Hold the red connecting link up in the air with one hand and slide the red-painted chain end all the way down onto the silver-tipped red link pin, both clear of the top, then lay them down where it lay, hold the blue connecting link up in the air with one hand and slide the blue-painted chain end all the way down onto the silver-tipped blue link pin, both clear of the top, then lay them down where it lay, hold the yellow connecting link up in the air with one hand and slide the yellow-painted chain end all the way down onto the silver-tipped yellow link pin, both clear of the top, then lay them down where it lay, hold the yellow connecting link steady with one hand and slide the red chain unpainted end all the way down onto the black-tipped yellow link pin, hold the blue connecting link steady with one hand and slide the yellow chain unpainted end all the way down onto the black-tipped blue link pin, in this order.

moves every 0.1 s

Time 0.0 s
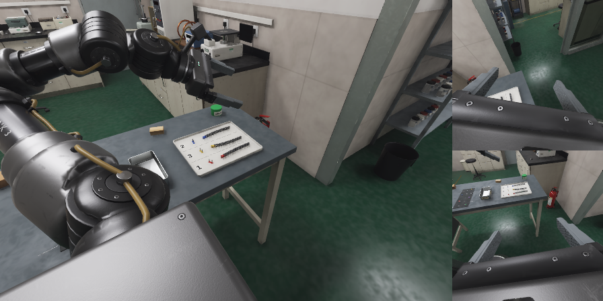C540 R589562267467545583588484544110e633563161 L509557377585544528513534407110e392539336

hold
R500498500 L500498500
R500493500e500494500 L500494500e500494500
R500487500e500487500 L500488500e500487500
R500481500e500481500 L500481500e500481500
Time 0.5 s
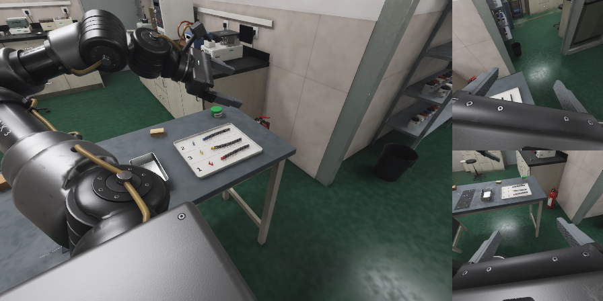C540 R589561267467545583588484544110e633564161 L509556377585544528513534407110e392540336

R500477499e500478500 L500476499e500479500
R500475499e500477501 L500475499e501479500
R500481500e500481500 L500480500e500482500
R500484500e500483500 L500483500e500483500
R500483500e500483500 L500483500e500483500
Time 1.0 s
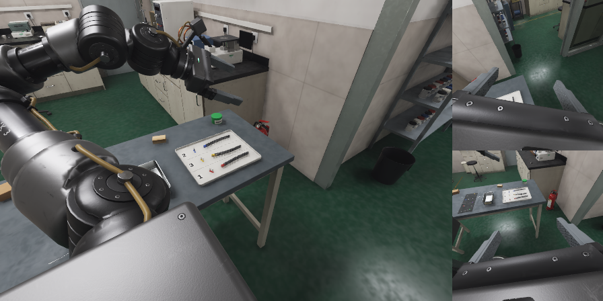C540 R589560267467545583588484544110e633562162 L509555377585544528513534407110e392540336

R500482500e500482500 L500482500e500482500
R500483500e500483500 L500483500e500482500
R500481500e500482500 L500481500e500482500
R500483500e500483500 L500483500e500483500
R500483500e500483500 L500483500e500483500
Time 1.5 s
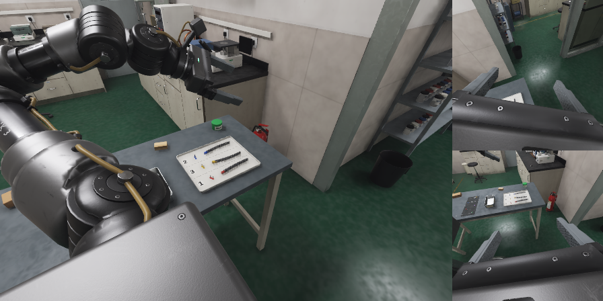C540 R589559267467545583588484544110e633561162 L509555377585544528513534407110e392538336

R500483500e500483500 L500483499e500483500
R500482499e500482500 L500482499e500482500
R500482499e500482500 L500481500e500481501
R500480500e500480500 L500479500e500480500
R500481500e500481500 L500481500e500481500
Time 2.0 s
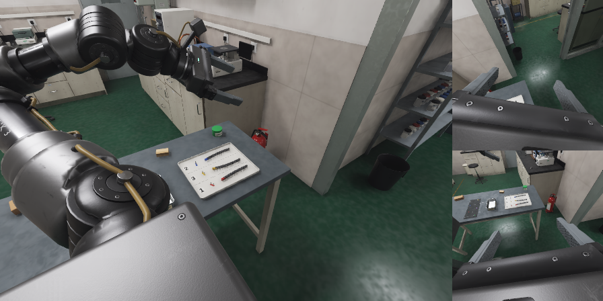C540 R589560267467545583588484544110e633563162 L509555377585544528513534407110e392540336

R500483500e500483499 L500484500e500482500
R500488500e500486499 L500488500e499483500
R500494500 L500494500
hold
hold
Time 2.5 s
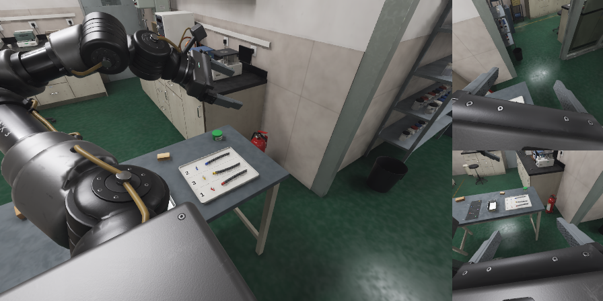C540 R589562267467545583588484544110e633564161 L509557377585544528513534407110e392540336

hold
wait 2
L500500500499500500500
L501505502496498500500
L501512504492496500500e502503505
L502519507487493499500e504508509
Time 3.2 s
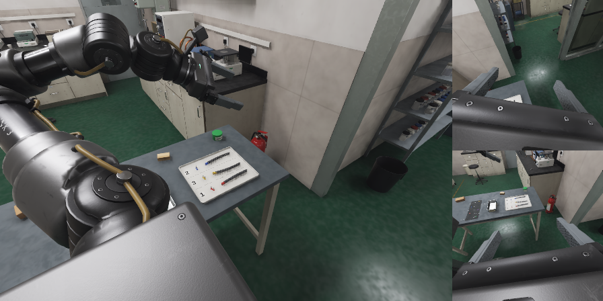C540 R589562267467545583588484544110e633563162 L509560378585546527515528405110e393540338

L503527509482490499500e507510513
L503535509478488500500e510512516
L504543509474485501500e511514519
L504550508471483502500e516516522
L505556506469480503500e517515523
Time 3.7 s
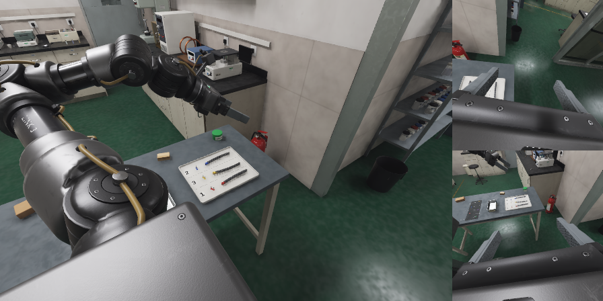C540 R589561267467545583588484544110e633563162 L511580383578558524539486409110e399547347

L504560502468478505500e520515524
L502563499468476507500e524516525
L501565495469474509500e527516526
L498565492471473512500e529514526
L494563490474472514500e532512525
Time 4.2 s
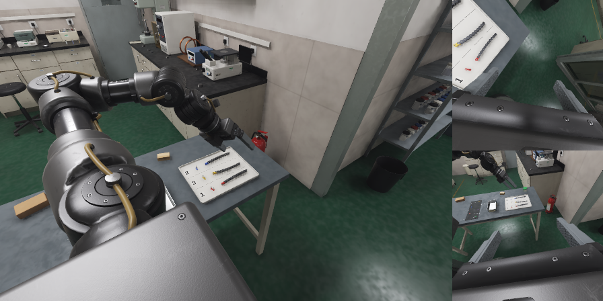C540 R589562267467545583588484544110e633563161 L513611382560578516573454450110e412555360

L490558490479472516500e532510523
L486553490483472517500
L483548491487472517500
Re501500500 L480542493491473517500e534506517
Re501500500 L479533496496475517500e532501515
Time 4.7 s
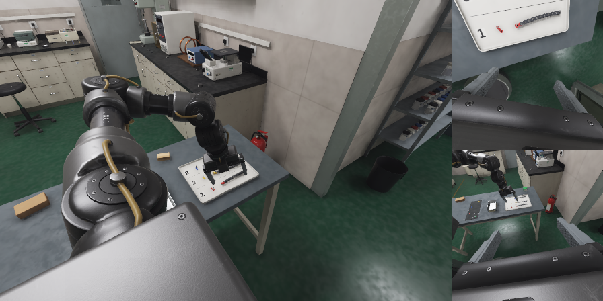C540 R589562267467545583588484544110e633564161 L504644377523597509596476516110e430561370

L479526500500477516500e532500514
L478521502502479514500e528501511
L480515504504482512500e524499509
L482510505505485510500e522498507
L485507505505488509500
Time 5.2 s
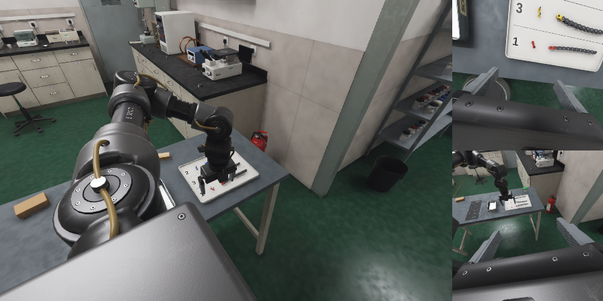C540 R589562267467545583588484544110e633563162 L494654378496599516588496548110e444560375

L488504505504491507500
L492502503503494504500
L496501502502496502500
hold
hold
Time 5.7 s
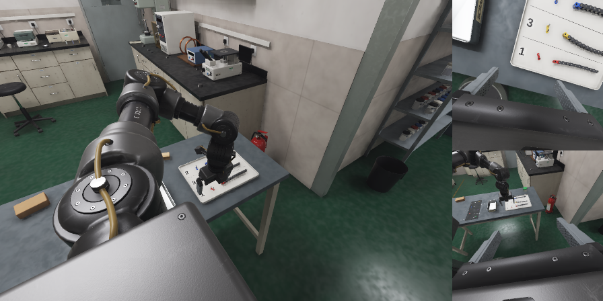C540 R589561267467545583588484544110e633563162 L490655381485597521581500559110e449560376

hold
L501508506498494498460
L501516514497487496460
L501523522495480495460
L501526525494477493460e502506500
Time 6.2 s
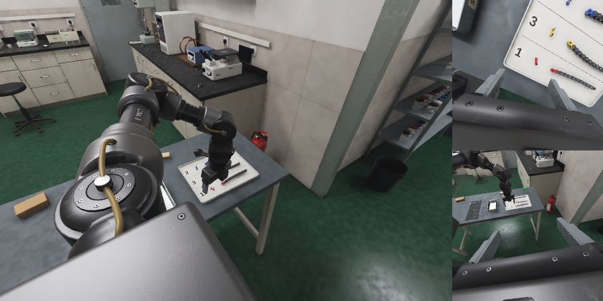C540 R589561267467545583588484544110e633563162 L490663388487598512565500576079e448562376

L502523522495481494460e502505500
L501516516497486495460e504503501
L501508508499492497460e501502500
L501501503500497499471
L499500500
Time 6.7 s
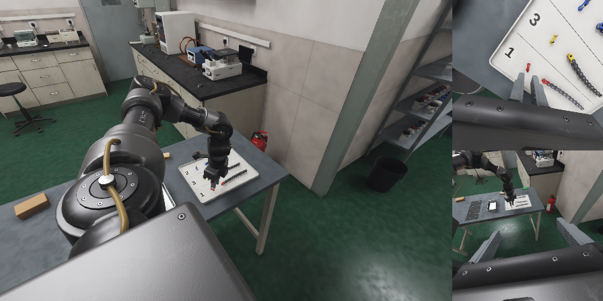C540 R589562267467545583588484544110e633563162 L491670394491599505550500586014e450564377

hold
hold
hold
hold
L494503503
L488508506
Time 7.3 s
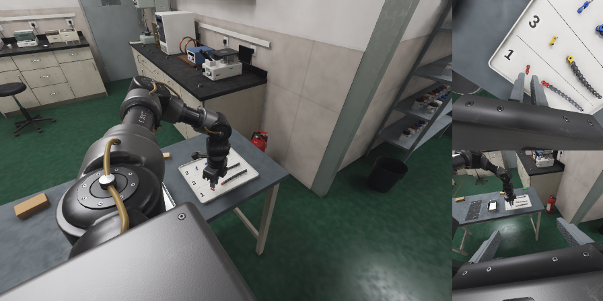C540 R589562267467545583588484544110e633564162 L489671394491599505550500586014e449565377

L486511507500499500500
L489512506
L493513503
L498512501
L501510500
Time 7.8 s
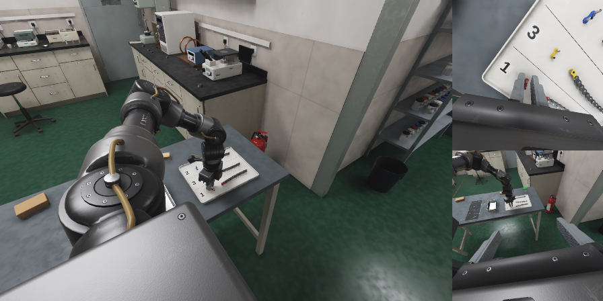C540 R589562267467545583588484544110e633563161 L485677396491599505550500587014e449567376

L500507500
L500504500
hold
hold
hold
R500500501 L499499500
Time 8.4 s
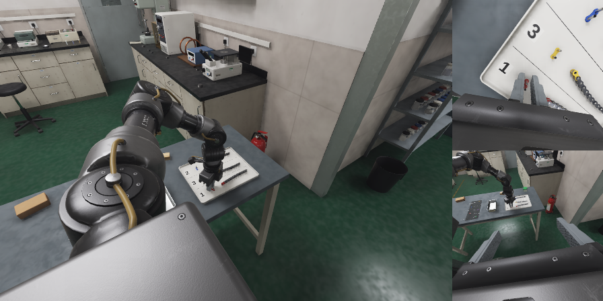C540 R589562267467545583588484544110e633564162 L485678397491599505550500587014e450568376

L499496500
L500495500
hold
hold
L500500500500500500486
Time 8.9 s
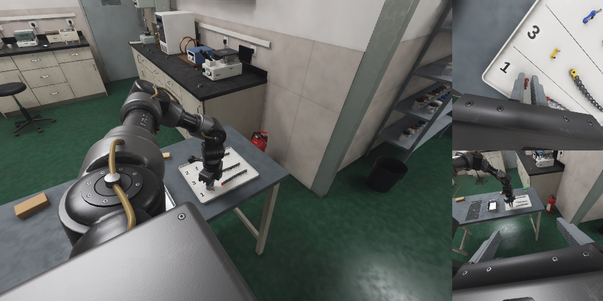C540 R589562267467545583588484544110e633563162 L485677397491599505550500587014e449567376

L500500500
hold
hold
hold
hold
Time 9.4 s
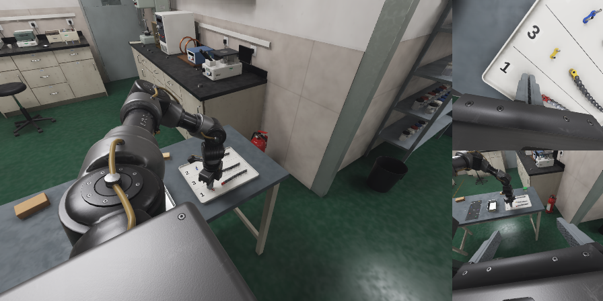C540 R589562267467545583588484544110e633563162 L485677396491599505550500587002e449567376

Re500494496
Re499488490
Re498484487
Re499482486
R500500500500500500460e498484490 L500499500
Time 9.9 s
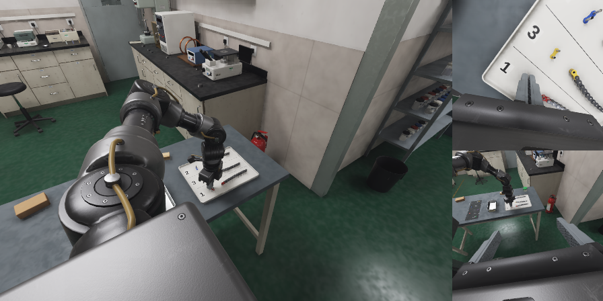C540 R589562267467545583588484544110e632557157 L485677396491599505550500587002e449567376

R494507507499501505460e500495501 L500491500
R487517517497502511460e503508516 L501480500
R481524525495502515460 L504472497
R478528530495503518460 L507469495500502500500
R477530531495503519460 L510474491500511500500
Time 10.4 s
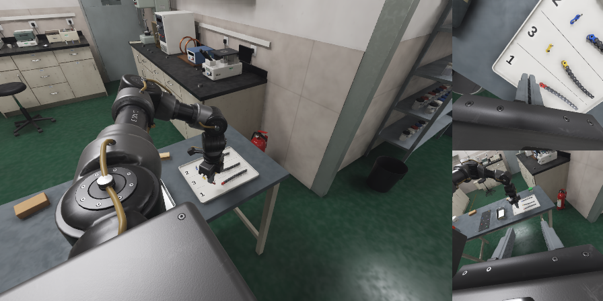C540 R581571277461542582591505541052e634562167 L487666395491599506551499586002e445563375

R476530531494503519500 L514480488500521500500
R476529530494503519500 L518485485500526501500e505493502
R476530531494504519500 L521487482499528501500e509492503
R477530531495504519500 L521488481499527500500
R476530531495503520500 L522488481500527500500
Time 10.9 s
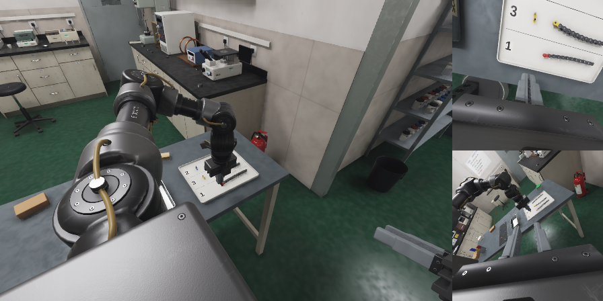C540 R567589296450533580583546532026e630581186 L497656386495599509587500550002e447560376

R476530531494503520500 L523488481500527500500
R477529531495503519500 L522488481500527500500
R477530531495504519500 L522488481500527500500
R476530531494504519500 L522488481499527500500
R476529531494503519500 L522488481499527500500e516493503
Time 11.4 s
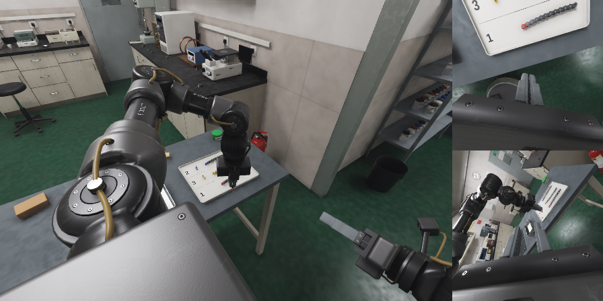C540 R556604312445524580564573523026e618603201 L508650376500599511600500505002e454558377

R477529531495503519500 L522488481500527500500e517492503
R477530531495504519500 L522488481500527500500e519492502
R477530531494504519500 L522488481500527500500e517493502
R476530531494504519500 L522487481500528500500e519494501
R477529531495504519500 L522487481499527500500e519492501
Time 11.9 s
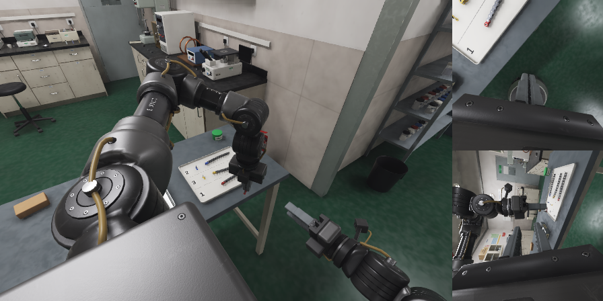C540 R543620329443512581535593511026e600620213 L520643366505599510589500454002e464553378

R477530531495503519500 L522488481499527500500e521492500
R477530531494503519500 L522488481500527500500e521491500
R479526528495504517500 L520489483500525500500e520487499
R483522523496503514500 L517490485500522500500e518485498
R488514517497502509500 L512493490500514500500e512490499
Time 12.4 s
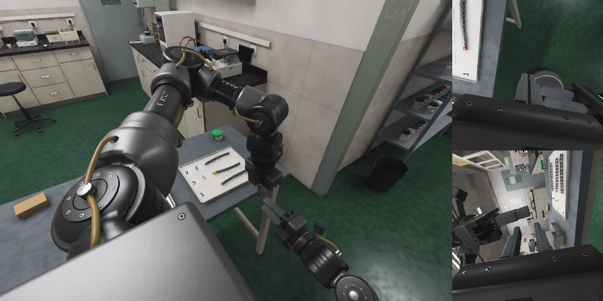C540 R531635345445500584503600501026e578629224 L531637356509599506557500418002e475547378

R492505512
R494500510
R494500510
R494499510
R495500509500500500474
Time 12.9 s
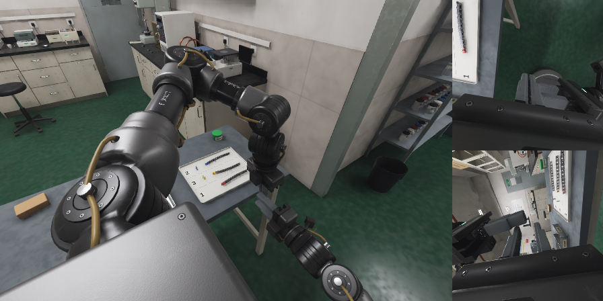C540 R527637352446500584500600500026e573627230 L532637355509599506554500416002e477547378

R497500505
hold
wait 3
R499500500
hold
hold
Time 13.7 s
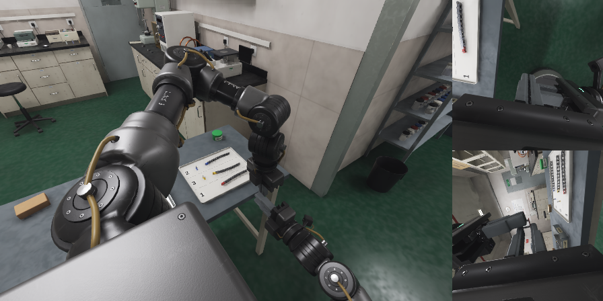C540 R526637353446500584499600500014e572626231 L532637355509599506554500416002e477547378

L500499499500500500510
hold
hold
hold
hold
L500492501
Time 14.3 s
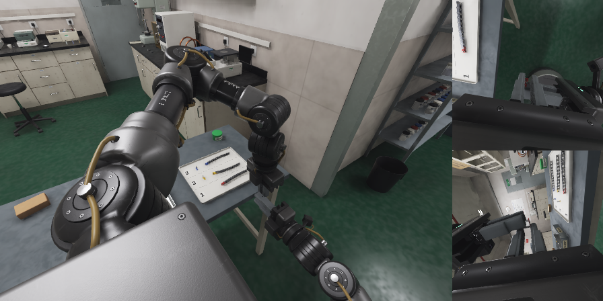C540 R526637353446500584500600500014e572626232 L532637355509599506554500416012e477547378

L499484502500500500507
L490492512501499499500
L480508524501497498500
L474521531501496497500
L472526534502496497500
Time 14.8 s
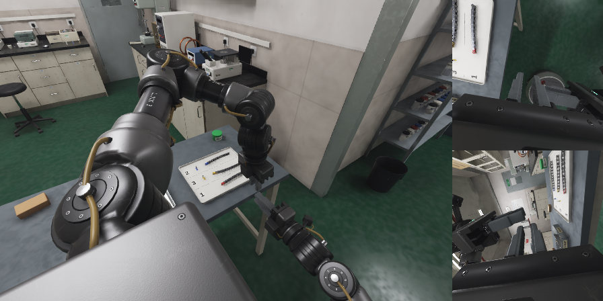C540 R526637353446500584500600500014e572626232 L525638364511599507557500418019e464550378

L472527534503496497500
R501499499 L473526533503496497500
L472525533503496497500
L472526534503496497500
L472527534503496497500
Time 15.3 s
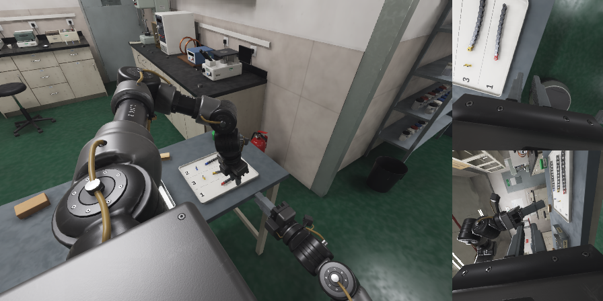C540 R526637353446500584500600500014e572626232 L510652383516598513563500422019e444559376

L473528533502496497500
L476529530502497498500
L480531526
L485527519
L490521512
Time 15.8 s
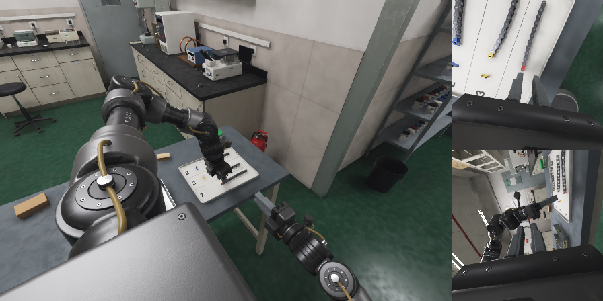C540 R526637353446500584500600500014e572626232 L499667398517597516566500425019e439563373

L496512505
L499504501
hold
hold
hold
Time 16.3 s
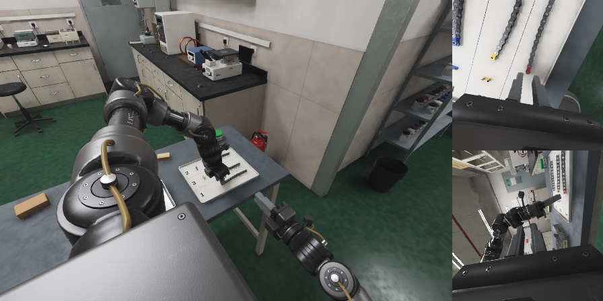C540 R526637353446500584500600500014e572626232 L497671400518597516566500425019e439564374

hold
L505504503500501499500
L508508506500502499500
L507510505500502500500
L505510504500502500500
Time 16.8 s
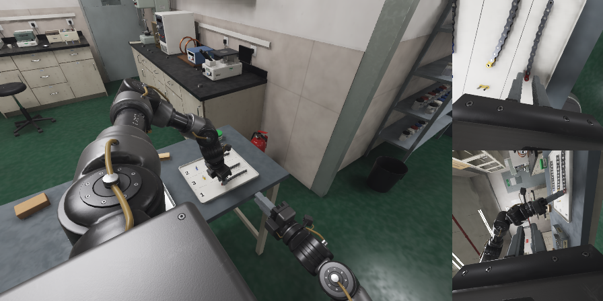C540 R526637353446500584500600500014e572626231 L500675402519597515564500423019e442566374

L503510502
L500509500
hold
hold
hold
L500500500500500500481
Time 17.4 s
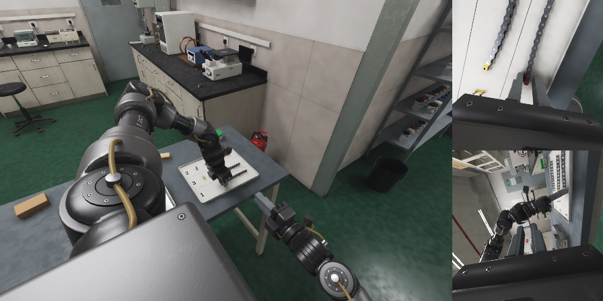C540 R526637353446500584500600500014e572626232 L500678402519597515564500423019e445567375

hold
hold
hold
hold
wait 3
L501496500
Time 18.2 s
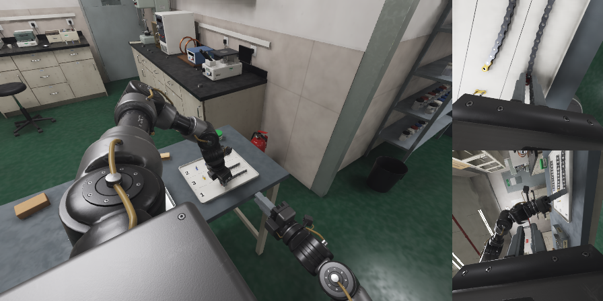C540 R526637353446500584500600500014e572626231 L500678402519597515564499423010e445567375

L502492501
L504486503
L506481505
L509474507
L512469509
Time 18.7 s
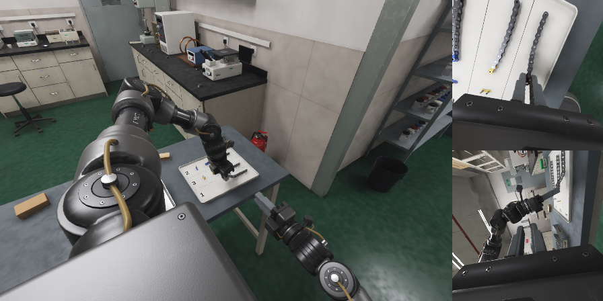C540 R526637353446500584500600500014e572626231 L502671404519597515564499423010e444564375

L515465510
L517464510
L519463509e510486504
L519464505e511485502
L520467497500501500500
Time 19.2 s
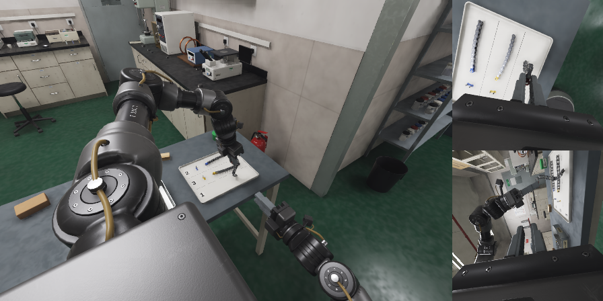C540 R526637353446500584500600500014e572626231 L511652409519597515564499423010e447558376

L520470488
L518474477500502501500
L518477468500503500500
L516482459500503500500
L515485453500503500500
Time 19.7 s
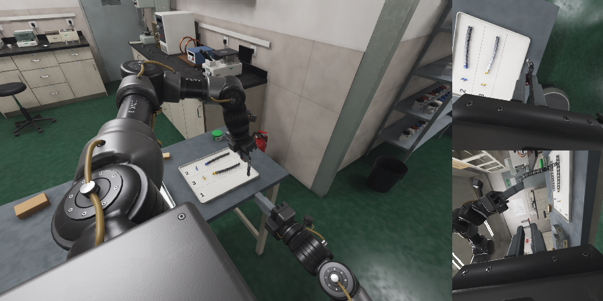C540 R526637353446500584499600500014e572626231 L521638398520597515561500421010e450554377

L514488450499503500500e511490501
L515489449499503500500e518489502
L515490449499504501500
L514491451
L512496457499502500500
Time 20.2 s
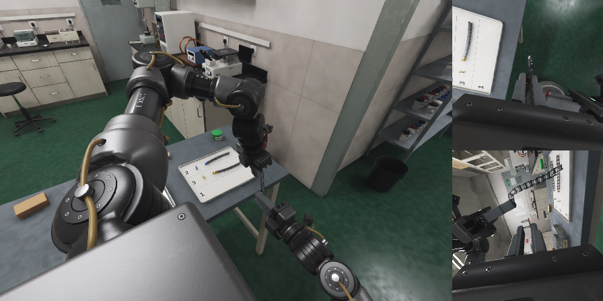C540 R526636353446500584500600500014e572626232 L529630368520597514556500417010e460548378

L510501465500502500500
L507504474500502500500
L505505482
L503506490
L501506496
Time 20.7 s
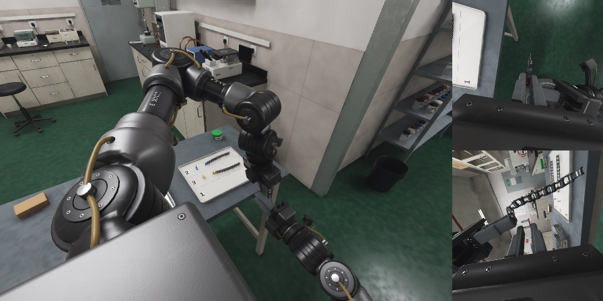C540 R526636353446500584499600500014e572626231 L532632356520597513554500416010e470548378

hold
hold
L500500499
hold
hold
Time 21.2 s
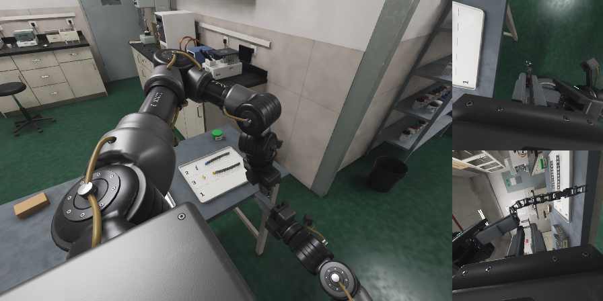C540 R526636353446500584500600500014e572626231 L532633355521597513554500416010e470548378

hold
hold
L500501500
L499503500
L499504500
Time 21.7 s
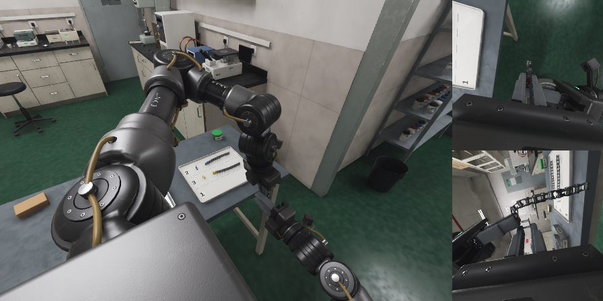C540 R526636353446500584500600500014e572626231 L532633355521597513554500416010e470549378

L500503500
hold
hold
hold
hold
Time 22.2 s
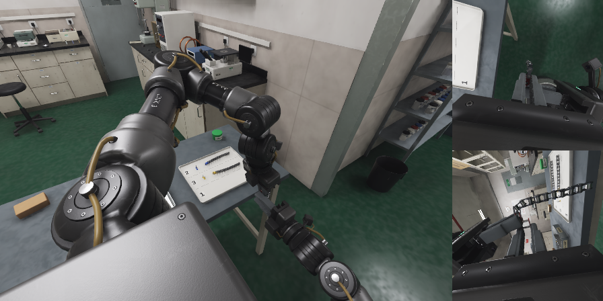C540 R526636353446500584500600500014e572626231 L532634355521597513554500416010e470549378

L500503500
L500506500
L500507500
L500506500
hold
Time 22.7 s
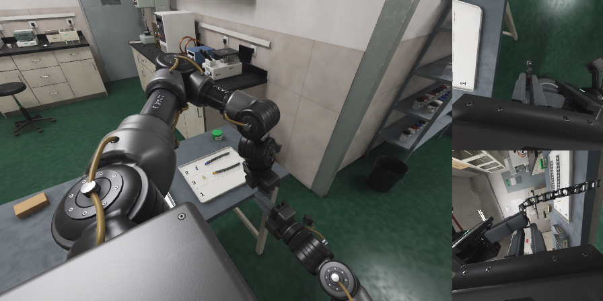C540 R526636353446500584500600500014e572626231 L532637355520597513554500416010e471551378

L500501499
hold
hold
L500500500500500500510
L500500500500500500505
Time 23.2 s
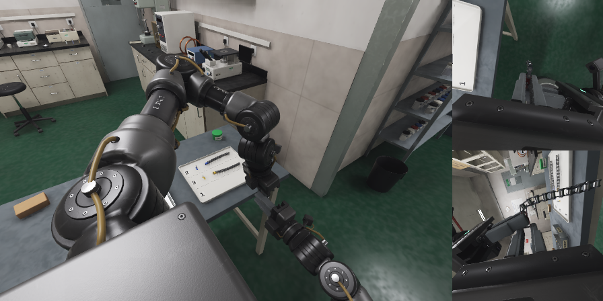C540 R526636353446500584500600500014e572626231 L532637355521597513554500416010e471551378

hold
hold
hold
hold
L500498499498500502500
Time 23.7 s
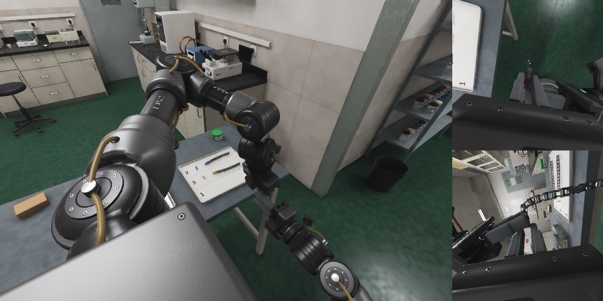C540 R526636353446500584500600500014e572626231 L532638355521597513554500416015e471551378

L499494499496500506500
L499492499495500508500e511487499
L500493499495500508500e513485498
L500494499496500506500e510489498
hold
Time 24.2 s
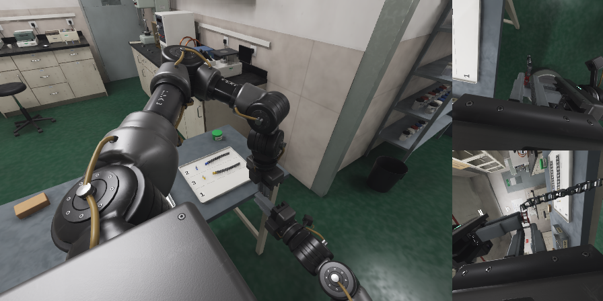C540 R526636353446500584499600500014e572626232 L532635355509599505554500416015e475546378

L499499500500500501500
hold
L500500500500500500494
hold
hold
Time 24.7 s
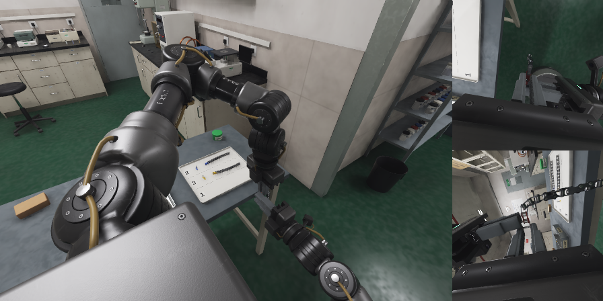C540 R526636353446500584499600500014e572626231 L532635355508600505554500416007e476546378

hold
L500501499
L500504499
L500505500
L500503500
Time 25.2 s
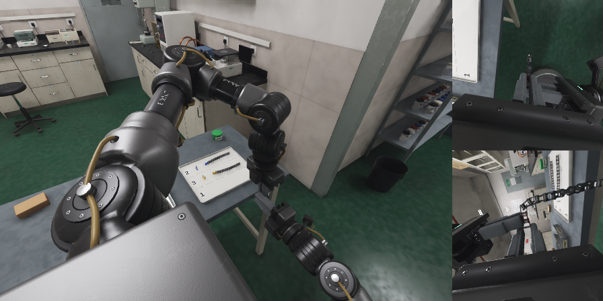C540 R526637353446500584500600500014e572626231 L532636355508600505554500416007e476547378

hold
L500501500500500500493
hold
hold
hold
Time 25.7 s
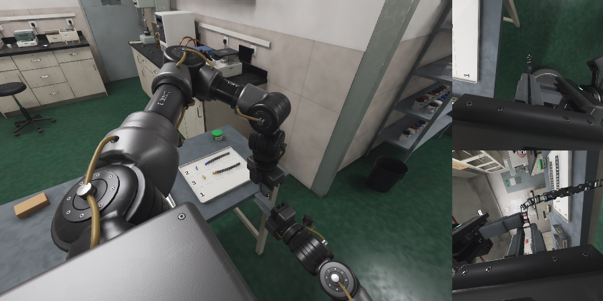C540 R526637353446500584500600499014e572626231 L532636355508600505554500416003e476547378

hold
L499501499
hold
hold
hold
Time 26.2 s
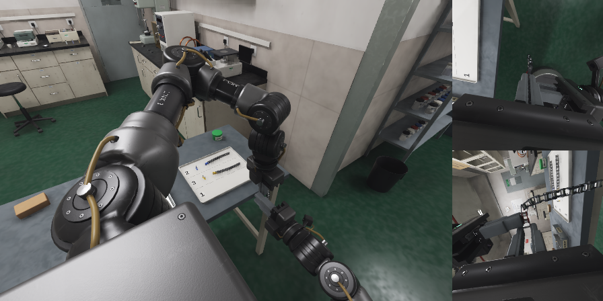C540 R526637353446500584499600500014e572626231 L532636355508600505554500416002e476547378

hold
hold
hold
hold
hold
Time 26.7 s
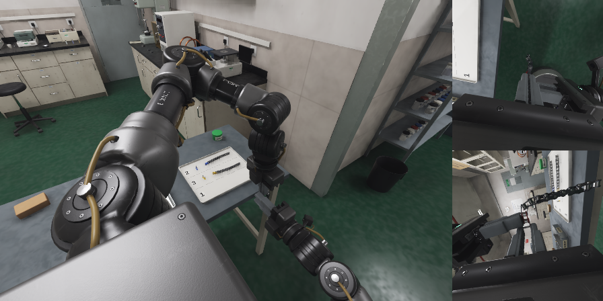C540 R526637353446500584499600500014e572626231 L532636355508600505554500416002e476547378

hold
hold
hold
hold
hold
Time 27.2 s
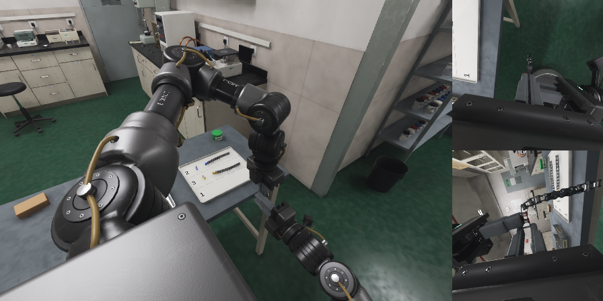C540 R526637353446500584499600500014e572626231 L532636355508600505554500416002e476547378

hold
hold
hold
hold
hold
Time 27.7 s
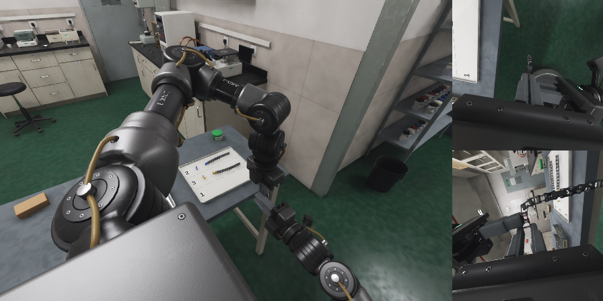C540 R526637353446500584499600500014e572626231 L532636355508600505554500416002e476547378

hold
hold
hold
hold
hold
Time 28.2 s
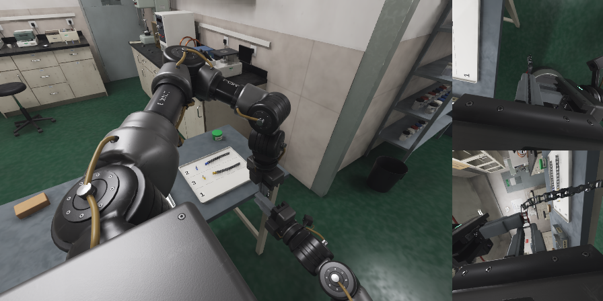C540 R526637353446500584499600500014e572626231 L532636355508600505554500416002e476547378

hold
hold
hold
hold
hold
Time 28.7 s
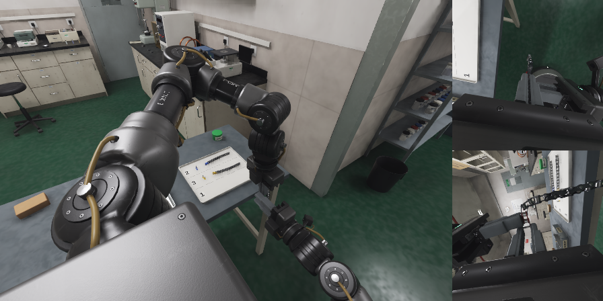C540 R526637353446500584499600500014e572626231 L532636355508600505554500416002e476547378

hold
hold
hold
hold
hold
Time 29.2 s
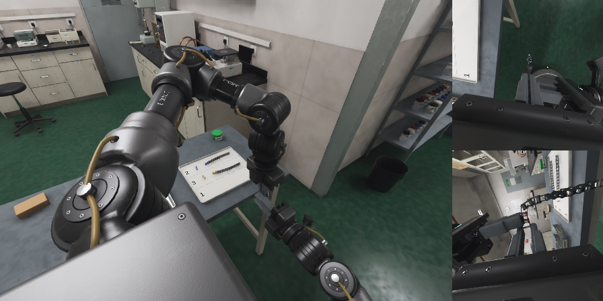C540 R526637353446500584499600500014e572626231 L532636355508600505554500416002e476547378

hold
hold
hold
hold
hold
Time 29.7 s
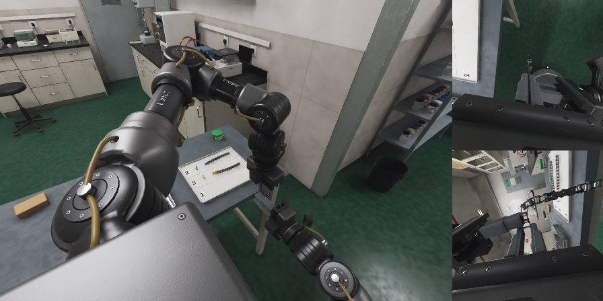C540 R526637353446500584499600500014e572626231 L532636355508600505554500416002e476547378

hold
hold
hold
hold
hold
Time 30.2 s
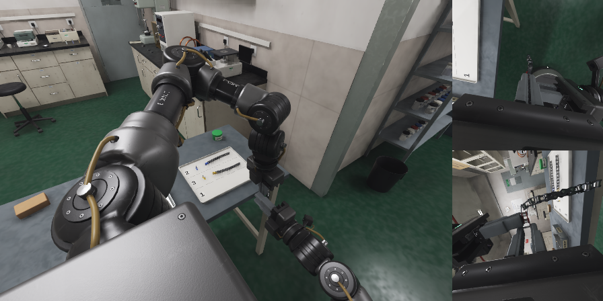C540 R526637353446500584499600500014e572626231 L532636355508600505554500416002e476547378

hold
hold
hold
hold
L500500500
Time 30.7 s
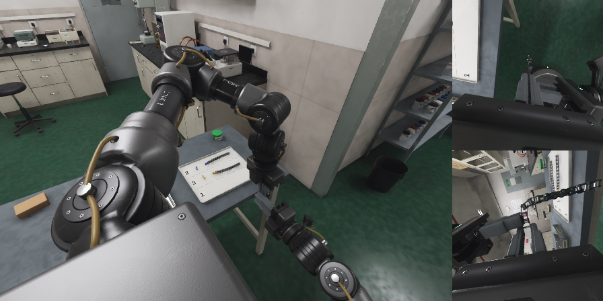C540 R526637353446500584499600500014e572626231 L532636355508600505554500416002e476547378

L500499500
hold
R500500499500500499512 L500500499
hold
hold
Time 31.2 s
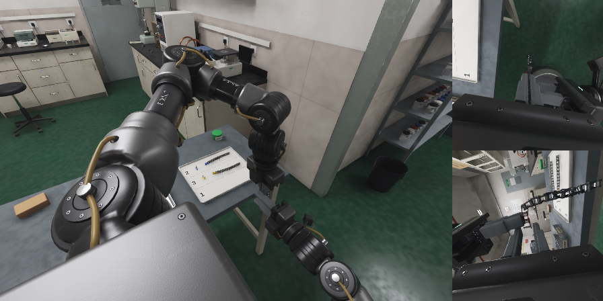C540 R526636353446500584500600500022e572626231 L532635355508600505554500416002e476547378

hold
R501501499
R504500493
R508500487 L499499500
R510500485 L498499503
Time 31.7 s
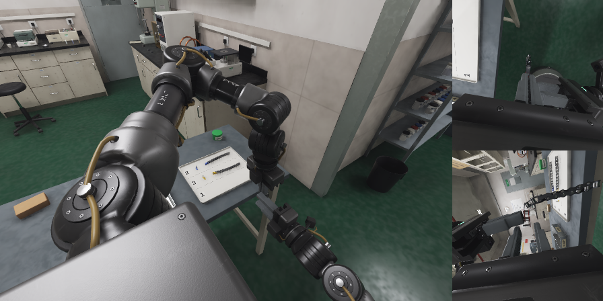C540 R528637350446501584500600500026e574627228 L532636355508600505554500416002e476547378

R509500487 L496500507
R505500492 L494501514
L493502522500500501500
L492502532499500502500
L493502539498500503500
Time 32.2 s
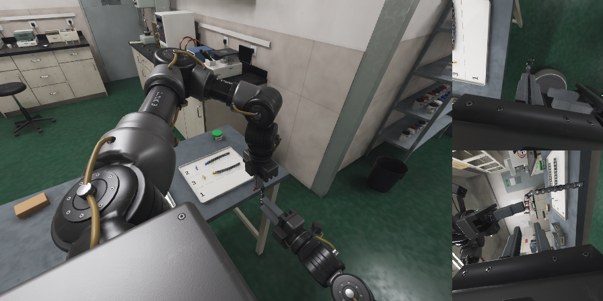C540 R530636346446500584500600500026e577629225 L529636365506600504554500416002e470548378

L494502545498499503500
L496501549498499504500e502497500
L497501551498499504500
L499501552498500504500
L498502553498500505500
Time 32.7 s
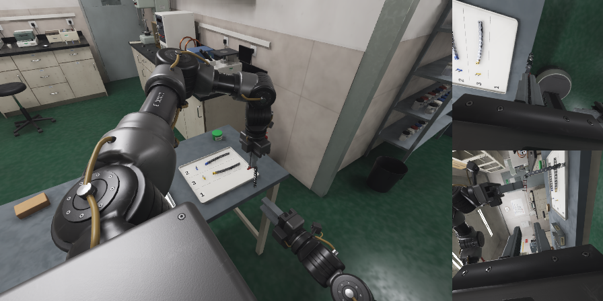C540 R530637346446500584500600500026e577629225 L527638392499600498555499416002e472548378

L498502550498499505500
L495505544498499504500
L491509535499500503500
L486512524499500503500
L481514513
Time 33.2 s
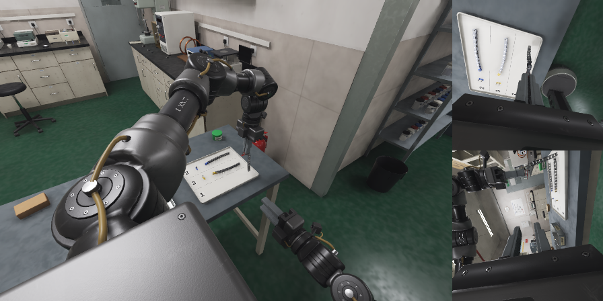C540 R530637346446500584500600500026e576629225 L523642413492599493556499417002e488552377

L476517499501500500500
L473518489
L470519482502500497500
L470518479503500496500
L471520479503500495500e447506499
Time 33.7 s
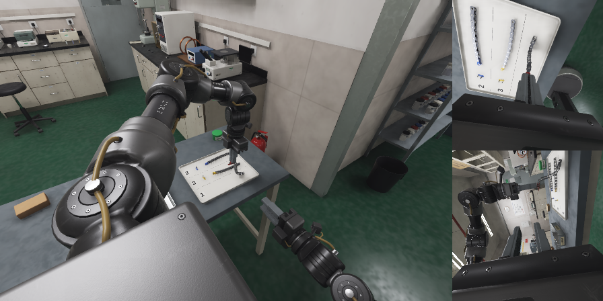C540 R530637346446500584500600500026e577629225 L510651409494600496556500417002e467556379

L473521480503500494500e452506495
L476523482503500494500
L478525484503500494500
L482527487503500495500
R500500500 L486526490503500496500
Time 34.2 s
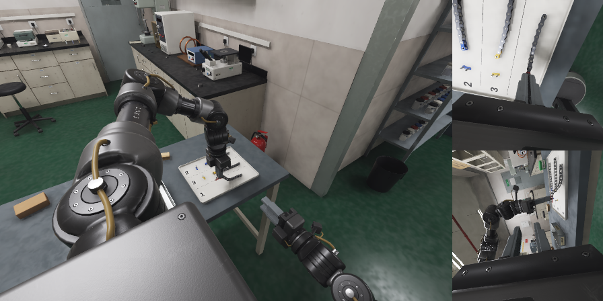C540 R530636346446500584500600500026e577629225 L495665399505600503556500417002e446561376

L489523492
L492519494501500498500
L495514497
L497510498
L498506498
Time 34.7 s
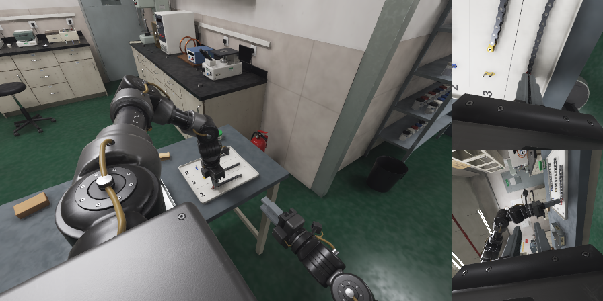C540 R530636346446500584500600500026e577629225 L491674397508600505556500417002e443564375

L499504499
hold
L500501499500500500510
hold
hold
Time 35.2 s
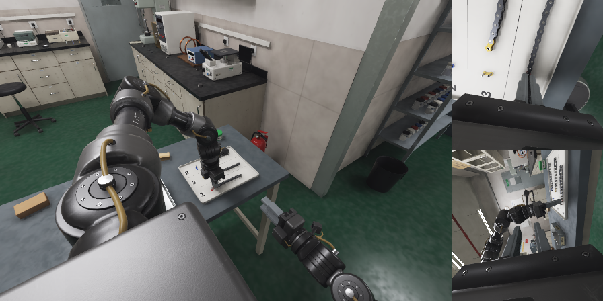C540 R530636346446500584500600500026e577629225 L491675397508600505556500417002e443564375

L499501500
hold
hold
hold
hold
L501490500
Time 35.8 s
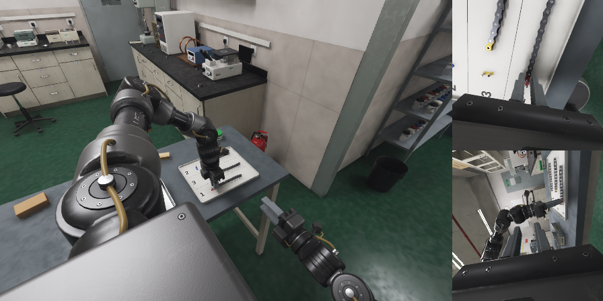C540 R530636346446500584500600500026e577629225 L491675397508600505556500417012e443564375

L500480500500499500500
L498477502500496500500
L495480505500492500500
L491489511500484500500
L488499516500477500500
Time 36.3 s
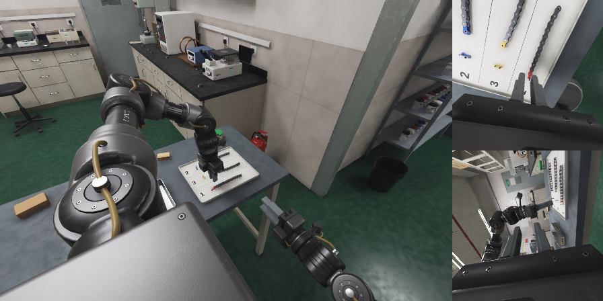C540 R530636346446500584500600500026e577629225 L490666399508599506563499422012e438562373

L486503518500473500500
L486504518500473501500
L486503518501473501500
L486503517501473500500
L485503517500473500500
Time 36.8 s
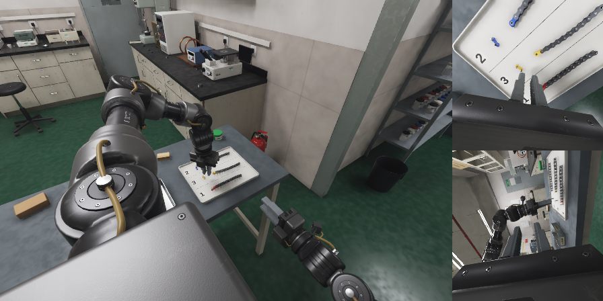C540 R530636346446500584500600500026e577629225 L482668408504600509593500463012e438563373

L486504518500474500500
L486504518501474500500
L486503518501474500500
L486503517500474501500
L486503517500474501500
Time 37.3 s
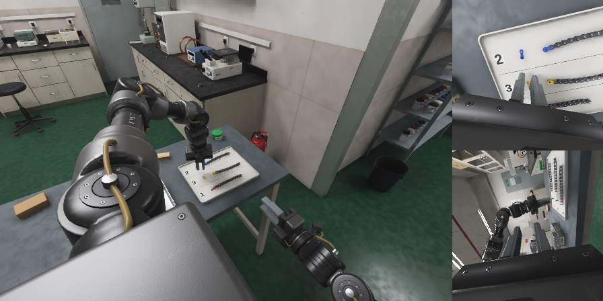C540 R530636346446500584500600500026e577629225 L474670418499599510599500512012e442565374

L488503515501477500500
L491502511501483500500
L495501506500491500500
L498500502500497500500
hold
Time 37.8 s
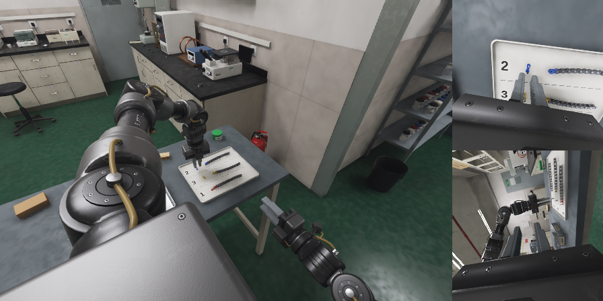C540 R530636346446500584500600500026e577629225 L469671424496599509590500543012e445567375

hold
L497502506
L494504512500499500500
L494507513
L494508510500499501500
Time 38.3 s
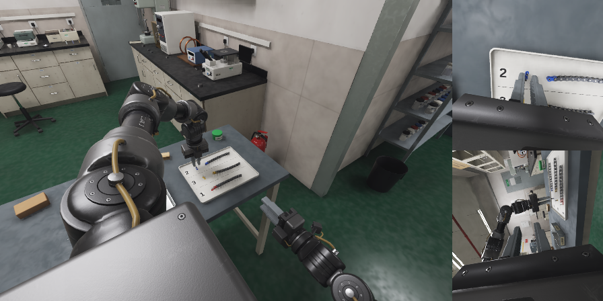C540 R530636346446500584500600500026e577629225 L467673429496599509590500544012e448569376

L497509505
L499509501
L500506500
hold
hold
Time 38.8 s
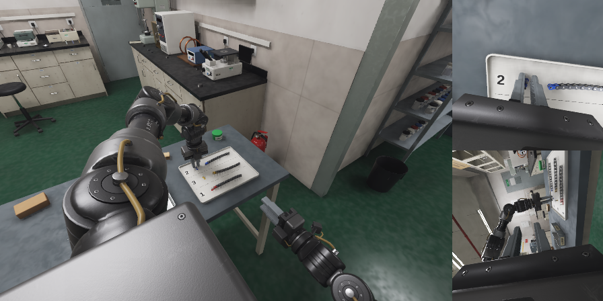C540 R530636346446500584500600500026e577629225 L467677430495599509590501544012e451572376

L500500499500500499488
hold
L500499500
hold
hold
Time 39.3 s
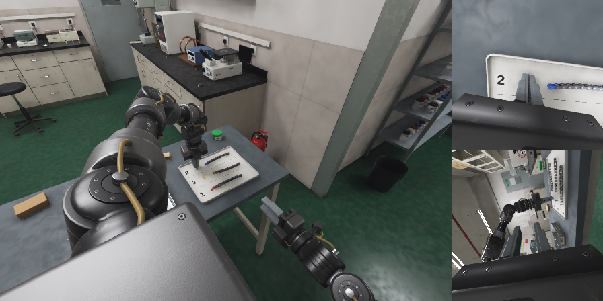C540 R530636346446500584500600500026e577629225 L467676430496600509590500544002e451571376

hold
L500489499
L501478499
L502471496
L506469491500501500500e485480498
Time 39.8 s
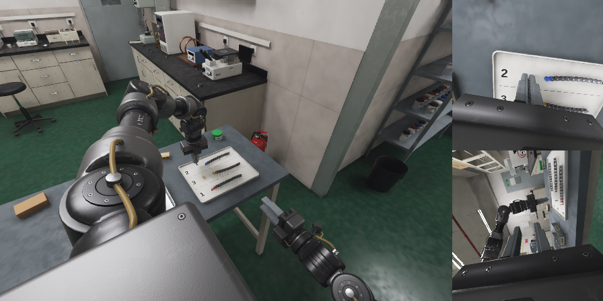C540 R530636346446500584500600500026e577629225 L467667429496599509590499544002e447567375

L516473482500509500500
L525479473499517500500
L529484468499520501500
L531487467500520500500
L532488465500520500500
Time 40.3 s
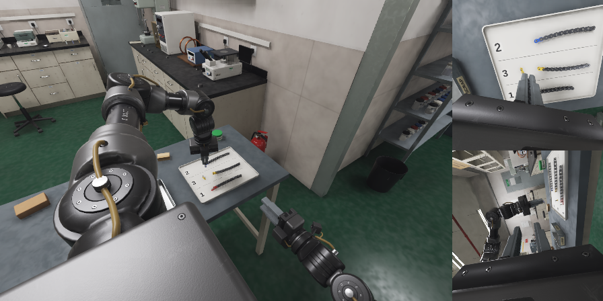C540 R530637346446500584500600500026e577629225 L481657413499599511599500514002e439561374

L530488465499520500500
L531487465499520500500
L532488465499520500500
L532488465499519500500
L532488465499519500500
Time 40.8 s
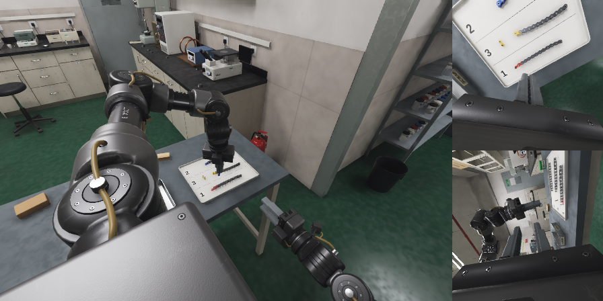C540 R530637346446500584500600500026e577629225 L498650394502599510597500476002e441559374

Re500501500 L532488466500520500500e518493505
L531488465500520500500e520492506
L532487465499520500500e523492506
L531488466499519500500
L531488465499519500500
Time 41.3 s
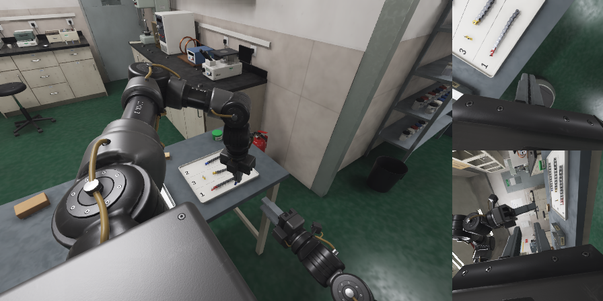C540 R530636346446500584500600500026e577629225 L515644375506599509582500442002e453556377

L532488465499520500500
L532488465500520500500e538483503
R500500500 L531488466500519500500e540481501
R498500503 L527488470500517500500e533487500
R495500507 L521491476499514500500e525493499
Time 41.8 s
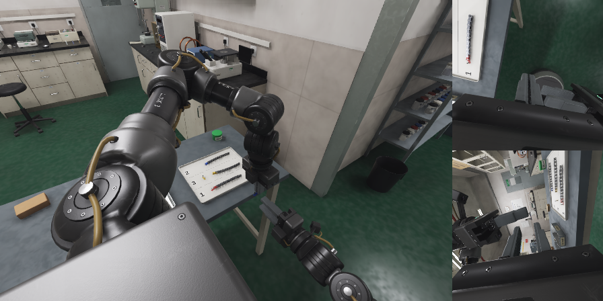C540 R529637348446500584500600500026e576629226 L530637357508599506557500418002e472549379

R493499510 L512495487
R492499511 L503499496500502500500
R493500510
R494500508500500500474
hold
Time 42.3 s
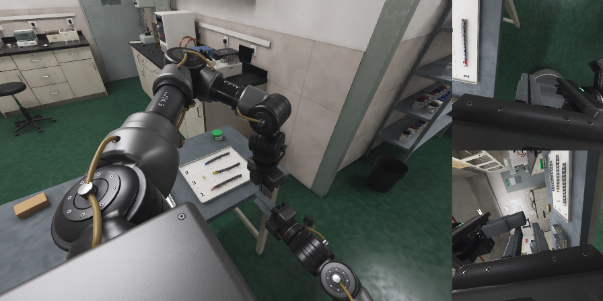C540 R526636352446500584500600500022e573626231 L532637355508599506554500416002e477548378

R500500501
hold
R500500500
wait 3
L500499499500500500510
hold
hold
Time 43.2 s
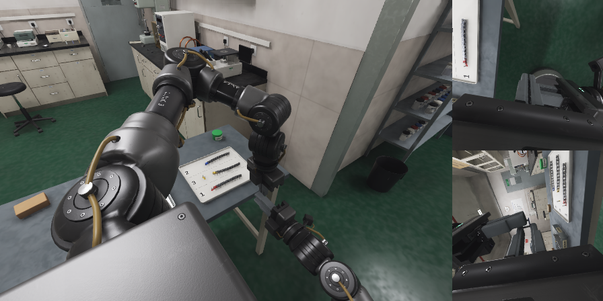C540 R526636352446500584500600500014e572626231 L532637355508599506554500416006e476548378

L500500500
L500498500
L500490501e498489499
L498483504500500500507e492482499
L488490516500499499500e479492499
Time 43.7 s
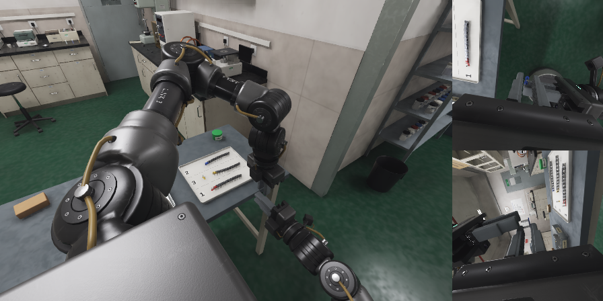C540 R526636353446500584500600500014e572626231 L532633356509599505554500416019e475544377

L478504529501498499500e465505501
L472513537501497498500
L471516539501497498500
L470517539502498498500
L471517538502498498500
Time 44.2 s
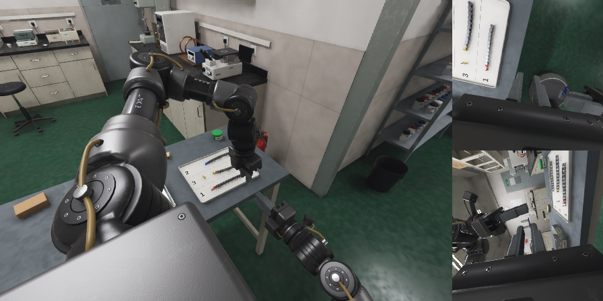C540 R526636352446501584500600500014e572626231 L520638373511599507557499418019e454550377

L471516538502497498500
L471516538502497499500
L471517539502497498500
L471517539502497498500
L471516539502498498500
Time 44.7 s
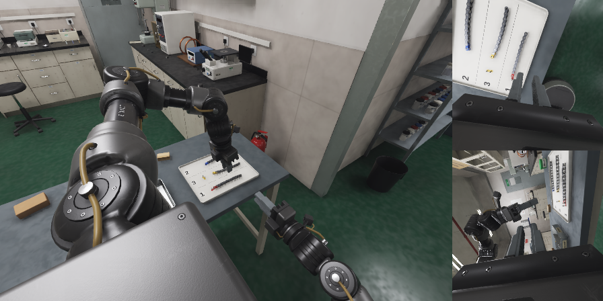C540 R526636352446500584500600500014e572626231 L503648396514598511561500421019e438557373

L471516539502498498500
L472516538502497498500
L472516539502497498500
L472517539502497498500
L472519537502497499500
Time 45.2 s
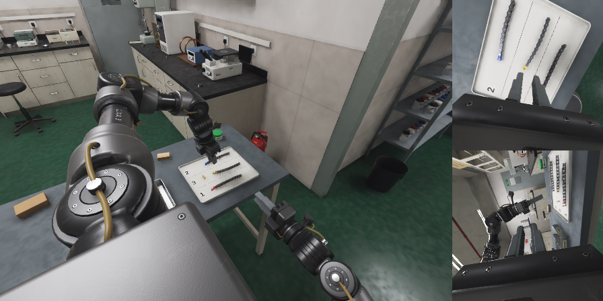C540 R526636353446500584500600500014e572626231 L487657418517597514565499424019e434560372

L475524533502498499500
L481527528
L487524519
L492519511
L497511504
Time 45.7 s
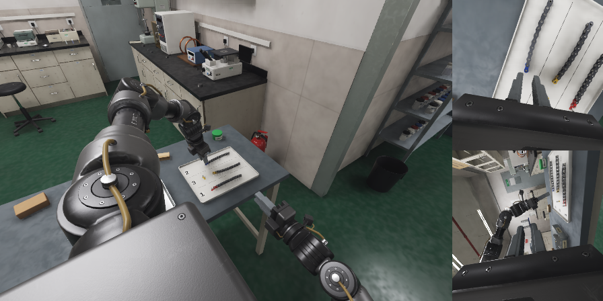C540 R526636352446500584500600500014e572626231 L477670432518597515566500425019e442566374

hold
L501499499
hold
hold
hold
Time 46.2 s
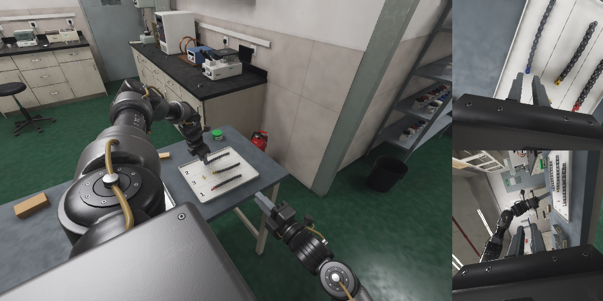C540 R526636353446500584500600500014e572626232 L477671432518597516566500425019e442566374

L504504504
L508508507500501500500
L508510506
L506510504500501500500
L503510502
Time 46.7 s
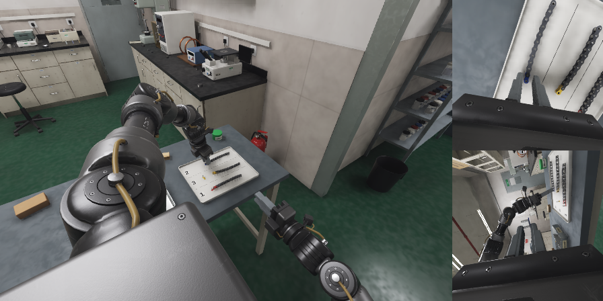C540 R526636352446500584500600500014e572626231 L480676435518597515565500424019e449569376

L500509501
L500505500
hold
hold
hold
L500500500500500500481
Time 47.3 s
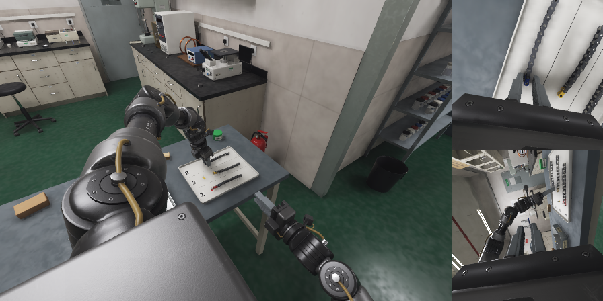C540 R526636353446500584500600500014e572626231 L480678435518597515565500424019e450571376

hold
hold
hold
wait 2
L500496500
L502492501
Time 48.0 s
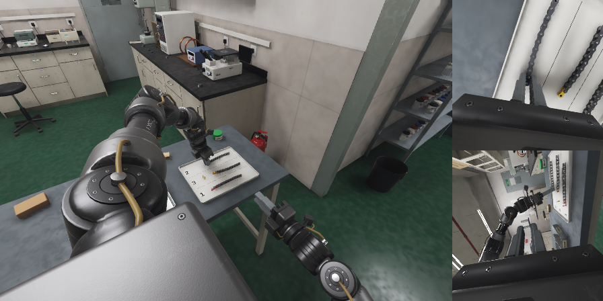C540 R526636353446500584500600500014e572626231 L480677435518597515565500424010e450571376

L504486503
L507480505
L510474508
L512469510
L515465511
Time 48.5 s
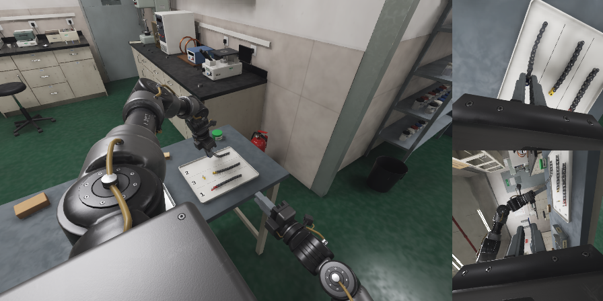C540 R526636353446500584500600500014e572626231 L484665439519597516565500424010e451566377

L517464510
L519463508
L520464504
L521468496
L522471487500501500500
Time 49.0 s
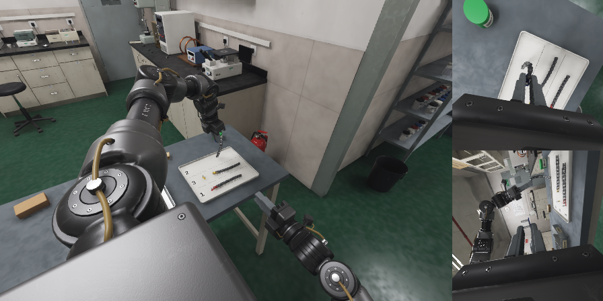C540 R526636352446500584500600500014e572626231 L495646441518597516565500424010e455557378

L521477476500502500500
L522481467500502500500
L522486458500502500500
L522489453499503500500
L521491450499503500500e486495496
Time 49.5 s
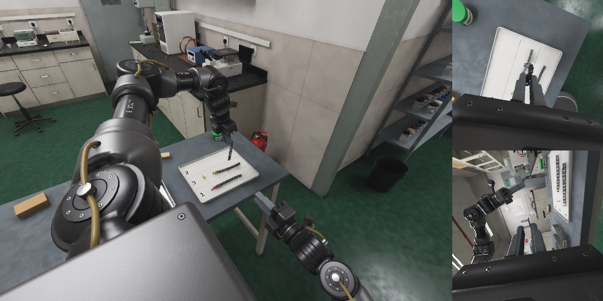C540 R526636353446500584500600500014e572626231 L505637425518597516563501422010e447553376

L521493449499502500500e493495498
L521493449499502500500e497497499
L520493449499503500500e501497500
L520493450499503500500e505495501
L521493450499502500500
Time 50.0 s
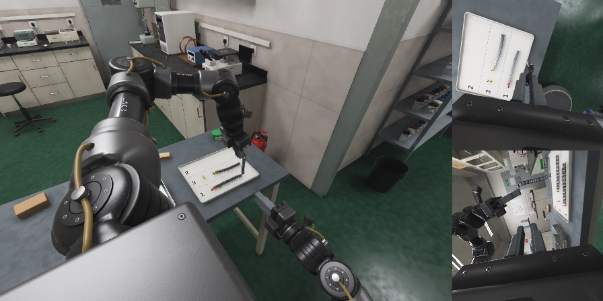C540 R526636353446500584500600500014e572626232 L516633398519597515559501419010e445551375

L522494449499502500500
L522494450499502500500
L521495451499502500500
L519496452499502500500
L517499457499502500500
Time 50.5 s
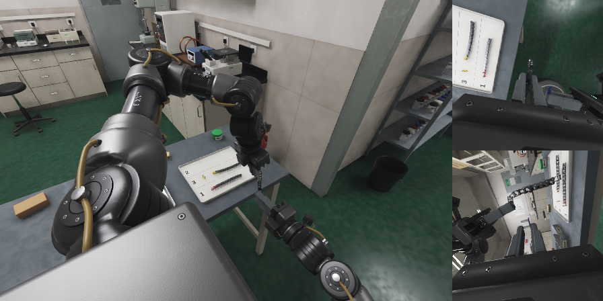C540 R526636353446500584500600500014e572626231 L528629368520597514556500417010e458547377

L515503465e532492502
L511505474499501500500
L507506483500501500500
L504507490500501500500
L502507496
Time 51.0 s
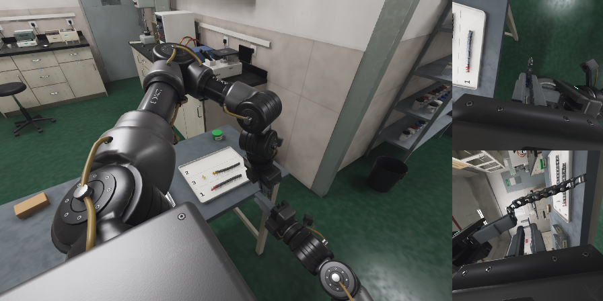C540 R526636353446500584500600500014e572626232 L533632356520597513554500416010e471545378

hold
hold
hold
hold
L499501499
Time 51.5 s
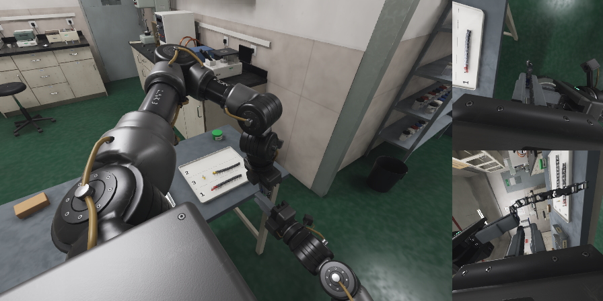C540 R526636353446500584500600500014e572626232 L533633356520597513554500416010e471546378

L499503499
L499504499
L500503500
hold
hold
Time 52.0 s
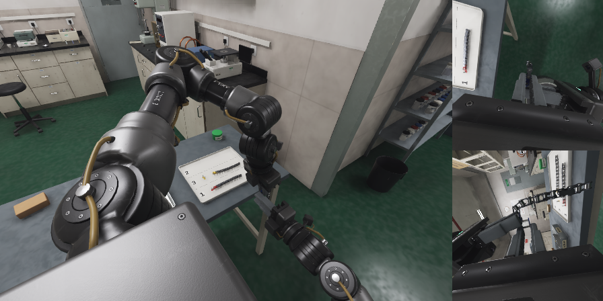C540 R526636352446501584500600499014e572626231 L533635355520597513554500416010e471547378

hold
hold
L500500500501500498500
L500499500502500496500
hold
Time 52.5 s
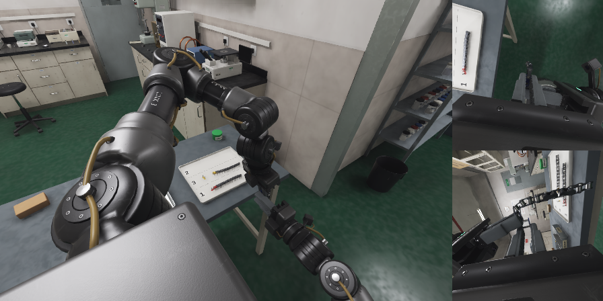C540 R526636353446500584500600500014e572626232 L533635355524596514554500416010e470548378

L499500500501500499500
L499500500
L499500499
hold
L499500498
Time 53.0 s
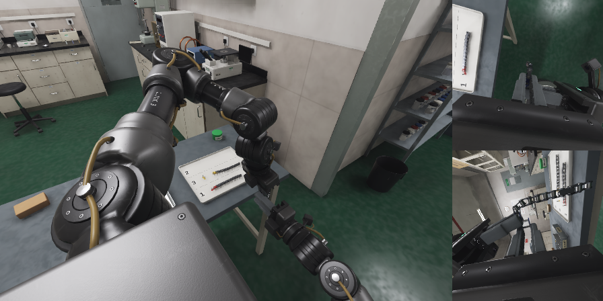C540 R526636353446500584500600500014e572626232 L532635355524596515554500416010e469548378

hold
L500500498
L501500499
hold
hold
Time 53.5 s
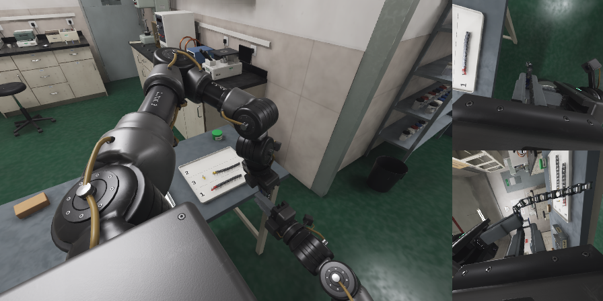C540 R526636352446500584500600500014e572626231 L533635355524596515554500416010e470548378

L500500500
L499500500
hold
L499500499
hold
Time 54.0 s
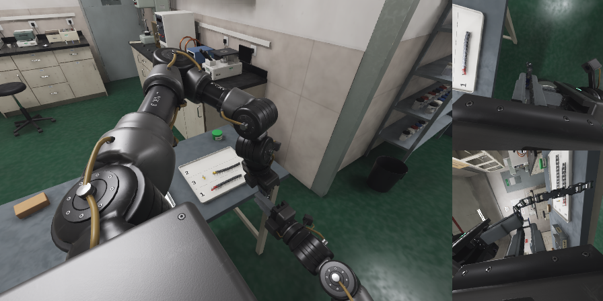C540 R526636352446500584500600500014e572626231 L533635355524596515554500416010e470548378

hold
hold
hold
hold
L500503500
L500506500
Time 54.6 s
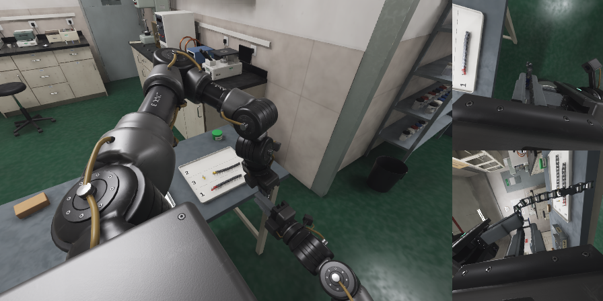C540 R526636352446500584500600500014e572626232 L533635355524596515554500416010e470548378

L500507499
L499506499
L499504499
hold
hold
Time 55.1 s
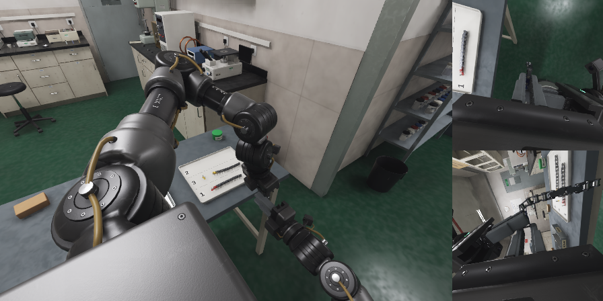C540 R526637352446501584500600499014e572626231 L533638355524596515554500416010e470550378

hold
L500501500500500501510
L500500500500500501505
hold
hold
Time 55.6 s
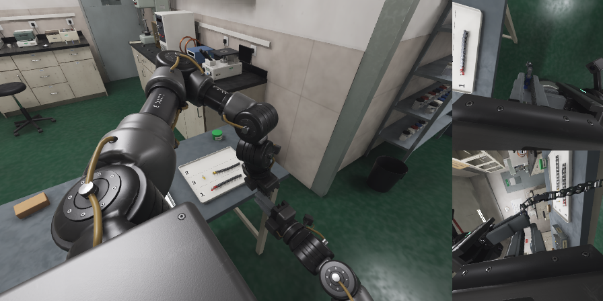C540 R526636353446500584500600500014e572626232 L533638355523596515554500416015e471550378

hold
L499497499497500503500
L499493499495500508500
L499490499494500510500
L500490498494500510500
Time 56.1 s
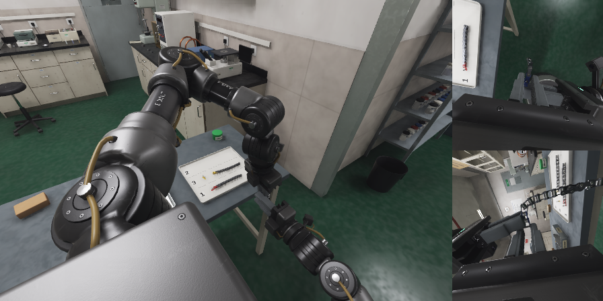C540 R526636353446500584500600500014e572626231 L532635355514599509554500416015e474547378

L499494498495500507500
hold
L499499500
L500499500501500500494
hold
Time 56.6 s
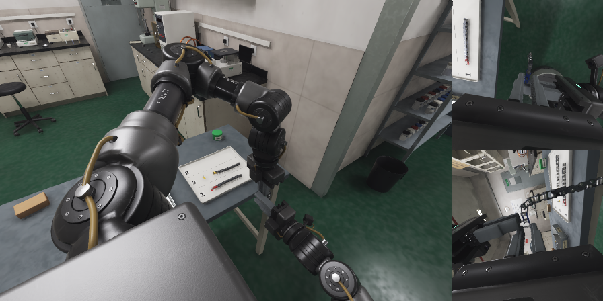C540 R526636352446500584500600500014e572626231 L532634355508600505554500416015e476545377

L501500500500500500500
hold
hold
L499502500
L500504499
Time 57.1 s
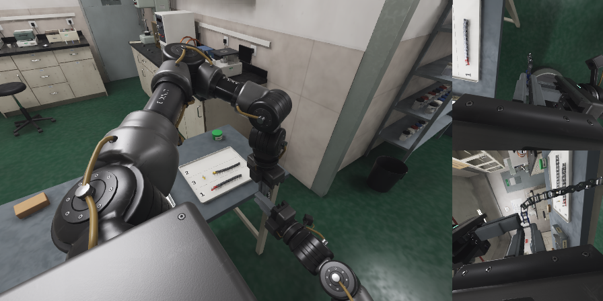C540 R526636353446500584500600500014e572626231 L532634355508600505554500416007e476545378

L500505499e502500500
L500505500e501499500
L500503500
L500502500
hold
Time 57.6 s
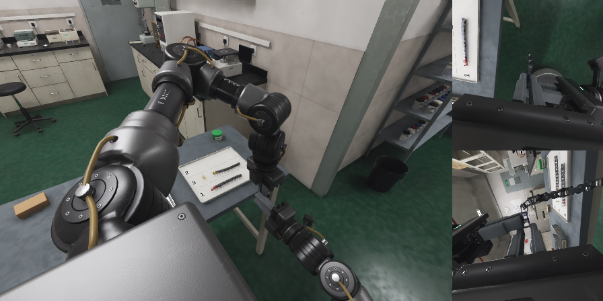C540 R526637353446501584500600499014e572626231 L532636355508600505554500416007e477545377

L500501500500500500493
hold
hold
hold
hold
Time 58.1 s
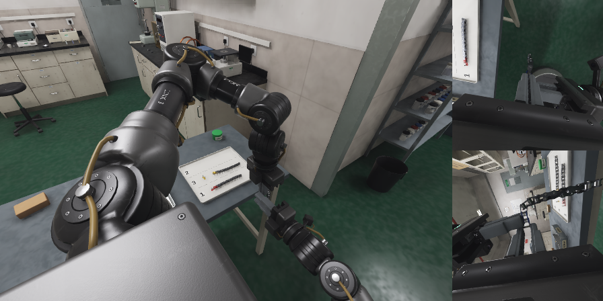C540 R526637353446501584500600499014e572626232 L532636355508600505553500416002e476545378

R500498500501500500500
hold
hold
hold
hold
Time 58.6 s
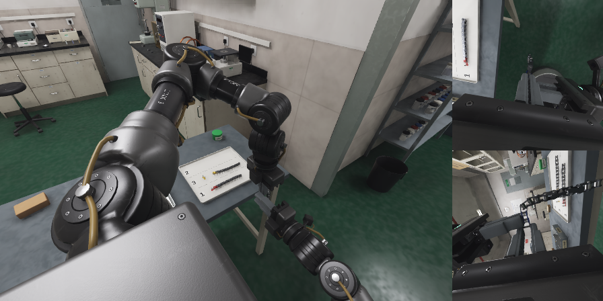C540 R526637353446501584500600499014e572626232 L532636355508600505553500416002e476545378

hold
hold
L500500499
L500498499
hold
R500500499500500500512 L500500499
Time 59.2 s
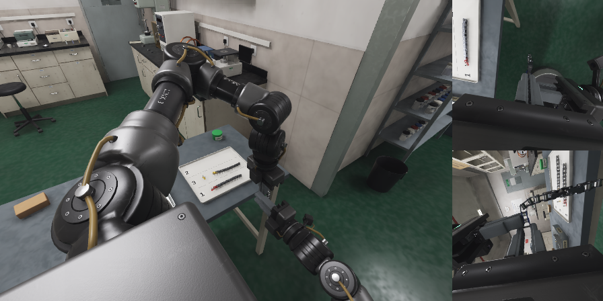C540 R526636353446500584500600500014e572626232 L532635355508600505554500416002e477545377

hold
hold
hold
R501501498
R504501493
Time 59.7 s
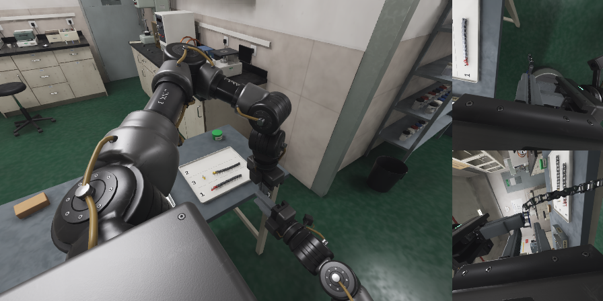C540 R526636353446500584500600500026e572626231 L532635355508600505554500416002e477545377

R508500488
R510500486 L498500503
R509500486 L496500507
R505500492 L492501514
L490501521501500499500
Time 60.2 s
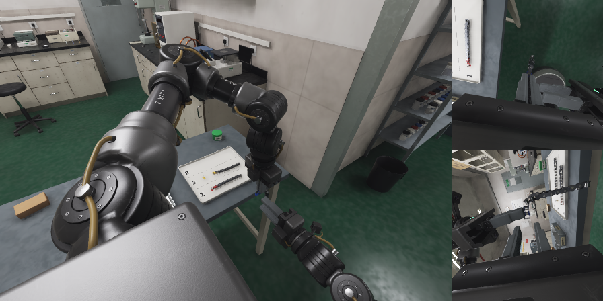C540 R530636346446500584500600500026e576629225 L530636358508600505554500416002e473546378

R499500500 L488502530
L486502538501500499500
L486501543501500498500
L487500547
L487501548502501498500e481502498
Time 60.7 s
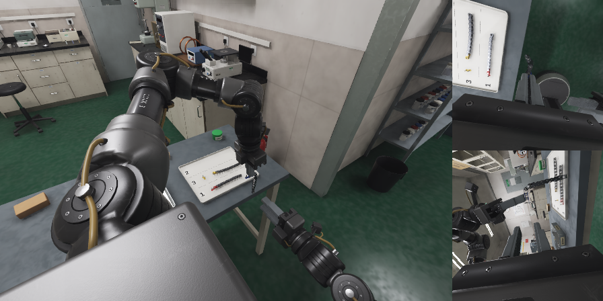C540 R530636346446500584500600500026e577629225 L523637379510599506553499415002e459550378

L487501550502501498500e485501498
L487500551502500498500e488500498
L487500550502500498500
R501499500 L488499549502501498500
L488501550502501498500
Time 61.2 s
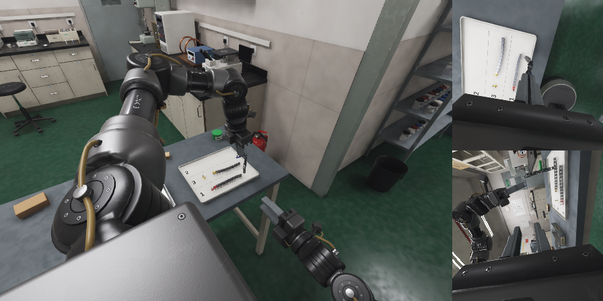C540 R530636346446500584500600500026e577629225 L517637404514599508552499415002e454550377

L488501550502500498500
L487500550502500498500
L487501550502501498500
L487501549
L485504542502500499500
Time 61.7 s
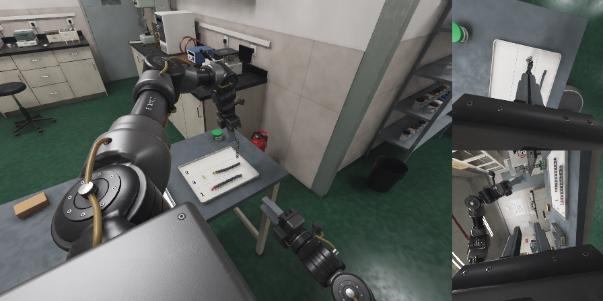C540 R530636346446500584500600500026e577629225 L510638435518598509551499414002e464552378

L483508532502500499500
L480512520502500499500
L476514510
L473516498
L471518489500500501500
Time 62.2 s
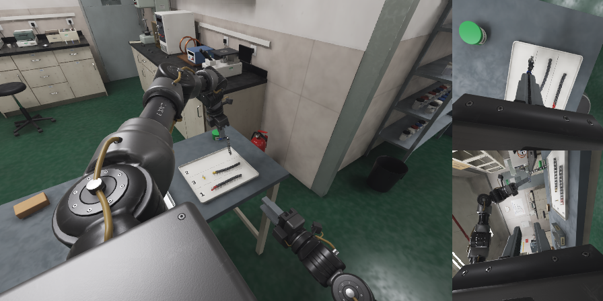C540 R530636346446500584500600500026e576629225 L497645444519598512551500414002e465558378

L470518483499500502500
L470518481498500503500
L471521481497500503500
L473523482497500503500
L475525484498500504500
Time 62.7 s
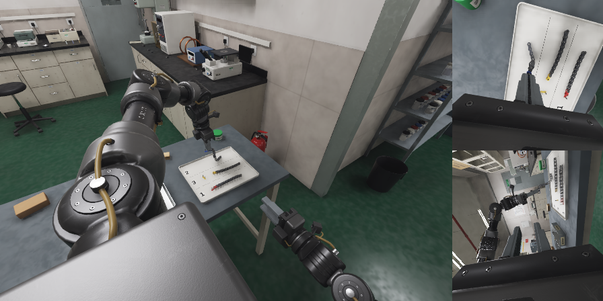C540 R530636346446500584500600500026e577629225 L482656435514599508551500414002e450561377

L478526486498500504500
L483526489498500503500
L487526491498500502500
L490523493499500502500
L492519495
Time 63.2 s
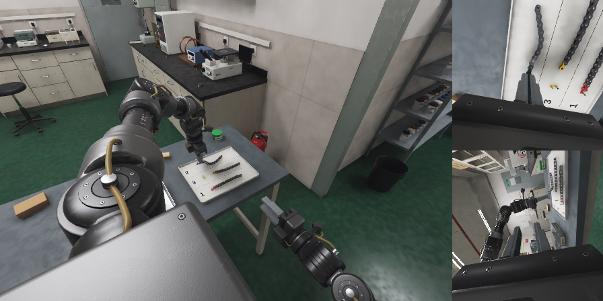C540 R530636346446500584500600500026e577629225 L473669430509600505551500414002e449567376

L495513497
L497510498
L498506498
L499503499
hold
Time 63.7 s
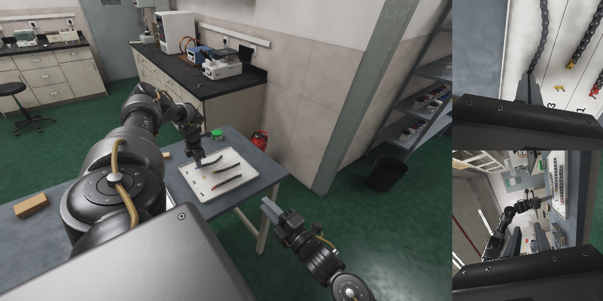C540 R530636346446500584500600500026e577629225 L471675429508600505551500414002e449569376

L500501500499500501510
hold
L500501499500500500500
hold
hold
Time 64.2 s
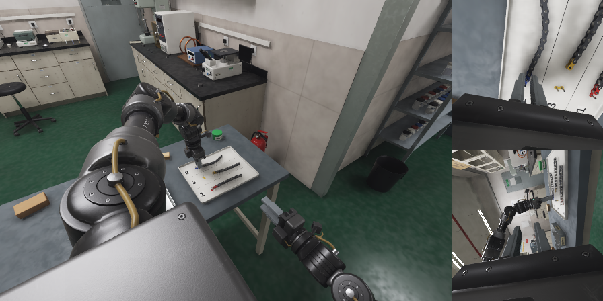C540 R530636346446500584500600500026e577629225 L471675428508600505551500414012e449569376

L500499500
hold
hold
hold
L500490500
L500480499500499500500
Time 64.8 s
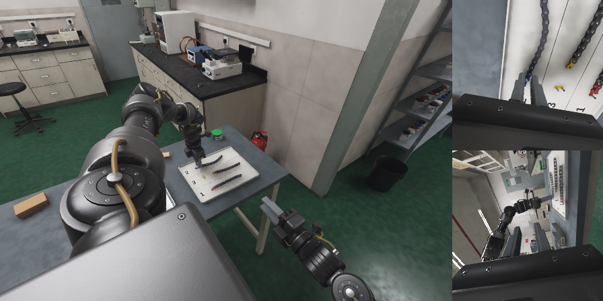C540 R530636346446500584500600500026e577629225 L471674429508600505551500414012e448568376

L501478496500494500500
L503482494500487500500
L504491492500480500500
L505499491500475500500
L505502490500472500500
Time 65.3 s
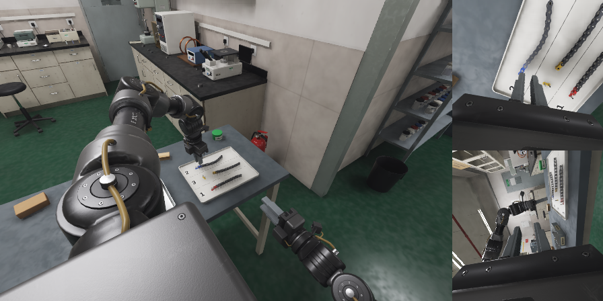C540 R530636346446500584500600500026e577629225 L472667425506600507573500432012e442564375

L506502489500472500500
L505502488500472500500
L505502489500472500500
L505503489500473500500
L506503489500472500500
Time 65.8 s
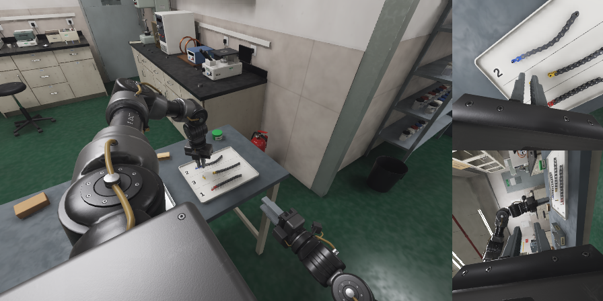C540 R530636346446500584500600500026e577629225 L475668420502600509598500479012e440565374

L505503489500472500500
L506502489500472500500e504499501
L506502489500472500500e506498502
L506502489501472500500
L505503489500472500500
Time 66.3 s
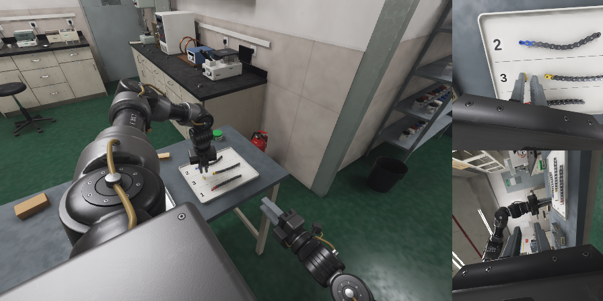C540 R530637346446500584500600500026e576629225 L478670414497599510596500527012e442566374

L505503490500473500500
L504502491500476500500
L504501492500480500500
L502501495500489500500
L501500498
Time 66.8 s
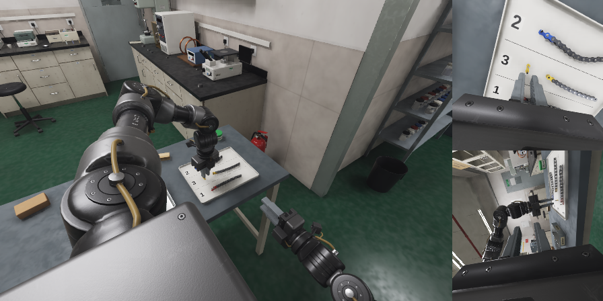C540 R530637346446500584500600500026e576629225 L480672409493599508576500565012e444567375

hold
L500499500500500500500
L499500501
L495502505
L491504509500499500500
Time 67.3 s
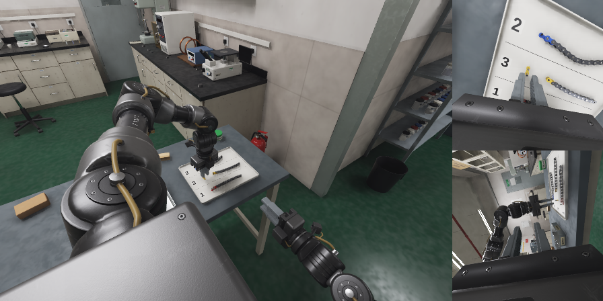C540 R530637346446500584500600500026e576629225 L478672411493599508575500566012e444567375

L490506511
L491508509500499500500
L495510505
L499510501
hold
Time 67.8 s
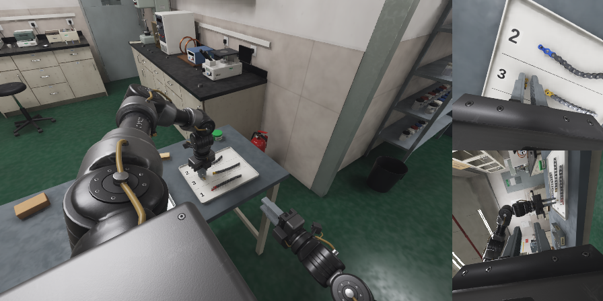C540 R530637346446500584500600500026e576629225 L475677414493599508575500567012e445569375

L500501499
hold
hold
L500500500500500500488
hold
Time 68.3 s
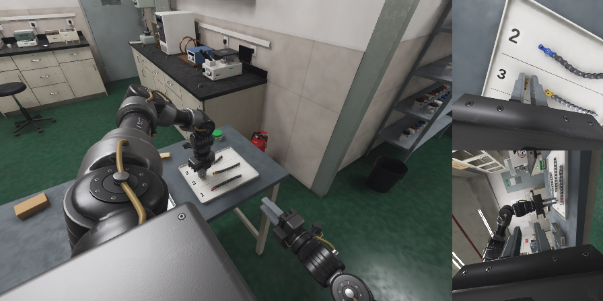C540 R530637346446500584500600500026e576629225 L475677414493599508574500567009e445570375

hold
hold
hold
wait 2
L500489500
L501477499
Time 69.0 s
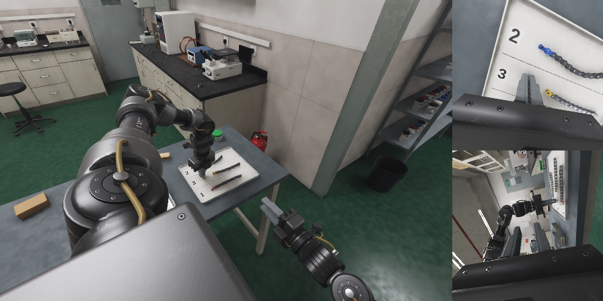C540 R530637346446500584500600500026e576629225 L475677414493599508575500567002e445569375

L503470497
L507469493500502500500
L514474485500511500500
L521480479499521501500
L527483474499526501500
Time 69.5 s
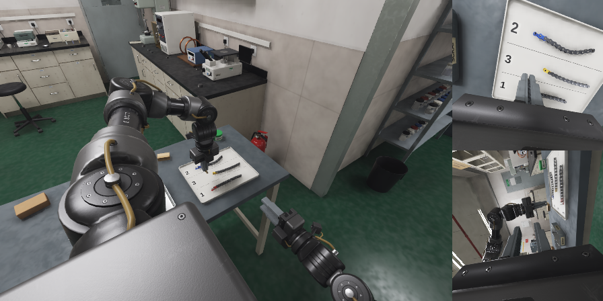C540 R530637346446500584500600500026e577629225 L481661408495599509584500554002e440564374

L530485471500526500500
L530486469500526500500
L531486468499526500500e509494504
L530487469499526500500e512494504
L531487470499526500500e515495505
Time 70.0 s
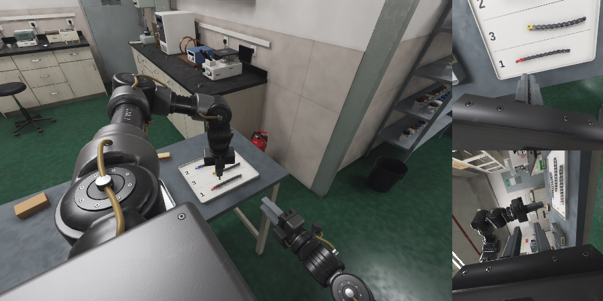C540 R530636346446500584500600500026e577629225 L496654393499599511599500511002e443561375

L530487470499526500500
L530486470500526500500
L531486469500526500500
L531486469499526500500e526492506
Re499499500 L531486469499526500500e530483505
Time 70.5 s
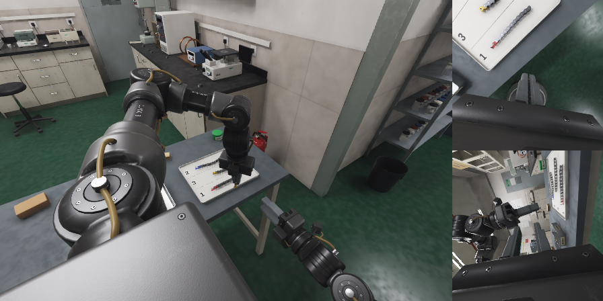C540 R530637346446500584500600500026e577629225 L514646374504599509591500458002e455558378

L531486469500526500500e532480504
L530486470500526500500e533485502
R500500500 L530486470499526500500e532485501
R497500504 L526488474499522500500e530483499
R494500508 L520491479500517500500e526485498
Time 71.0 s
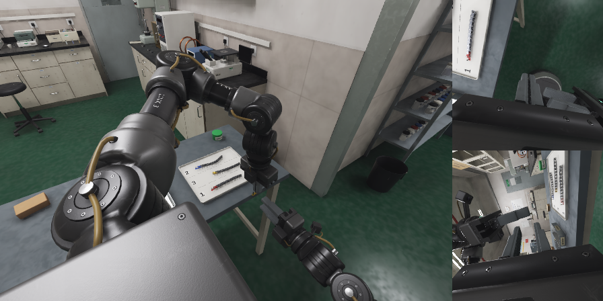C540 R530636347446500584500600500026e576629226 L529638358508599506561500421002e473548378

R493500509 L511495488500510500500e514494499
R493499510
R493500510
R494500508500500500474
R497499504
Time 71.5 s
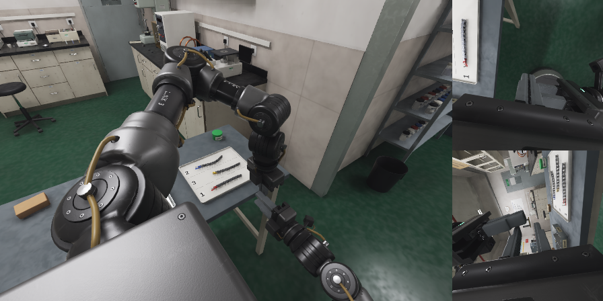C540 R527636352446500584500600500026e572626231 L532637355509599505554500416002e477547378

R500499501
hold
hold
hold
hold
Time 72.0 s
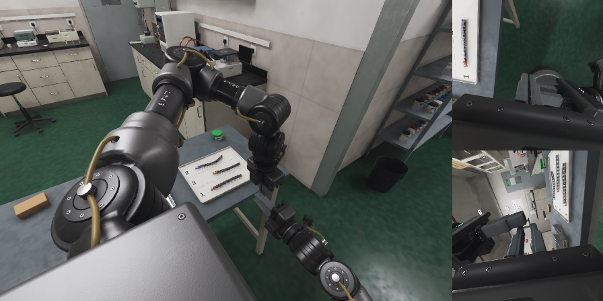C540 R526636353446500584500600500014e572626231 L532637355509599506554500416002e476547378

hold
L500500500500500500510
hold
hold
hold
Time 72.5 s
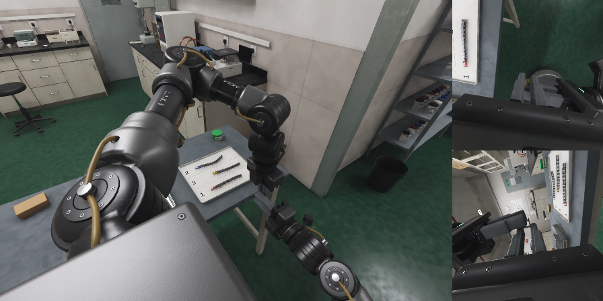C540 R526636353446500584500600500014e572626232 L532637355509599505554500416012e476547378

L500498499500500500507
L499489501
L496482505
L486493517501502499500
L476509531501505498500
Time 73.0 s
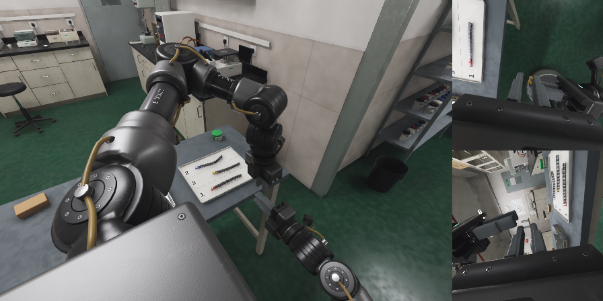C540 R526636353446500584500600500014e571626232 L529633359509599506553500415019e470546378

L470519538501505497500
L469521540501505497500
L469522540502505498500
L470521539502505498500
L470521539502505497500
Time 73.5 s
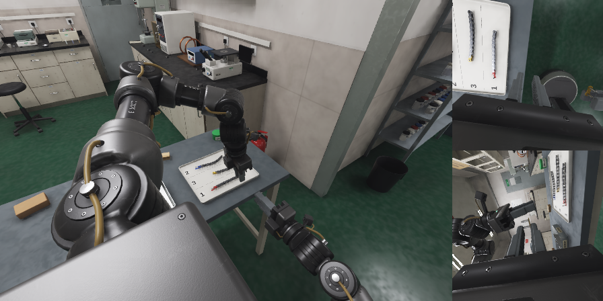C540 R526636353446500584500600500014e572626231 L514644381514599506544499410019e447555376

L469521539502505497500
L469521539501505497500
L469522540501506497500
L470522539502506497500
L471522538502505497500e493504498
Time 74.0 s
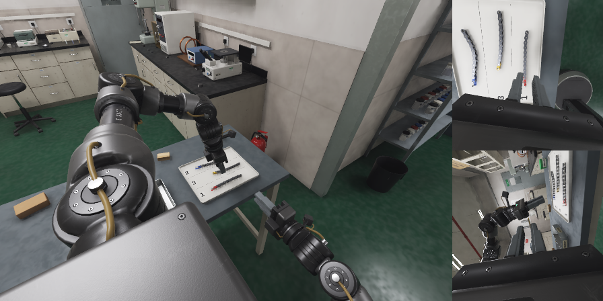C540 R526636353446500584500600500014e572626231 L499655400520598506535499406019e435560372

L474526535502504498500
L478529531
L484528521501501499500
L491521512
L497511505
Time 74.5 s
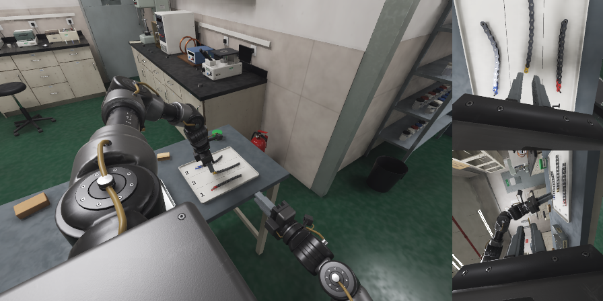C540 R526637352446500584500600500014e572626231 L486670417523597507530500405019e439564373

hold
hold
hold
hold
hold
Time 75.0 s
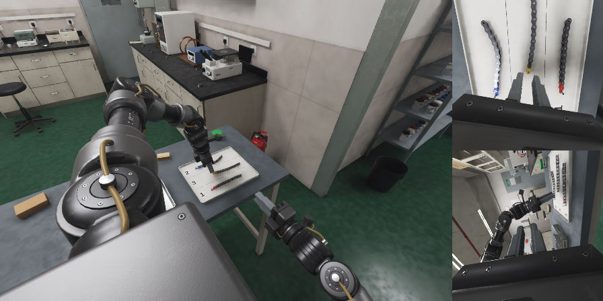C540 R526636353446500584500600500014e572626231 L486671417523597507531500405019e439564374

L505504501
L509508502500501500500
L510510502
L507511502
L504511501
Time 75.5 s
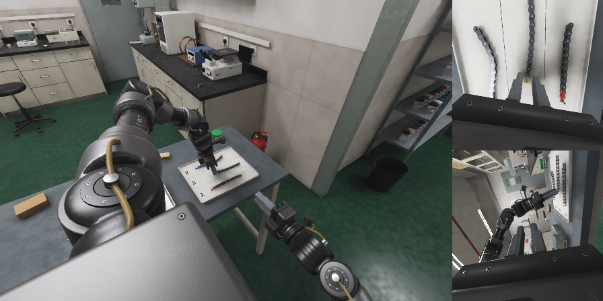C540 R526636353446500584500600500014e572626231 L490675418523597507530500404019e444567375

L501509500
L500505499500501500500
hold
hold
hold
L500500500500500500481
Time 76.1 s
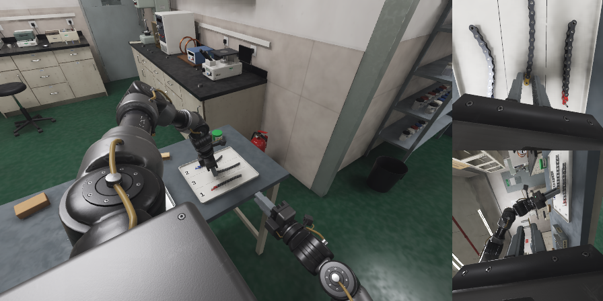C540 R526636353446500584500600500014e572626232 L490678418523597507529500404019e446568375

hold
hold
hold
hold
hold
L501496500
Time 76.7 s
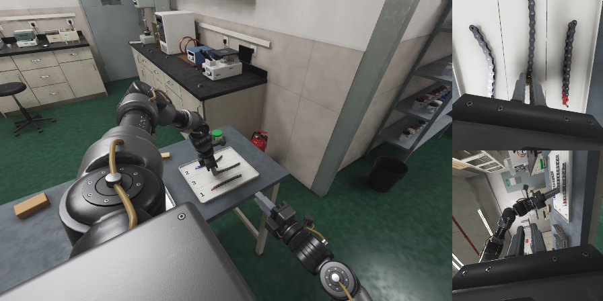C540 R526636353446500584500600500014e572626232 L490678418523597507529500404010e446568375

L502492500
L505486501
L508481502
L512474503
L515469504
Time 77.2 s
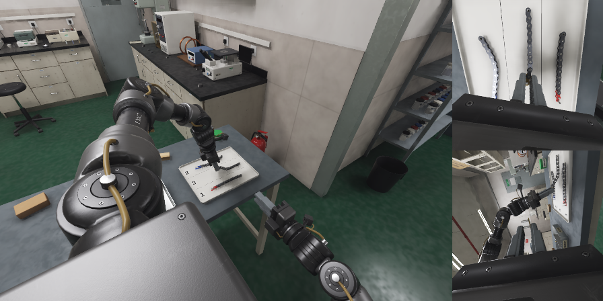C540 R526636353446500584500600500014e572626231 L493671419523597507529500404010e445564375

L518465504
L520464504
L522464502
L523465499
L523468492500499500500
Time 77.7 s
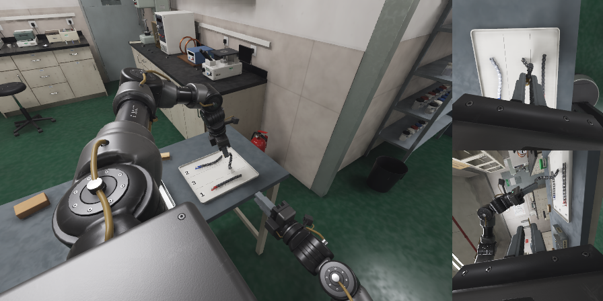C540 R526636353446500584500600500014e572626231 L504650420523597507529500404010e447558376

L523471484500498500500
L522476475500497500500
L521479467500496500500
L519483459499495500500e496493499
L519487453499494500500e499491499
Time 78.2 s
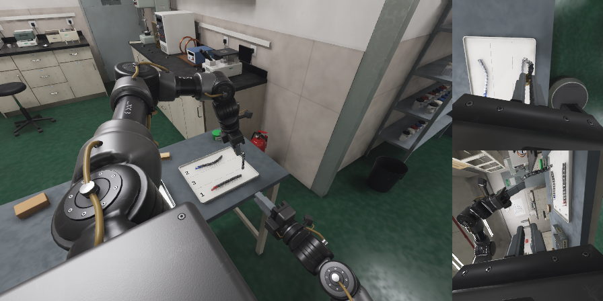C540 R526637353446500584500600500014e572626231 L516638405523597509535500406010e446555376

L518489451500494500500e502493500
L517490451500494500500
L517490451499494500500
L517491450499494500500
L517492450499495500500
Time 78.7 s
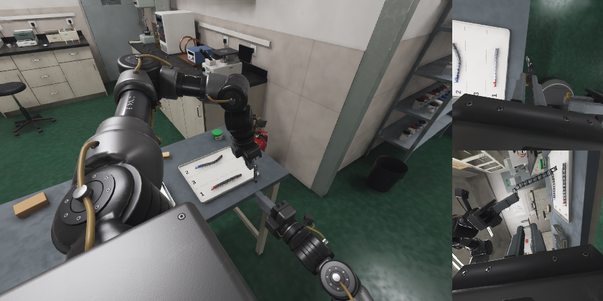C540 R526636353446500584500600500014e572626231 L525631379522597512546500411010e451550377

L517493452499495500500
L515497459499496501500
L512501466500497501500
L509504474500497500500
L506505481
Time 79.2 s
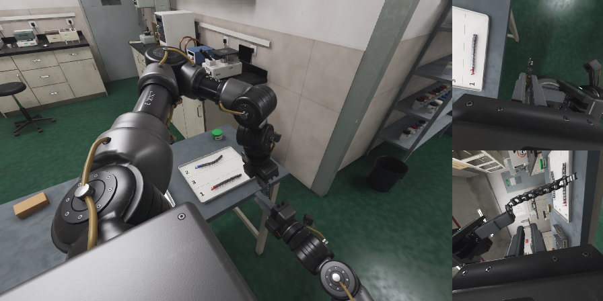C540 R526636353446500584500600500014e572626232 L531630359521597513552501415010e467547378

L503506490
L501506496
hold
L500501500
hold
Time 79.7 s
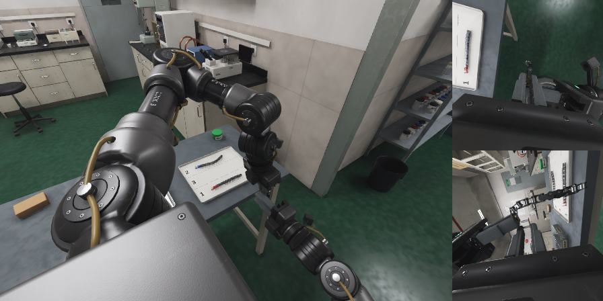C540 R526636353446500584500600500014e572626231 L532633355521597513553500415010e470548378

hold
hold
L500501500e501497500
L500502500
L500503500
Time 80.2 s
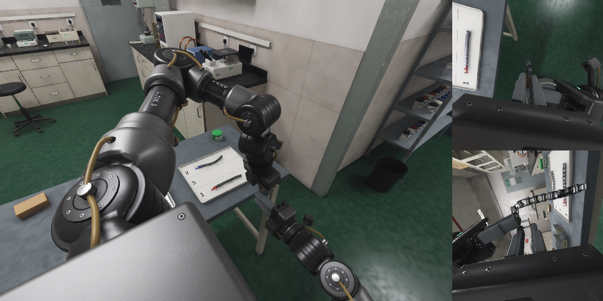C540 R526636353446500584500600500014e572626231 L532634355521597513553500415010e471548378

L500503500
L500501500
hold
hold
hold
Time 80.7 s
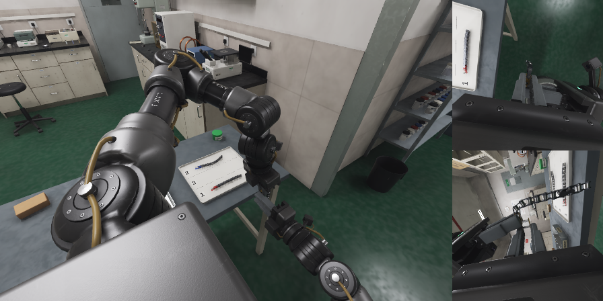C540 R526637353446500584500600500014e572626231 L532635355521597513553500415010e471548378

L501500500
hold
hold
L500500501
L499500500
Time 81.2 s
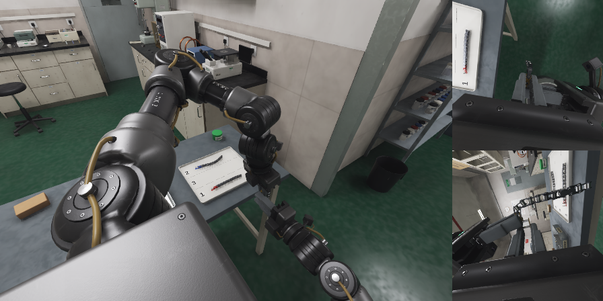C540 R526636353446500584500600500014e572626231 L533635355521597513553500415010e471549378

hold
L499500499
hold
L500500499
L501500499
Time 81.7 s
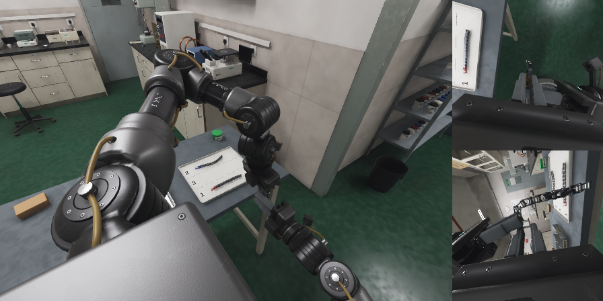C540 R526636353446500584500600500014e572626232 L532635355521597513553500415010e470549378

hold
L501499499
L501499500
L500500500
hold
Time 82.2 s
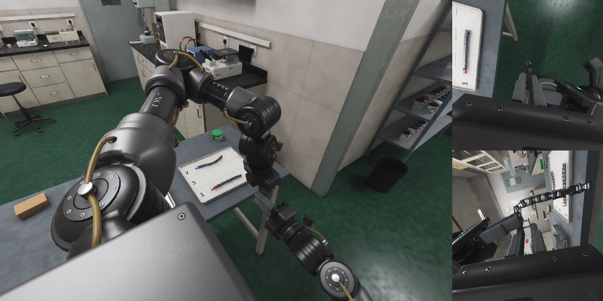C540 R526636353446500584500600500014e572626231 L533635355521597513553500415010e471549378

L499500500
hold
L500500499
hold
L500500500
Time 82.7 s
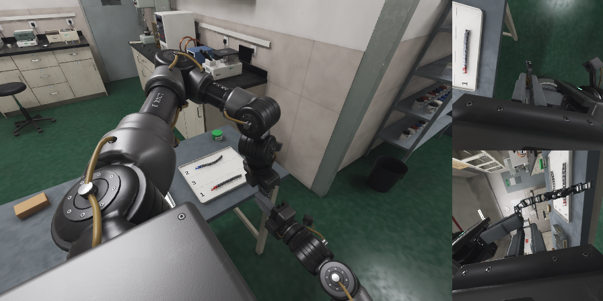C540 R526636353446500584500600500014e572626231 L532635355521597513553500415010e471549378

hold
hold
L500502500
L500505500
L500506500
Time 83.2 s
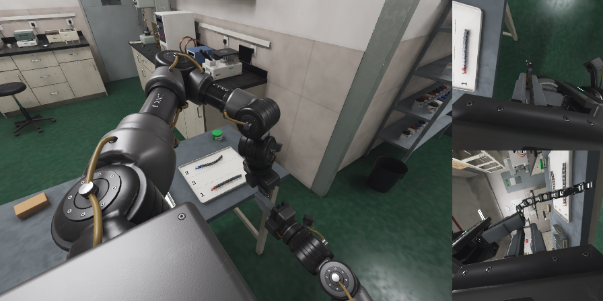C540 R526636353446500584500600500014e572626232 L532636355521597513553500415010e471550378

L500506500
hold
L500501500
hold
hold
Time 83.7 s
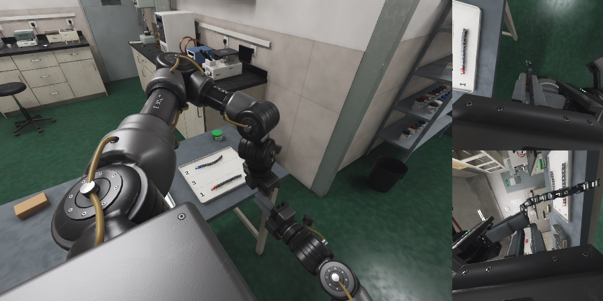C540 R526637353446500584500600499014e572626232 L532638355521597513553500415010e471551378

hold
L500501500500499500510
L500500500500499500505
L500500499500500500500
L500500499
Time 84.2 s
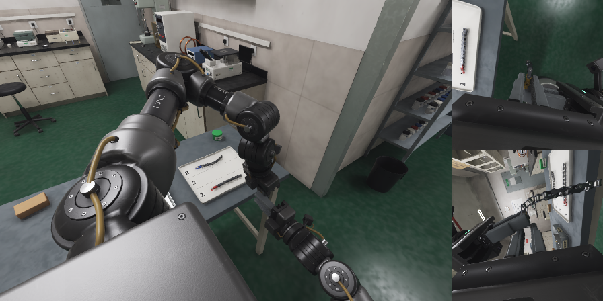C540 R526636353446500584500600500014e572626231 L532638355521597513554500416015e471551378

L500498499499500502500
L500493499496500506500
L500490499495500508500
L500490499495500508500e512486498
L499493499496500506500e509488498
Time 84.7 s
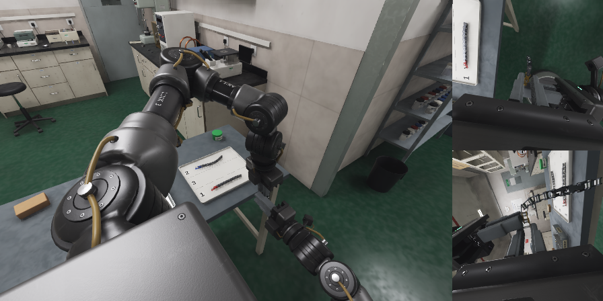C540 R526637353446500584500600500014e572626231 L532635355511599507553500415015e475547378

L500496500e506493498
hold
hold
L500500500500500500494
hold
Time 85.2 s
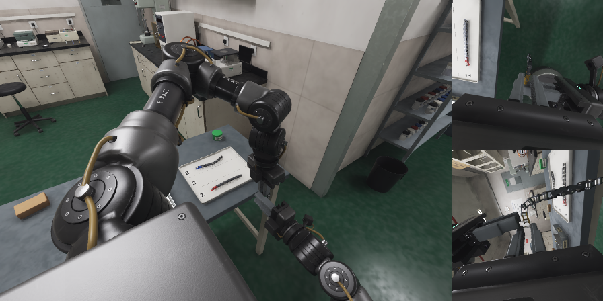C540 R526637353446500584500600500014e572626231 L532634355508600505553500415015e476545377

hold
hold
hold
L500502500
L500504500
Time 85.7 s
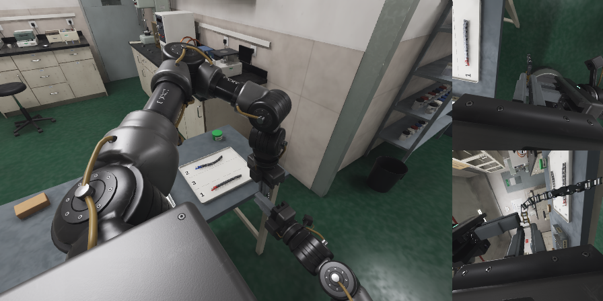C540 R526637353446500584500600500014e572626231 L532634355508600505553500415007e476545378

L500505499
L500505499
hold
hold
L500501500500500500493
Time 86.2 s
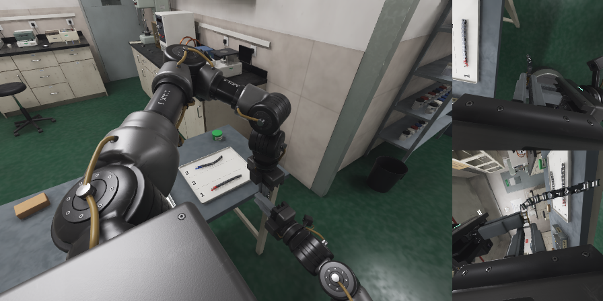C540 R526637353446501584500600499014e572626231 L532636355508600505553500416007e476546378

hold
R500498500501500500500
hold
L499501499
hold
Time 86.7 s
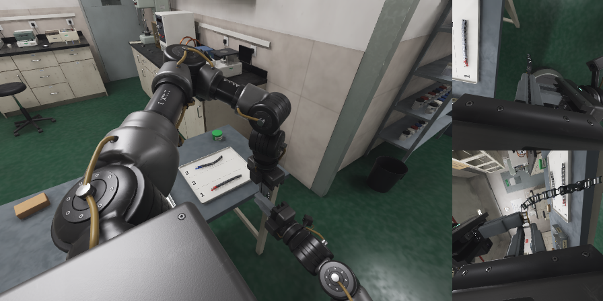C540 R526637353446500584500600499014e572626232 L532636355508600505554500416002e476546378

hold
hold
hold
hold
L499502499
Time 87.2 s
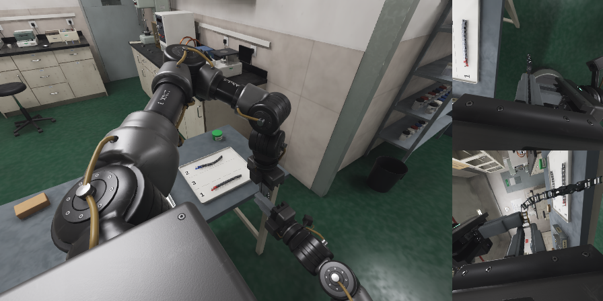C540 R526637353446500584500600499014e572626232 L532636355508600505554500416002e476546378

hold
hold
L499500499
L499498499
hold
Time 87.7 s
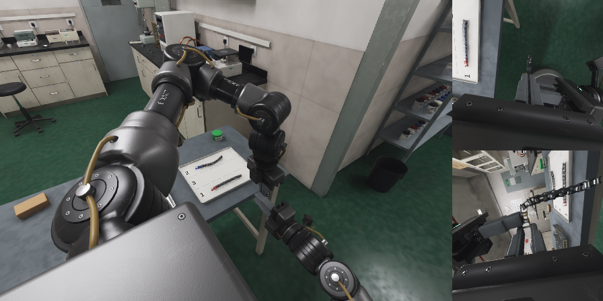C540 R526636353446500584500600500014e572626232 L532635355508600505554500416002e476546378

R501500499500500500512
hold
R501501500
hold
R500501498
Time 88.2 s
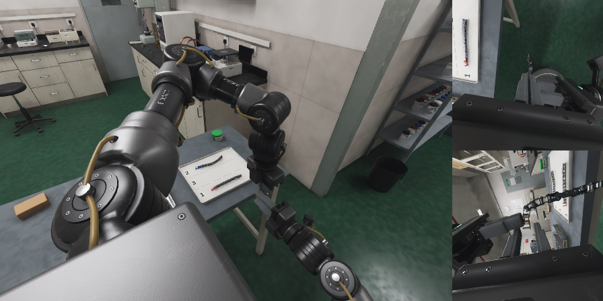C540 R526637353446500584500600500026e572626232 L532636355508600505553500415002e476546378

R504500493
R508500487 L500499500
R510500485 L498500503
R508500487501500500500 L496500507
R504500492 L493501515
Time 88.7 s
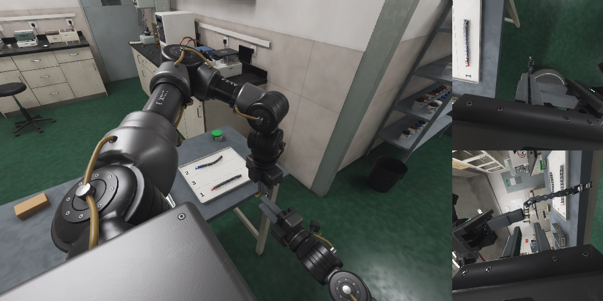C540 R530637348446500584500600500026e576629226 L531636356508600505554500416002e474546378

R501500497500500500500 L491502523
L489502532500500501500
L489502539
L490502546499500501500
L491501550499500502500
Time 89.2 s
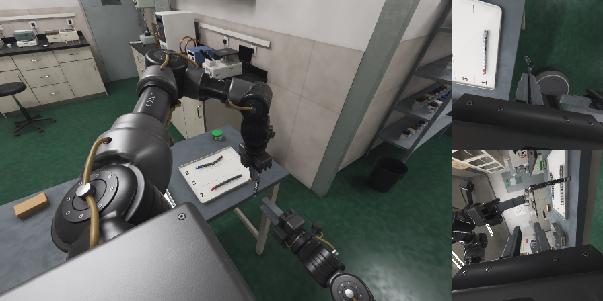C540 R530637346446500584500600500026e576629225 L526637375507600504553499415002e465549378

L491501552499501502500e497499500
L491501552500501502500e503498500
L491501554500501502500e510497500
L492501553500501502500
L492500554500500502500
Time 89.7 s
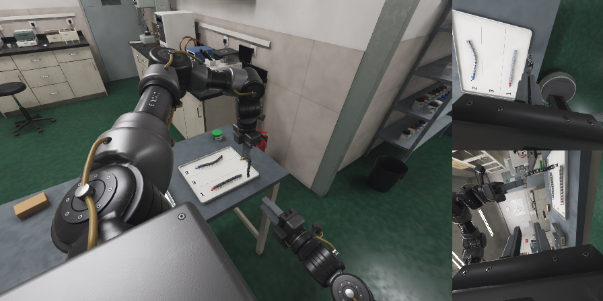C540 R530636346446500584500600500026e576629225 L522637404503600501552499414002e468548378

L491501552500500502500
L489504547500501502500
L487508540
L483511529500501501500
L479513517
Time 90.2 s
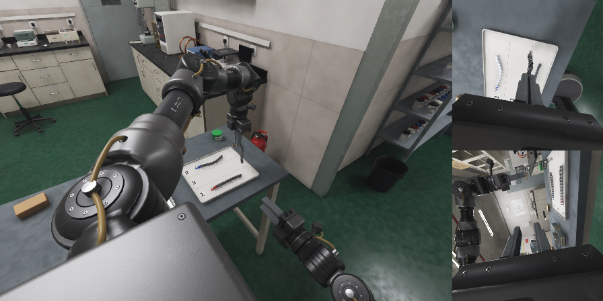C540 R530636346446500584500600500026e576629225 L515641427501600499551499414002e483553377

L475516503
L471518493
L469519486501500499500
L468519481501500498500
L470520480501500497500
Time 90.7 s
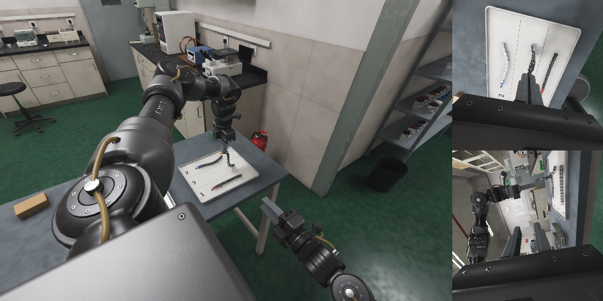C540 R530636346446500584500600500026e576629225 L499651424501600501551500414002e464556378

L471521481502500497500
L474524483502500497500
L476526485501500497500
L480527487501500497500
L485526490
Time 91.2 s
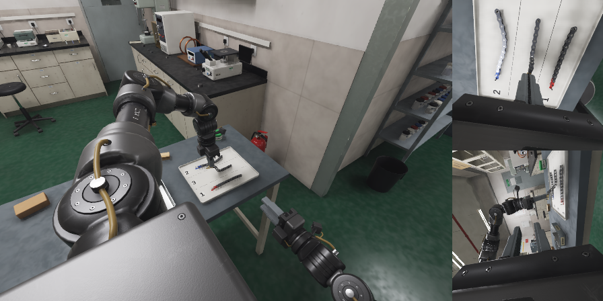C540 R530636346446500584500600500026e577629225 L486663416506600503551500414002e445561375

L489524493501500498500
L492520494
L494515496
L496511497
L498507499
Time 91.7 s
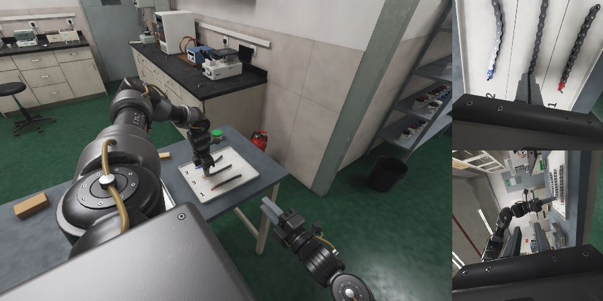C540 R530636346446500584500600500026e576629225 L481674413508600504551499414002e443565375

L499503499
L500501499
L500501500500500500510
L500501500
hold
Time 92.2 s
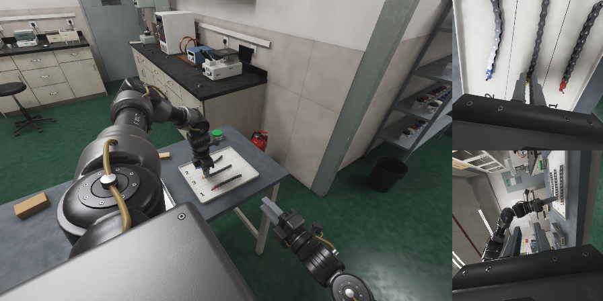C540 R530636346446500584500600500026e576629225 L481675413509600505551500414012e443565375

hold
hold
hold
L501490500
L504480500501500499512
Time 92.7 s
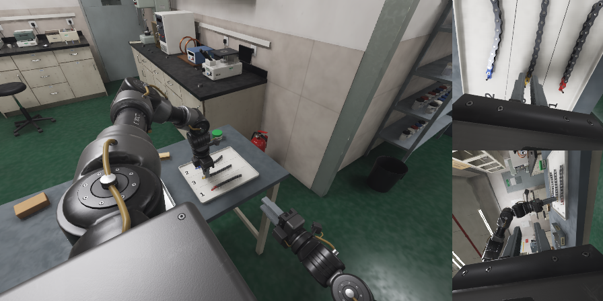C540 R530636346446500584500600500026e576629225 L481674413508600504551500414012e442565374

L518480499505500492500
L533487497509500485500
L542492496512500481500
L546494497513500479500
L548496497513499478500
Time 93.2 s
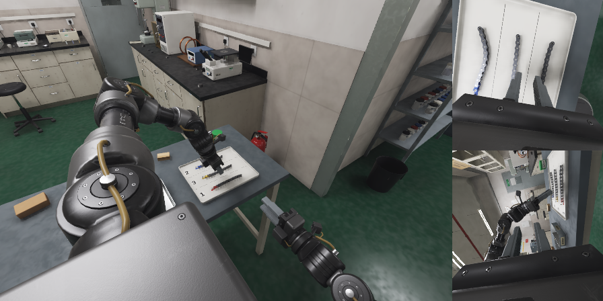C540 R530636346446500584500600500026e577629225 L498667412534592520551500414024e433564372

L549497497513500478500
L549497497514500478500
L548498497513500479500
L546503497509500485500
L543510497505500491500
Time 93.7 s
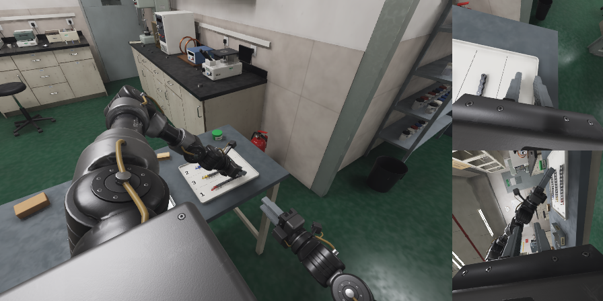C540 R530636346446500584500600500026e577629225 L524666410563568538551500414024e441571373

L534514497
L522517497
L509517499
L502516499
L500509499
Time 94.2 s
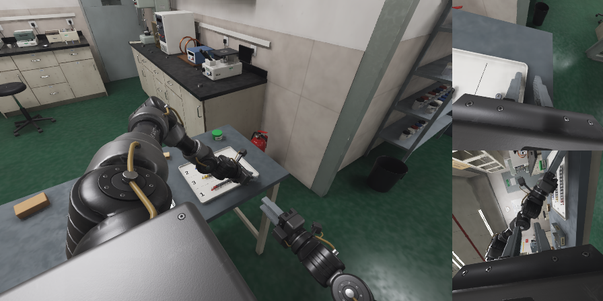C540 R530636346446500584500600500026e576629225 L534675409566565539551500414024e452579375

L500503500501500500476
hold
L500500499500500500500
hold
hold
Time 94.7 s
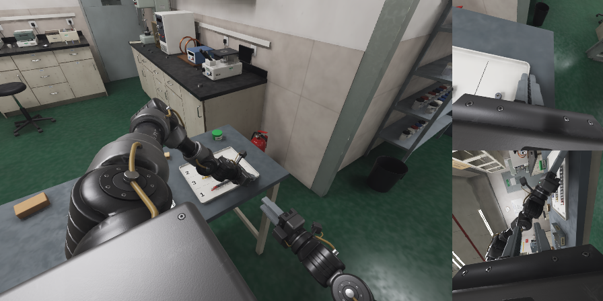C540 R530636346446500584500600500026e576629225 L534676409566564539551500414003e452580375

hold
L509499494500497500500
L519499489500493500500
L527499490500487500500
L529500495500482500500
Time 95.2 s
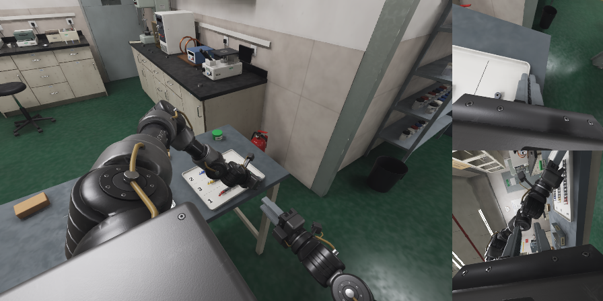C540 R530636346446500584500600500026e577629225 L541676406561564546560500420003e458581375

L525500502500480500500
L518500509500479499500
L511500514500479500500
L507500517500479500500
L502500519501479500500
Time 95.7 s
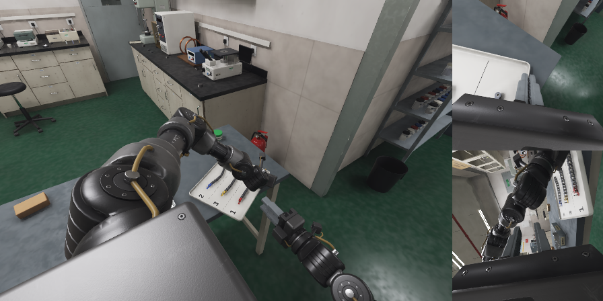C540 R530636346446500584500600500026e576629225 L550676412537565567588500452003e472587374

L499500520501479500500
L496500522501479500500
L493499523501478500500
L489499522501478500500
L486499522501478500500
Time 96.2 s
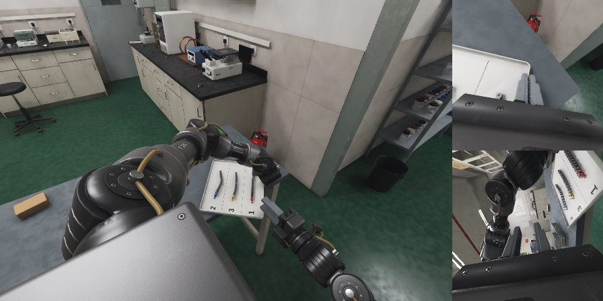C540 R530636346446500584500600500026e576629225 L546676424508565576599500489003e483593371

L483499521501479500500
L481499521501479500500
L479499519501479500500
L478499518501479500500
L480499514501481500500
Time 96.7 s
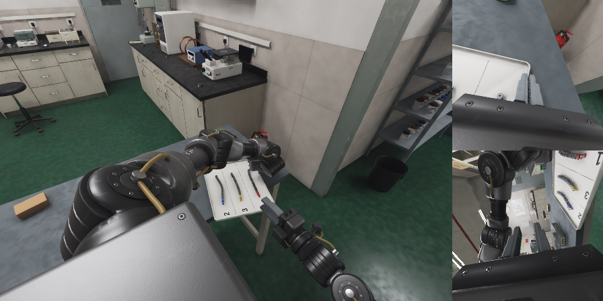C540 R530636346446500584500600500026e576629225 L536676434479565573596500527003e493599366

L482499511501484500500
L489499506501490500500
hold
hold
hold
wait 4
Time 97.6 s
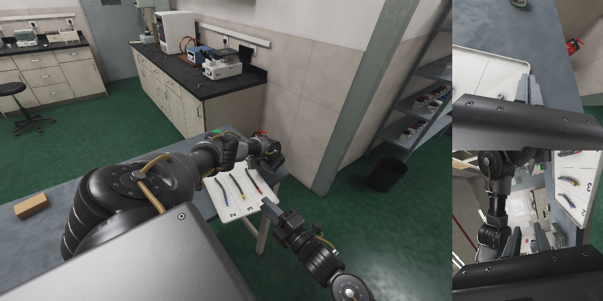C540 R530636346446500584500600500026e576629225 L532676436471565571592500538003e497599364

L501498499
R500502500
R500506499e501505500 Le501501502
R500509499e501509500 Le499503504
R501511500e501512500 L500498500e497506504
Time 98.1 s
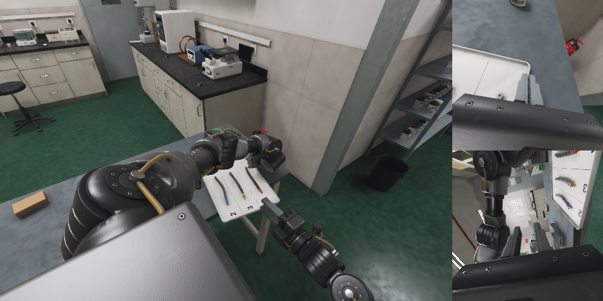C540 R530637346446500584500600500026e577628225 L532673436471565571593500538003e497597365

R500513500e500514500 Le496508505
R499516499e500517500 Le495510505
R500517499e500519500 Le495511505
R500519499e500520500 Le496511505
R500520499e500520500 Le497512505
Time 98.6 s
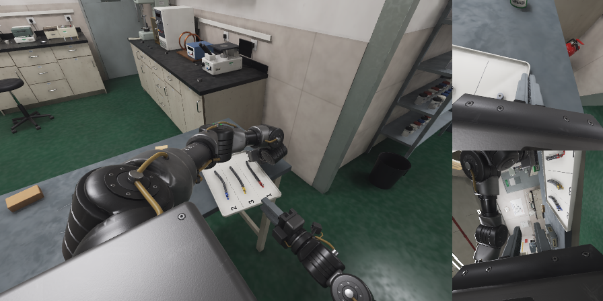C540 R530637346446500584500600500026e577628225 L532663436471564571592500538003e494593368

R500521500e500520500 Le497513504
R500520500e500520500 Le498513504
R500520499e500521500 Le499513503
R500519499e501521500 Le499513503
R500517499e501518500 Le500512503
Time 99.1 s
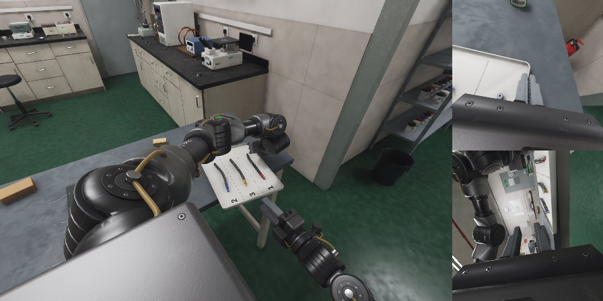C540 R530637346446500584500600500026e577628225 L532652436471565571592500538003e493589370

R500515499e500516500 Le501511502
R500513500e500514500 Le501509501
R500511500e500511500 L500500499e501507501
R500508499e500508500 Le501505501
R500505499e500505500
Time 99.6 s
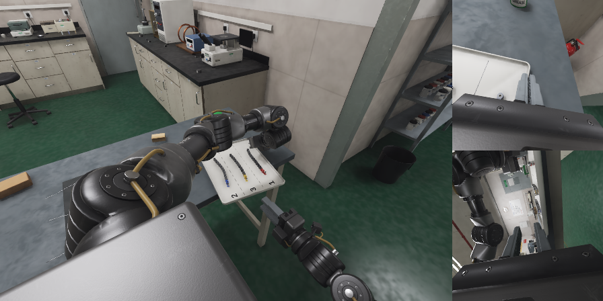C540 R530636346446500584500600500026e577628225 L532646436471564571592500538003e493587371

hold
hold
hold
L500499500500500500511
L500499500
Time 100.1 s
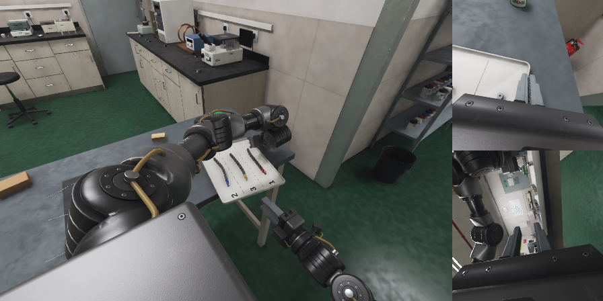C540 R530636346446500584500600500026e577629225 L532645436471564571592500538003e493587371

hold
hold
hold
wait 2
L500500499e504491502
Le508485502
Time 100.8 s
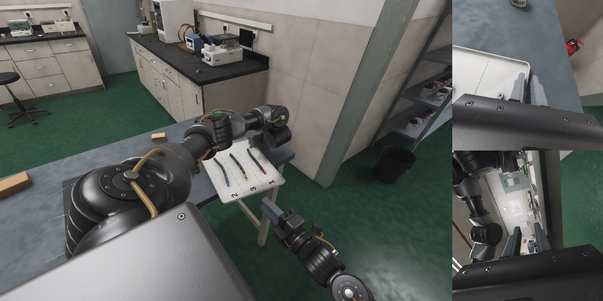C540 R530636346446500584500600500026e577629225 L532645436471564571592500538014e494586371

Le508482503
Le507485502
Le508485501
Le508486501
Le509486500
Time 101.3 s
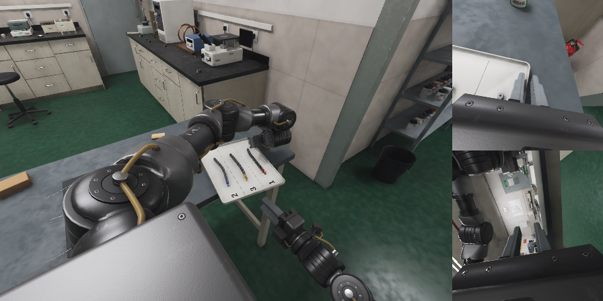C540 R530636346446500584500600500026e577629225 L532645436471564571592500538014e498577372

Le509485500
Le510485499
Le509487499
Le511486498
Le511485498
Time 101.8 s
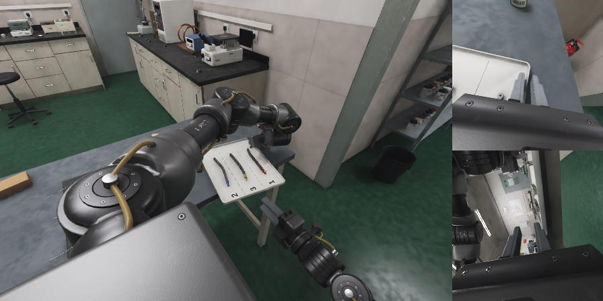C540 R530637346446500584500600500026e577629225 L532645436471564571592500538014e503569372

Le509487498
L500491499
L500480499e499482502
L498475493497500499500e493476504
L497475483493500498500e487474506
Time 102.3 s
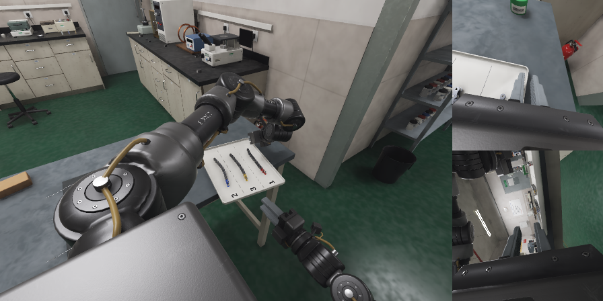C540 R530637346446500584500600500026e577629225 L532640436471565571592500538014e504560372

L496482469488500495500e480472507
L495490457484500493500e477469506
L493495451481499492500e474471505
L493496449480499492500e472475504
L493497449480500492500e471479503
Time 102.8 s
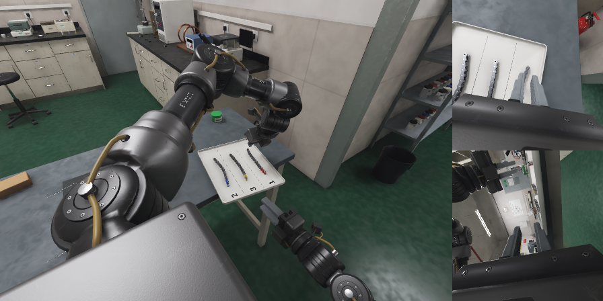C540 R530637346446500584500600500026e577629225 L529633413481585548592499538014e490545375

L493497449480500492500e471482502
L493497449479500492500
L494498449479500492500
L494506452483500493500
L495516458488500495500
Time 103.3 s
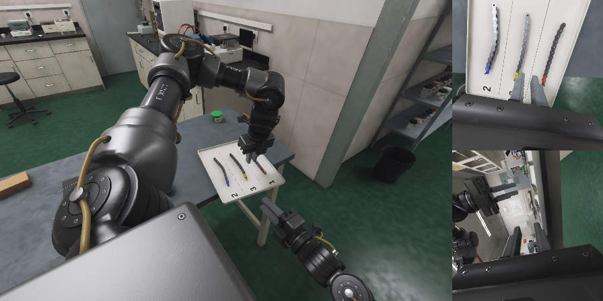C540 R530636346446500584500600500026e577629225 L525632387493598516592500538014e474541377

L497521469493500497500
L499520480
L499513490
hold
L500500499
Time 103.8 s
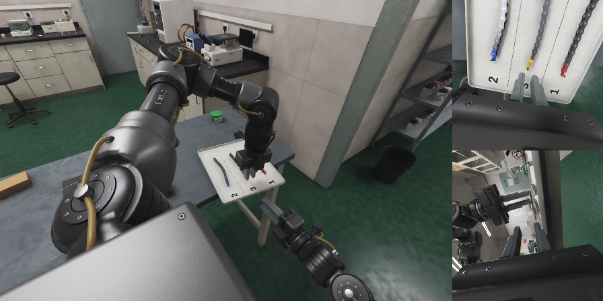C540 R530636346446500584500600500026e577629225 L523640377496599510592500538014e472546378

hold
hold
L499502501500504500500
L497505503500508500500
L497508503500508500500
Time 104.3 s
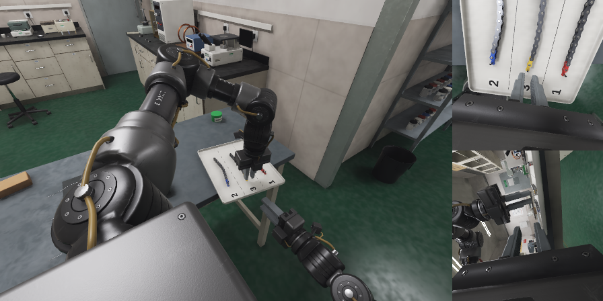C540 R530636346446500584500600500026e577629225 L523641378497599510595500533014e471547378

L498510502500506500500
L499511501500504500500
L500510500
L500507500
hold
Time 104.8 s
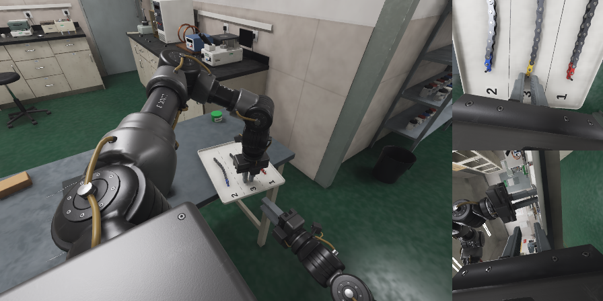C540 R530636346446500584500600500026e577629225 L522647378497599510596500527014e472549378

hold
L500499499500500500486
hold
hold
hold
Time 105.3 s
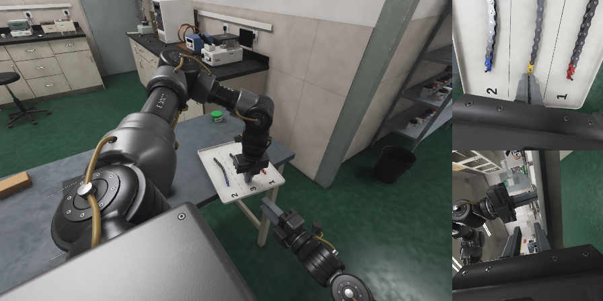C540 R530636346446500584500600500026e577629225 L522647378497599510596500527002e472549378

hold
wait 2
Re508495502
Re513490503 Le502497500
Re514489504
R500499500499500499500e513488505 L500498500
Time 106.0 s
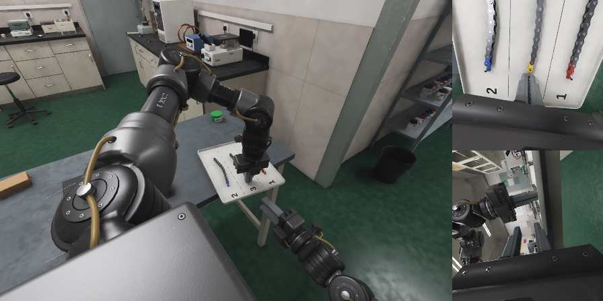C540 R530637346446500584500600500026e581625226 L522646378497599510596500527002e472549378

R499500504495500497500e511486509 L500494499500498500500
R497499509491500494500 L501489497499494500500
R495499513486500490500 L502490496497486500500
R495498514484500489500 L504493495496479500500
R496498512486500491500 L504496494496476500500
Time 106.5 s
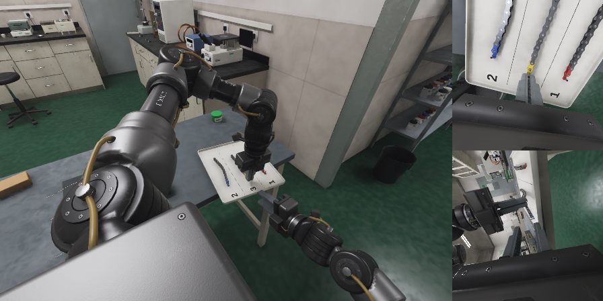C540 R529636352448523582513597481026e586614235 L523643377496600506589501545002e472547378

R497499508490500493500 L504496493495475500500
R499500504494500496500 L504495492495475500500
L504496492495476500500e500497500
L504496492495475500500
L505496493496475500500
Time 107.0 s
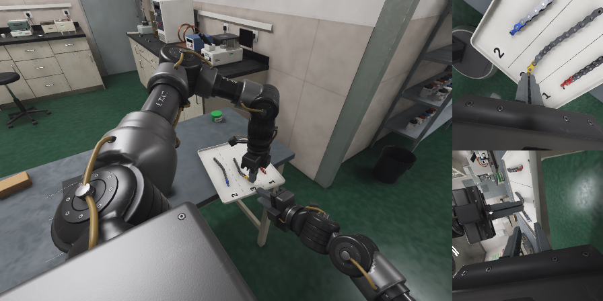C540 R528636354449534579519594471026e586608240 L526640372496600494555508583002e473547378

R500499500 L504497494496475499500
L503497493495475499500
L503497492494476501500
L504498492493477502500
L505498492493476503500
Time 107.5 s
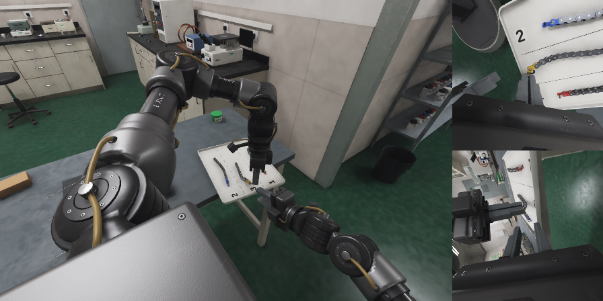C540 R528636354449534579519594471026e586608240 L528639368500598482511518598002e471549378

L504499492492476503500
L503499492492476503500
L503499493492476503500e494502501
L503500492493476502500
R499500500 L503500492493477502500
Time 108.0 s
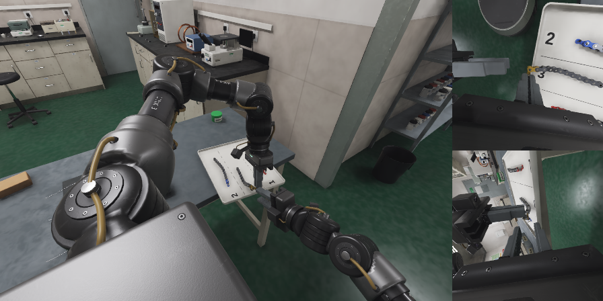C540 R528636354449534579518594471026e586608240 L529639364506595469466531589002e468552378

R497502504 L503499493494480502500
R495503508 L502499495495484502500
R493504509 L501500497497492501500
R494504509
R494503508
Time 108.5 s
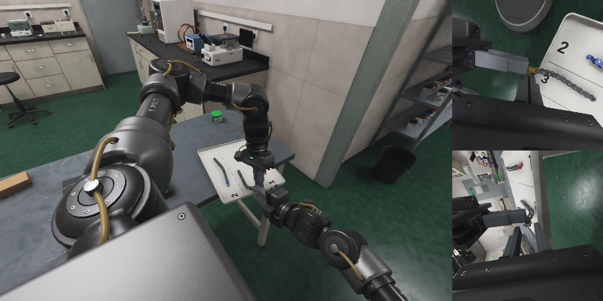C540 R525638358449534579518594471026e581608243 L530639362510593465450535579002e466554378

R495503507500500500474
hold
hold
hold
hold
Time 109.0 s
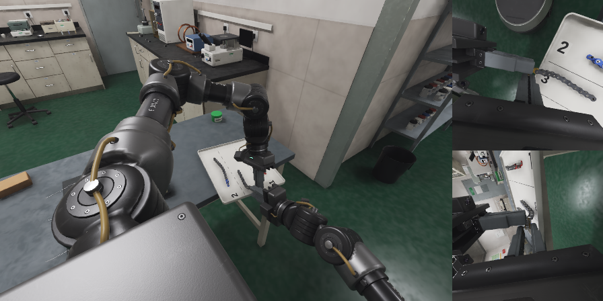C540 R524638360449534579518594471014e579607245 L530639362510593465450535579002e466554378

hold
R500500500
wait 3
L499500500
hold
hold
L500500500500500500510
hold
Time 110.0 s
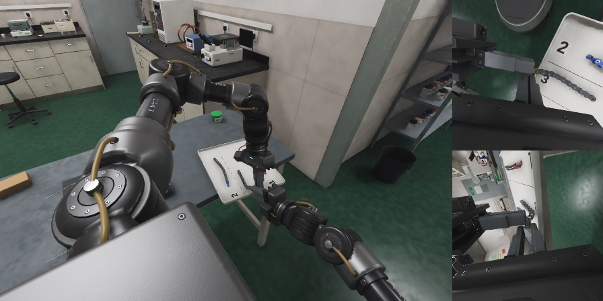C540 R524639360449534579518594471014e578607245 L530639362510593465450535579002e465554378

hold
hold
hold
L499494502
L497484506500500500507
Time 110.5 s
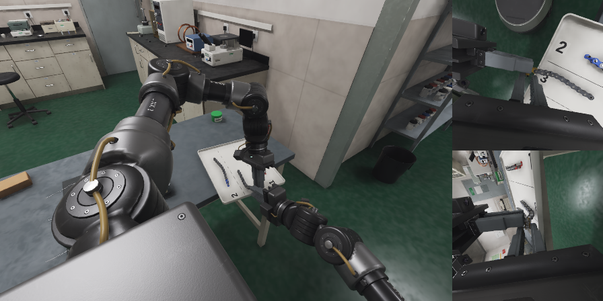C540 R524639360449534579518594471014e579607245 L530637363510593465450535579018e465554378

L497482512502507500500
L497488517504517500500
L499494521506525500500e523481499
L500498524507528500500e526478498
L500498525507529499500e525482497
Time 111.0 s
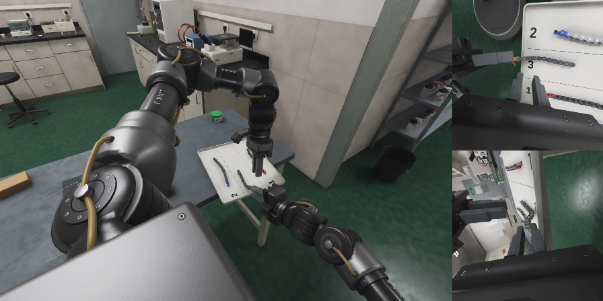C540 R524639360449534579518594471014e578607245 L529632374499596472484527595019e472546378

L498498525507529499500
L498498525507529499500
L499499525507529500500
L500499525507529500500
L500499524507528499500
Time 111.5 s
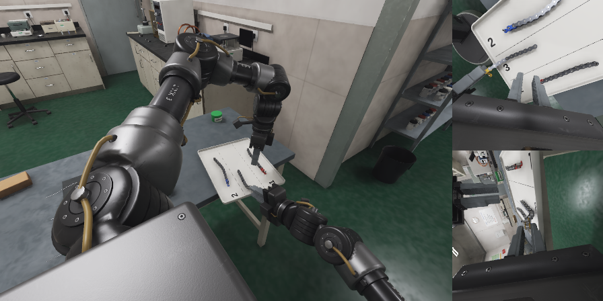C540 R524638360449534579518594471014e578607245 L528632388489599487537516592019e482540376

L499499524507528499500
L498498525507529499500
L499498525507529499500
L499499524507528499500
L499501523507529499500
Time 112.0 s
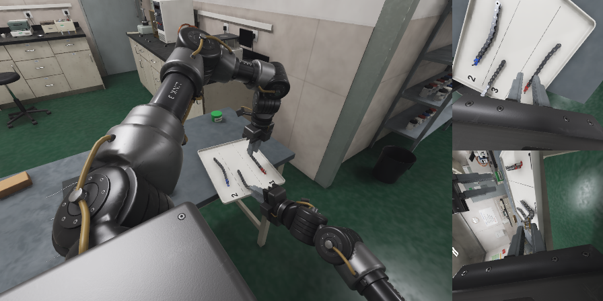C540 R524638360449534579518594471014e579607245 L528631402489599506580505560019e484538375

L499502520507529499500
L499506522506523499500e491512504
L498514526504514500500e497519504
L498520525502507500500e502521503
L500521519e505519502
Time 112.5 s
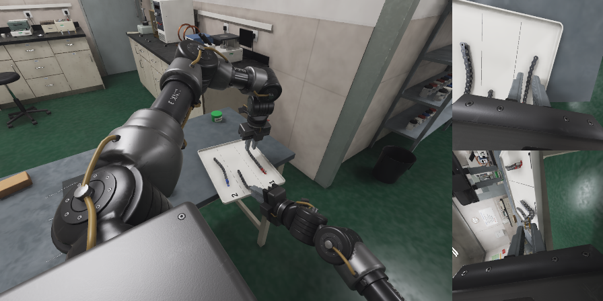C540 R524638360449534579518594471014e579607245 L528637413493599516594501534019e483544377

L500514510
L500505502
L500500499
hold
hold
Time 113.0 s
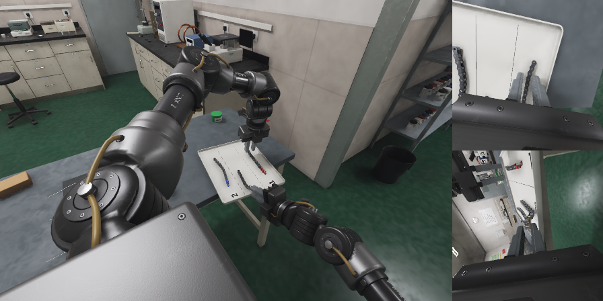C540 R524639360449534579518594471014e579607245 L527641416494599516594501534019e484548377

L500500501500501500500
L500503506500505500500
L500506512500509500500e499511501
L500508513500510500500
L499510511500508500500
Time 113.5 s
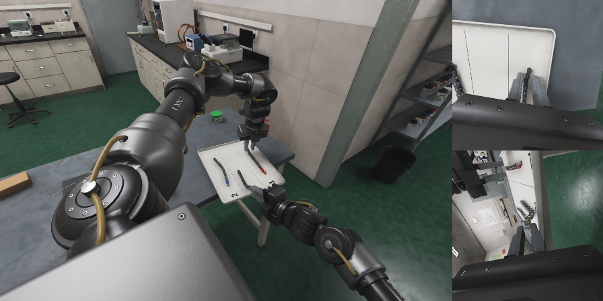C540 R524638360449534579518594471014e579607245 L527643420495599516597501523019e484551377

L500511506
L500510502
L500505499
hold
L500500500
hold
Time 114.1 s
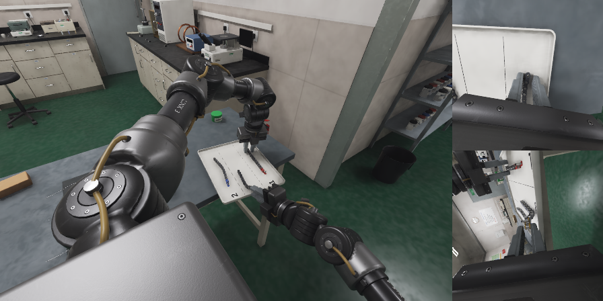C540 R524638360449534579518594471014e579607245 L527647422496599517598500520019e485553377

L500500500500500500481
hold
hold
hold
hold
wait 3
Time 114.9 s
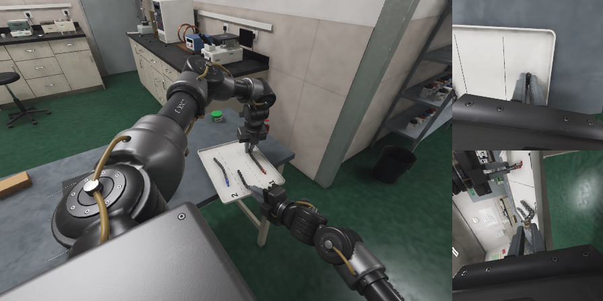C540 R524638360449534579518594471014e579607245 L527647422496599517598500520009e485553377

L499496499500495500500
L498493498500488500500
L497494497500481500500
L496496497500475501500
L496498497500472501500
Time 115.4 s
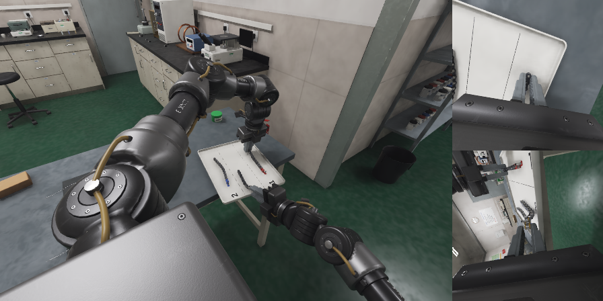C540 R524638360449534579518594471014e579607245 L526645421492599515589501546009e487553377

L496498496500472500500
L495498496500472500500
L495498497500472500500
L496498496500472500500e509500498
L497499495500472501500e511497499
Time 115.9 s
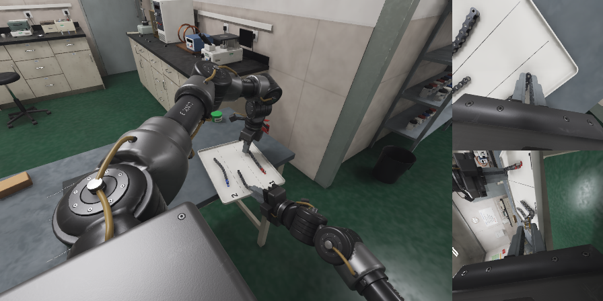C540 R524639360449534579518594471014e579607245 L523645419485599508549500587009e491556376

L497498495500472501500e510499499
L496498495500472500500e505502499
L496498493500472500500e503500499
L496498491500472500500e500499500
L497497489500472500500e497496501
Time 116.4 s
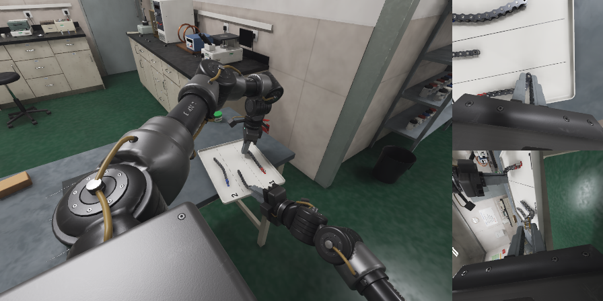C540 R524638360449534579518594471014e579607245 L522643415483598499497500600009e493555375

L497498487499472500500e495493502
L497498485499472500500e492494502
L498498485500472500500e488494503
L499498484500471500500e486495503
L501498482499472500500e486498503
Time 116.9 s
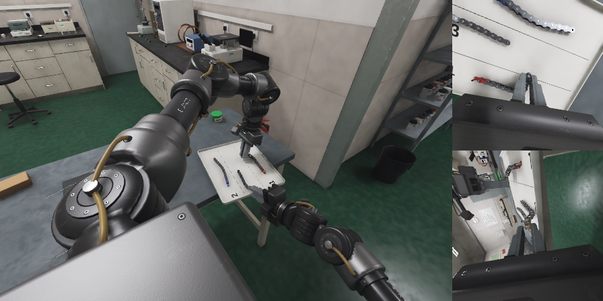C540 R524639360449534579518594471014e579607245 L521642407486598490446501584009e488552376

L505497474498477499500e484494502
L509497465496482498500e483495502
L511496461495485498500e484499502
L513496461494486497500e484499502
L514495462494490496500e489495500
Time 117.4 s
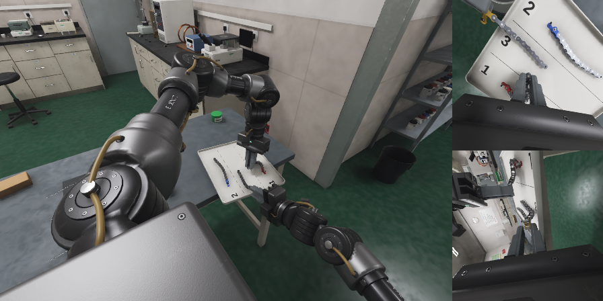C540 R524639360449534579518594471014e579607245 L526641388494598479423508563009e480550378

L515492464493496495500
L515488466492505493500
L514485469492514491500
L507486468492518490500
L500489467492518490500
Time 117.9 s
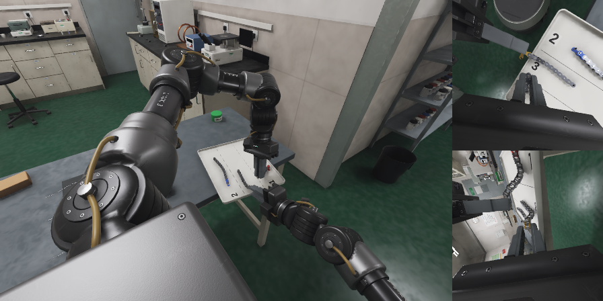C540 R524638360449534579518594471014e579607245 L531635372501595467435526572009e474548378

L496497473494514492500
L495503482497509495500
L497504491
L500501497499501499500
hold
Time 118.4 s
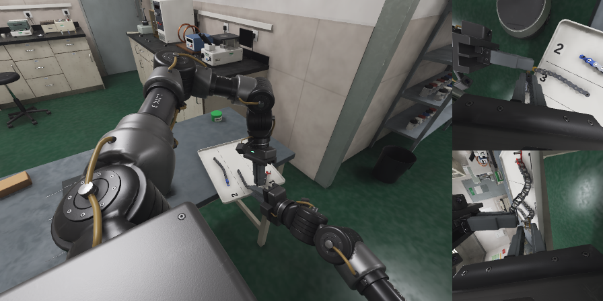C540 R524638360449534579518594471014e579607245 L530635363504592461449535578009e469550378

hold
L500502499
L500504499
L500504499
L501503499
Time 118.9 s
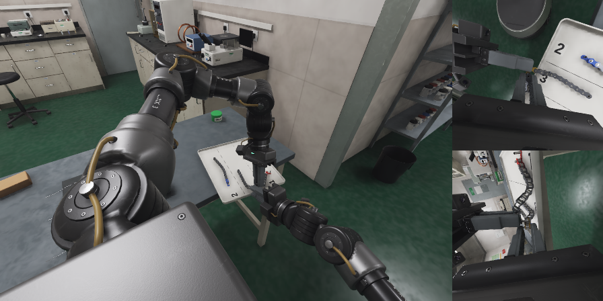C540 R524638360449534579518594471014e579607245 L530636363504592461449535578009e470550378

hold
L500500500501500500500
hold
hold
L500503499
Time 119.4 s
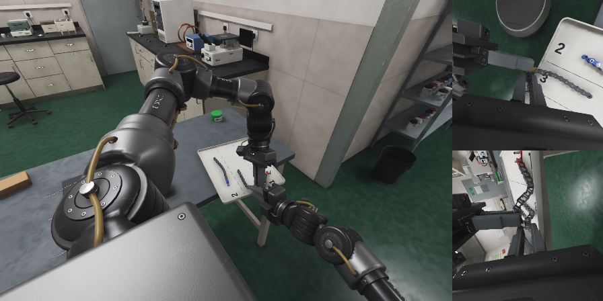C540 R524638360449534579518594471014e579607245 L530637363504592462449535579009e470550378

L501505498
L501506498
L501506498e503498500
L501504498e504498499
hold
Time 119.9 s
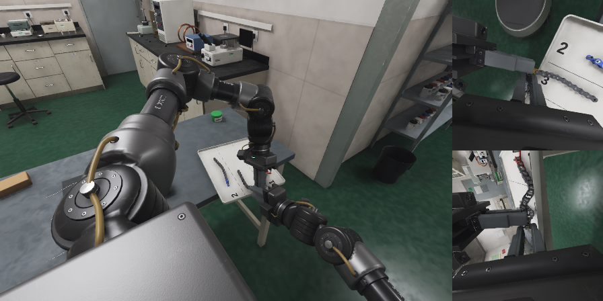C540 R524638360449534579518594471014e579607245 L530639362504592462449535579009e471551378

hold
hold
L500500500500500500510
L500500500500500500506
hold
hold
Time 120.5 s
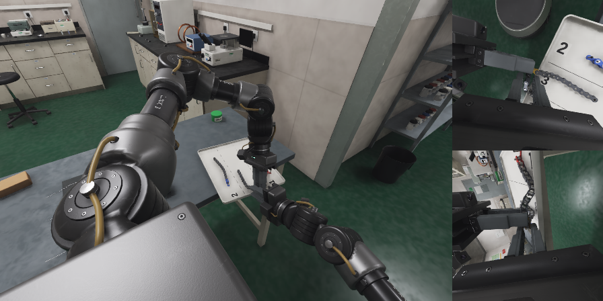C540 R524638360449534579518594471014e579607245 L530639362504592462449535579019e471551378

hold
hold
hold
L499498500502498496500
L498496500505497492500
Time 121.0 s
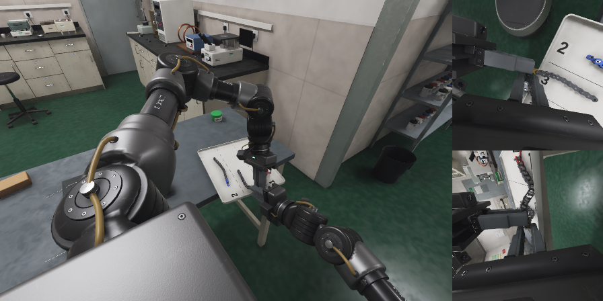C540 R524638360449534579518594471014e579607245 L530639362505592462449535579015e469551378

L497494501507496490500
L498493501507496490500
L499494501507496491500
L500495501506496492500
L499497500503498495500
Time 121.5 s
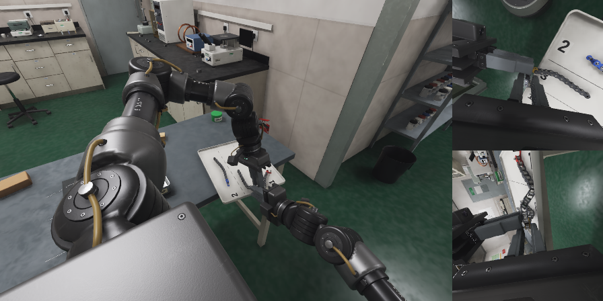C540 R524638360449534579518594471014e579607245 L529636363525594476449534579015e453553377

hold
L500500500
L501500500500500500493
hold
hold
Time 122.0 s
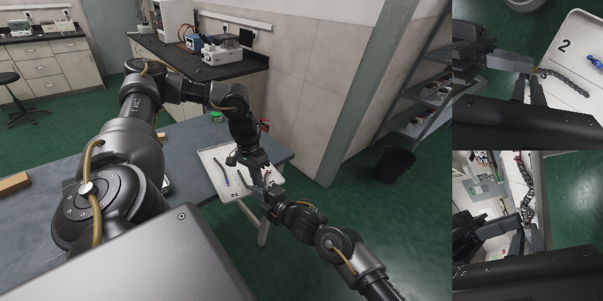C540 R524638360449534579518594471014e579607245 L529636363527593476449534579007e452553377

hold
hold
L501503499
L501506498
hold
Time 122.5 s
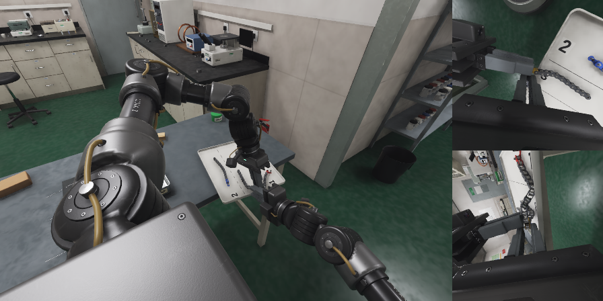C540 R524638360449534579518594471014e579607245 L530637363526593476449534579007e452553377

hold
L500500499500500500493
hold
hold
L500501500
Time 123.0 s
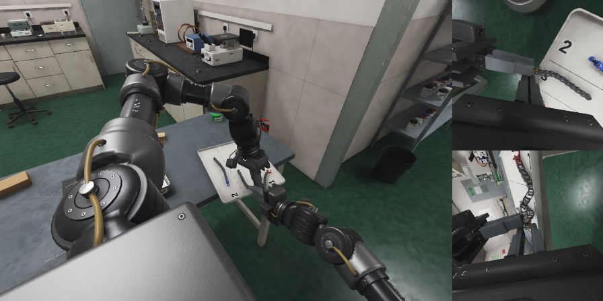C540 R524638360449534579518594471014e579607245 L530637362527593476449535579002e452553377

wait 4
L500500500
L500499500
hold
R500499499500500500512
hold
hold
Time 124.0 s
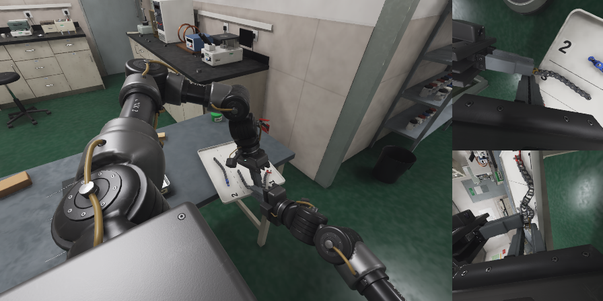C540 R524638360449534579518594471015e579607245 L529637363526593476450535579002e452553377

R500500500
R502501499
R505498494
R508495488 L499499501
R509494486 L496501507501501500500
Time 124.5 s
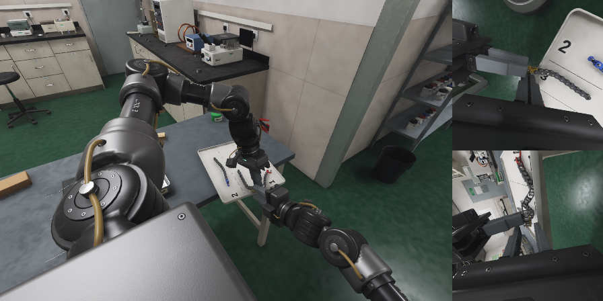C540 R526637357449534579518594471026e582607243 L529637363526593476449535579002e452553377

R508494487 L493502514502503500500
R504497493 L493503514505509502500
R501499498 L495503512509515503500
L498502510512518503500
L499502510512517503500
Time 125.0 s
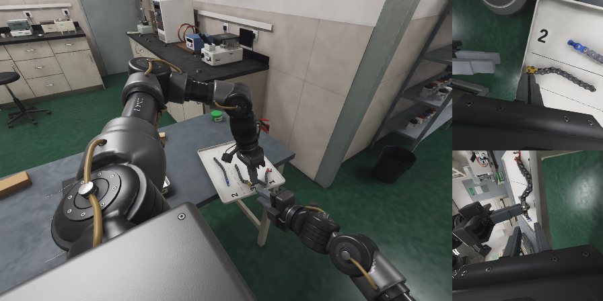C540 R528636354449534579518594471026e586608240 L527639370520597483466523591002e455553377

L499503509512517504500e516492502
R500500500 L498504508511516504500e514492502
L498508508510511504500
L498512508508504504500
L498512506505501503500
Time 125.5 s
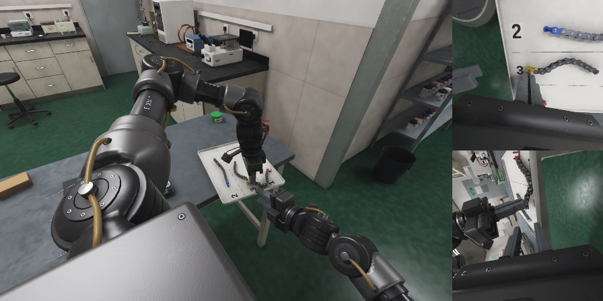C540 R528637354449534579518594471026e585609240 L526643374511599498487503599002e462552378

L499509502
L500504500501500500500
L500501500501500500510
hold
hold
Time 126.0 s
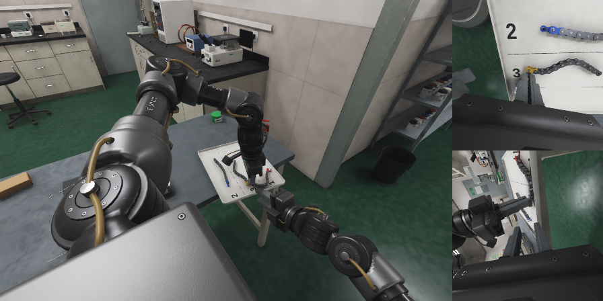C540 R528637354449534579518594471026e585609240 L526646375509600501487500599009e464552378

hold
hold
hold
L500490500
L499481499500501500500
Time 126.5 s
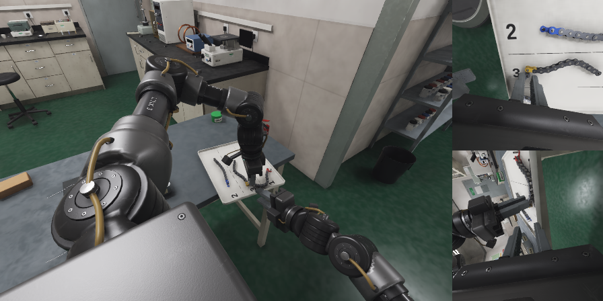C540 R528637354449534579518594471026e585609240 L526644375509600501487501599012e463552378

L496479498500507501500
L492484497501514502500
L490492497502520503500
L488500496502525504500
L487503495502527504500e499496499
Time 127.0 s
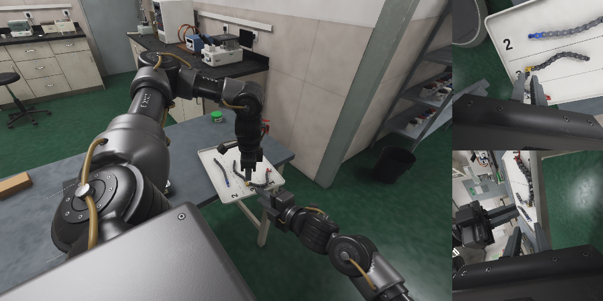C540 R528637354449534579518594471026e585609240 L521638374506600501517498599012e461549378

L486503495502527504500
L486503495502528504500
L486503496502528504500
L486503496503528504500
L486503495503527504500
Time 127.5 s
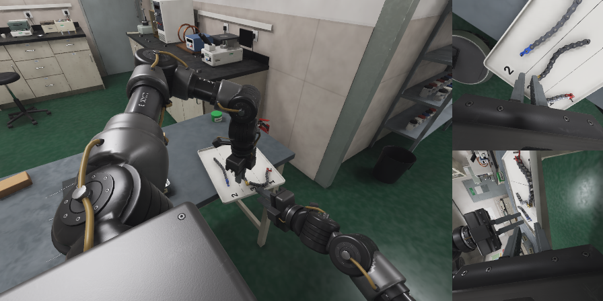C540 R528636354449534579518594471026e585608240 L514639372500600504564497577012e459548378

L486503495502527505500
L486503495502527504500
L488503496502523503500e497498499
L490502497502518503500
L495500499501510502500
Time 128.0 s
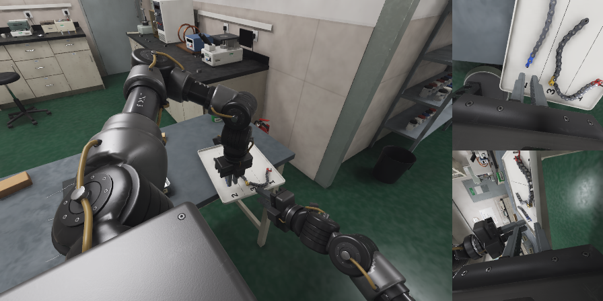C540 R528636354449534579518594471026e586608240 L507641370496599509591500541012e457548377

hold
L500500499500500500500
hold
L500500500
L500500500500501500500
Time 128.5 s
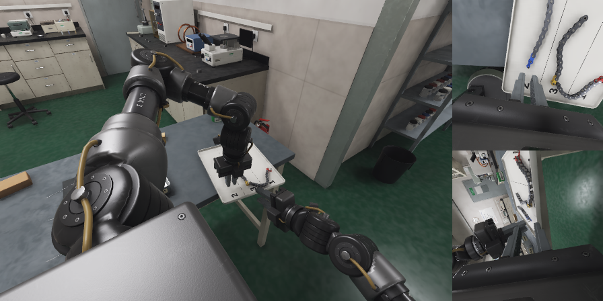C540 R528636354449534579518594471026e585608240 L506641370496599510592500538012e456548377

L498502502500506500500
L497505505500510500500
L496507505500511500500
L497509504500509500500
L499510502500505500500
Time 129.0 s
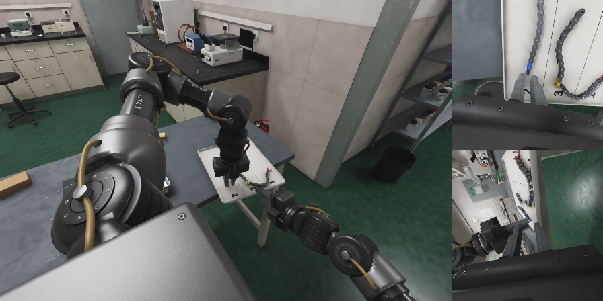C540 R528636354449534579518594471026e586608240 L505644372497599510597501523012e454550377

L499511500
L500507500
hold
hold
L500499499500500500488
hold
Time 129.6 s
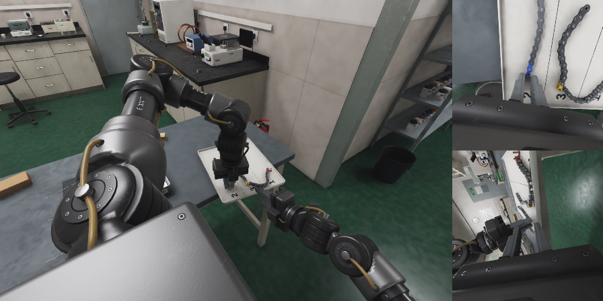C540 R528636354449534579518594471026e585608240 L505647372497599510597501522012e454552377

hold
hold
hold
hold
Re502497501
Re505492502
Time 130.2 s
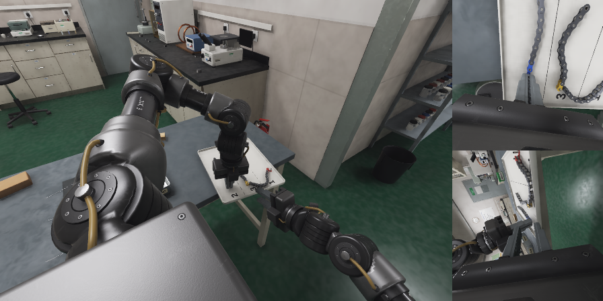C540 R528636354449534579518594471026e586608240 L505647372497599510597501522002e454552377

Re507489503
R497500498 L500497499500499500500
R490500495 L501492499500497500500
R483499492 L503489498499492500500
R477500489 L504491496497484500500
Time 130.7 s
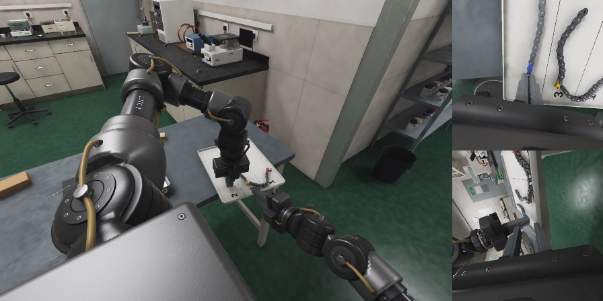C540 R524636352449534579518594471026e587606241 L505644371497600509596501528002e455550377

R475500488 L505494494495477500500
R479500491 L506496494495474500500
R487500494 L506496493496474500500e505495501
R494499497 L506495493496475500500
R499499499 L506495493495475500500
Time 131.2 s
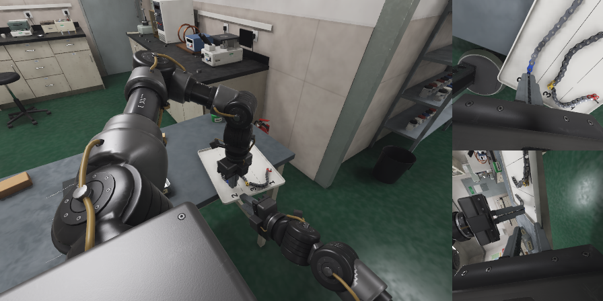C540 R515636348449534579518594471026e584610240 L508642368495600499573505568002e457549377

L506497493495475500500
L506497494495474499500
L505497494495475499500
L505497493495475500500
L506497492494475502500
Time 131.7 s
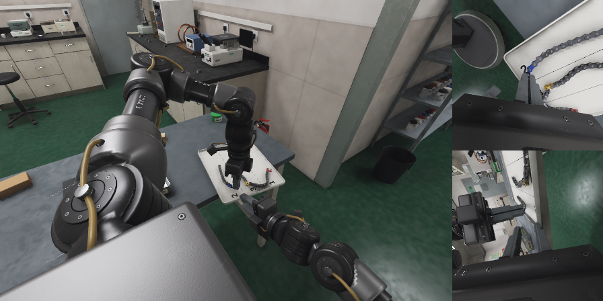C540 R515636348449534579518594471026e584610240 L511640364498599488533512594002e456550377

L506498492493475503500e502499500
L506498493493475503500e500500500
L506498493492475503500e498502500
L506499492492476502500e498502499
L506500492492476502500
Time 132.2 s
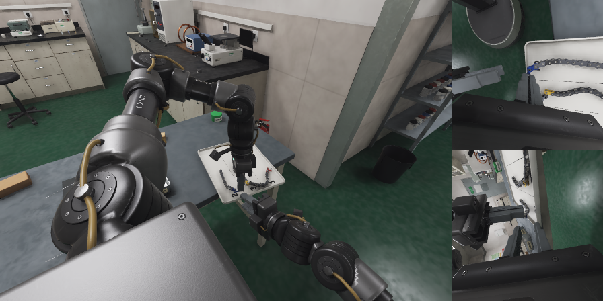C540 R515636348449534579518594471026e584609240 L515639360502597474486526596002e456550377

L505499492492476503500
R499501501 L505499493493477503500
R496502505 L505499494494480502500
R494503508 L503500496496486501500
R494504509 L501500498498494501500
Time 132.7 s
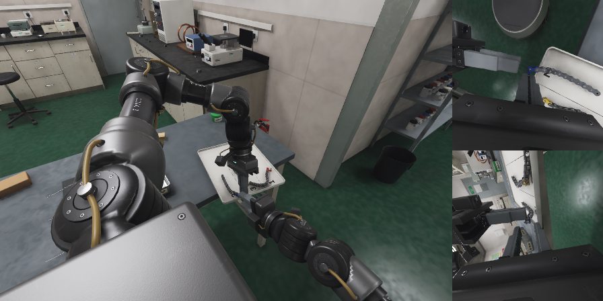C540 R514636350449534579518594471026e582609242 L517639357510593465451535580002e452553377

R494504509
R494504508 L501499500500500500500
R496503506500500500474
hold
hold
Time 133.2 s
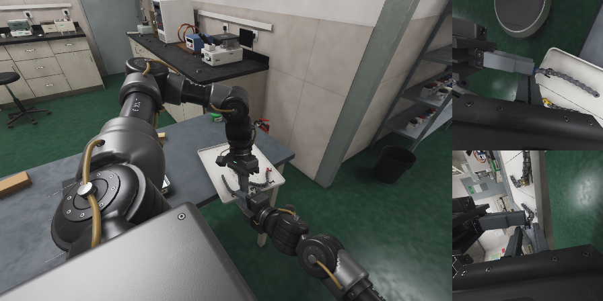C540 R511638354449534579518594471015e578609244 L517638357510593464449535579002e453553377

L500500499
hold
hold
R500500500
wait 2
L500500500500500500510
hold
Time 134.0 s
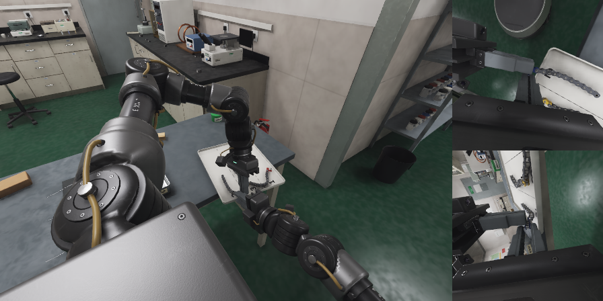C540 R511638354449534579518594471014e578609244 L517639357510593465450535579002e452553377

hold
hold
L499495501
L497486505
L496482508501505500507
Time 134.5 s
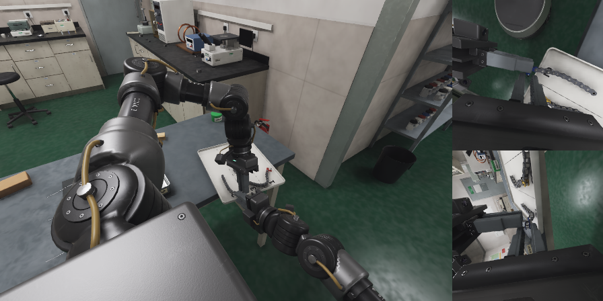C540 R511638354449534579518594471014e578609244 L517637357510593464450536579012e451552377

L496487510503516499500
L498494510504524498500
L499498511504528497500e517490502
L498498512504529497500
L498498512505528497500
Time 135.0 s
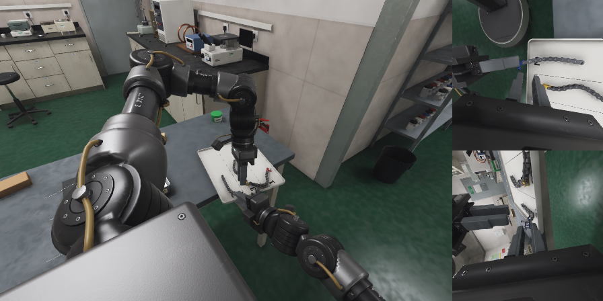C540 R511639354449534579518594471014e577609244 L515632363501595468484532593019e457548377

L498499512505529497500
L498499512505528497500
L498499512505529497500
L498499512505529498500e510492500
L498499513505529498500e507491500
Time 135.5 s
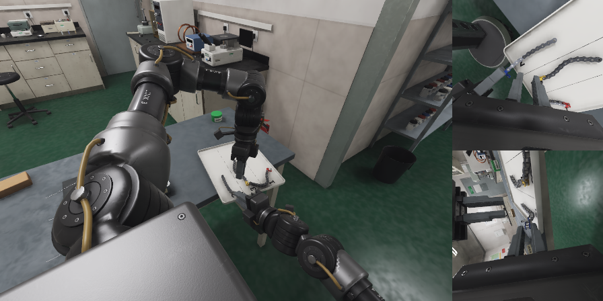C540 R511639354449534579518594471014e577609244 L514632371491597480541522588019e463545377

L498499512505529497500e505493499
L498499512505528497500
L498499512505528497500
L498499512505528497500
L498499512505529497500
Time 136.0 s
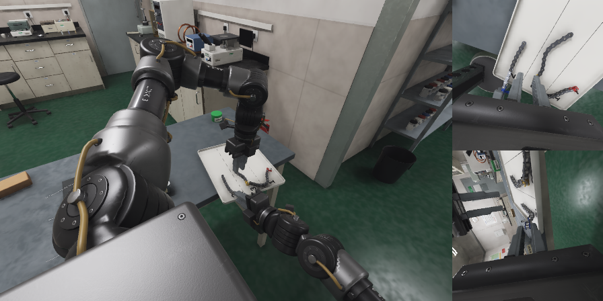C540 R511638354449534579518594471014e578609244 L513631378490599494582512555019e464542377

L498499512504529497500
L498499512504529497500
L498499512505529497500e489499499
L498500511505528497500e490497498
L498500510505529497500e487500498
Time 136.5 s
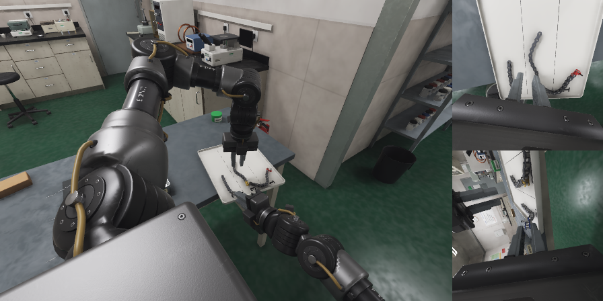C540 R511639354449534579518594471014e578609244 L512631384496600506600504505019e459542377

L498500510505529497500
L498501510505528497500
L498502509505528497500
L498505512504525497500
L497512520503517498500
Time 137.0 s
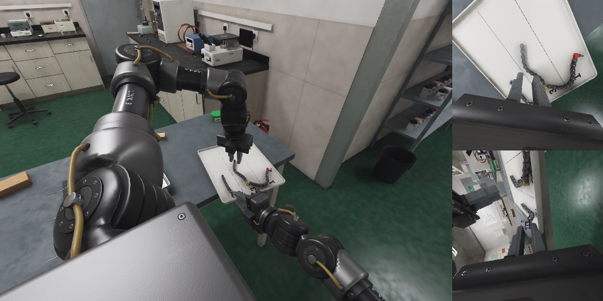C540 R511638354449534579518594471014e578609244 L511632390507599514589500454019e449546376

L496518523501508499500e494512500
L497520518500503500500e498513501
L498516511e499510501
L499507504501500500500e501505501
hold
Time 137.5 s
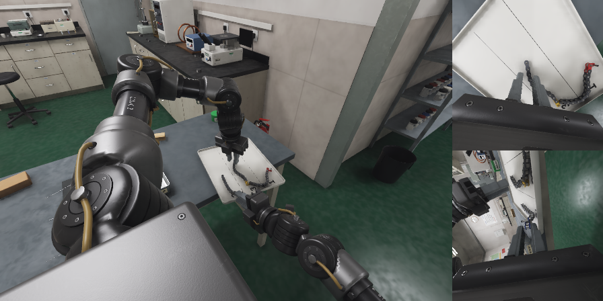C540 R511639354449534579518594471014e577609244 L510641398509599515585501447019e448551376

hold
hold
hold
L501501502500494500500
L502502504500488500500
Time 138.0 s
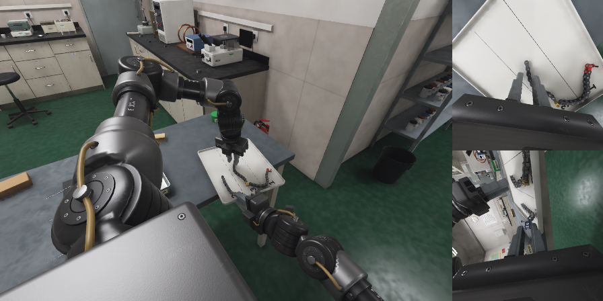C540 R511639354449534579518594471014e577609244 L510642399508598515587501450019e449552376

L502503506500486500500
L502503506500485500500
L502504506500484500500
L502504506500484500500
L502504505500486500500
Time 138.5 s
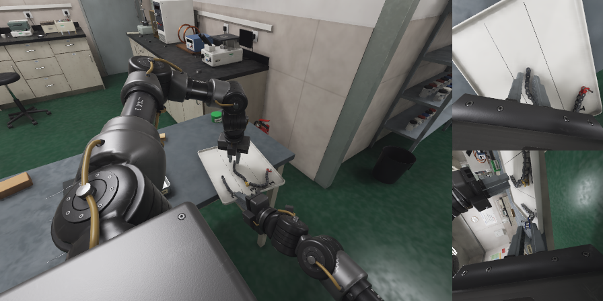C540 R511639354449534579518594471014e577609244 L511644402503599517597500477019e454552377

L502506504500489500500
L501509502501494500500
L500510501
L500507500500500500500
hold
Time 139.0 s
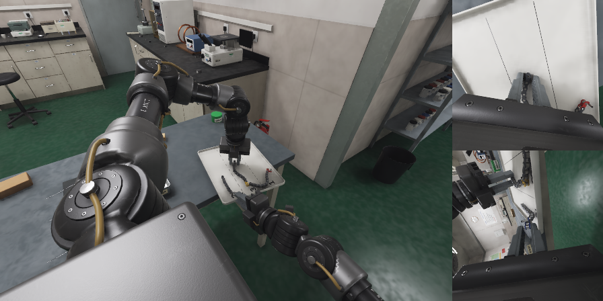C540 R511639354449534579518594471014e577609244 L511648403502598518599501488019e457554378

L500499499
L500499499500500500481
hold
L500500500
hold
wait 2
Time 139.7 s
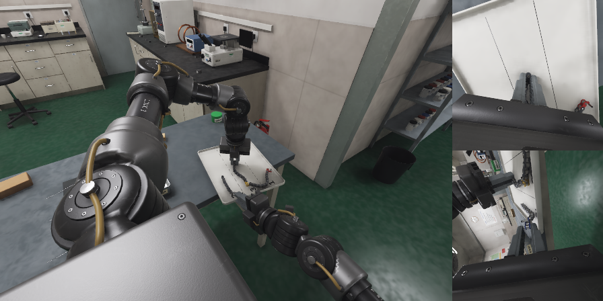C540 R511639354449534579518594471014e577609244 L511648403502598517599501488009e457554378

L500499502500492500500
L499499505500484500500
L498499507500479500500e512498501
L498499508500475500500e513496501
L498497510500473500500
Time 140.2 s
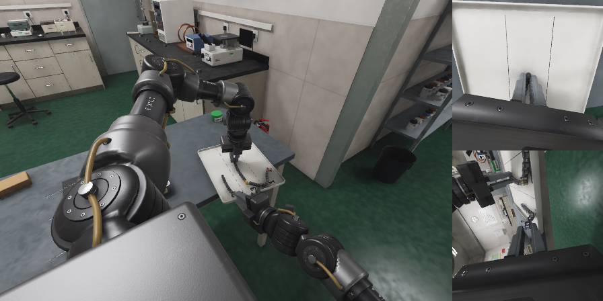C540 R511638354449534579518594471014e578609244 L511647407496599517597500523009e461552378

L497497511500473501500
L494498513500473501500
L493497514501473500500
L492496508501473500500
L493497500500474501500
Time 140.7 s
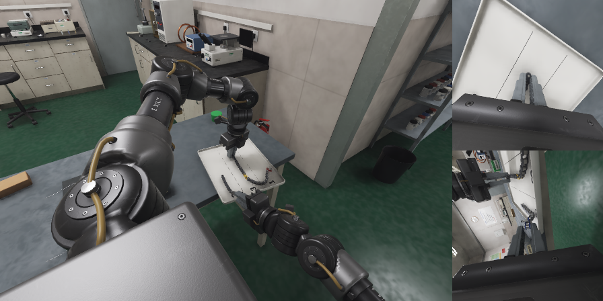C540 R511638354449534579518594471014e578609244 L507645412488598512573501568009e467553378

L494497496500474501500
L494497495500473500500
L494497495500473500500e501496500
L493498494500473500500e502494500
L495497493500473500500e501496500
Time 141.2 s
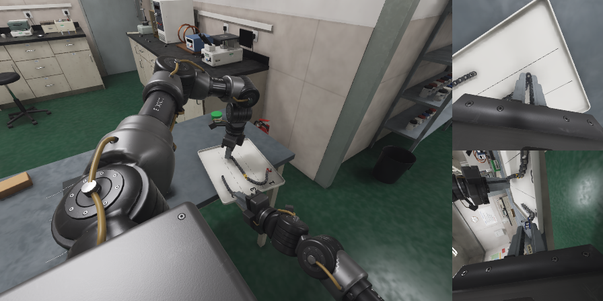C540 R511639354449534579518594471014e577610244 L504645410483598505530501595009e468553378

L496497492500473500500e500498500
L496498491500474500500e500495499
L497498490500473500500
L498497488499472500500
L499497487499473500500e496496500
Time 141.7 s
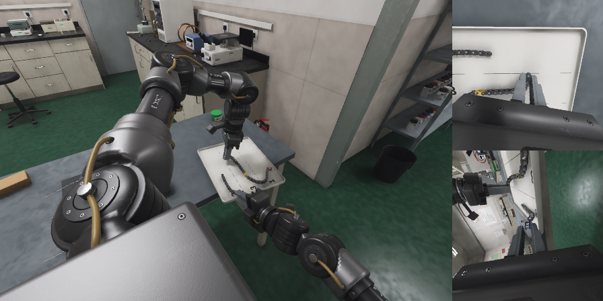C540 R511637354449534579518594471014e578609245 L502642404483598495479501598009e467550378

L499499487500473500500e495497500
L501498485500473500500e491500500
L501498482499475500500e489503500
L504498479498476500500e488501500
L507498472497480499500e490499499
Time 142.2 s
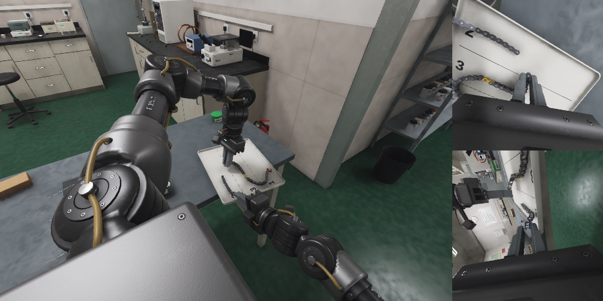C540 R511639354449534579518594471014e577609244 L503643395487598487436502577009e463551378

L511497466496484498500e489497499
L513496463495485498500e491497499
L514496463495487497500e491500499
L517494466494494496500e493501500
L520491469493500495500e500499500
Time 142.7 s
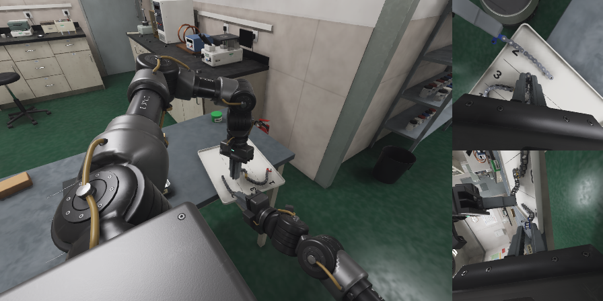C540 R511639354449534579518594471014e578609244 L511640375496597476423512562009e459551378

L521488474492507493500
L522485476492513491500
L514487474492517490500
L504491472493518491500
L499497476495514492500
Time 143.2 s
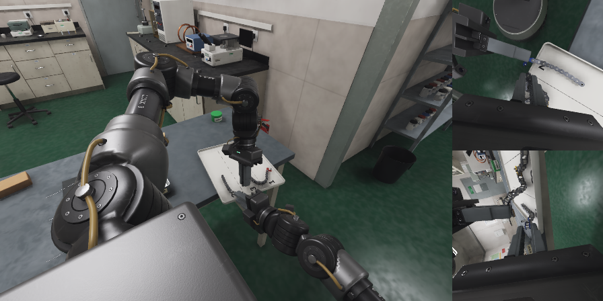C540 R511638354449534579518594471014e577609244 L518634362502593464442531576009e458550378

L497503483497508495500
L497504491
hold
L500500500500500500500
hold
hold
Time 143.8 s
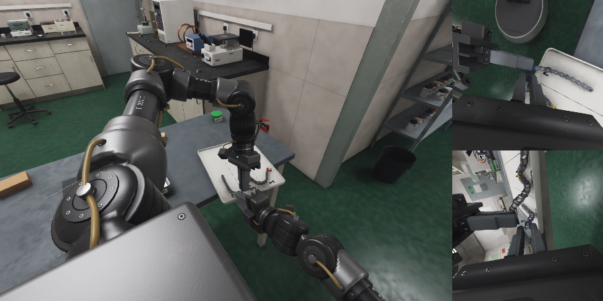C540 R511638354449534579518594471014e578609244 L517635358504592461449535579009e456551377

L500502499
L500503499
L501504499
L501503499
hold
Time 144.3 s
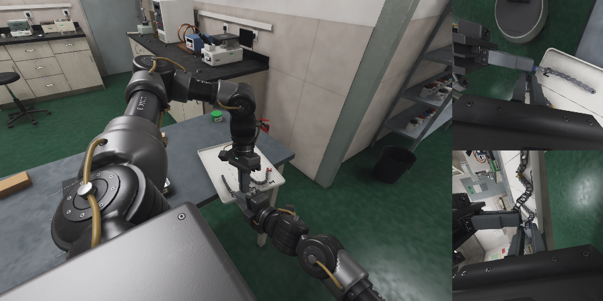C540 R511638354449534579518594471014e578609244 L517637358504592461449535579009e457552378

hold
hold
L501503499
L501505498
L502506498
L501506498
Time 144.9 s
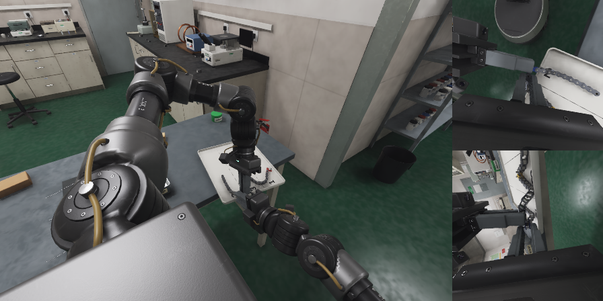C540 R511638354449534579518594471014e578609244 L517638357504592461449535579009e457552378

L501504498
hold
hold
R500499500501500500500 L500500500
hold
hold
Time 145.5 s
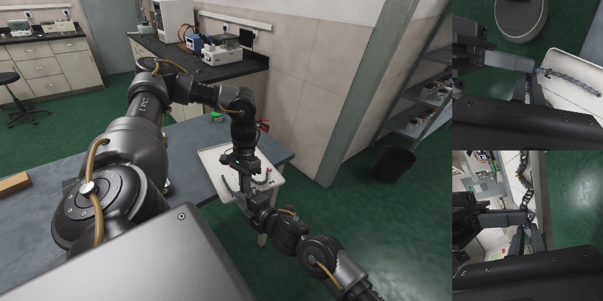C540 R511639354449534579518594471014e577609244 L517639357504592461449535579009e458553378

L500500499500500500510
L500500499500500500506
hold
hold
L500500500501500499500
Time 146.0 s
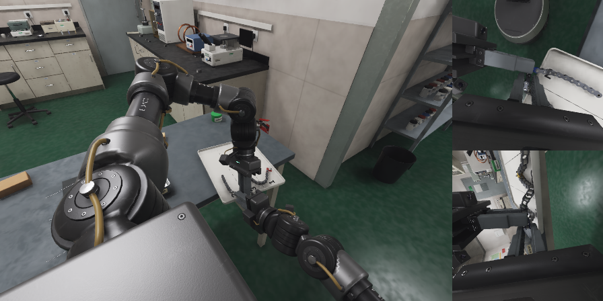C540 R511638354449534579518594471014e578609244 L517639357504592461449535579015e458553378

L500498501503498496500
L499495501505497493500
L498494500507496490500
L498494500507495489500
L498494501506496491500
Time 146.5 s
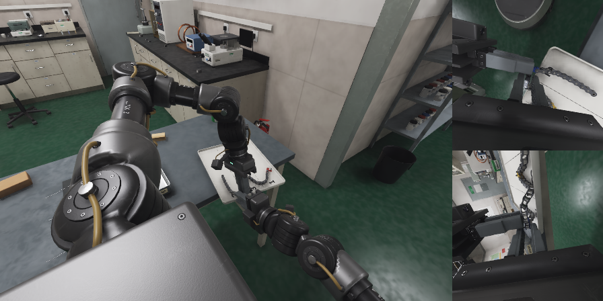C540 R511638354449534579518594471014e578609244 L517637357521594472449535579015e445555376

L499495501505497492500
L500498500503498495500
hold
hold
L500500500500500500493
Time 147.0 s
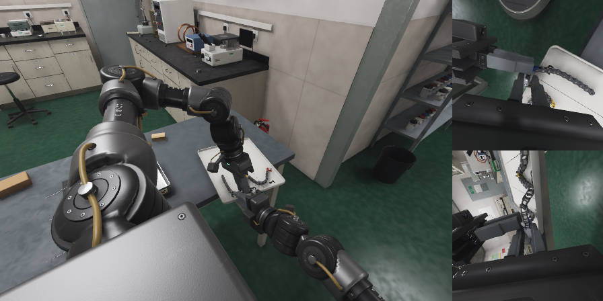C540 R511638354449534579518594471014e577609244 L517636357527593476450535579015e439556374

hold
hold
hold
hold
L501502499
L501505498
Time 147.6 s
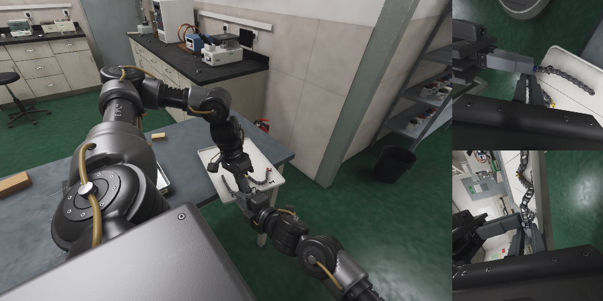C540 R511638354449534579518594471014e578609244 L517637357527593476450535579007e439556374

hold
hold
L500501499500500500493
hold
R500498500
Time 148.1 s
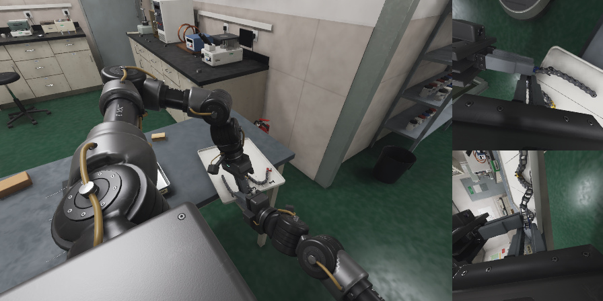C540 R511639354449534579518594471014e578609244 L517638357527593476450535579006e439556374

hold
R499498500
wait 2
L500500500
L500498500
hold
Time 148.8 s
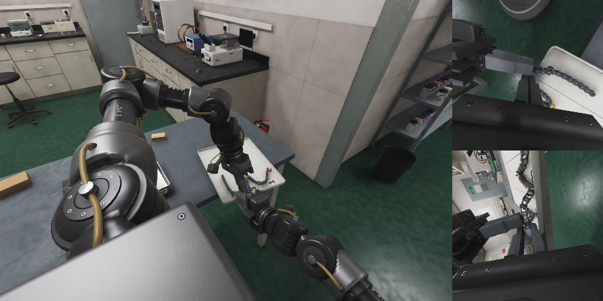C540 R511638354449534579518594471014e577609244 L517637357527593476450535579002e439556374

R500500499500500499512
hold
hold
hold
R501500499
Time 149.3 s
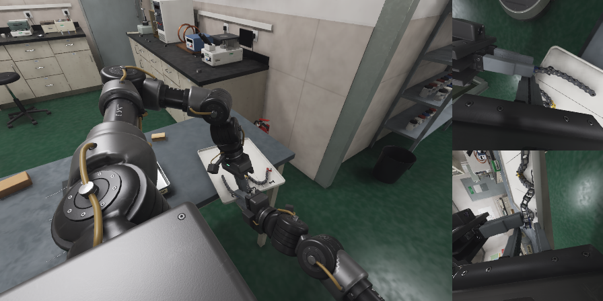C540 R511638354450534579519594471026e578609244 L517637357527593476450535579002e439556374

R506497492
R511493485 L500500501
R514491480 L496501507501501501500
R514491479 L491502513502503501500
R513491480 L490503514505508501500
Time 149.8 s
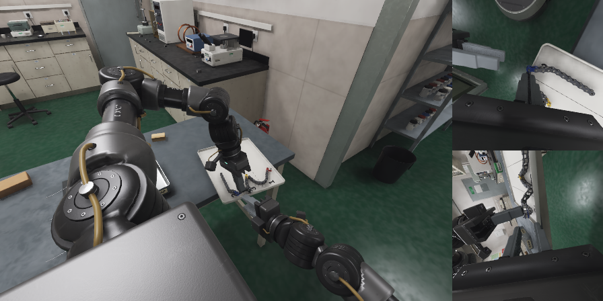C540 R517634345450534579519594471026e586610238 L514638361525594477452533582002e438556373

R513491480 L492503512510514502500e506494501
R514491479 L494502510512518504500
R515491479 L495501509512518504500
R513491480 L494503509511518503500
R510493483 L494505509511517503500
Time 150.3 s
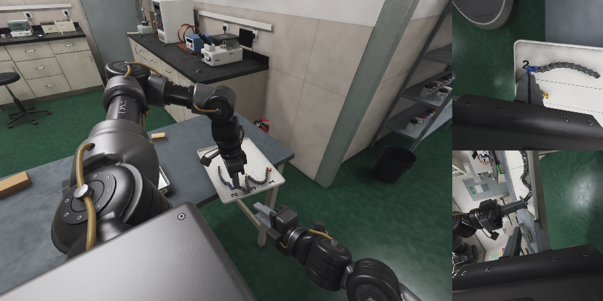C540 R523630335450534579519594471026e597609229 L511639366516598489478514597002e442554375

R505496491 L495508509510510504500
L496511508508504505500
L497511505505501503500
L499509502502500501500
L499505500
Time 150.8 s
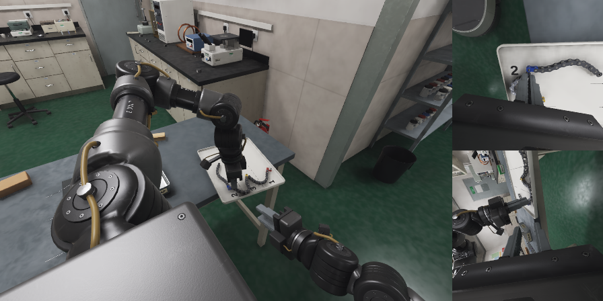C540 R525629332450534579519594471026e599609227 L509644369509600500487501599002e446554376

L499501500500500500510
hold
hold
hold
hold
hold
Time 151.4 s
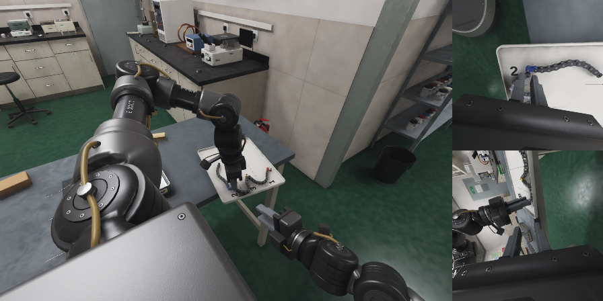C540 R525629333450534579519594471026e599609227 L509645370509600500487501599012e446554376

L501490500
L501481502501501501512
L504481510503507505500
L507487520505513510500
L510493527507518514500e544483507
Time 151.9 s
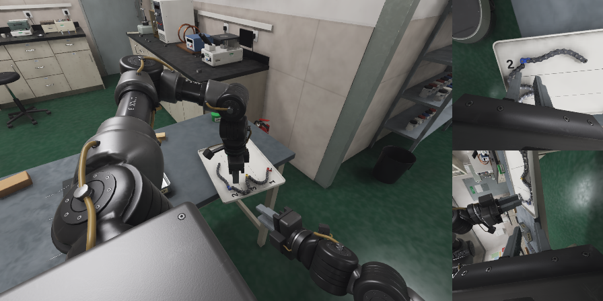C540 R525629333450534579519594471026e599609228 L511638374502600503497497600024e453551377

L511497531509520515500e552478504
L511498533510521516500e555479501
L510497532510521516500e549488499
R500499499 L510497533510521516500e550491496
L510499532509521516500e549489493
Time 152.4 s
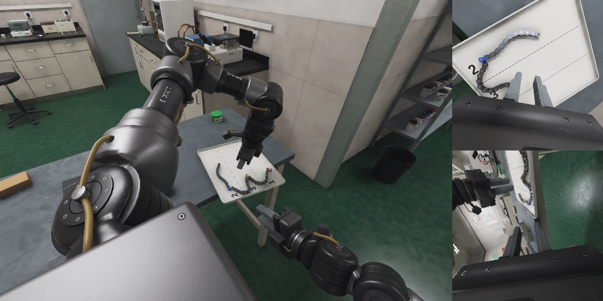C540 R525629333450534579519594471026e599609227 L516637390481596522534486593024e479542377

L511498533509521516500e544492492
L511497533510521516500e539499492
L511498533510521516500e535504492
L510499533510522516500e531506492
L510499533510522516500e526509493
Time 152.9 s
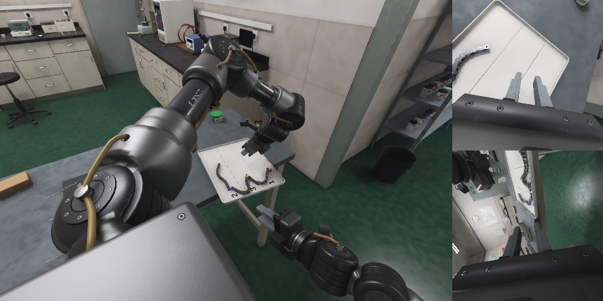C540 R525629332450534579519594471026e599609227 L523636409467580550574489566024e500542372

L510499533509521515500
L511500533509519514500
L511503534508517512500e512516497
L513507537505511507500e505525501
L512511538e502531503
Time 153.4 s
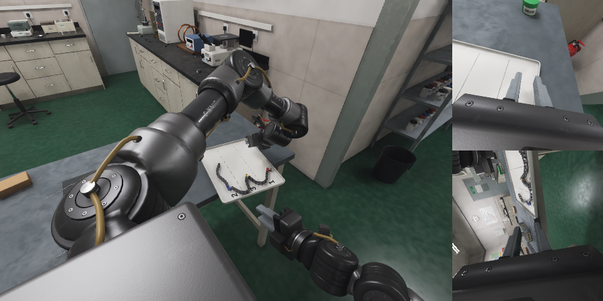C540 R525629332450534579519594471026e599609227 L529636425469565569592500540024e508550370

L508515530e501529502
L504516518e500524501
L502516508e499520500
L501514502e498518500
L500510500e499510500
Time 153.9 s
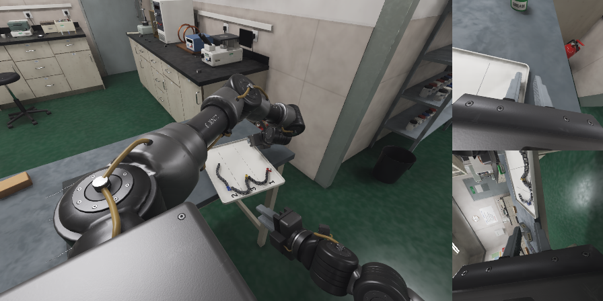C540 R525629332450534579519594471026e599609227 L532644437470564570592500539024e508563370

L499504500500500500476e497505501
Le498499501
hold
hold
L500500500
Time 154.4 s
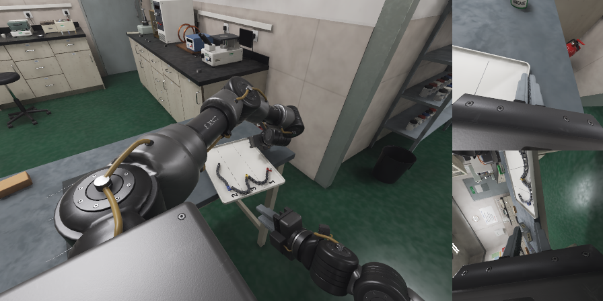C540 R525629332450534579519594471026e599609227 L532645437470564570592500539003e508564370

hold
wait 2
L507500495500506500500
L515500490500513500500e487495505
L519500487500517500500e480496509
L519500485500518500500
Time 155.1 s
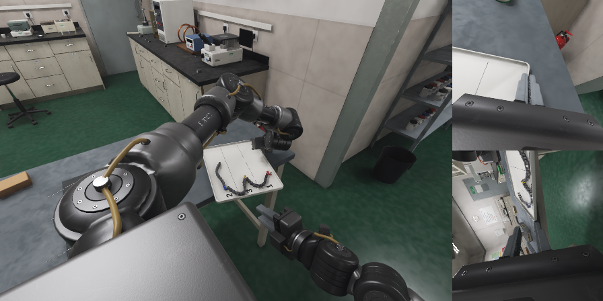C540 R525629332450534579519594471026e599609227 L538645432484564575598500521003e504562372

L519500483500519500500e478497508
L518500482500520500500e476496508
L516500482500520500500e477494508
L514500481500520500500e474496508
L512500480499519500500e470501506
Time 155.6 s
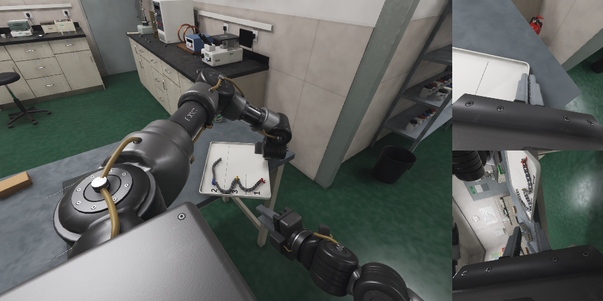C540 R525629332450534579519594471026e599609227 L547646422511564576599501485003e492560376

L510500480499519500500
L508500480499519499500e465502504
L505500481499520500500e462502503
L501500481499520500500e457505503
L498500482499519500500e459504501
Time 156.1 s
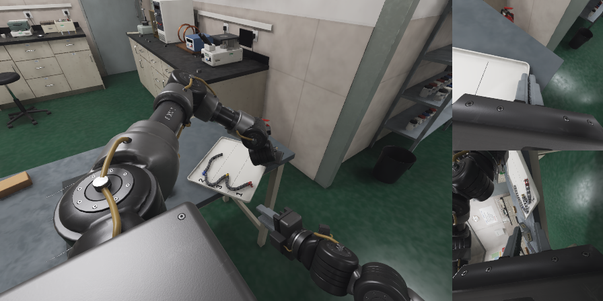C540 R525629332450534579519594471026e599609227 L550645412534564569589501455003e474562379

L495501484499519500500e459503500
L492501486499520500500e455506497
L487501489499520500500
L483500492500520500500
L478500498500519500500
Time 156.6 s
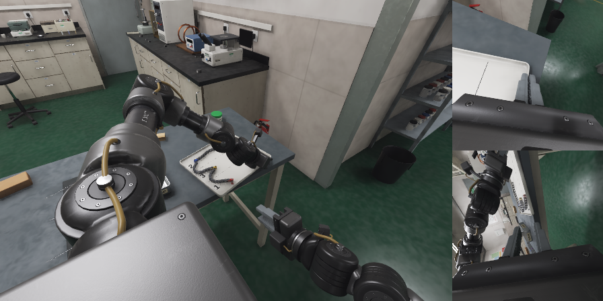C540 R525629332450534579519594471026e599609227 L544645405558564550565500424003e452564377

L474500504500517500500
L476500509500513500500
L481500510500508500500
L489500507
L496500503500501500500
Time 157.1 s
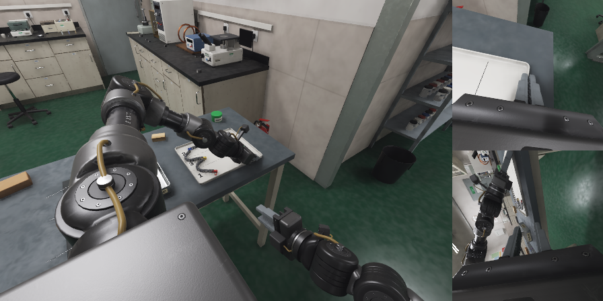C540 R525629332450534579519594471026e599609227 L535645409566564540552500415003e438563373

hold
L500500500
L500500500500500500515
hold
hold
hold
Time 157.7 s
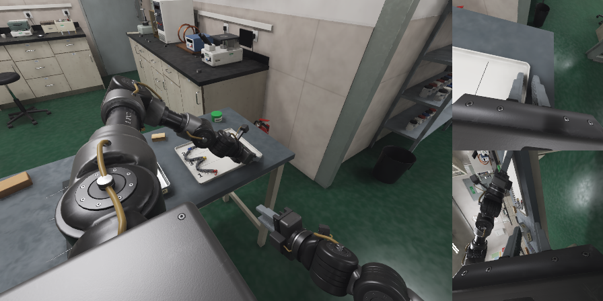C540 R525629332450534579519594471026e599609227 L534645409565564540552500415018e438563373

L500499499
L500492499
L500483499500500500533
L498474496500496500500
L497468492500491500500
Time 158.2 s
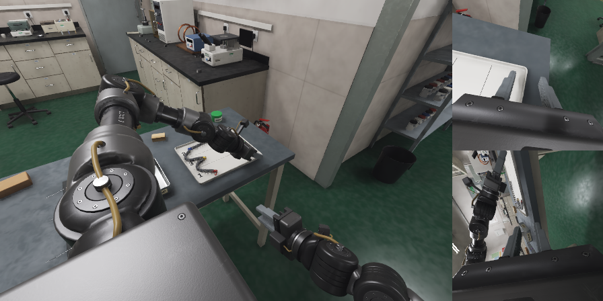C540 R525629332450534579519594471026e599609227 L534637408564564543555500417051e434562372

L495466489500486500500
L494467487500483500500
L495474488500485500500
L497481492500489501500
L499490496
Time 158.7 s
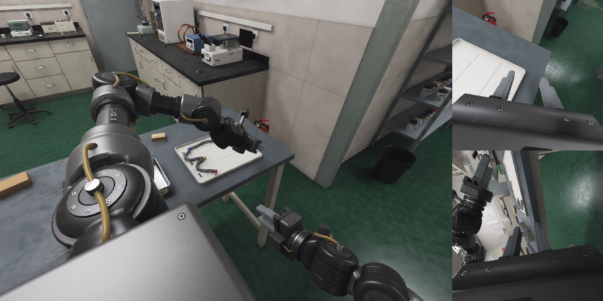C540 R525629332450534579519594471026e599609227 L531624403552564556573500432051e433559372

L500497499500498500500
hold
hold
hold
hold
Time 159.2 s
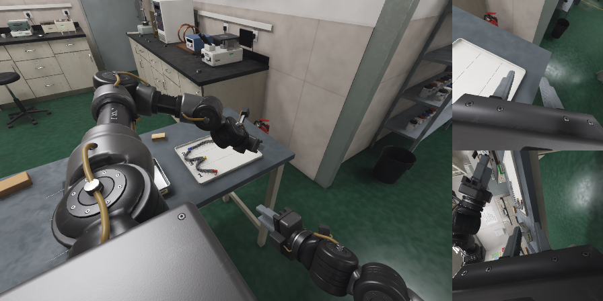C540 R525629332450534579519594471026e599609227 L531623403551564557574500433051e434559372

hold
hold
hold
hold
hold
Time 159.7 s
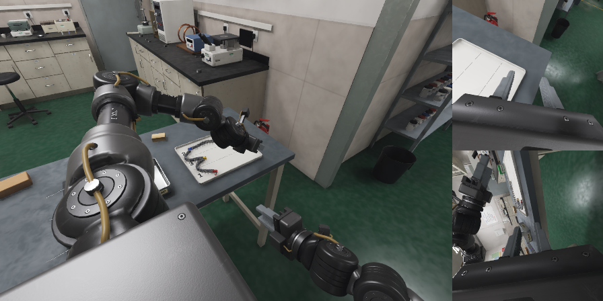C540 R525629332450534579519594471026e599609227 L531623403551564557574500433051e434559372

done
